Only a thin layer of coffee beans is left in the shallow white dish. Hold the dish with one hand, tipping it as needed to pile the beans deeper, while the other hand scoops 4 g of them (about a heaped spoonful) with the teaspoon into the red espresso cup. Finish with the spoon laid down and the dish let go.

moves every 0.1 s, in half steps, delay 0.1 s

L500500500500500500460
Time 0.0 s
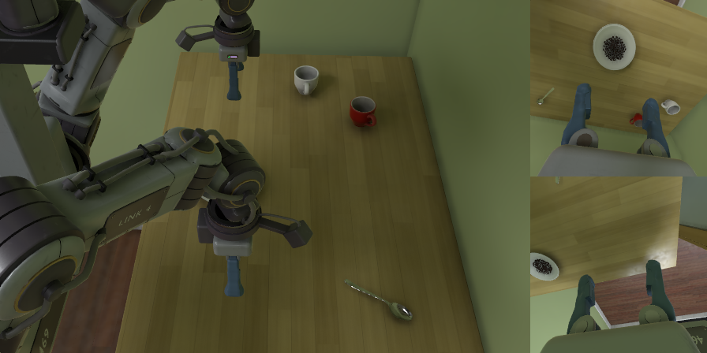C548 R493664356500600500498500400072e456586309 L488664455500600500502500600072e461586405

L505504495500494502460
L511508486498486502460
L522516474497476503460
L531524462495464505460
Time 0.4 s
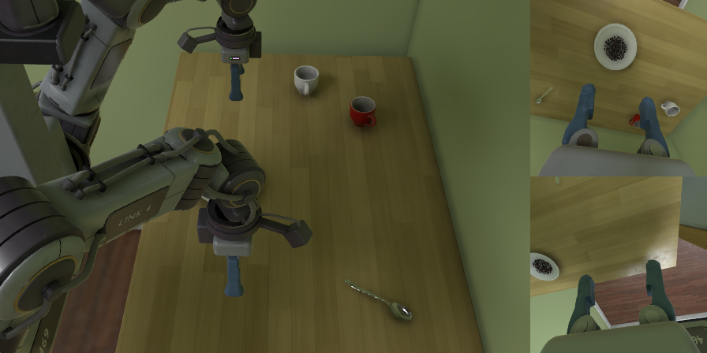C548 R493664356500600500498500400072e456586309 L490665454499600499496501600053e461586405

L539528453494456509461
L542532448494452509500
L544532448494450509500
L544532446494450509500
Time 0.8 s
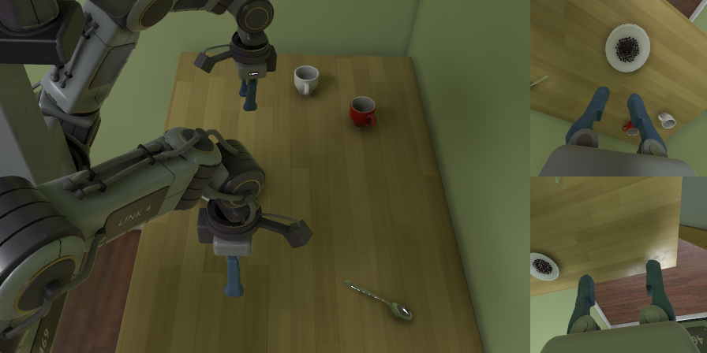C548 R493664356500600500498500400072e456586310 L496670446495600496472503596017e463587405

L544532446492450509500
L544532446492450509500
L544532446492450509500
L544532448494450509500
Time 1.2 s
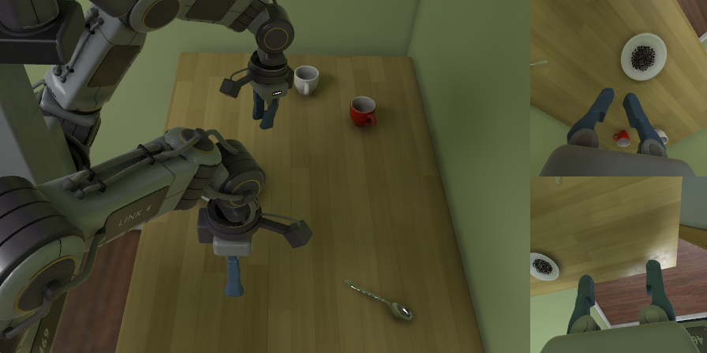C548 R493664356500600500498500400072e456586310 L502674439492599491450504587014e465588407

L544532448494450509500
L544532448494450509500
L546532446494450507500
L546532446492450507500
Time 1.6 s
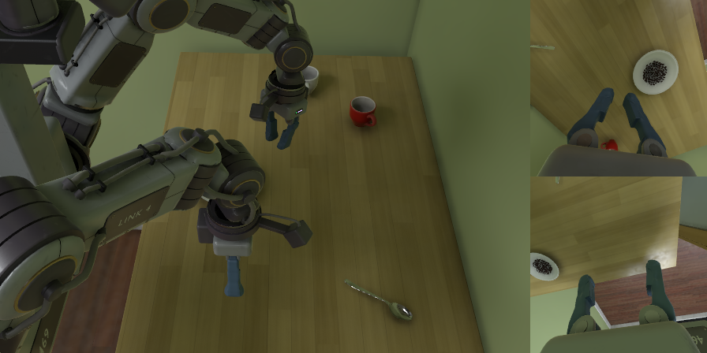C548 R493664356500600500498500400072e456586309 L510680430490598485426503568014e469592412

L546532446492450507500
L544532446492450507500
L544532446492448507500
L544534446492448507500
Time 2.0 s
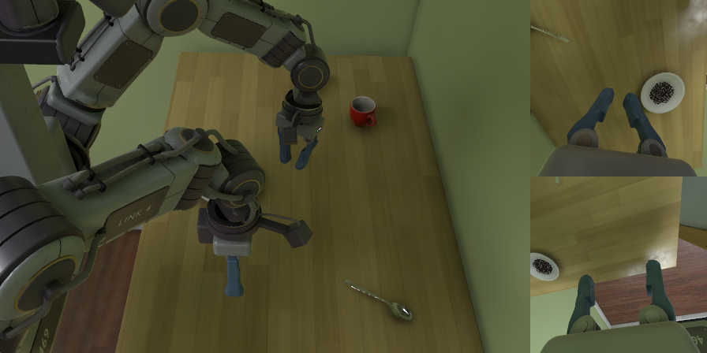C548 R493664356500600500498500400072e456586309 L517685421491597479411502545014e472596415

L546534446491450504500
L548536447489450502500
L548538447490450498500
L548540447488450498500
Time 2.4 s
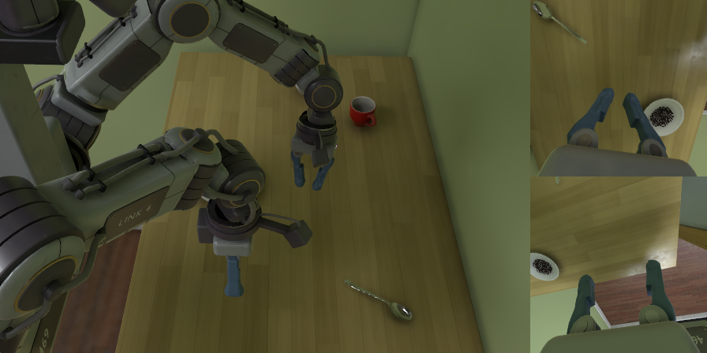C548 R493664356500600500498500400072e456586310 L523689414494596473403501523014e475599417

L548540447489450496500
L548542447489450496500
L548542449489448496500
L548542449491448496500
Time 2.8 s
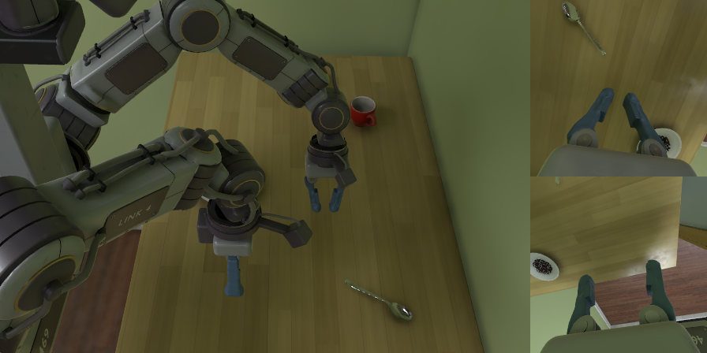C548 R493664356500600500498500400072e456586310 L531696406504594467400503496014e478604419

L548540449491450496500
L548540449491450494500
L548540449489450494500
L548542449489450494500e525538481
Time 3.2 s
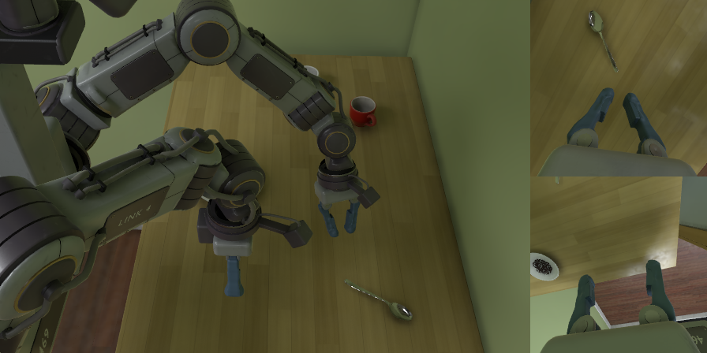C548 R493664356500600500498500400072e456586310 L539703397516592465406503466014e483611419

L548542447489450496500
L548542447489450496500
L548540449489450496500
L548540449491450494500
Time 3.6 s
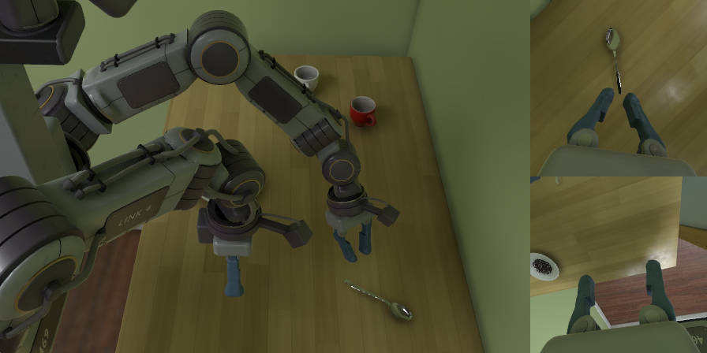C548 R493664356500600500498500400072e456586310 L547709389527590465419502442014e487618415

L547542451491450494500
L547544451491450494500
L537546459493460496500
L524544472495472497500
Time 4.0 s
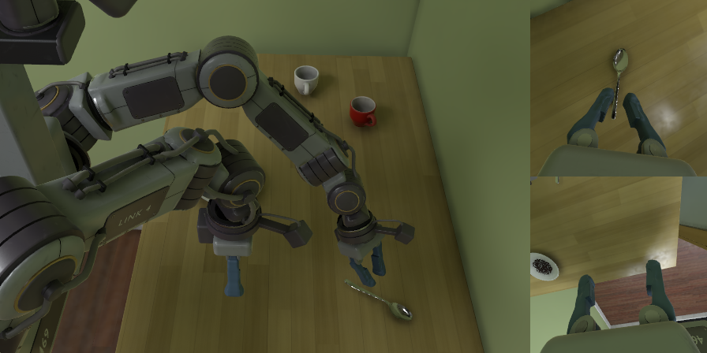C548 R493664356500600500498500400072e456586310 L554716381538587469436500423014e490626411

L513536486
hold
hold
hold
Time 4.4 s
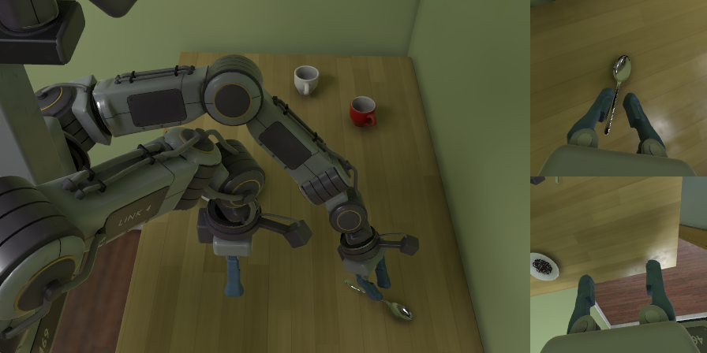C548 R493664356500600500498500400072e456586310 L555720380540587470441500419014e491630409

hold
L500502500
L500512500
L500522500
L500532500
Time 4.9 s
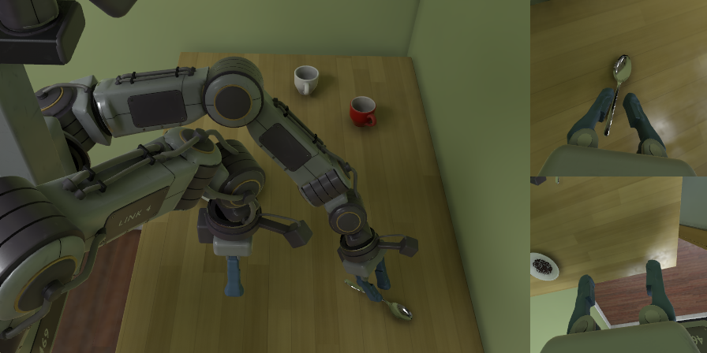C548 R493664356500600500498500400072e456586309 L555721380540587471441500419014e491630409

L500534500
L500532500
L502526500
L502518500
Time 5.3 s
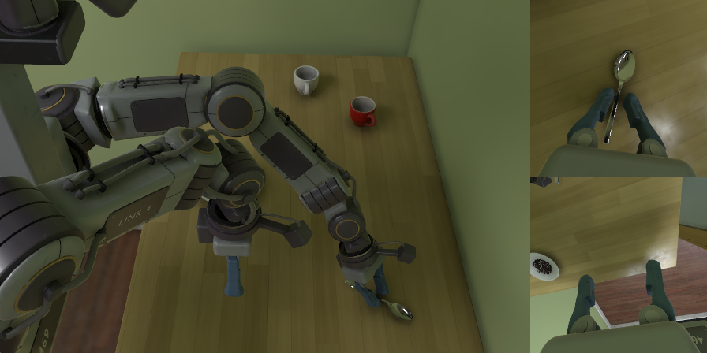C548 R493664356500600500498500400072e456586309 L555726380540587470441500419014e492635409

hold
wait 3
L500504500500500500493
hold
hold
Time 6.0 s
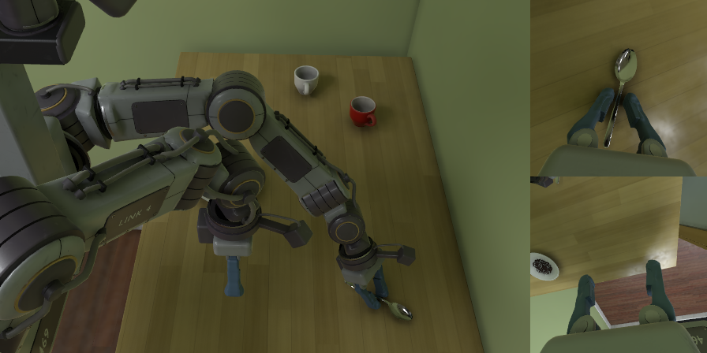C548 R493664356500600500498500400072e456586309 L556727380540587470441500419014e492636408

hold
hold
L498502498500500500497
hold
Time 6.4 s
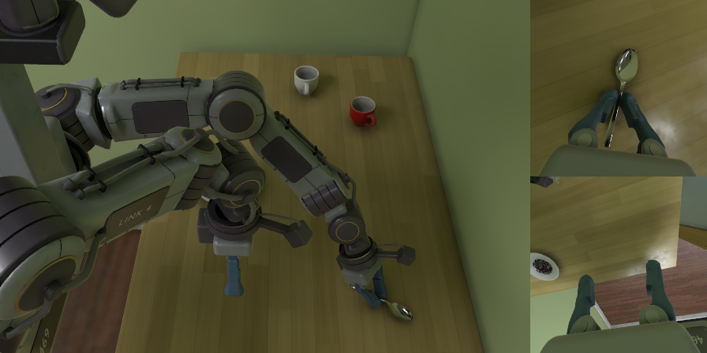C548 R493664356500600500498500400072e456586309 L556728380541587471441500419005e492636408

hold
hold
hold
L498492500
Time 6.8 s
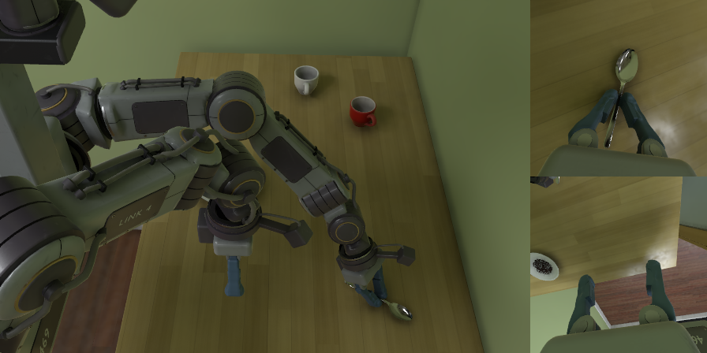C548 R493664356500600500498500400072e456586309 L556728380541586471441500419004e492636408

L498480500
L500456500
L502432500
L500408500
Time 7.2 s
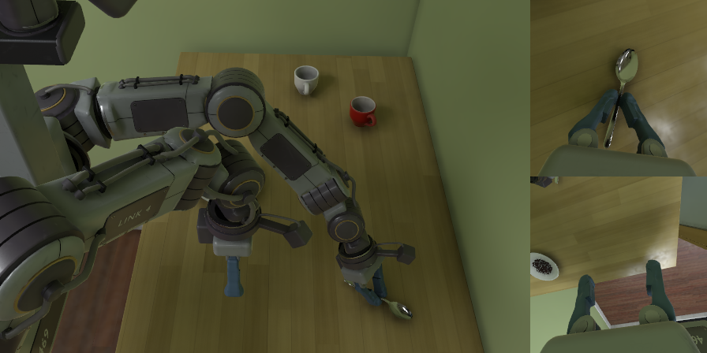C548 R493664356500600500498500400072e456586309 L555725380541587471441500419004e492634409

L500392500
L500390500e475416503
L500400500
L500422500
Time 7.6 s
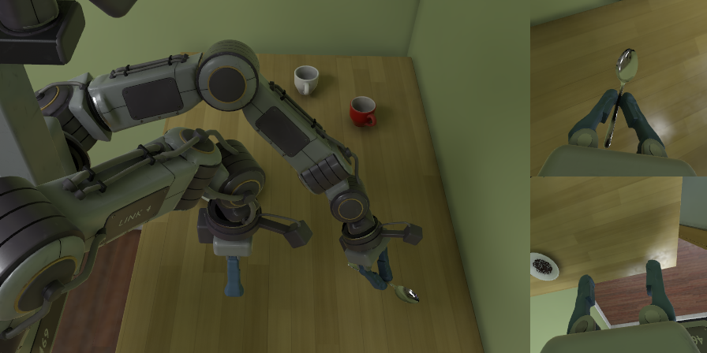C548 R493664356500600500498500400072e456586309 L556708380541586471441500419004e488619410

L500444500
L500468500
hold
hold
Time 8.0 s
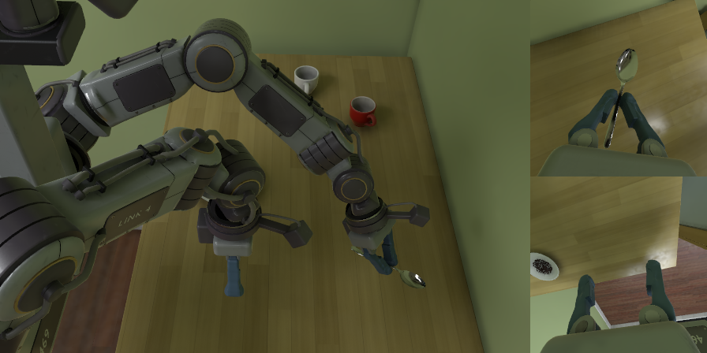C548 R493664356500600500498500400072e456586309 L556700380541586471441500419004e486615410

hold
hold
hold
B498505498
B496514496
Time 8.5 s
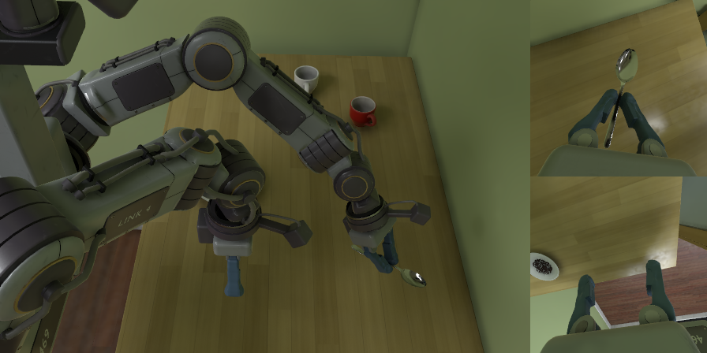C548 R493664356500600500498500400072e456586309 L556699379541587471441500419004e486614410

B493526493
B490536490
B488545487
B486553485
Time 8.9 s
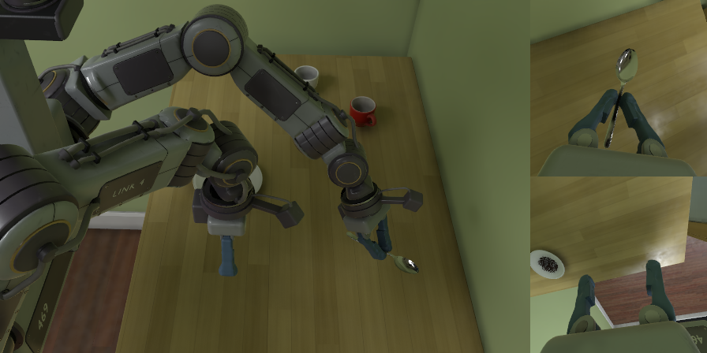C548 R490664368500600500495500400072e451586323 L553699390540587469439500421004e484615423

B484559483
B482563481
B482566480
B482568480
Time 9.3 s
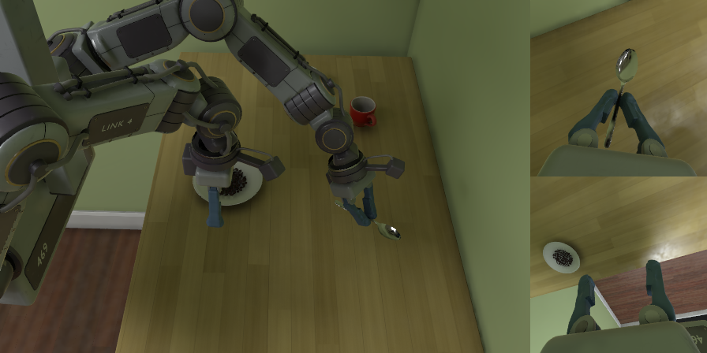C548 R485664388500600500491500400072e445586340 L549699406538587468435500424004e482615439

B482567481
B483564482
B484559483
B485554484
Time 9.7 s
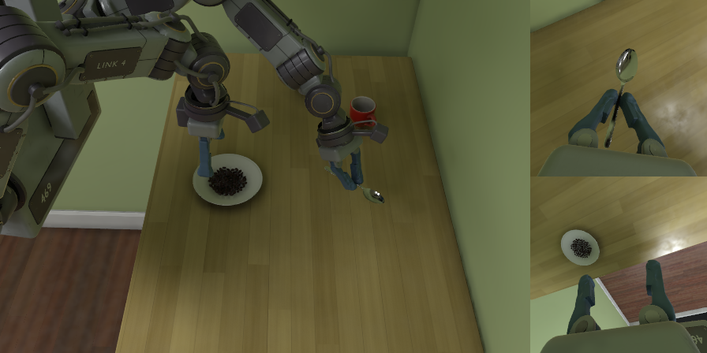C548 R480664412500600500485500401072e438586367 L545699427536587466431500427004e480615464

B487546486
B490538489
B492528492
B495518495
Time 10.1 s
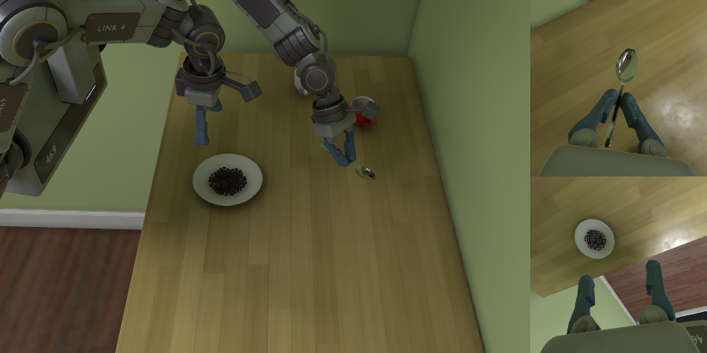C548 R478664428500600500481500402072e433586387 L543699441535587464429500430004e480615481

hold
hold
hold
hold
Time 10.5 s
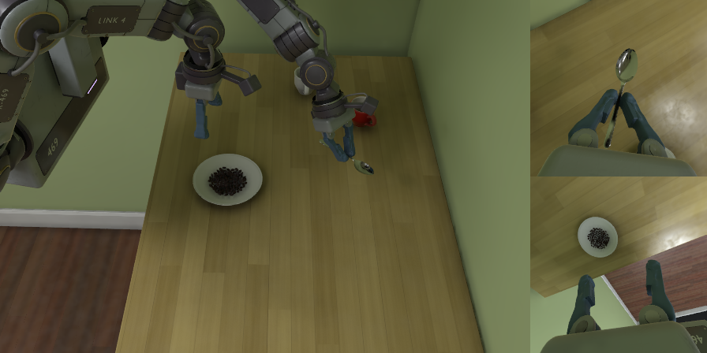C548 R478664430500600500481500402072e432586391 L543699442535586464428500431004e480615485

hold
hold
hold
R496512501507504495460 L497500505502502498500
R493526503514508491460 L496502511504504499500
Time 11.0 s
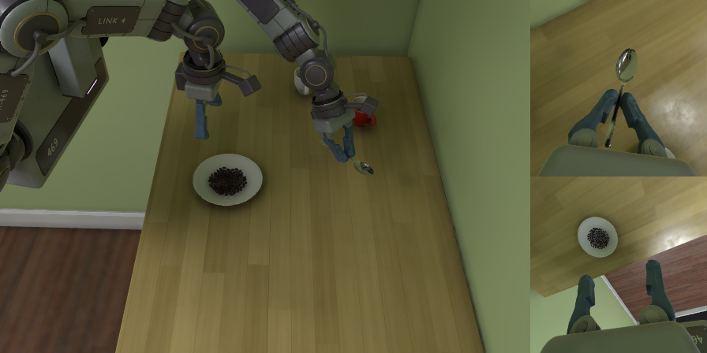C548 R478664430500600500481500402072e432586391 L543699443535587464428500430004e480615485

R489546502525512487460 L489504524507508495500
R485558503534516483460 L482508537511510494500
R483566503539518480460 L475510550516514491500
R481570504541520478460 L471510559519518490500
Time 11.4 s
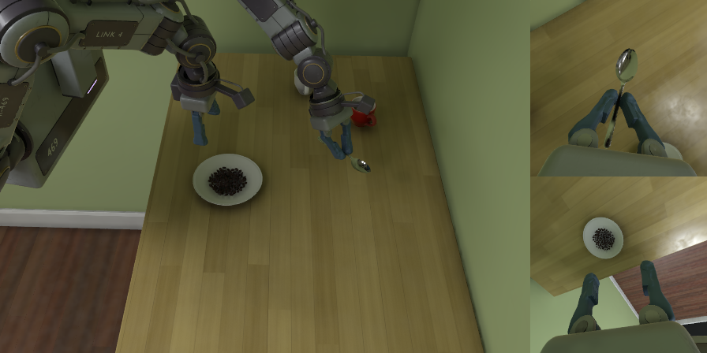C548 R477670431506599510476511404054e434587385 L542700446535587466426504433004e479613486

R478570506542522476500 L469512567521520488500
R478570506544522477500 L467512571523522489500
R479570504544522477500 L466514573523522489500
R481570502544520477500 L467514571523522489500
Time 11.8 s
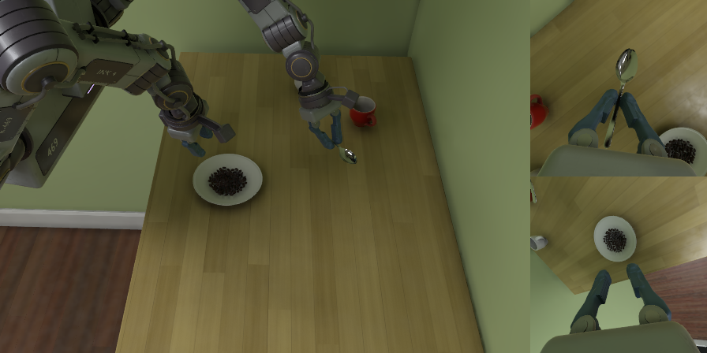C548 R474681432520593530469535412018e439590376 L537701455538588471420515442004e477609489

R481568502544520477500 L467512571523520489500
R481568502544520477500 L467512571523520487500
R479568502544522477500 L467512571523520487500
R479568502544522477500 L467512571525522489500
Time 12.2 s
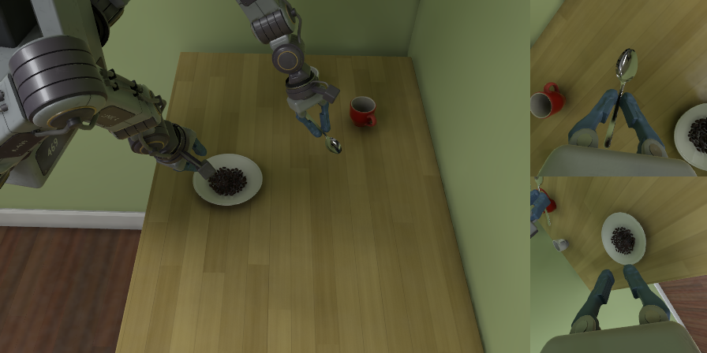C548 R471692432534581548466558426014e447598371 L532703466541589477416527453004e475606491

R481566502542522476500 L469512569523522489500
R481566502541522478500 L469512569523520489500e492490507
R482568496540524478500 L469512569523520489500
R486572489538526477500 L467512569523520489500
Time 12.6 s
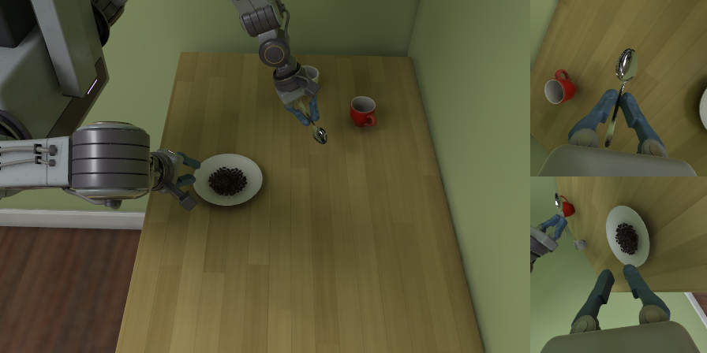C548 R467702434548562562467578447014e459623360 L527705477544588483413538468004e473603493

R493578484534526476500 L468512563521518488500
R497580487532526476500 L473510558519516490500
R503570495525518479500 L480508545514514493500
R507554504515512485500 L485506532511510496500
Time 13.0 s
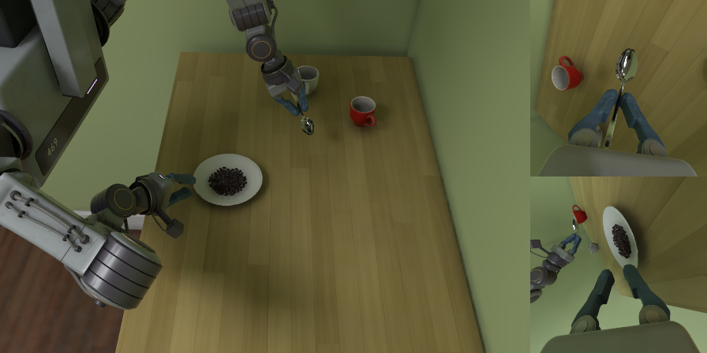C548 R465713434561545566470590467014e454663351 L522707487549587489413546481004e473603495

R510534508 L492504519507506497500
hold
hold
hold
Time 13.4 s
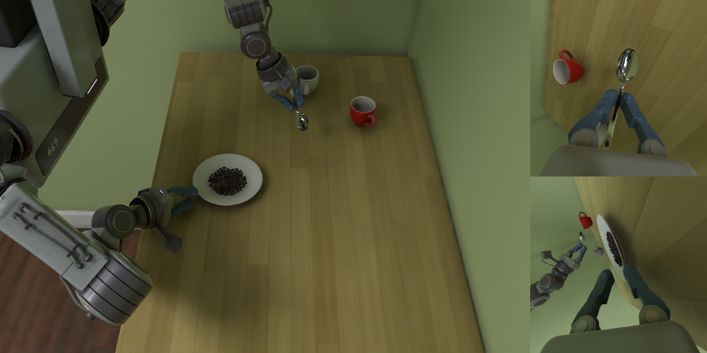C548 R466720434567536565474593475014e450674353 L520708491550586491414549487004e473603496

hold
R509504506
R516510514
R524514521
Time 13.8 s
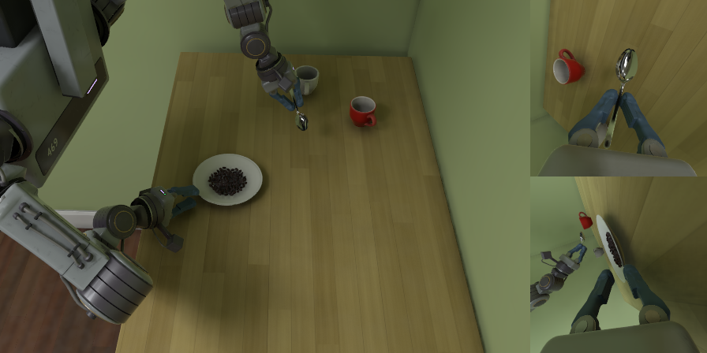C548 R467721435567536565474593475014e450675354 L520708491550586491414549487004e473603496

R526516524
R526514524
R523512519
R516508514
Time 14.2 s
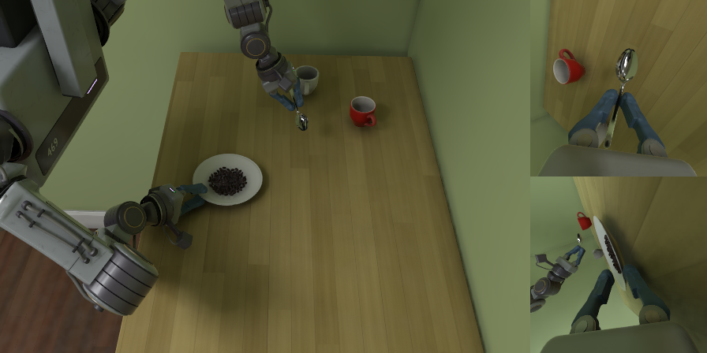C548 R470723439567536565474593475014e451674357 L520708491550586491414549487004e473603496

hold
hold
hold
hold
R500500500500500500486
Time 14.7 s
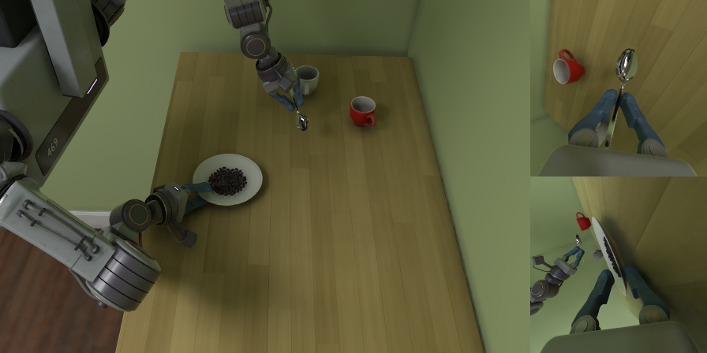C548 R472724440567536565474593475014e452674358 L520708491550586491414549487004e473603496

hold
hold
hold
hold
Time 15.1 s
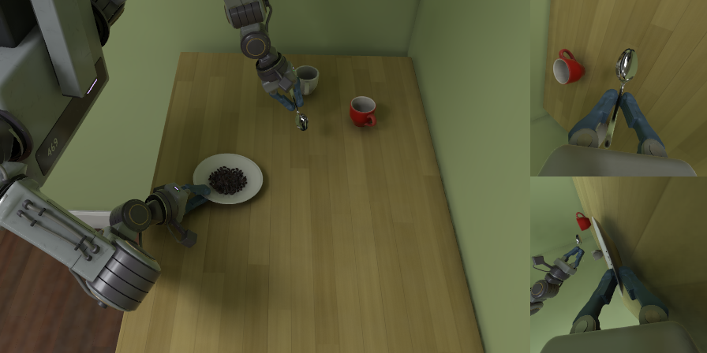C548 R472724440567536565474593475001e452674358 L520708491550586491414549487004e473603496

hold
hold
hold
hold
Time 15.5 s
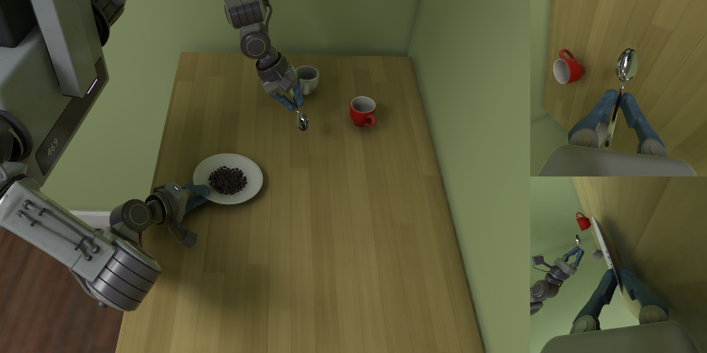C548 R472724440567536565474593475001e452674358 L520708491550586491414549487004e473603496

hold
R507498506500500502500
R516494512497500505500 L500504500
R530490523492500509500 L500506500
R542486532489500512500 L502510500
R552484536487500512500 L502514500
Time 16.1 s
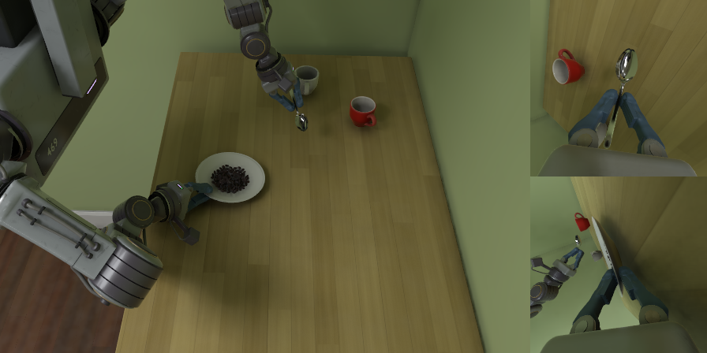C548 R474724441566538564472592474001e454672359 L520708491550586491414549487004e473603496

R556484536489500512500 L500520500
R558486537490500510500 L500524500
R558486537492500509500 L500526500
R560488537492500507500 L502526502
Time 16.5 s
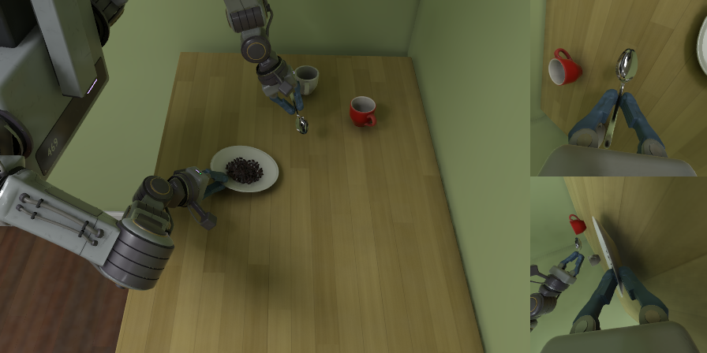C548 R482721447564546562467589468001e458664362 L520711491550586491414549487004e474605496

R560488537492500507500 L502524500
R558488537492500507500 L502522500
R556488536492500507500 L500516500
R549490531494500507500 L500512500
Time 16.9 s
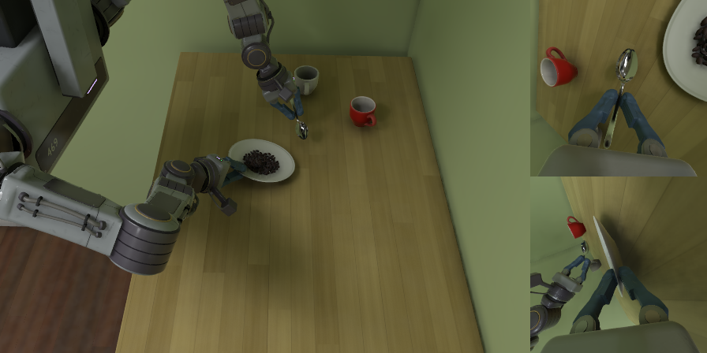C548 R491720453562551560464586465001e461661366 L521715491550586491414549487004e476609496

R538492524 L500508500
R523494515
hold
hold
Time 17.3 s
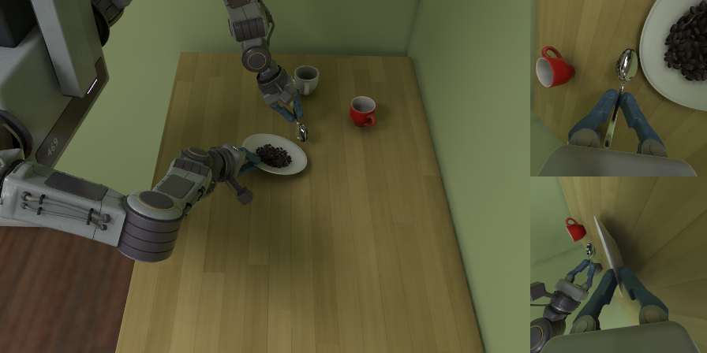C548 R498719457560554559461584462001e462660370 L521717491550586491414549487004e477610496

hold
hold
hold
L500502500
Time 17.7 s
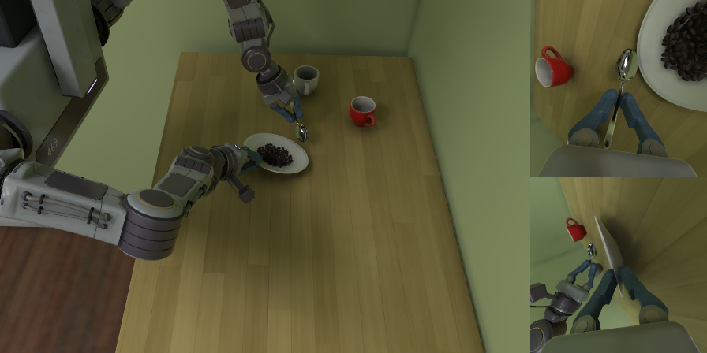C548 R498718458560554559461584462001e462659370 L520717491550586491414549487004e477610496

L500508498503504497500
L497514495504506493500
L494522491506508491500
L487526485504508491500
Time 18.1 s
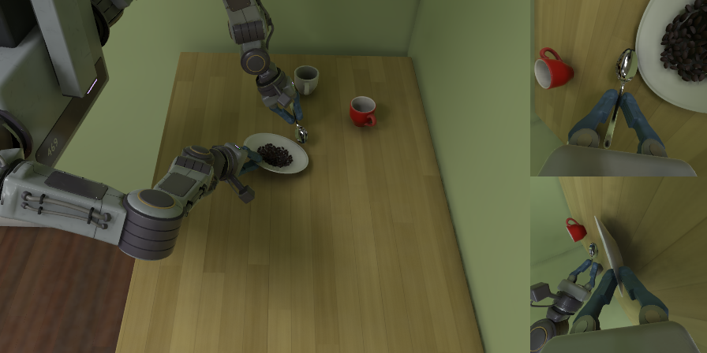C548 R498718458560554559461584462001e462660370 L520718491552585491415551490004e478612496

L480524477500506498500
L471516473493504505500
L465512470487502512500
L461508471485500513500
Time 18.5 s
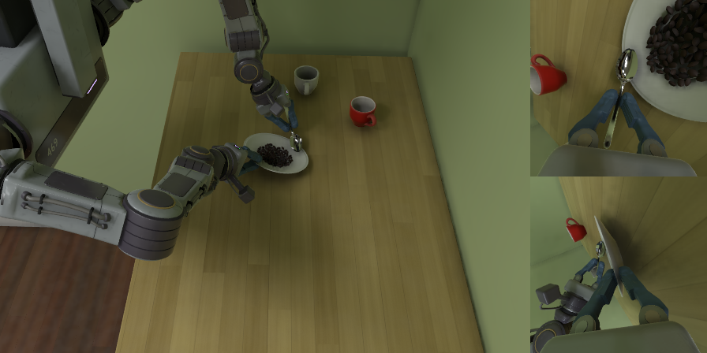C548 R498718458560554559461584462001e462660370 L517721488552585489415551492004e479614495

L461502471487500514500
L461496473490500510500
L462492476492500509500
L464490478494500507500
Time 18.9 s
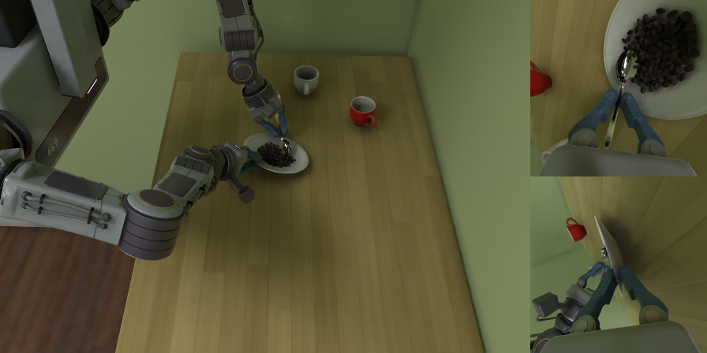C548 R498718458560554559461584462001e462660370 L511722483547587483412545489004e479613496

L470490479
L473492482497502505500
L479492483
L481494484497504505500
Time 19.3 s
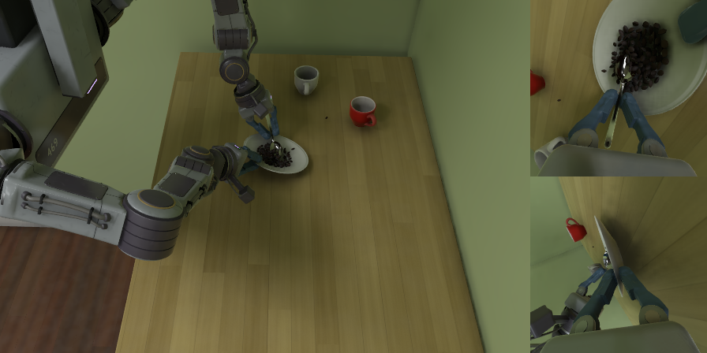C548 R498718458560554559461584462001e462660370 L506720480544588481410542488004e478611496

L483496482494504509500
L485498483491504514500
L486498481483506521500
L488496479478506528500
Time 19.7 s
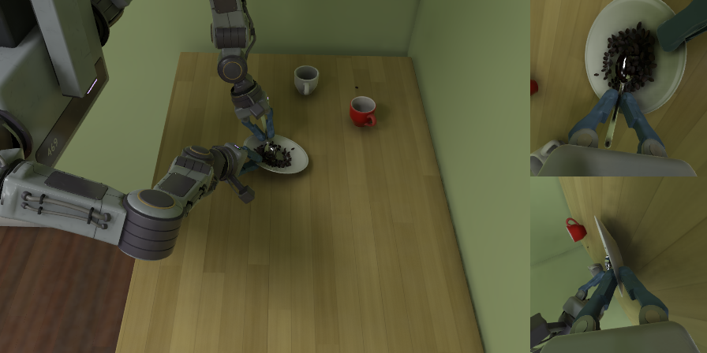C548 R498718458560554559461584462001e462660370 L504720477539589477408537488004e477610496

L490500481473506533500
L491502484468504536500e501518541
L492506488465502538500e505528544
L494504491465502538500
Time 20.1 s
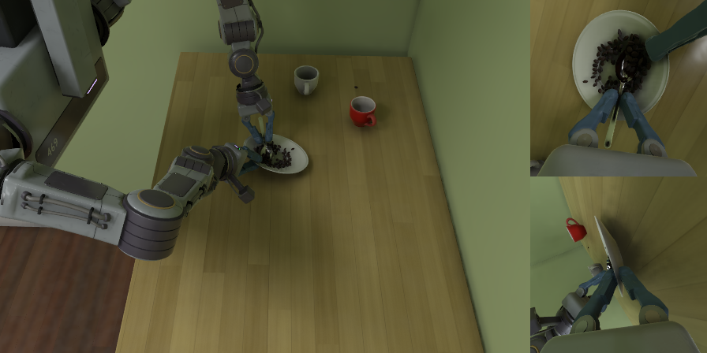C548 R498718458560554559461584462001e462659370 L502720474521590461402516486004e477612503

L500496498469502540500
L507486504473500541500
L516476514477500542500
L526468524481496539500
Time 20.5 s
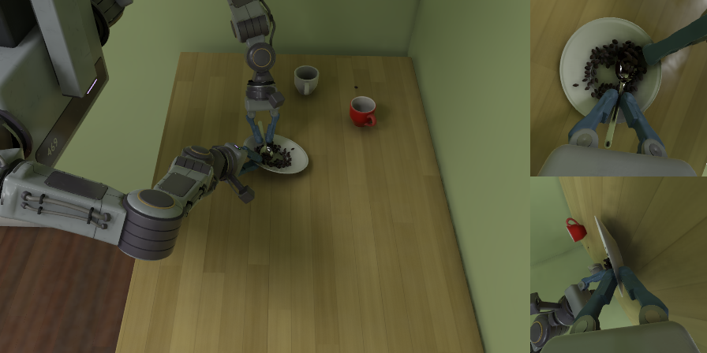C548 R498718458560554559461584462001e462659370 L502719474501585447401493485004e477616509

L543464536488490526500
L559464547495482513500
L574466555502474500500
L582470558503470495500
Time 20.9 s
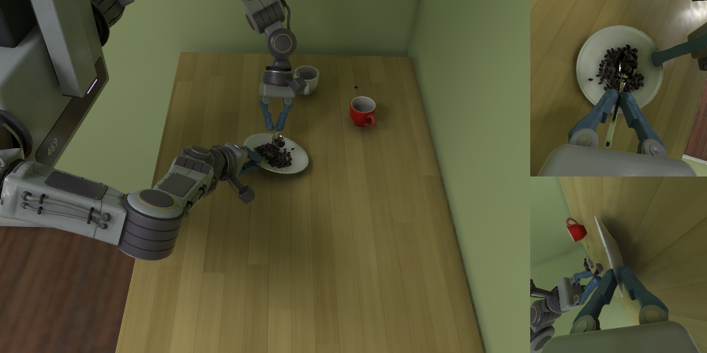C548 R498718458560554559461584462001e462659370 L510713480497582443404481479004e476617514

L587476561506468491500
L589482562506466489500
L589490564506466489500
L591496564507466487500
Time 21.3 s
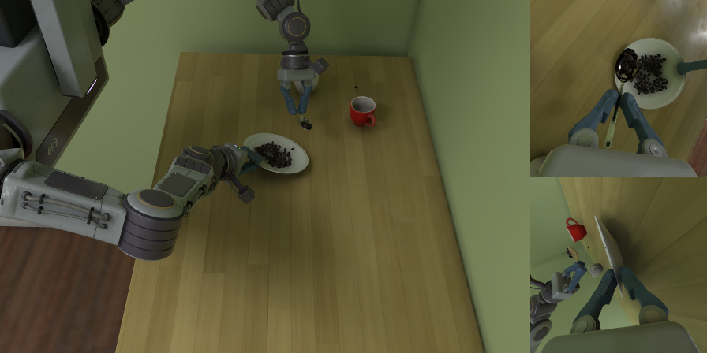C548 R498718458560554559461584462001e462659370 L522710489508584446408486464004e475618517

L591500564507466487500
L591500564507466487500
L590502566506464489500
L588502566506464489500
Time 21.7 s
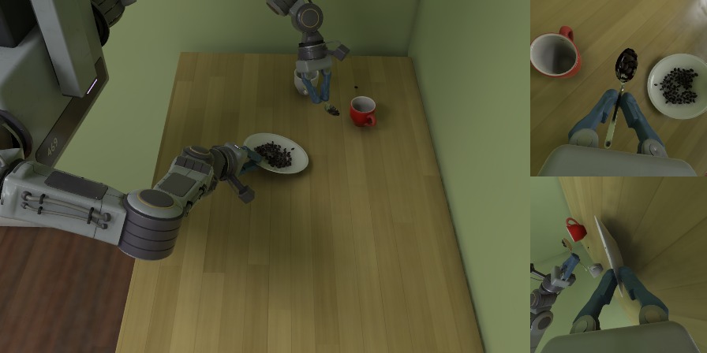C548 R498718458560554559461584462001e462659370 L536710499522584451415492448004e475623520

L585502561506466489500
L576502555506470489500
L560502544506478491500
L542502532504484493500
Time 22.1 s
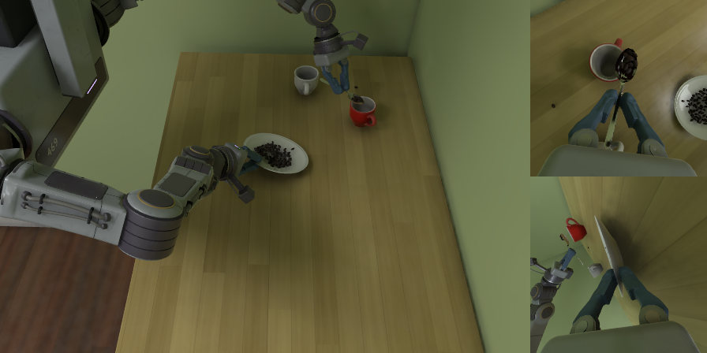C548 R498718458560554559461584462001e462659370 L549710508534584459425498434004e477630520

L525502518
hold
hold
hold
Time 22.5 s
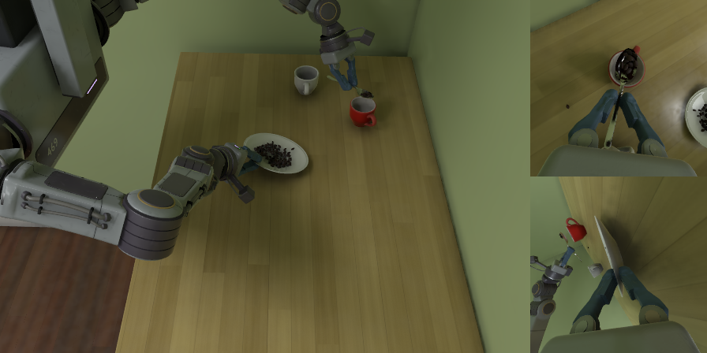C548 R498718458560554559461584462001e462659370 L553710511538584462429501430004e478634520

hold
hold
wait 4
L500500498511498498500
L500498498521498496500
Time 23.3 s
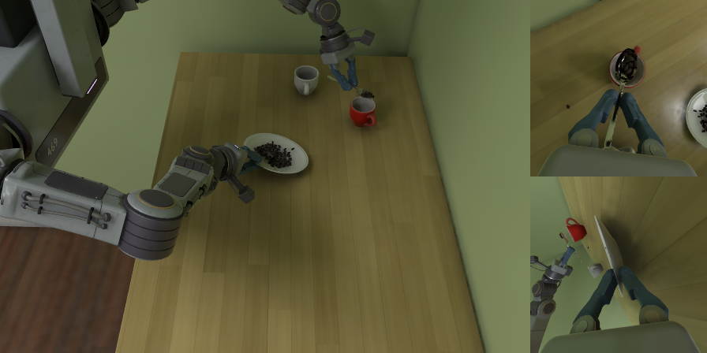C548 R498718458560554559461584462001e462659370 L553710511539584462429501430004e478634520

L501498496532498493500
L500496498540500492500
L500494500545500491500
L500492500549500492500
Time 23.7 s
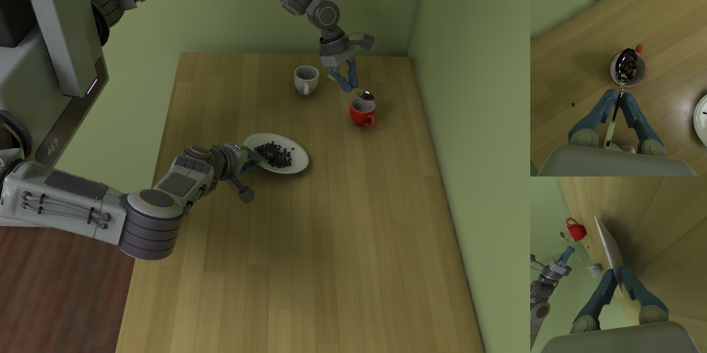C548 R498718458560554559461584462001e462659370 L553710510541587473429512430004e479628516

L500492502549500490500e512456425
L498492500549500490500
L498492500549498490500
L498492500549498490500
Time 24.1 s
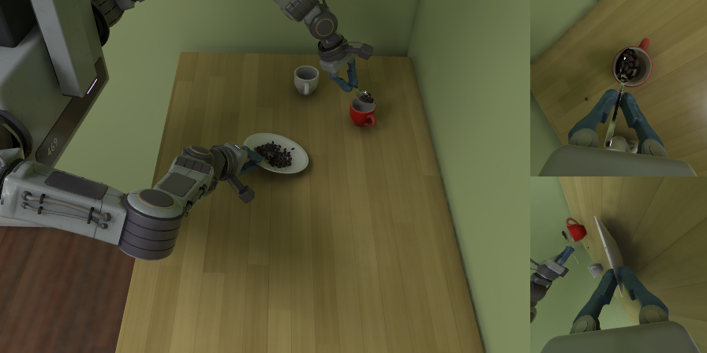C548 R498718458560554559461584462001e462659370 L553709510546589499431535437004e481620502

L498492500549498490500
L498492498549500490500
L499492496549500492500
L499494494549500492500
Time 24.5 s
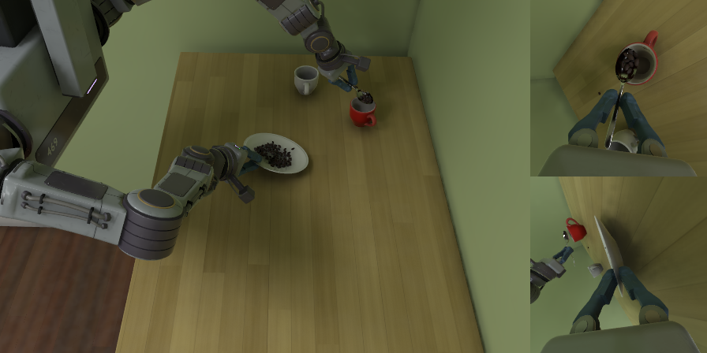C548 R498718458560554559461584462001e462659370 L552708510551583522433554448004e482619490

L500494492551500492500
L498494489549500490500
L498494489549500490500
L499492487549500490500
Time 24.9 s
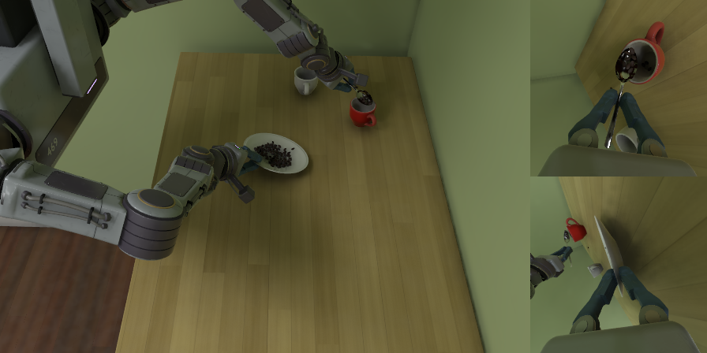C548 R498718458560554559461584462001e462659370 L552707510554574540436567463004e482621481

L498492489549500490500
L499494487549500490500
L499494487549500490500
L499492487549500490500
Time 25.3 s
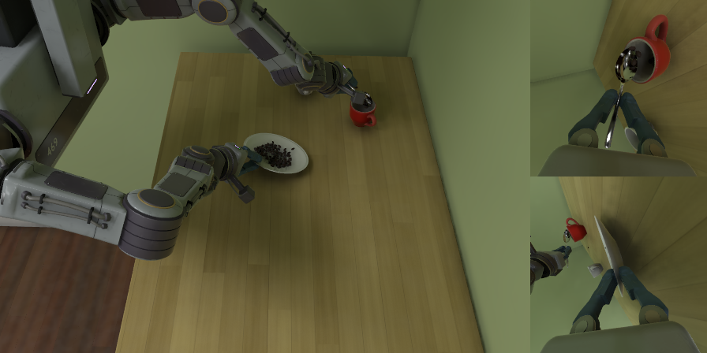C548 R498718458560554559461584462001e462659370 L552706508558556559440578484004e482631468

L499492487545500491500
L498492489537500491500
L498496491526500493500
L498496498513500497500
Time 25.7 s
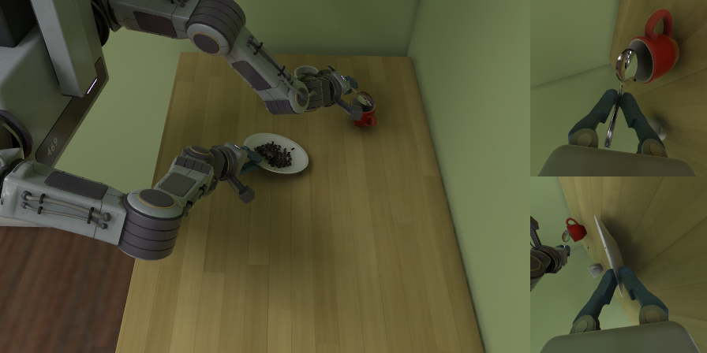C548 R498718458560554559461584462001e462659370 L552705506560541569443582501004e480639462

L499492504498500500500e506490509
L502484509485500503500
L501474515472502506500
L495472515465504511500
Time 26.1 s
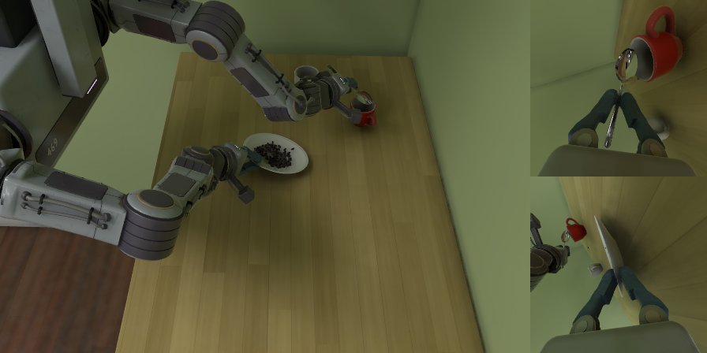C548 R498719458560554559461584462001e462660370 L552704506560538571444583503004e480639462

L480482506462512514500
L464500494464520517500
L448516483465528519500
L439526477469534522500
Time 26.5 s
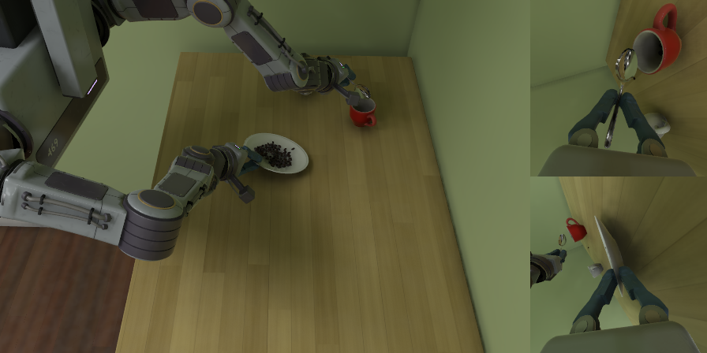C548 R498718458560554559461584462001e462660370 L550701508560554559438578492004e480624469

L434532472471536522500
L432534471471536522500
L432534471471536522500
L432534471471536522500e491464551
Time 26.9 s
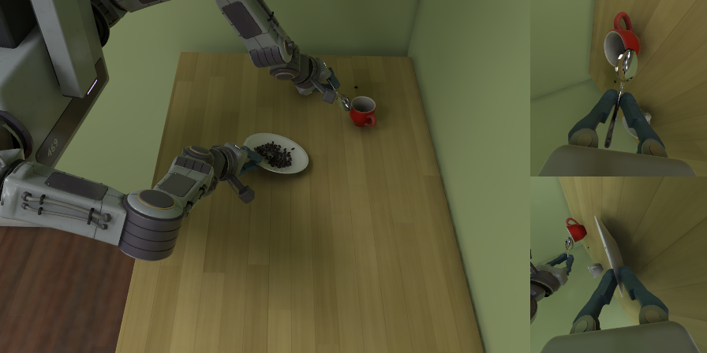C548 R498718458560554559461584462001e462660370 L539706503562570536427568492004e478612477

L432534471471536522500
L432534473471536520500
L432534473471536520500
L434532474473536521500
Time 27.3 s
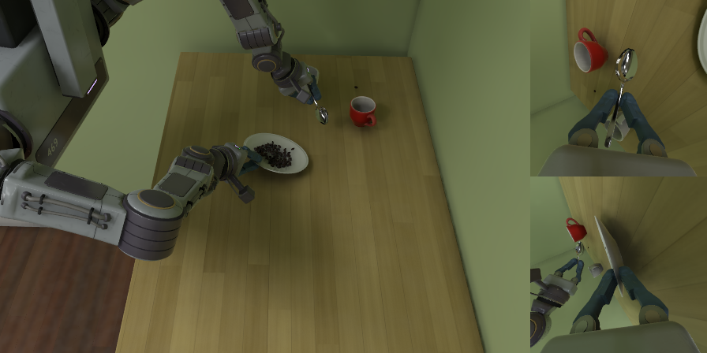C548 R498718458560554559461584462001e462660370 L530710499559579516420560497004e477609483

L442528475475532519500
L451522479481528514500
L468514487488518510500
L483508494
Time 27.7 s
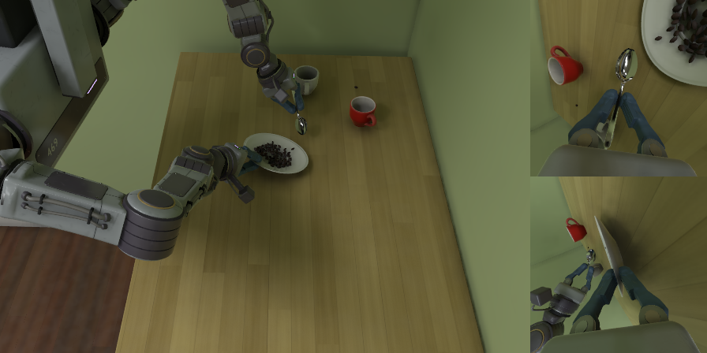C548 R498718458560554559461584462001e462660370 L520715495551586494414551505004e477609494

hold
L498502500498502502500
L500500500
hold
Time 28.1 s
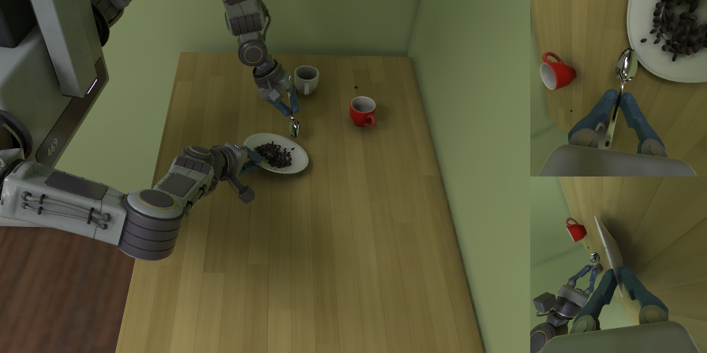C548 R498718458560554559461584462001e462660370 L518716495549587491414550506004e477609495

hold
L500508502
L498516502502500500500
L493524496
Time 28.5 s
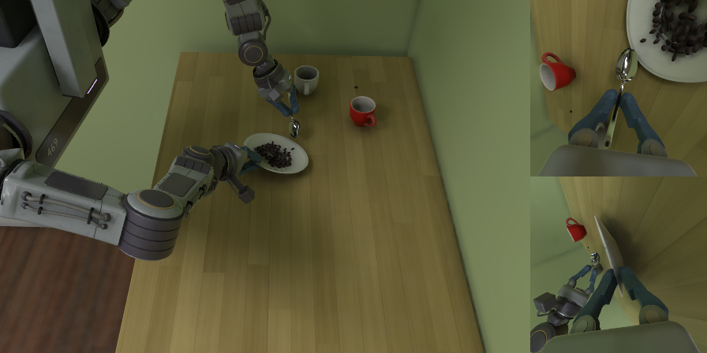C548 R498718458560554559461584462001e462660370 L518716495549587490413550506004e477609495

L486526491
L477522481499500504500
L473516474494500509500
L467512471489500514500
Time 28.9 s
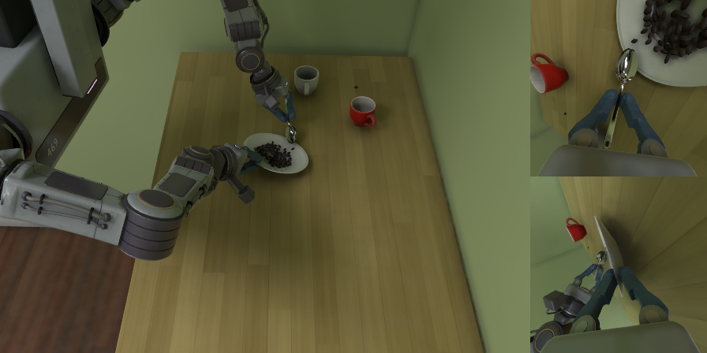C548 R498718458560554559461584462001e462660370 L515720493548587490413548506004e478612494

L463508472486500516500
L461504471487500512500
L461498473
L465492474495500505500
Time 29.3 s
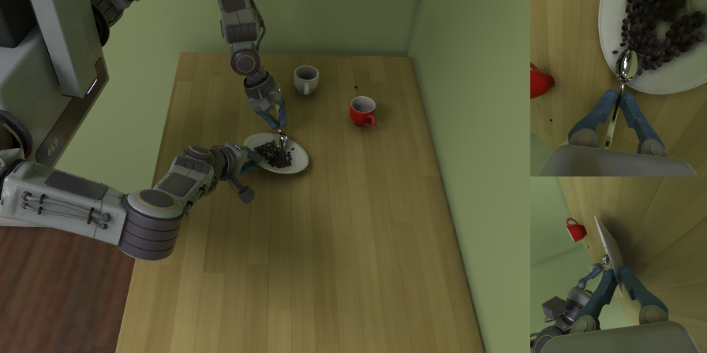C548 R498718458560554559461584462001e462660370 L510721489542589485410543503004e478611495

L466490476
L470490479
L473492482
L477492483
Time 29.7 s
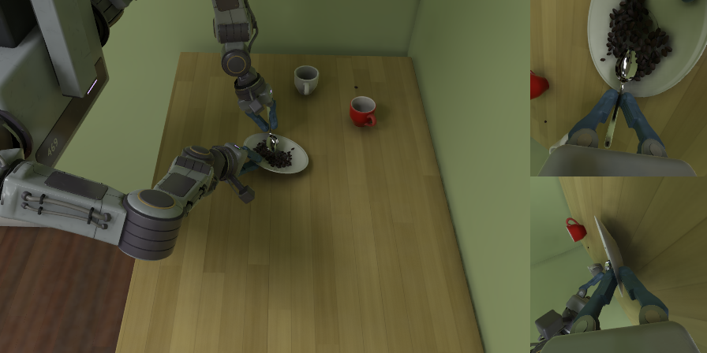C548 R498718458560554559461584462001e462660370 L505719485541590484409542503004e477609493

L483492484498498500500
L486494481496498501500
L490496479493496505500
L492500478490496510500
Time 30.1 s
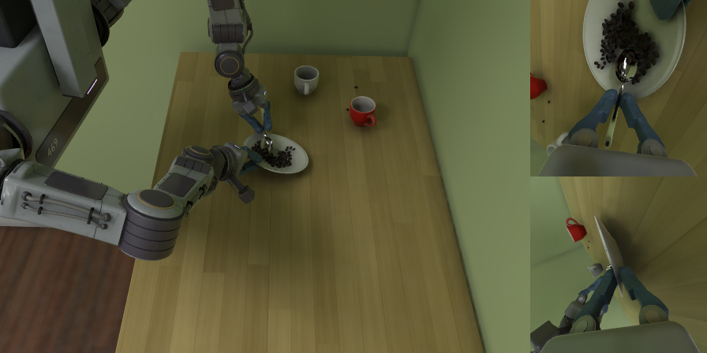C548 R498718458560554559461584462001e462660370 L502718482540590482409541501004e476608492

L495502476482496517500e500502508
L495502476477496524500e502504521
L495502474472496527500
L495504476469496532500
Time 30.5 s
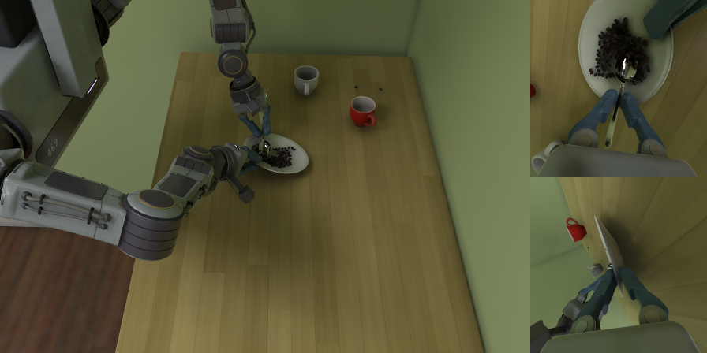C548 R498718458560554559461584462001e462660370 L501719479533591475406533496004e476608493

L496506481466496534500
L497504485466496536500
L498500489467496538500
L501496494471498541500
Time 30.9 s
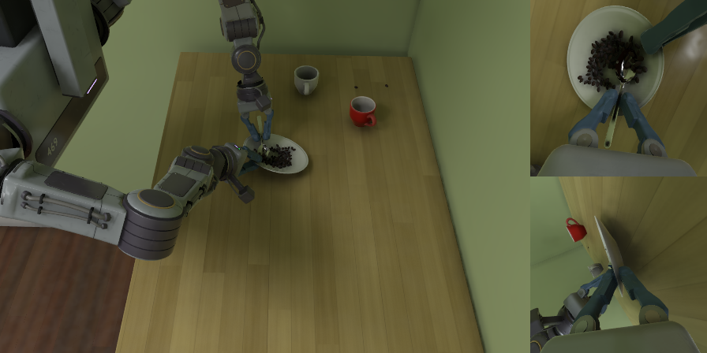C548 R498718458560554559461584462001e462659370 L501719476518590460402514489004e477611500

L506488501472498543500
L516480512477498542500
L526470522481496539500
L543466536488490526500
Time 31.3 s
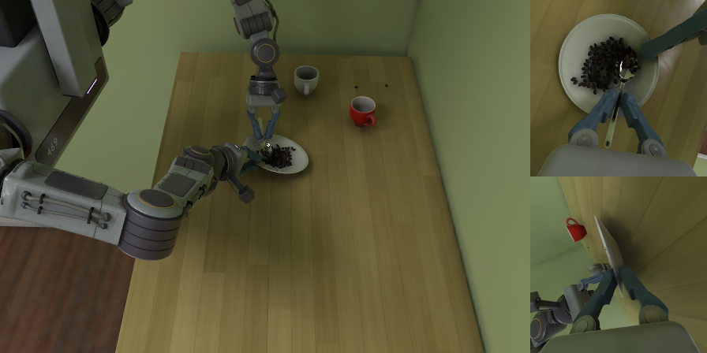C548 R498718458560554559461584462001e462659370 L502718476498585448401490487004e478615507

L562466544493482513500
L575470553498474502500
L582472556501468494500
L588478558504466493500
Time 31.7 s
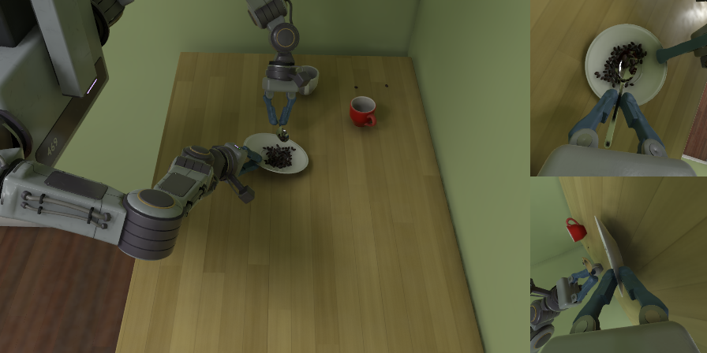C548 R498718458560554559461584462001e462659370 L513712484498583444404482476004e476617514

L590484558504464491500
L591490560504464491500
L591496560504464489500
L591500562504464489500
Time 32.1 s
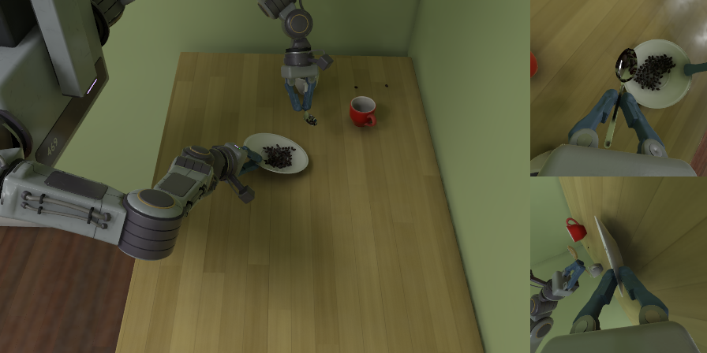C548 R498718458560554559461584462001e462659370 L527710493512584447410487459004e475620518

L591502560504464489500
L591502562504464491500
L591502560504464491500
L586502557504466491500
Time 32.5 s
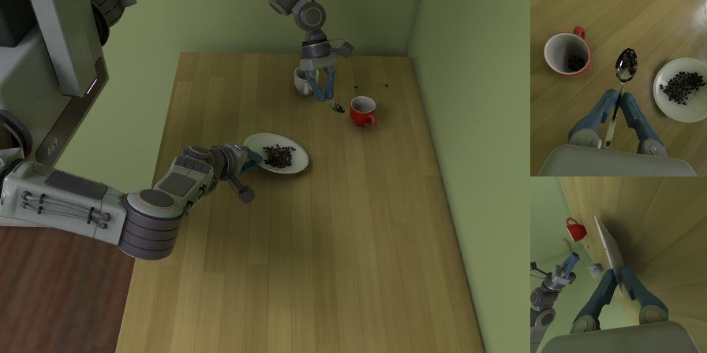C548 R498718458560554559461584462001e462659370 L539710501524584451417492444004e476625520

L577502553504470491500
L559502541504476493500
L543502530503482495500
hold
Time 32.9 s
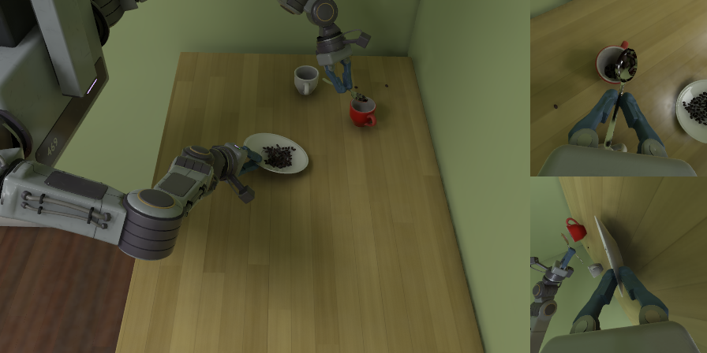C548 R498718458560554559461584462001e462659370 L551710510535584458427496431004e477634520

hold
hold
hold
L502500500500500498500
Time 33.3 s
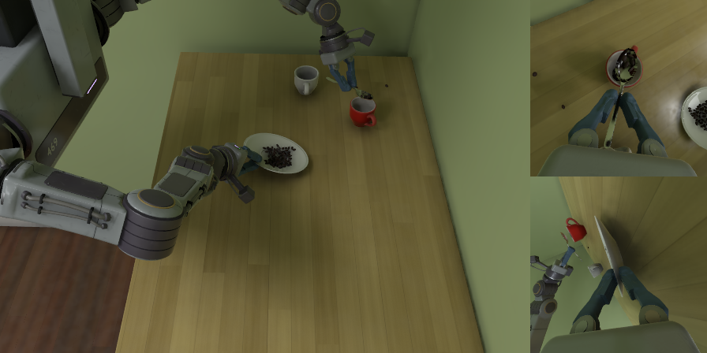C548 R498718458560554559461584462001e462659370 L552710510537583459429497430004e478635520

hold
hold
L500500500511500498500
L500498498521500496500
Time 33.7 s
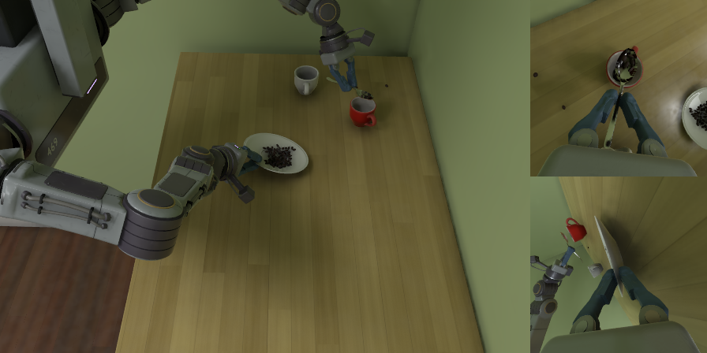C548 R498718458560554559461584462001e462659370 L552710510537583459429497430004e478635520

L500496498534500493500
L502496498541500490500
L500494500547500490500
L502494502549500490500e512448427
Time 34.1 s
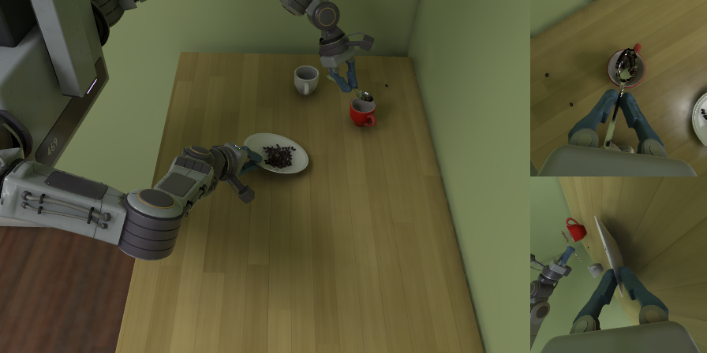C548 R498718458560554559461584462001e462659370 L552710510540587473429512431004e479629516

L500492502551500490500
L502492502551500490500
L500492500551500490500
L502490500551500490500
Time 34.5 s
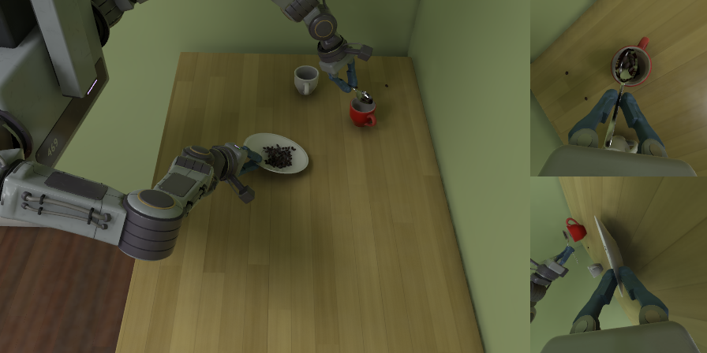C548 R498718458560554559461584462001e462660370 L552709510545589497430533437004e481621505

L500490500551500490500
L500490500551500490500
L498492498551500490500
L499494494551498490500
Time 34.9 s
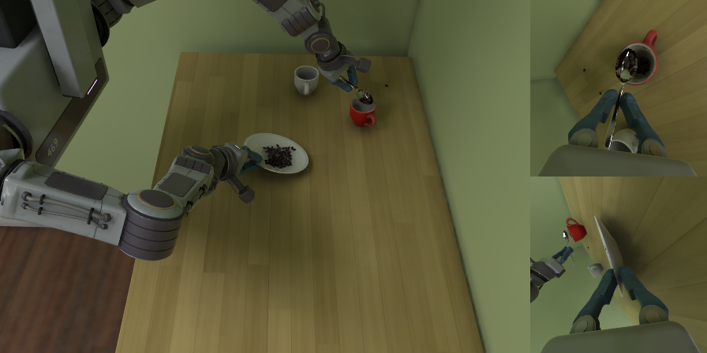C548 R498718458560554559461584462001e462660370 L552708510550583524433555450004e482619489

L500494492549500490500
L498494489550500488500
L498494489551500490500
L498494489551500490500
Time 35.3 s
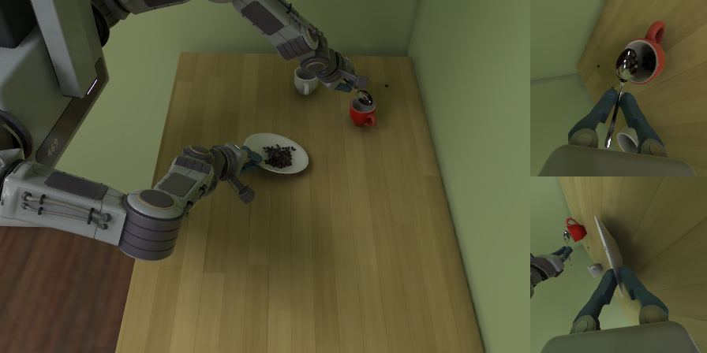C548 R498718458560554559461584462001e462660370 L552707509554573542436568465004e482621480

L499494487551500490500
L499494487552500488500
L499492487552500488500
L499492487549500490500e494572454
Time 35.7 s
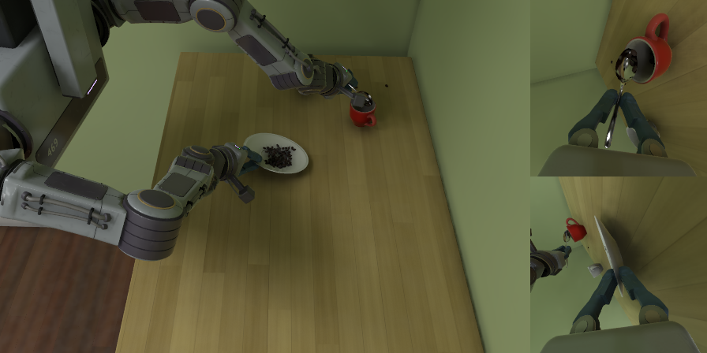C548 R498718458560554559461584462001e462660370 L552706508557556560439578485004e481629469

L499492487545500491500e493566468
L498494489539500492500e497560483
L497496493528500494500
L498498498515500497500
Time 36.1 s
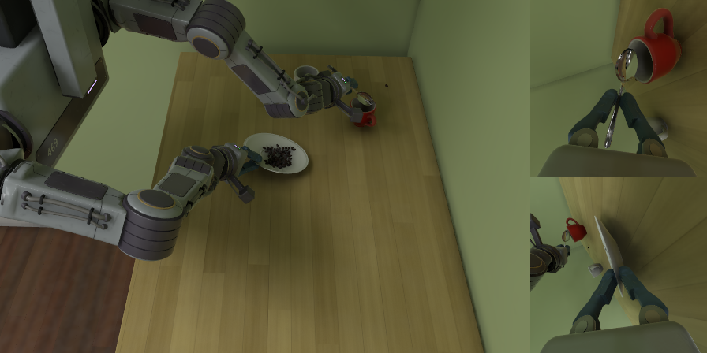C548 R498718458560554559461584462001e462660370 L552704506560537571443582505004e480641462

L499492504500498500500
L500486508487500501500
L501476515474500505500
L497470514466504507500
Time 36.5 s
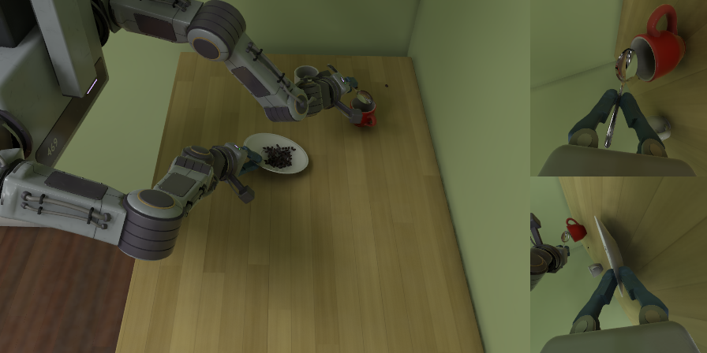C548 R498718458560554559461584462001e462660370 L552703506560538571443582504004e480640463

L485482505461510512500
L471498494460518514500
L455516480462524516500
L445526472466528517500
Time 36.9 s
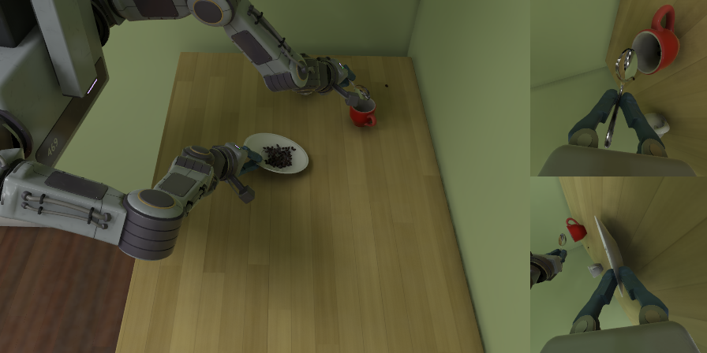C548 R498718458560554559461584462001e462660370 L549701507561554559438578492004e481626468

L440534467466530517500
L438536466468532516500
L438538466468532516500
L436538466468532516500
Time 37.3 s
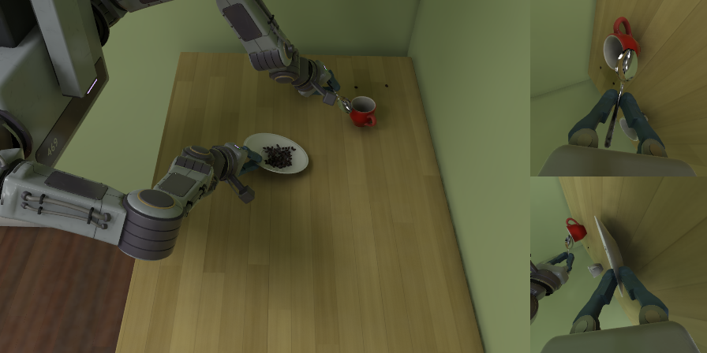C548 R498718458560554559461584462001e462660370 L540706503563568538430571489004e479616475

L436538466468532518500
L436538466468534518500
L435536468468534518500
L437534468468532516500e500494559
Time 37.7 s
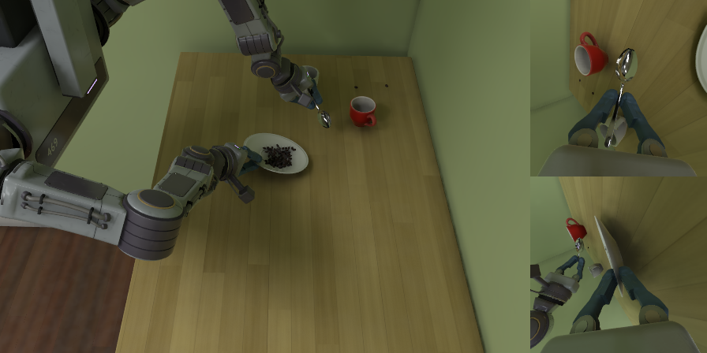C548 R498718458560554559461584462001e462659370 L530712497561578515423563491004e478611483

L445530472473528513500
L458524479478522510500
L472516486
L487508493493508505500
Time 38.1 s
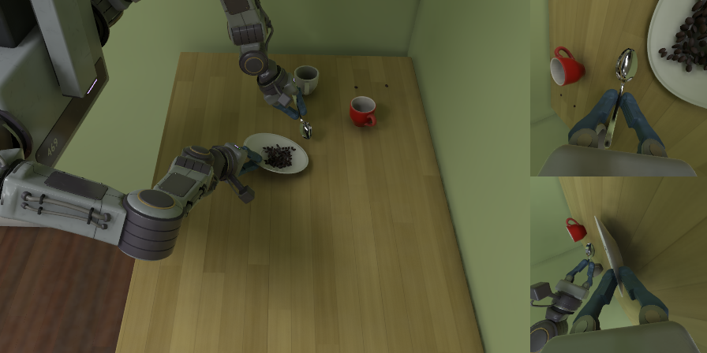C548 R498718458560554559461584462001e462660370 L522716493557582495418556494004e478611491

hold
hold
hold
hold
L496508499500500502500
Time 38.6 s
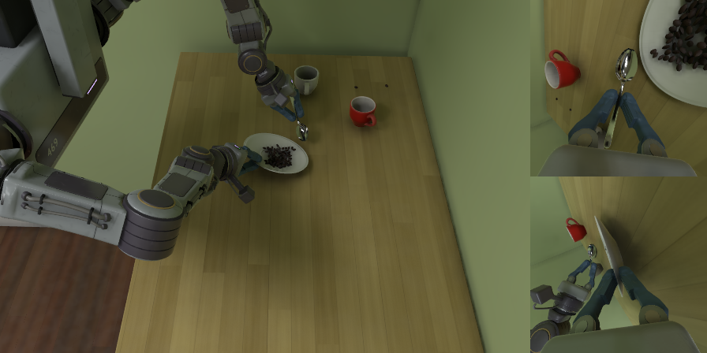C548 R498718458560554559461584462001e462660370 L521717492555583492417555495004e478611493

L495516497499498504500
L490524492497498505500
L483526486497498505500
L476522480496498507500
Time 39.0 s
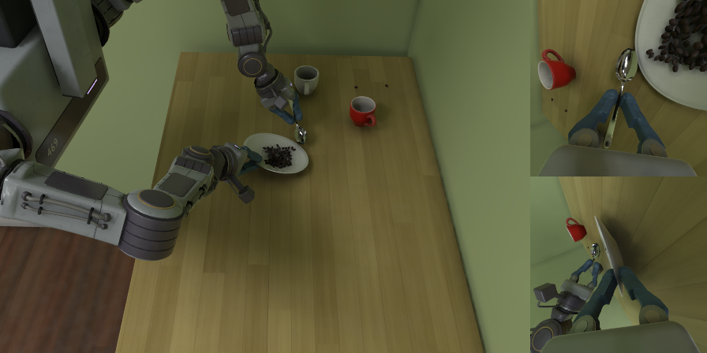C548 R498718458560554559461584462001e462660370 L520719492554584492416553494004e479612493

L469516473494498509500
L466512468489500512500
L464508466486500516500
L466504466486500516500
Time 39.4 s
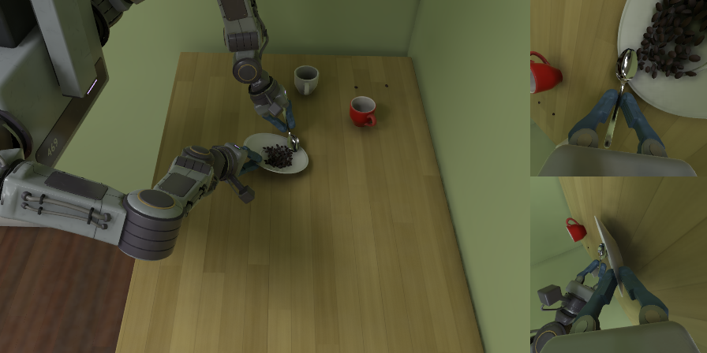C548 R498718458560554559461584462001e462660370 L516722488550586489413549491004e480614492

L466498466487500512500
L466494468490500508500
L467492471492500507500
L471492473494500507500
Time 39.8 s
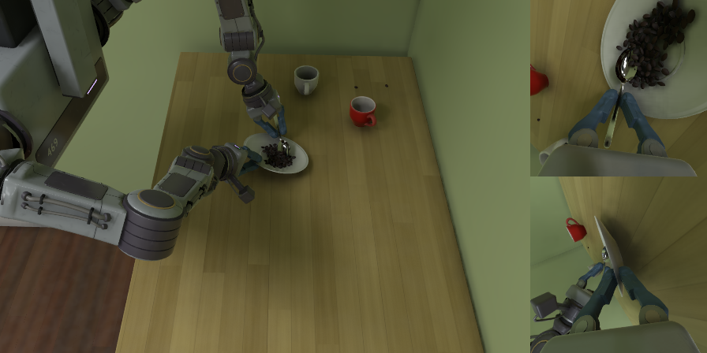C548 R498718458560554559461584462001e462660370 L510722482544588484410543488004e479612492

L474492476
L480492479497502505500
L483494482
hold
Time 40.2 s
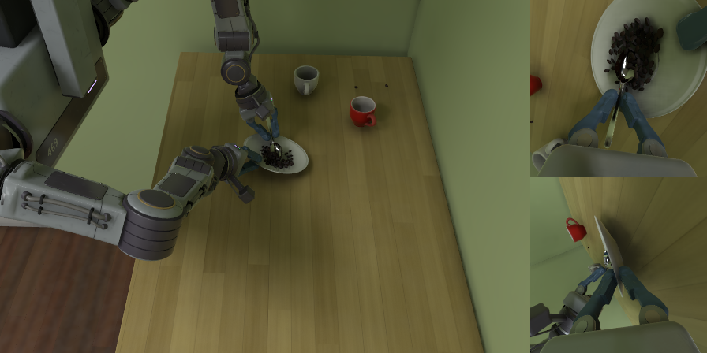C548 R498718458560554559461584462001e462660370 L506720478541589482409540487004e478610491

hold
hold
hold
hold
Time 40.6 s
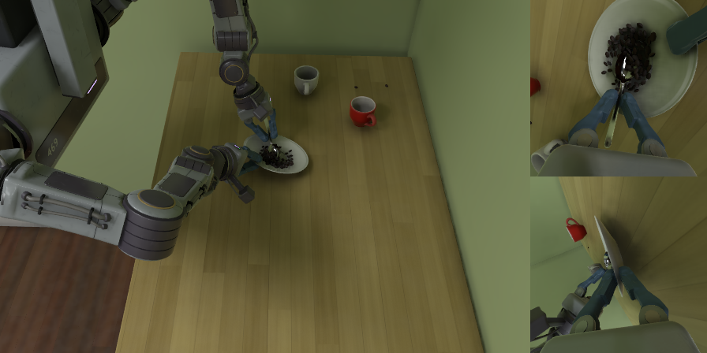C548 R498718458560554559461584462001e462660370 L506720478541589481409539488004e478610491

hold
L497498497500502502500
L493498492497502505500
L488498489494504511500
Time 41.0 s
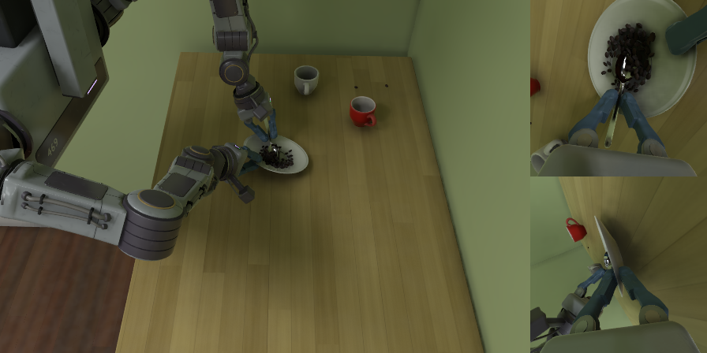C548 R498718458560554559461584462001e462660370 L505720477540589481409539488004e477610491

L484498486488504518500
L484498486481504523500
L485498485476504528500
L488500487473504529500
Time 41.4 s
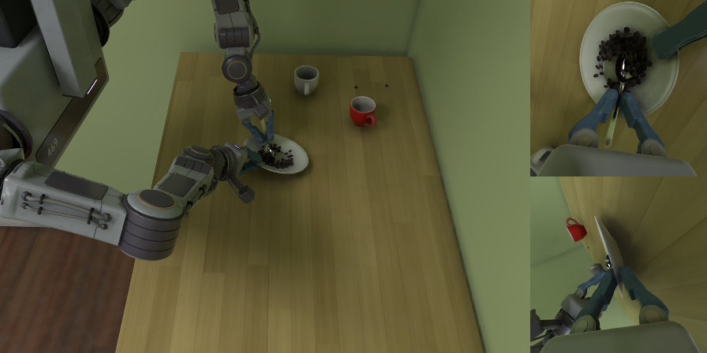C548 R498718458560554559461584462001e462660370 L503720475530591473405528487004e477609495

L492502490471504533500
L493504492471504533500
L495504495471502531500
L495502497477502524500
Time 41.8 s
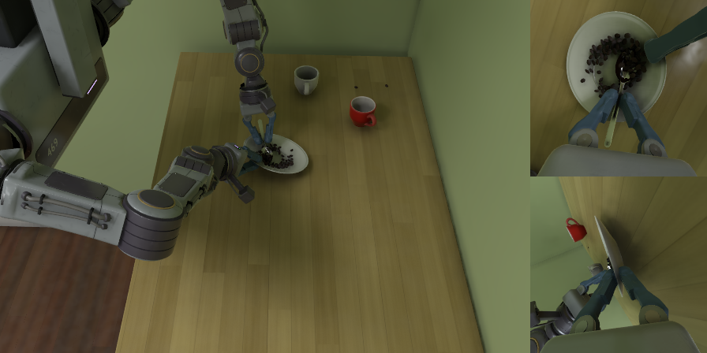C548 R498718458560554559461584462001e462660370 L502720474514590458401509486004e478612502

L497500497482500517500
L498500500490500510500
hold
hold
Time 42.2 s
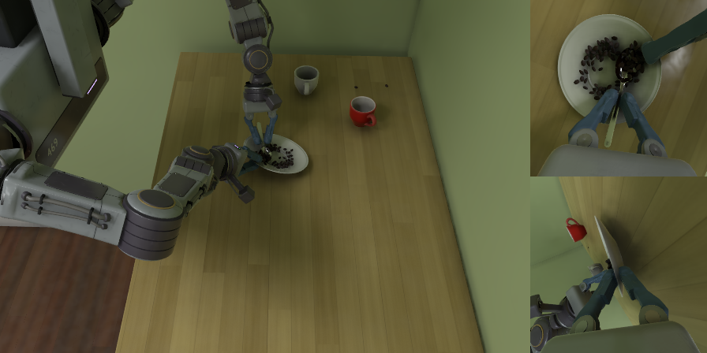C548 R498718458560554559461584462001e462660370 L501720474508587452401501485004e478615505

hold
hold
hold
hold
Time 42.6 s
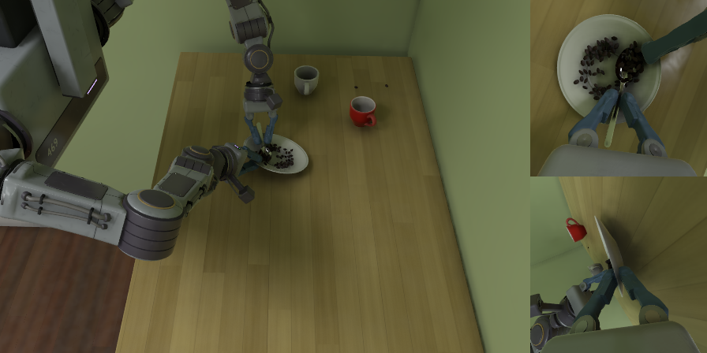C548 R498718458560554559461584462001e462660370 L501720474507587451401500486004e478615506

hold
hold
hold
hold
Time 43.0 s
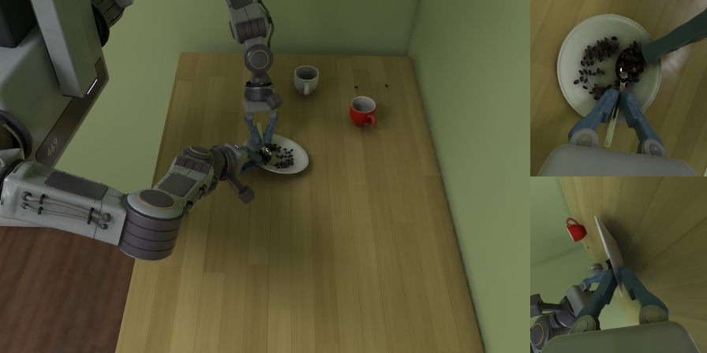C548 R498718458560554559461584462001e462660370 L501720474507587451401500486004e478615506

hold
hold
hold
hold
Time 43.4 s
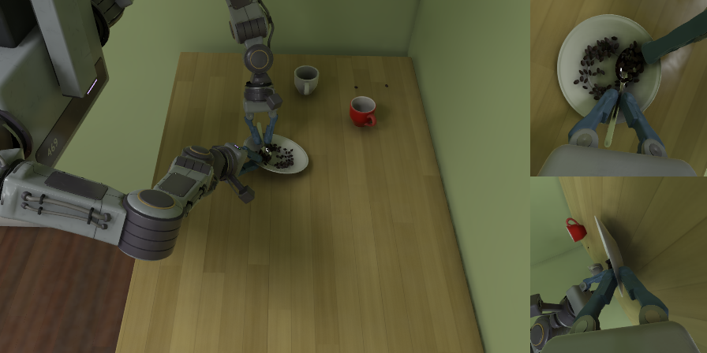C548 R498718458560554559461584462001e462660370 L501720474507587451401500486004e478615506

hold
hold
hold
hold
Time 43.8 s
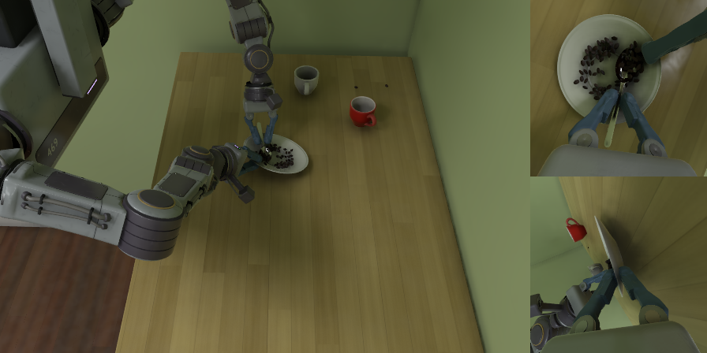C548 R498718458560554559461584462001e462660370 L501720474507587451401500486004e478615506

hold
hold
hold
hold
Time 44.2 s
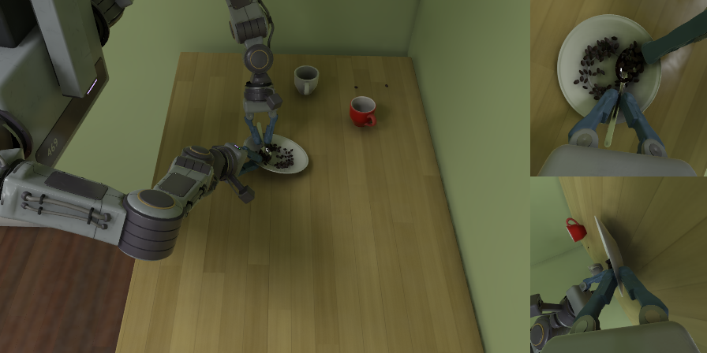C548 R498718458560554559461584462001e462660370 L501720474507587451401500486004e478615506

hold
hold
hold
hold
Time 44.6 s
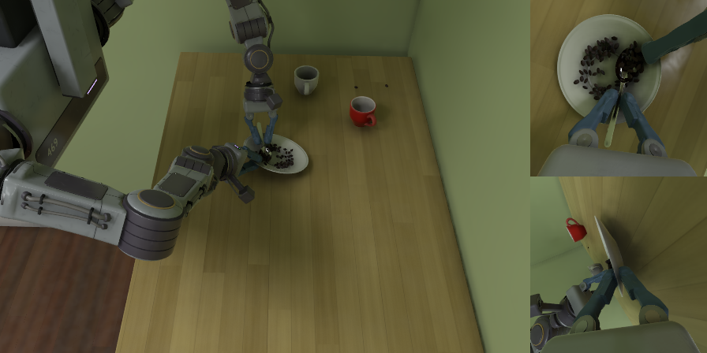C548 R498718458560554559461584462001e462660370 L501720474507587451401500486004e478615506

hold
hold
hold
hold
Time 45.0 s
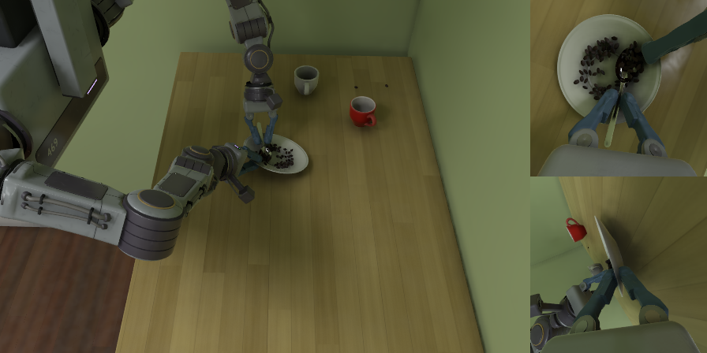C548 R498718458560554559461584462001e462660370 L501720474507587451401500486004e478615506

hold
hold
hold
hold
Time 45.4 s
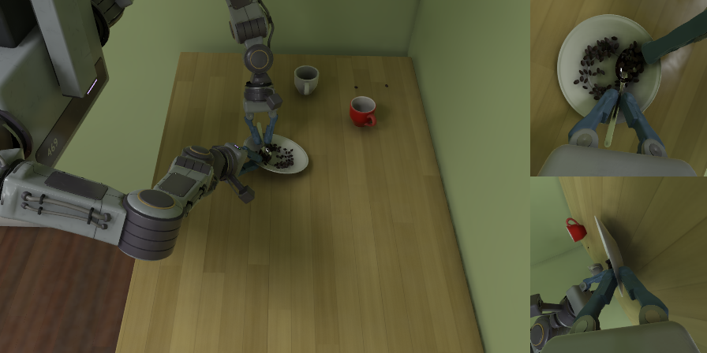C548 R498718458560554559461584462001e462660370 L501720474507587451401500486004e478615506

hold
hold
hold
hold
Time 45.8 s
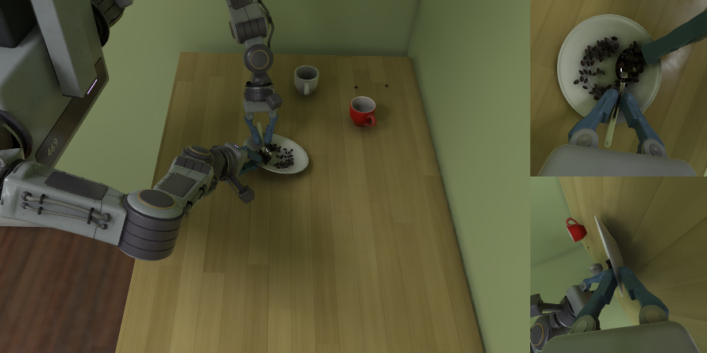C548 R498718458560554559461584462001e462660370 L501720474507587451401500486004e478615506

hold
hold
hold
hold
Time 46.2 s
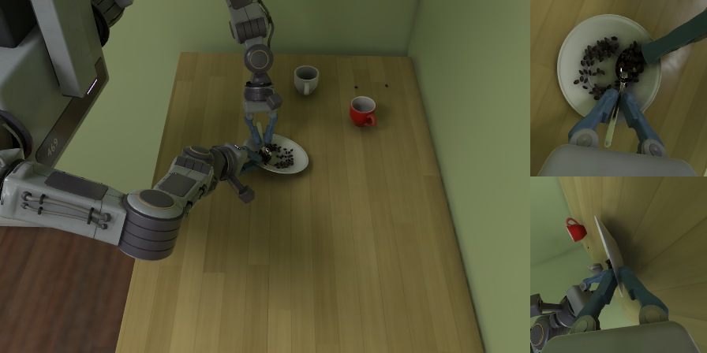C548 R498718458560554559461584462001e462660370 L501720474507587451401500486004e478615506

hold
hold
hold
hold
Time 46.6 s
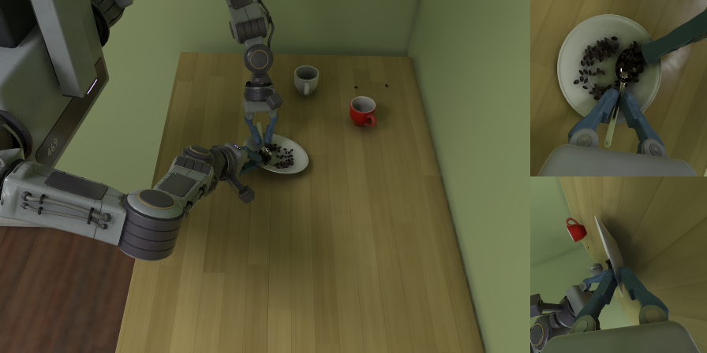C548 R498718458560554559461584462001e462660370 L501720474507587451401500486004e478615506

hold
hold
hold
hold
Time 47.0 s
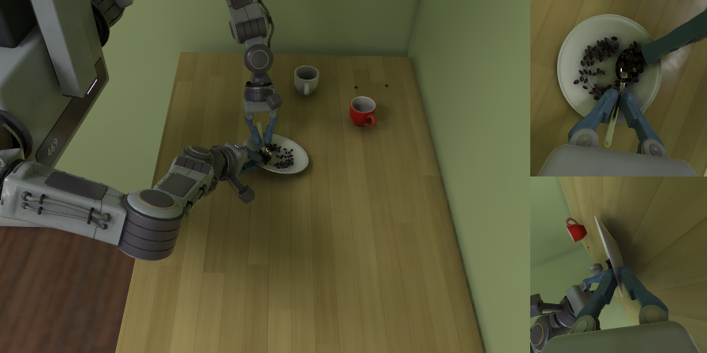C548 R498718458560554559461584462001e462660370 L501720474507587451401500486004e478615506

hold
hold
hold
hold
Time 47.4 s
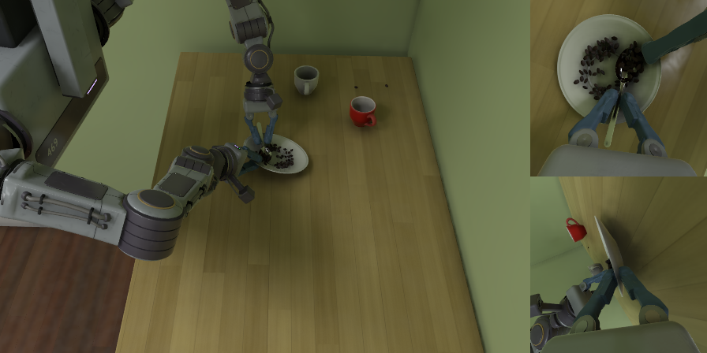C548 R498718458560554559461584462001e462660370 L501720474507587451401500486004e478615506

hold
hold
hold
hold
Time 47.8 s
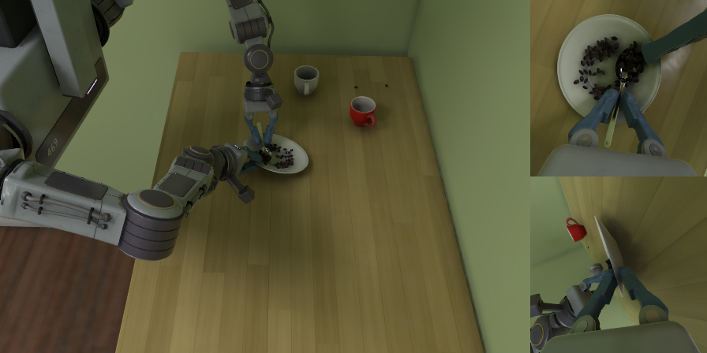C548 R498718458560554559461584462001e462660370 L501720474507587451401500486004e478615506

hold
hold
hold
hold
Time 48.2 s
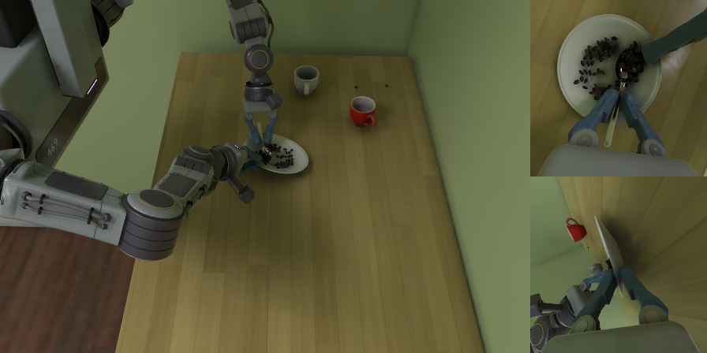C548 R498718458560554559461584462001e462660370 L501720474507587451401500486004e478615506

hold
hold
hold
hold
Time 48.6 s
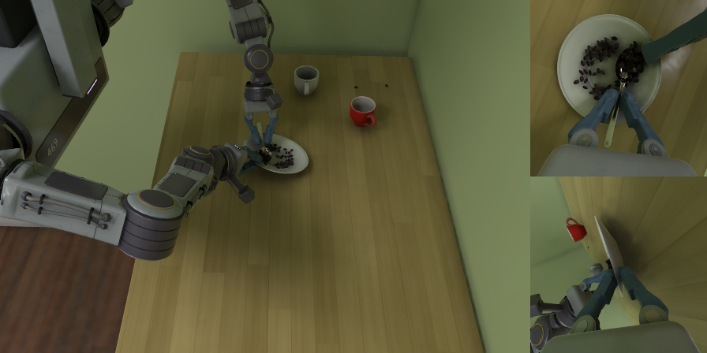C548 R498718458560554559461584462001e462660370 L501720474507587451401500486004e478615506

hold
hold
hold
hold
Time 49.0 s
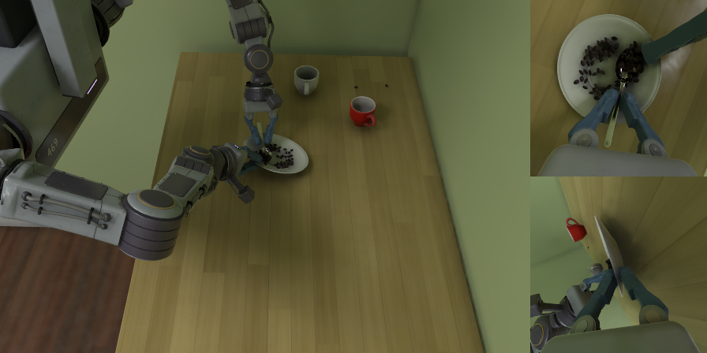C548 R498718458560554559461584462001e462660370 L501720474507587451401500486004e478615506

hold
hold
hold
hold
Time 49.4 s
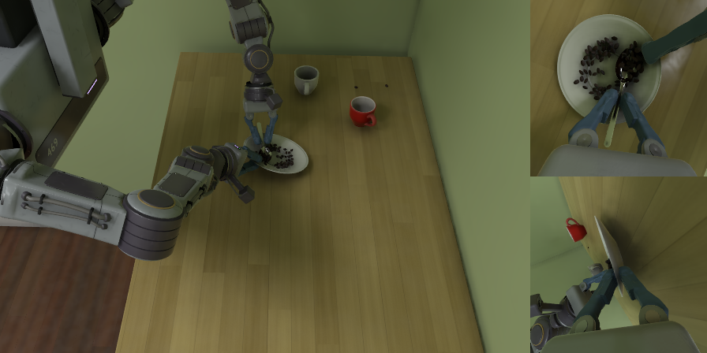C548 R498718458560554559461584462001e462660370 L501720474507587451401500486004e478615506

hold
hold
hold
hold
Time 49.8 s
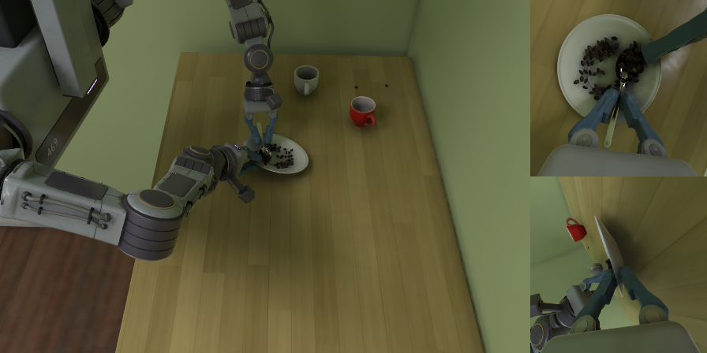C548 R498718458560554559461584462001e462660370 L501720474507587451401500486004e478615506

hold
hold
hold
hold
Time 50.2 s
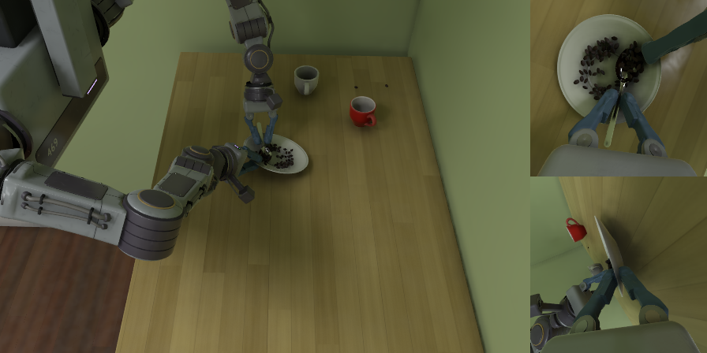C548 R498718458560554559461584462001e462660370 L501720474507587451401500486004e478615506

hold
hold
hold
hold
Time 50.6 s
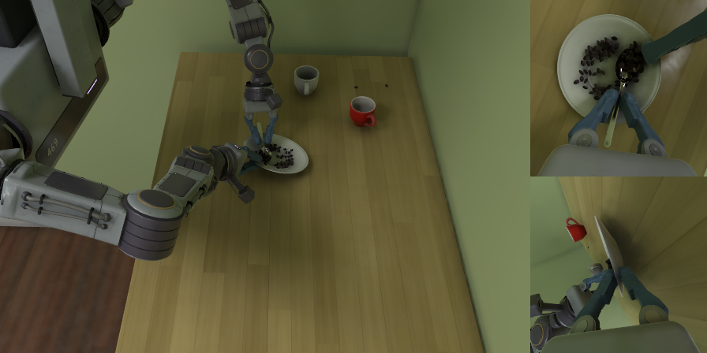C548 R498718458560554559461584462001e462660370 L501720474507587451401500486004e478615506

hold
hold
hold
hold
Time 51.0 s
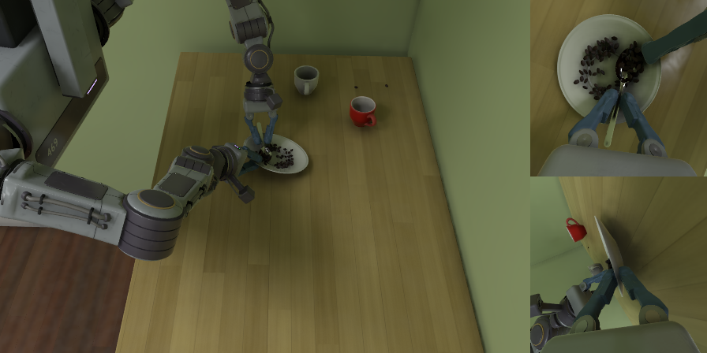C548 R498718458560554559461584462001e462660370 L501720474507587451401500486004e478615506

hold
hold
L498498498502500498500
L495496495505500497500
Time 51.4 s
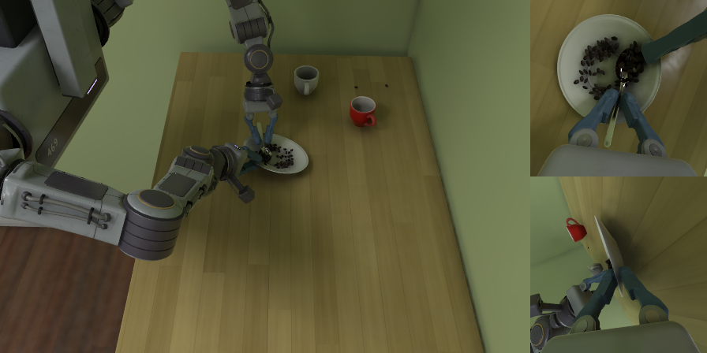C548 R498718458560554559461584462001e462660370 L501720474507587451401500486004e478615506

R500502500502500498500 L495498495506500493500
R498506498503500495500 L495500495508500491500
R498510498506500493500 L497502497510500490500
R497512497508500491500 L497504497510500490500
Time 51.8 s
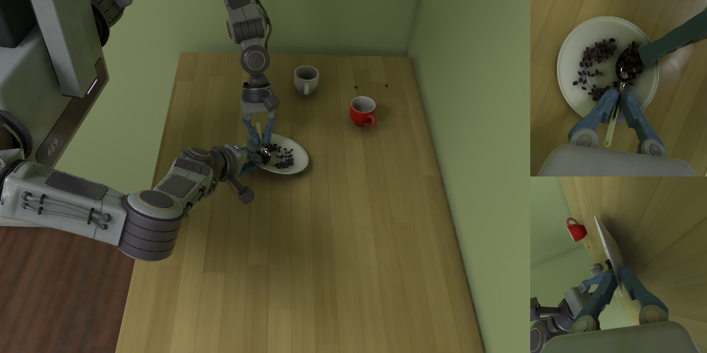C548 R498719458561553559462585463001e462660370 L500720473510588454401504485004e478614504

R497512497508500491500 L497504497507500495500
R497510495508500491500 L498504498499500506500
R498508498508500491500 L500504500492500519500
R498508498 L502502500486500526500
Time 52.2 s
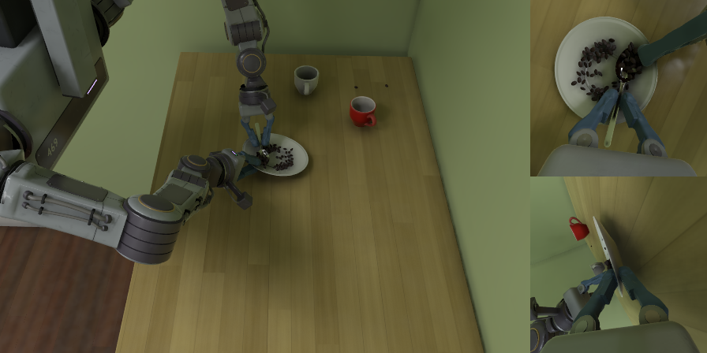C548 R497721457563548561466588467001e461662370 L500721472511589457401506486004e478613502

R498508498505500495500 L502498502486500528500
L503494505487500524500
R498504500503500497500 L509488508484498525500
R498504500 L514480511484496527500
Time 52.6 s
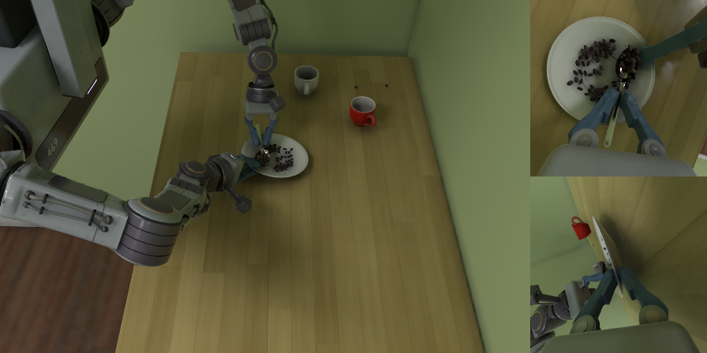C548 R497722457564545563468589469001e460664370 L500720473499587450401491486004e478616505

L532472523485490523500
L548466535491484514500
L564462546495480505500
L573462552500476498500
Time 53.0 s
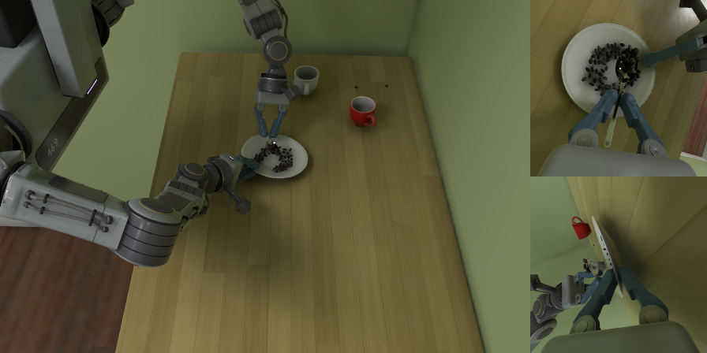C548 R497722457564544563469590469001e460664370 L505716476492582444404479481004e478618510

L578466555501472494500
L580472558504470493500
L582482558504470491500
L584488559504470491500
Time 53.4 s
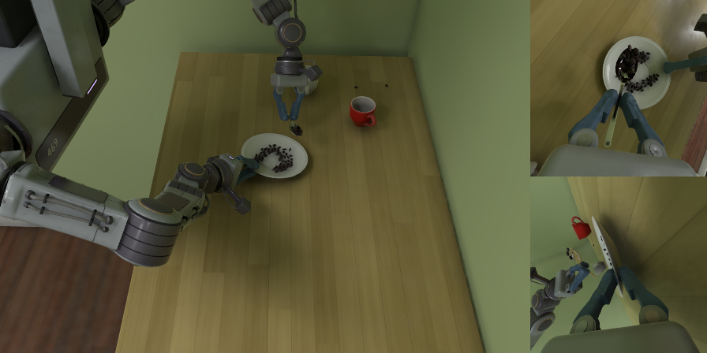C548 R497722457564544563469590469001e460664370 L517711485503583444407481468004e475618516

L586494559504470491500
L585498561504468491500
L585500561504468491500
L585504563504468491500
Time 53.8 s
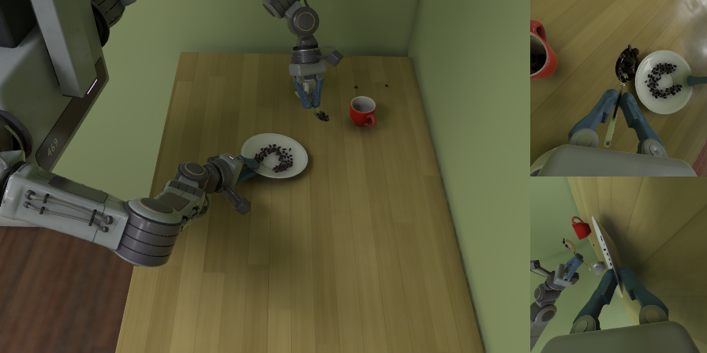C548 R497722457564544563469590469001e460664370 L530710494515584447413486453004e475622519

L585504561504468491500
L585502561504468491500
L578502557504470491500
L569502551504474491500
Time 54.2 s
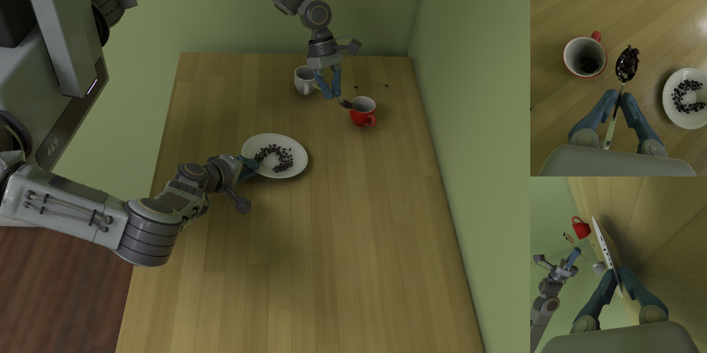C548 R497722457564544563469590469001e460664370 L543710503527584452422490439004e476629521

L553502540502480492500
L539502529501486494500
hold
hold
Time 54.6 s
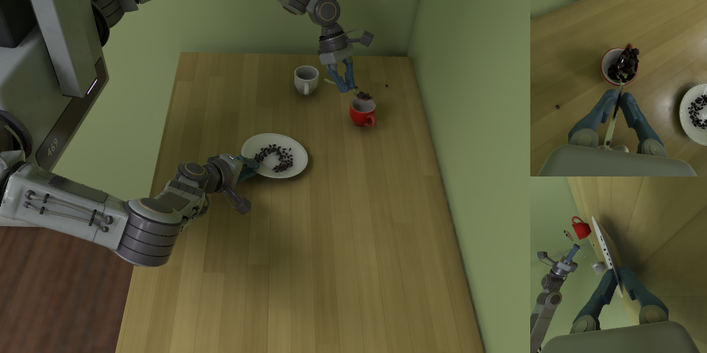C548 R497722457564544563469590469001e460664370 L551710510534583456428493431004e477636521

hold
hold
hold
hold
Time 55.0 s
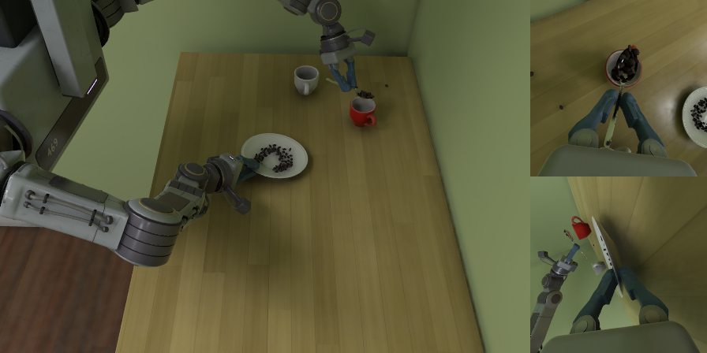C548 R497722457564544563469590469001e460664370 L552711510535583457429494430004e478637521

hold
L500500502511500498500
L499500504521498496500
L499498506534498495500
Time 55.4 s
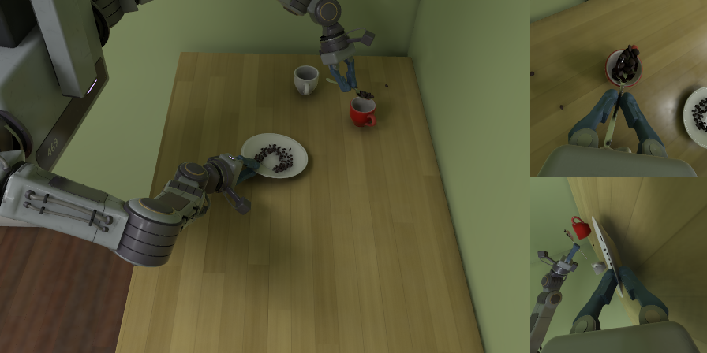C548 R497722457564544563469590469001e460664370 L552711510536584459429496430004e478636520

L497498505542500493500e513438450
L497494505547500492500
L499492504549500490500
L499490504551500490500
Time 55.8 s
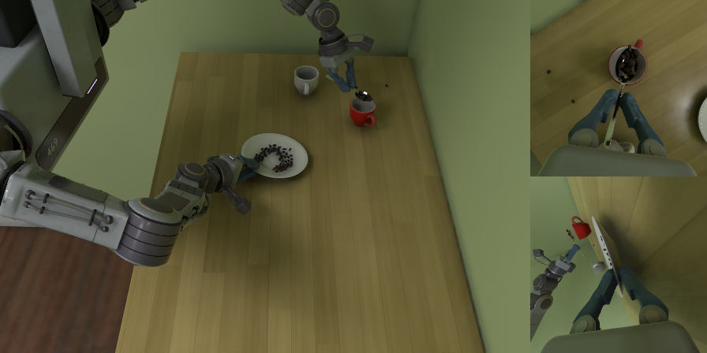C548 R497722457564544563469590469001e460664370 L552710511539589477429514431004e479628514

L500490502551500490500
L500490500551500490500
L500490500551500490500
L500490500551500490500
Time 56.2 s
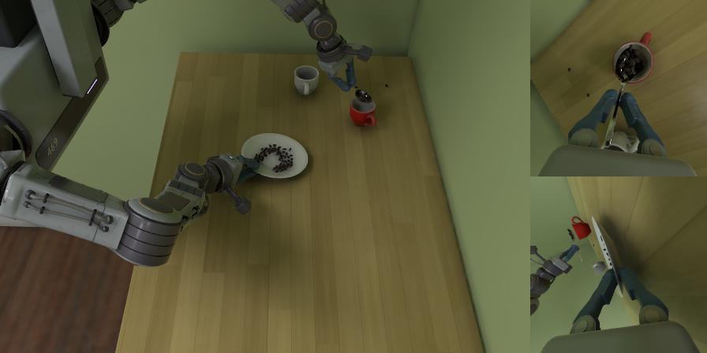C548 R497722457564544563469590469001e460664370 L552709511545589504431538439004e481619500

L500490498551500490500
L501492496551500490500
L499492494551500490500
L500494492551500490500
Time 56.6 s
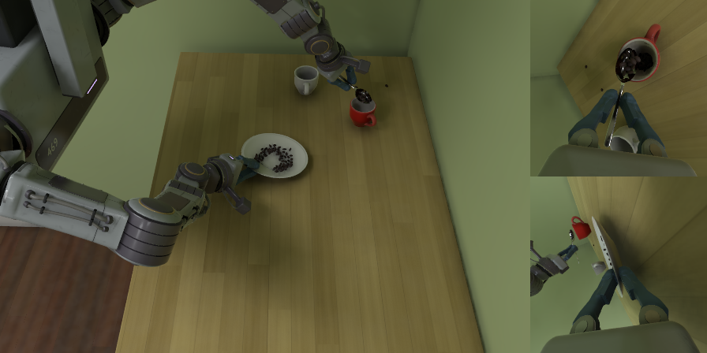C548 R497722457564544563469590469001e460664370 L552708511549584525433554450004e482618491

L498494489551500490500
L498494489551500490500e497540407
L498494489551500490500e496548413
L498494489551500490500
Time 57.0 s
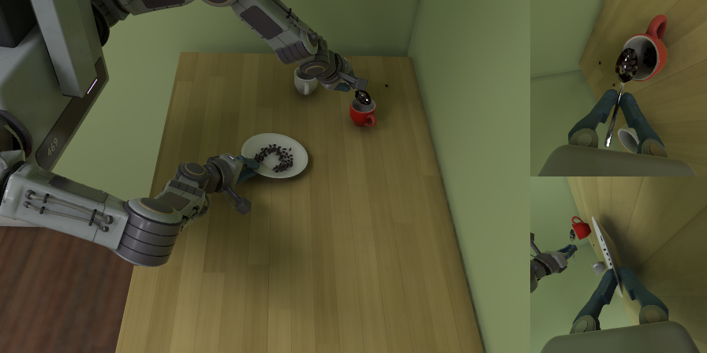C548 R497722457564544563469590469001e460664370 L551706510553570549436570469004e482624474

L499492487550500488500
L499492487550500488500
L499492487550500488500e492570451
L499494487545500491500e496568469
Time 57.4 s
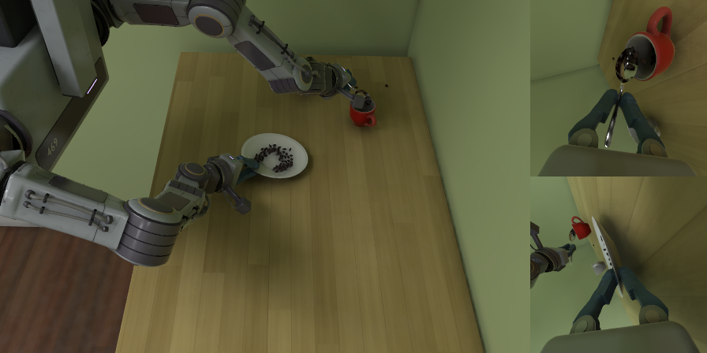C548 R497722457564544563469590469001e460664370 L551705508557551565440580489004e481633464

L496494489539498492500e496558483
L497496493528498496500e500546490
L499496496515500497500
L502490502500500500500
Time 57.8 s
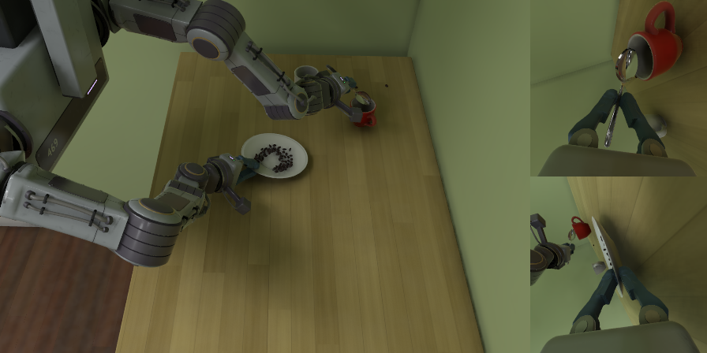C548 R497722457564544563469590469001e460664370 L551705507557538572443582502004e480640462

L503484507485500503500
L504474511472502506500
L498470508463506509500
L480484496461514512500
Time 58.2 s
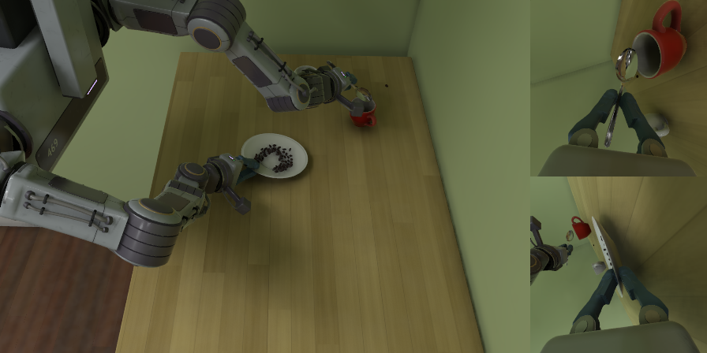C548 R497722457564544563469590469001e460664370 L551702508557544569442581496004e481636464

L459504481460522514500
R502498500 L441522469464530517500
R502494500498500502500 L430532463466534517500
R502492500497500503500 L425538459466536517500
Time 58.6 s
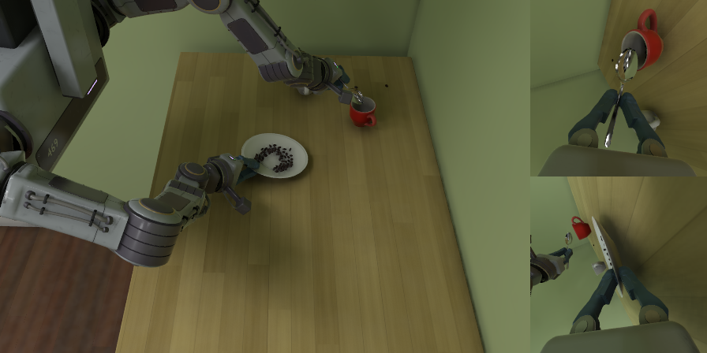C548 R497722457564544563469590469001e460664370 L545702505560561552435575488004e479621470

R502490502495500505500 L423540459468538516500
R502492502494502507500 L421540459468538516500
R502490502 L421540459468538516500
R502494502497500503500 L421540459468538516500
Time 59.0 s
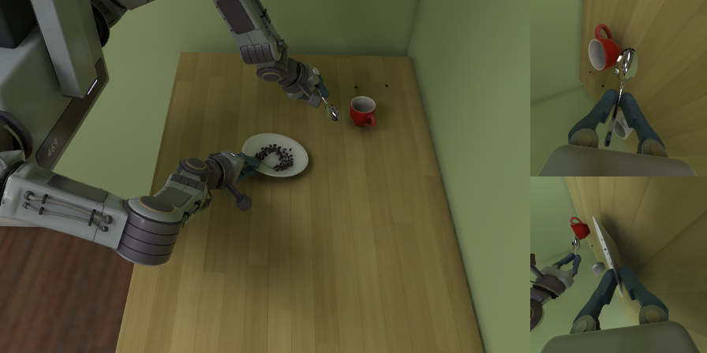C548 R497721457563547561466588467001e461663370 L534708499563573528427567490004e477612476

R502496500 L423538459468538516500
L434530463473532513500
L449522473478526510500
L467514483
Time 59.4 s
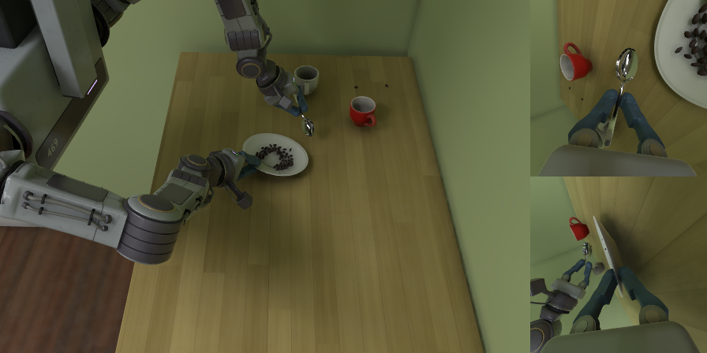C548 R498720457563549561465587466001e461662370 L522714493560580505420560495004e477609485

hold
hold
hold
L500502500500500502500
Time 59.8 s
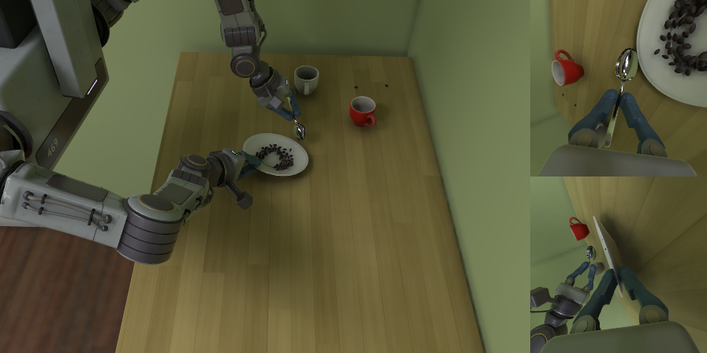C548 R498720457563549561465587466001e461662370 L519715491559581498419559496004e477609489

hold
hold
hold
L498506500
L496514499502500500500
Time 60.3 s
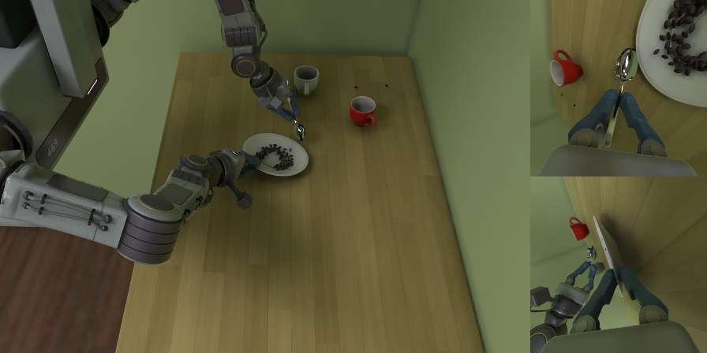C548 R498720457563549561465587466001e461662370 L519715491558581498419558496004e477610489

L491524494
L486528489504498499500
L479526481499498504500
L472520476494498507500e505510485
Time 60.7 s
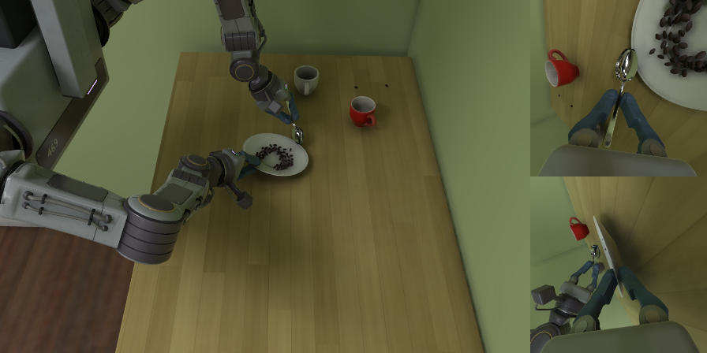C548 R498720457563549561465587466001e461662370 L518718491558582499419558496004e479612488

L469516471489500512500
L465514470486500516500
L466508468487500514500
L465502470489500512500
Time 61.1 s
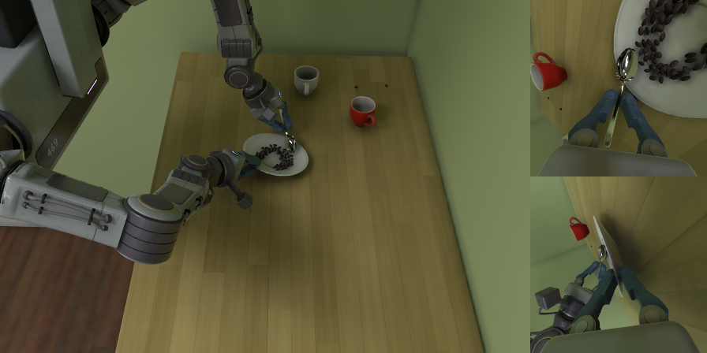C548 R498720457563549561465587466001e461662370 L513721486553585495415553493004e479613487

L465496470492500509500
L467494471494500507500
L471494473495500505500
L476494477
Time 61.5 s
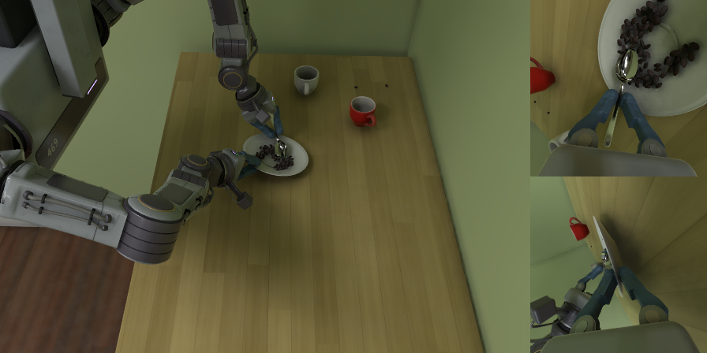C548 R498720457563549561465587466001e461662370 L508721481549587491413548491004e478611486

L479496481497502503500
L483496482497502505500
L483496482494504509500
L485498483491504512500
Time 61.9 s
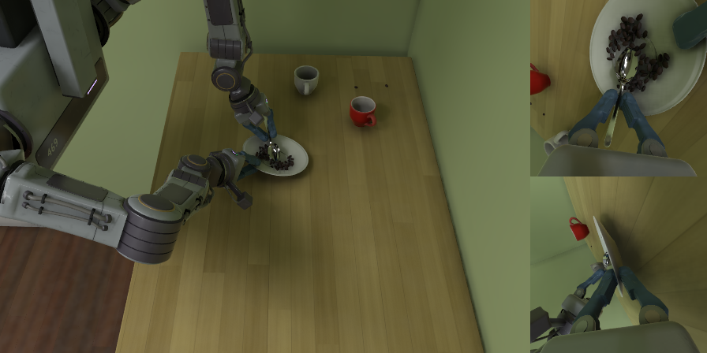C548 R498720457563549561465587466001e461662370 L505720478548587490412547490004e478610485

L483498482486504519500
L484500480480504526500
L485500483473504531500
L489502483468504534500
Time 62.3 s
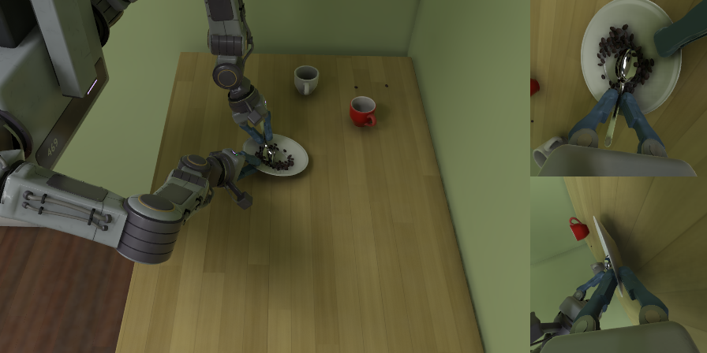C548 R498720457563549561465587466001e461662370 L502720475537591482407536489004e477609490

L491502486466504536500
L492504488468504534500
L493504492473504529500
L495502495481502521500
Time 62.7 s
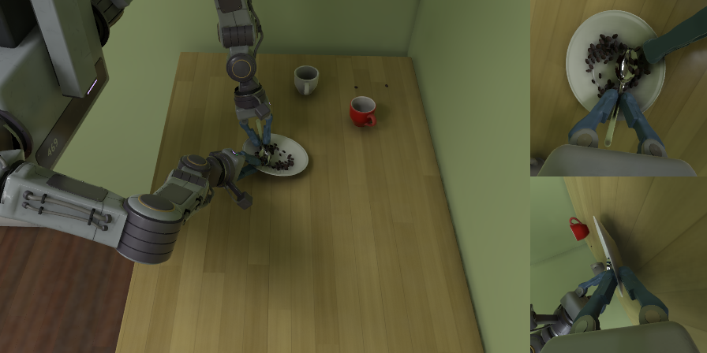C548 R498720457563549561465587466001e461662370 L501720473522592467403518486004e477610497

R500500500 L497502497
R500502500502500498500
R498504500503500497500 L498502498497500503500
R498506498505500495500 L500500498496500507500
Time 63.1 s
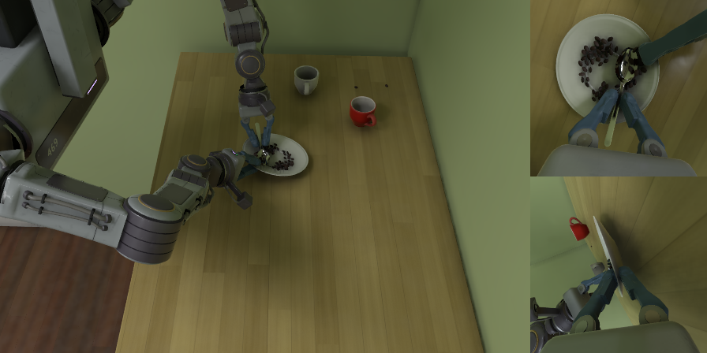C548 R498721457563548561465588466001e461662370 L500721472513591460401508486004e478612501

R498506498 L502500500492498517500
R498506498505500495500 L502500502488498526500
R498506500 L502498502486498526500
R500504500503500497500 L503494505487500524500
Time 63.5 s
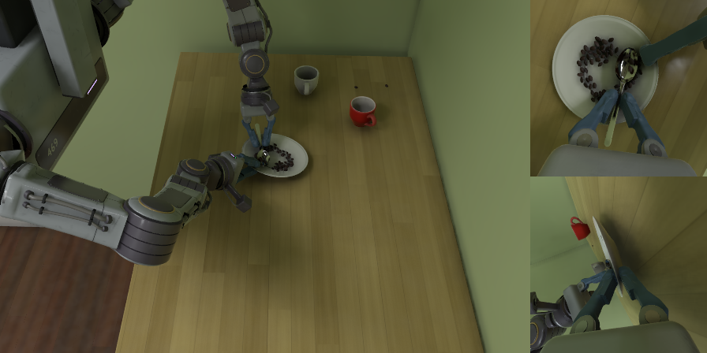C548 R497721457564546562467589468001e461663370 L500721472507590457401501485004e478614502

R500504500 L507486506484500525500
R500504500502500498500 L514480511484498529500
R500502500 L530472523485492523500
L548466535488484516500
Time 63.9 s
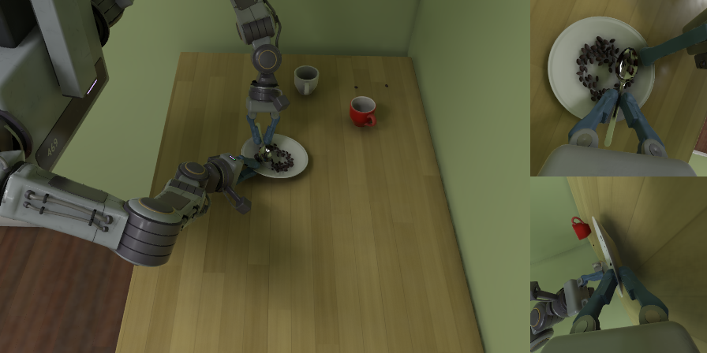C548 R497722457564544563468590469001e460664370 L501719473495586450402486485004e478616506

L564462546495478505500
L573462552500474498500
L576466555503472495500
L580472558504472493500
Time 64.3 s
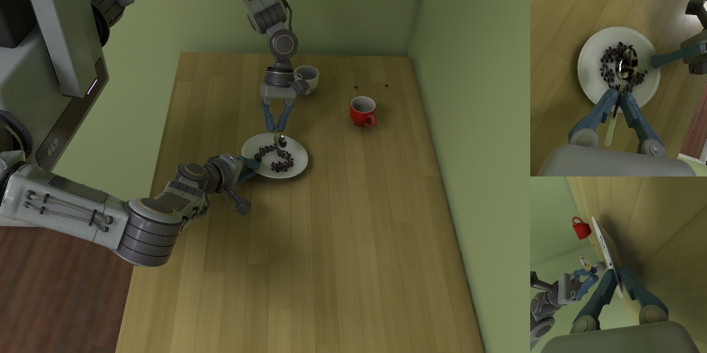C548 R497722457565544563468590470001e460664370 L509714479495584446405479477004e476617512

L582480558504470493500
L586488559502470490500
L586494559502468490500
L585498561504468491500
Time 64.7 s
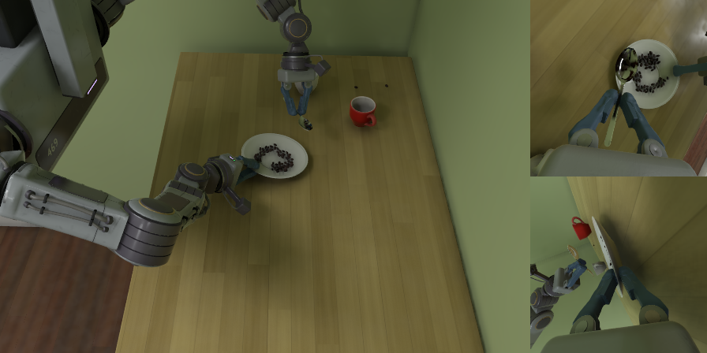C548 R497722457564544563468590470001e460664370 L522710488506585447409483462004e475618516

L585502561504468491500
L585502561504468491500
L585502561504468491500
L583502561504470491500
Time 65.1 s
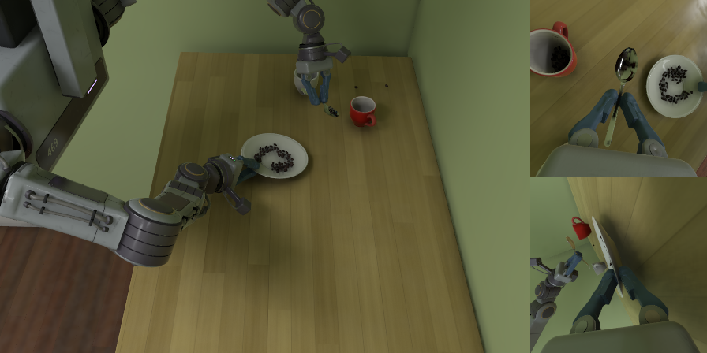C548 R497722457564544563468590470001e460664370 L535710498519585451416488447004e476624519

L578502557504472491500
L569502551504474493500
L555502538504480493500
L539502527501484494500
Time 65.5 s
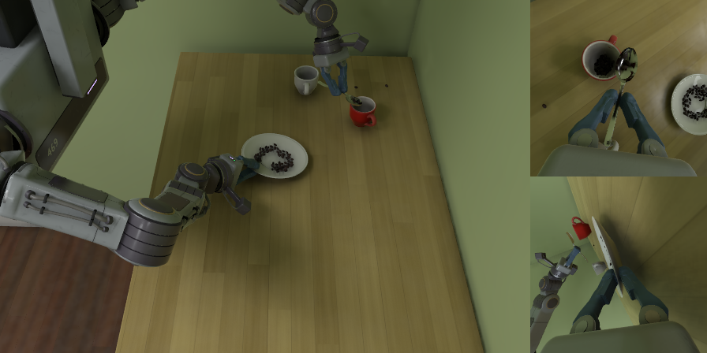C548 R497722457564544563468590470001e460664370 L548710507530585457426493434004e478634520

L523502515
hold
hold
hold
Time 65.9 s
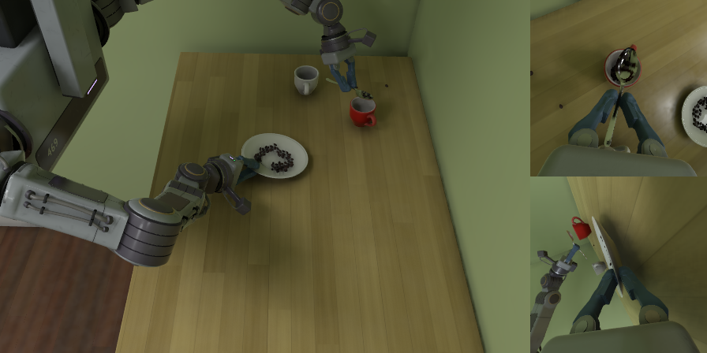C548 R497722457564544563468590470001e460664370 L552710510534584459429494430004e478636520

hold
hold
hold
L500498500511500498500
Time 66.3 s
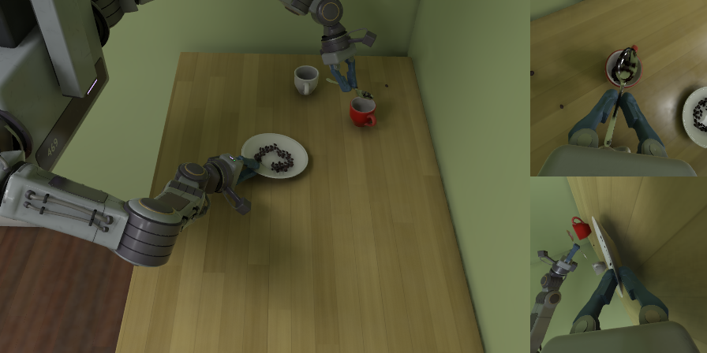C548 R497722457564544563468590470001e460664370 L552711510534584459429494430004e478636520

L500498498521500496500
L500496498534500495500
L502496500542500493500
L500494502547500492500e514440435
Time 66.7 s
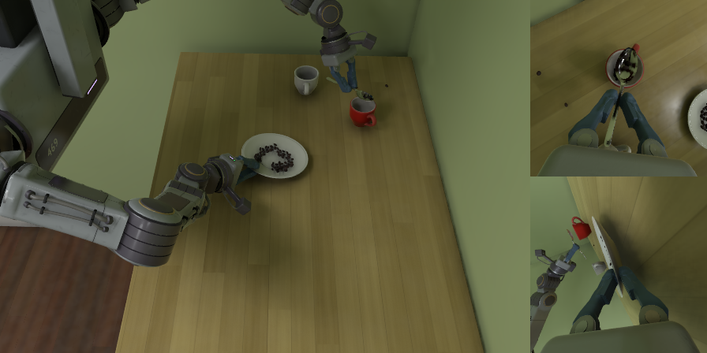C548 R497722457564544563468590470001e460664370 L552710510536588468429503430004e479632517

L501494504551500490500
L499492504551500490500
L502490502551500490500
L500490502551500490500
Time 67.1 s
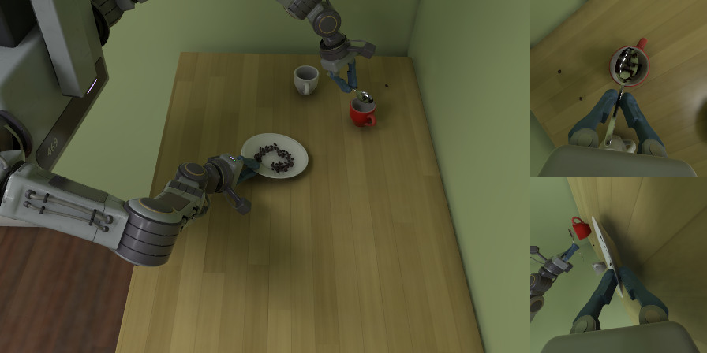C548 R497722457564544563468590470001e460664371 L552710510540591492430525433004e481624507

L500492502551500490500
L500492500551500490500
L500490500551500490500
L501492496551500490500
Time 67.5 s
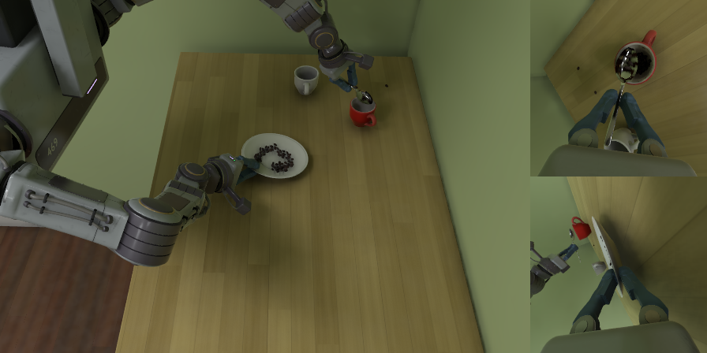C548 R497722457564544563468590470001e460664371 L552708510545588516432545443004e482619496

L499492494551500490500
L500494492551500490500
L498494491551500490500
L498494489551500490500
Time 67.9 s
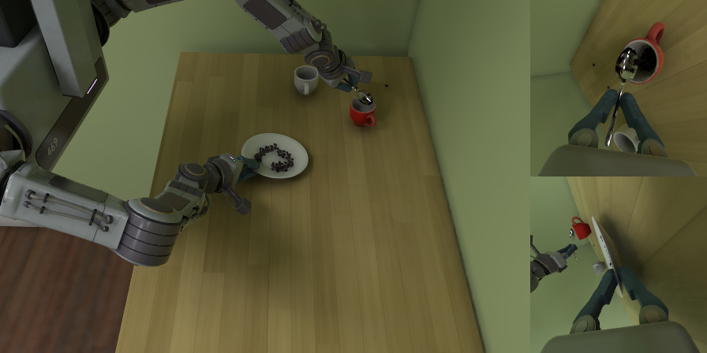C548 R497722457564544563468590470001e460664371 L552707510550576541435564460004e482622480

L498494489549500490500
L498494489549500490500
L499492487549500490500
L499492487552500488500
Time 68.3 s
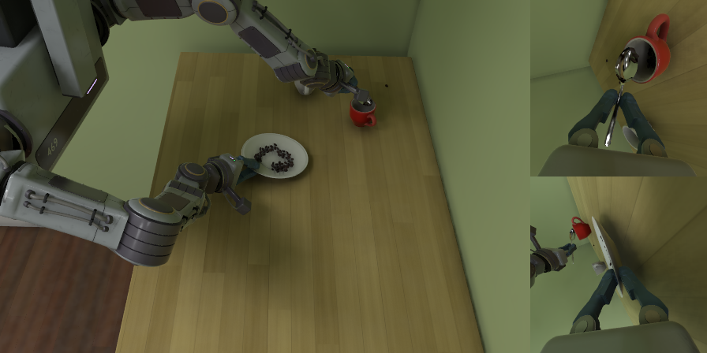C548 R497722457564544563468590470001e460664371 L552706508553563557438574476004e482627471

L499492487550500488500
L499492487547500490500e493574466
L499494487539500492500e495564485
L498496491528500496500
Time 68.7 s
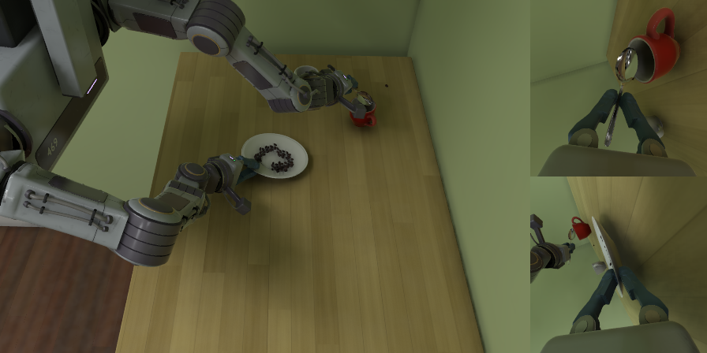C548 R497722457564544563468590470001e460664371 L552705506556543571442581497004e480638463

L498498498
L499490506500500500500
L502482511485500503500
L501474513471498504500
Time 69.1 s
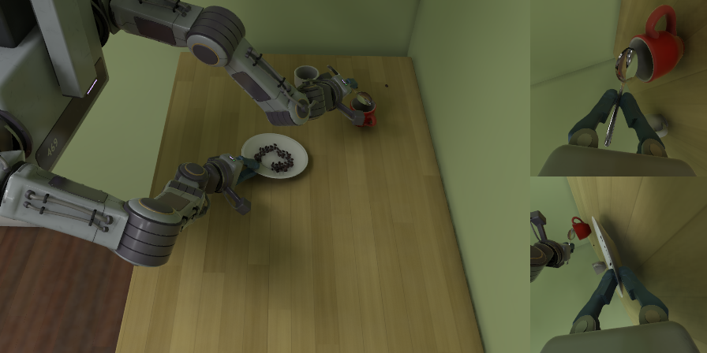C548 R497722457564544563468590470001e460664370 L552703506556538573443582502004e480641463

L502470509460498506500
L500474498454496505500
L497482485450494504500
L494494472448490503500
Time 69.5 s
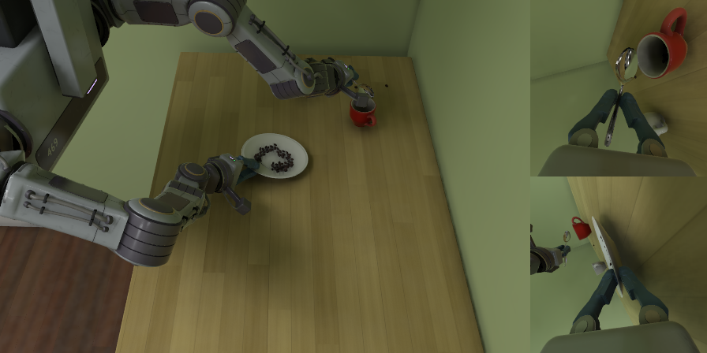C548 R497722457564544563468590470001e460664370 L552700507554554564441579483004e481627469

L493502464448488503500
L493504458449488501500
L493506456451488502500
L493506456451488502500
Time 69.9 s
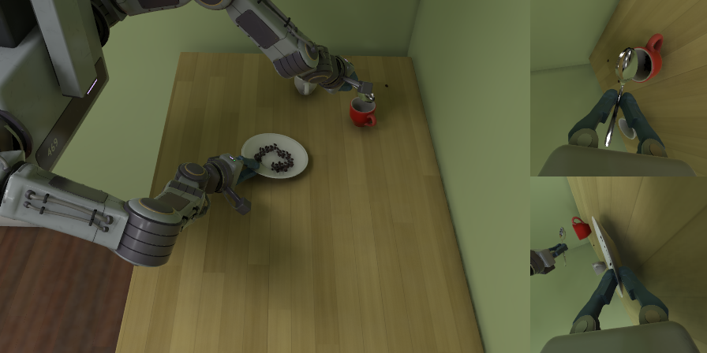C548 R497722457564544563468590470001e460664370 L551700502550569552442572461004e481621474

L493506456451488502500
L491506457449488501500
L491506455449488501500
L491506455449488501500
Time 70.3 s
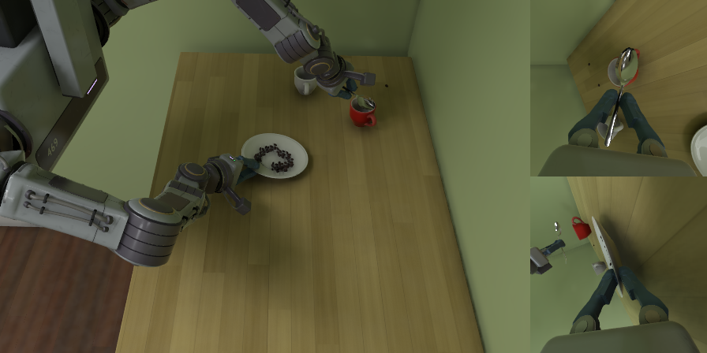C548 R497722457564544563468590470001e460664370 L549701494547582533445556438004e480615483

L494506454451488500500e496486548
L493506456451488500500e496488548
R498500500 L493504456451488500500
R489500494 L493506456449488501500
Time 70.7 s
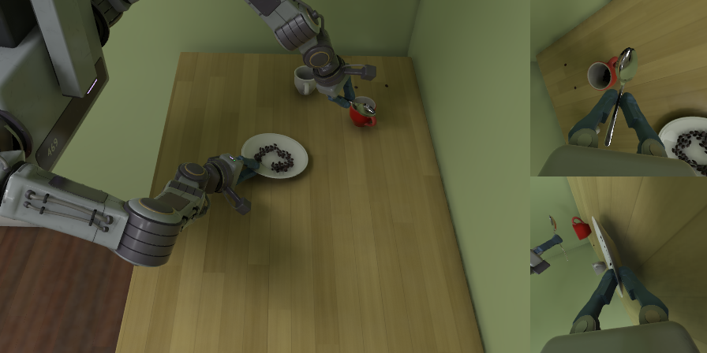C548 R497722457564544563468590470001e460664370 L548702488545588516449540424004e479613488

R479500485 L491510455449488501500
R463498474 L491520455451488502500
R450498465 L493532458453488500500
R443498461500500500500e491502463 L495544468463492500500
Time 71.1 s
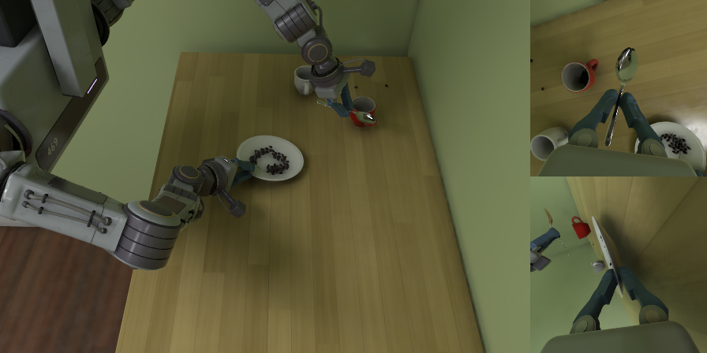C548 R494722454564544563468590470001e460664369 L547704481544590495455518413004e479613497

R439500458 L496552479475494501500
R439500460 L498556489
R439500460 L499556494
R444502464502500498500 L500556498496500499500
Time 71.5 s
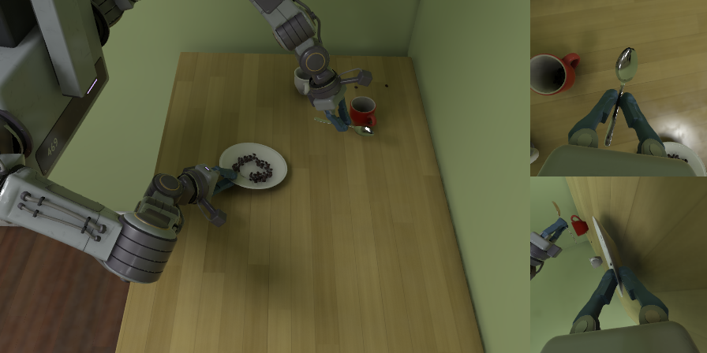C548 R484722448564544563468590470001e459664363 L547712477544588485457506410004e481620501

R448506466503500495500 L500556500
R455508470506500493500 L500556502
R461508473508500491500 L498554502
R466508476510500492500 L498548500
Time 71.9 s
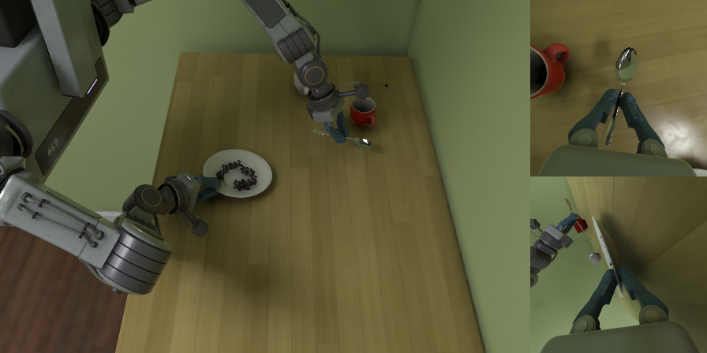C548 R476723443565542563470591471001e457667361 L547720477544588483457504410004e483626501

R474508480508500491500 L498542500
R483506486506500493500 L500528500
L500516500
hold
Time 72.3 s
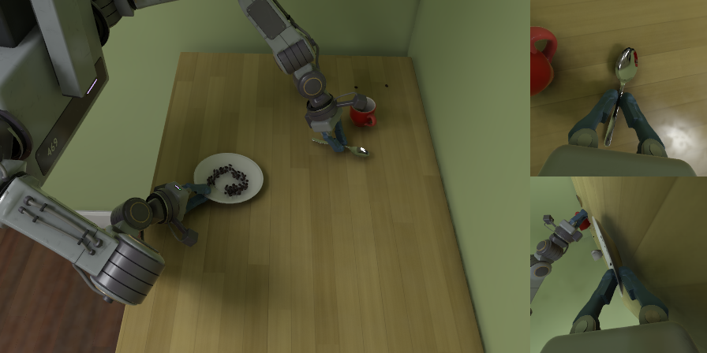C548 R472724440567536565474593474001e454672359 L546727477544588483457504410004e484632500

hold
hold
R500500500500500500510 L500500500500500500510
R500500500500500500508
hold
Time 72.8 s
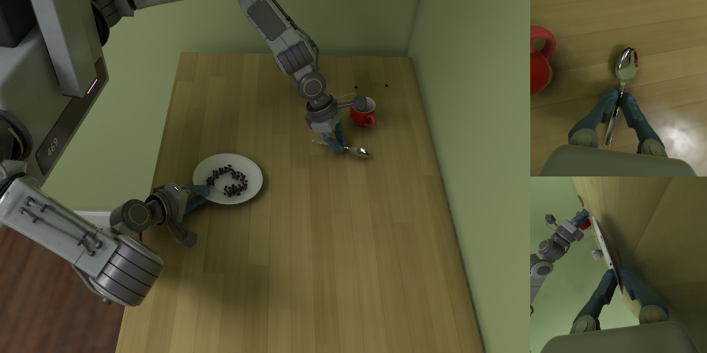C548 R472724440567536565474593475001e453673359 L546727477544588483457504410004e484632500

hold
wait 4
R498498500 L500498500
R491494494 L500488500
R485490485 L500474500
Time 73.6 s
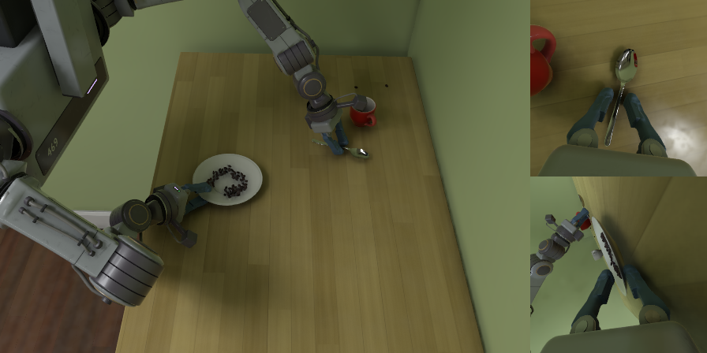C548 R472724440567536565474593475014e453673359 L546727477544588483457504410016e484632500

R476484477 L498452502
R470478469 L493430503
R464460466e475504454 L487414505
R464444466e471502445 L482406506e470420514
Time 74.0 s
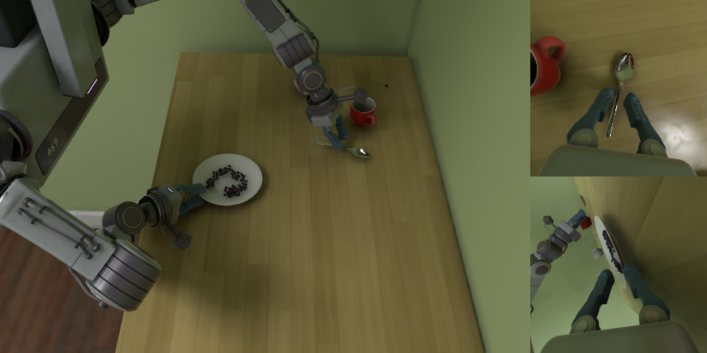C548 R469722437567536565474593475014e452673357 L546721477545588483457505410016e483627501

R471440473e467502444 L483420504e473430513
R481446482e469502453 L485438505
R490464490
L495482503
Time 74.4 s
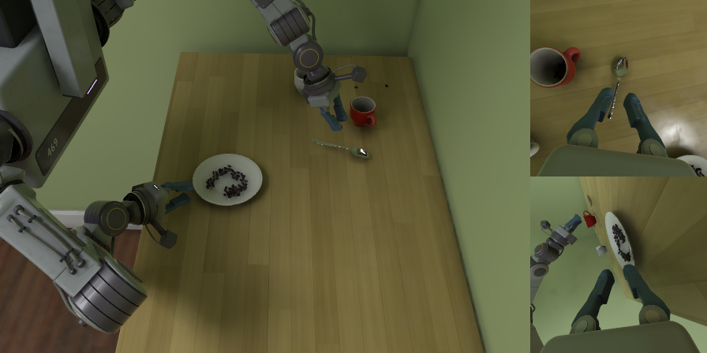C548 R464714432567536565474593474014e448673349 L543708478545588483457505410016e479616504

hold
hold
hold
hold
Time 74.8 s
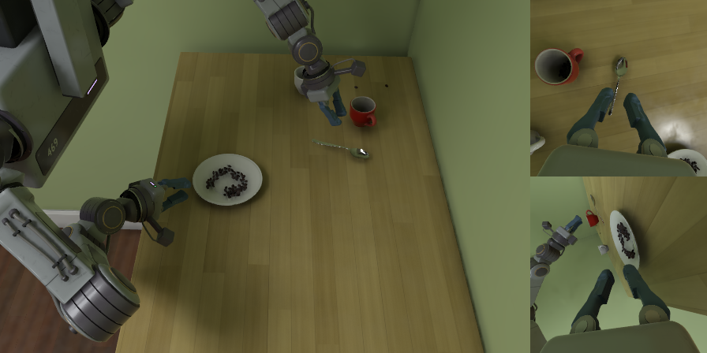C548 R463711431567536565474593475014e447673346 L543706479545588483457504410016e478615504

hold
hold
hold
hold
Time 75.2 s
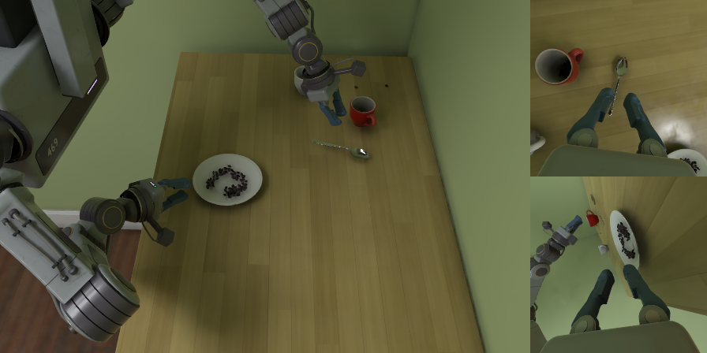C548 R463711431567536565474593475014e446673346 L543706479545588483457504410016e478615504

hold
hold
hold
hold
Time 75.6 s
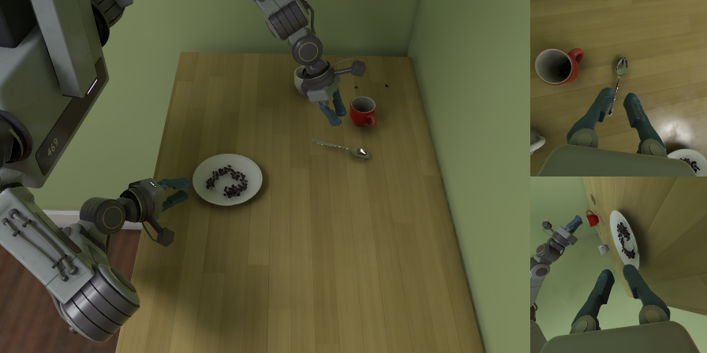C548 R463711431567536565474593475014e446673346 L543706479544588483457504410016e478615504

done
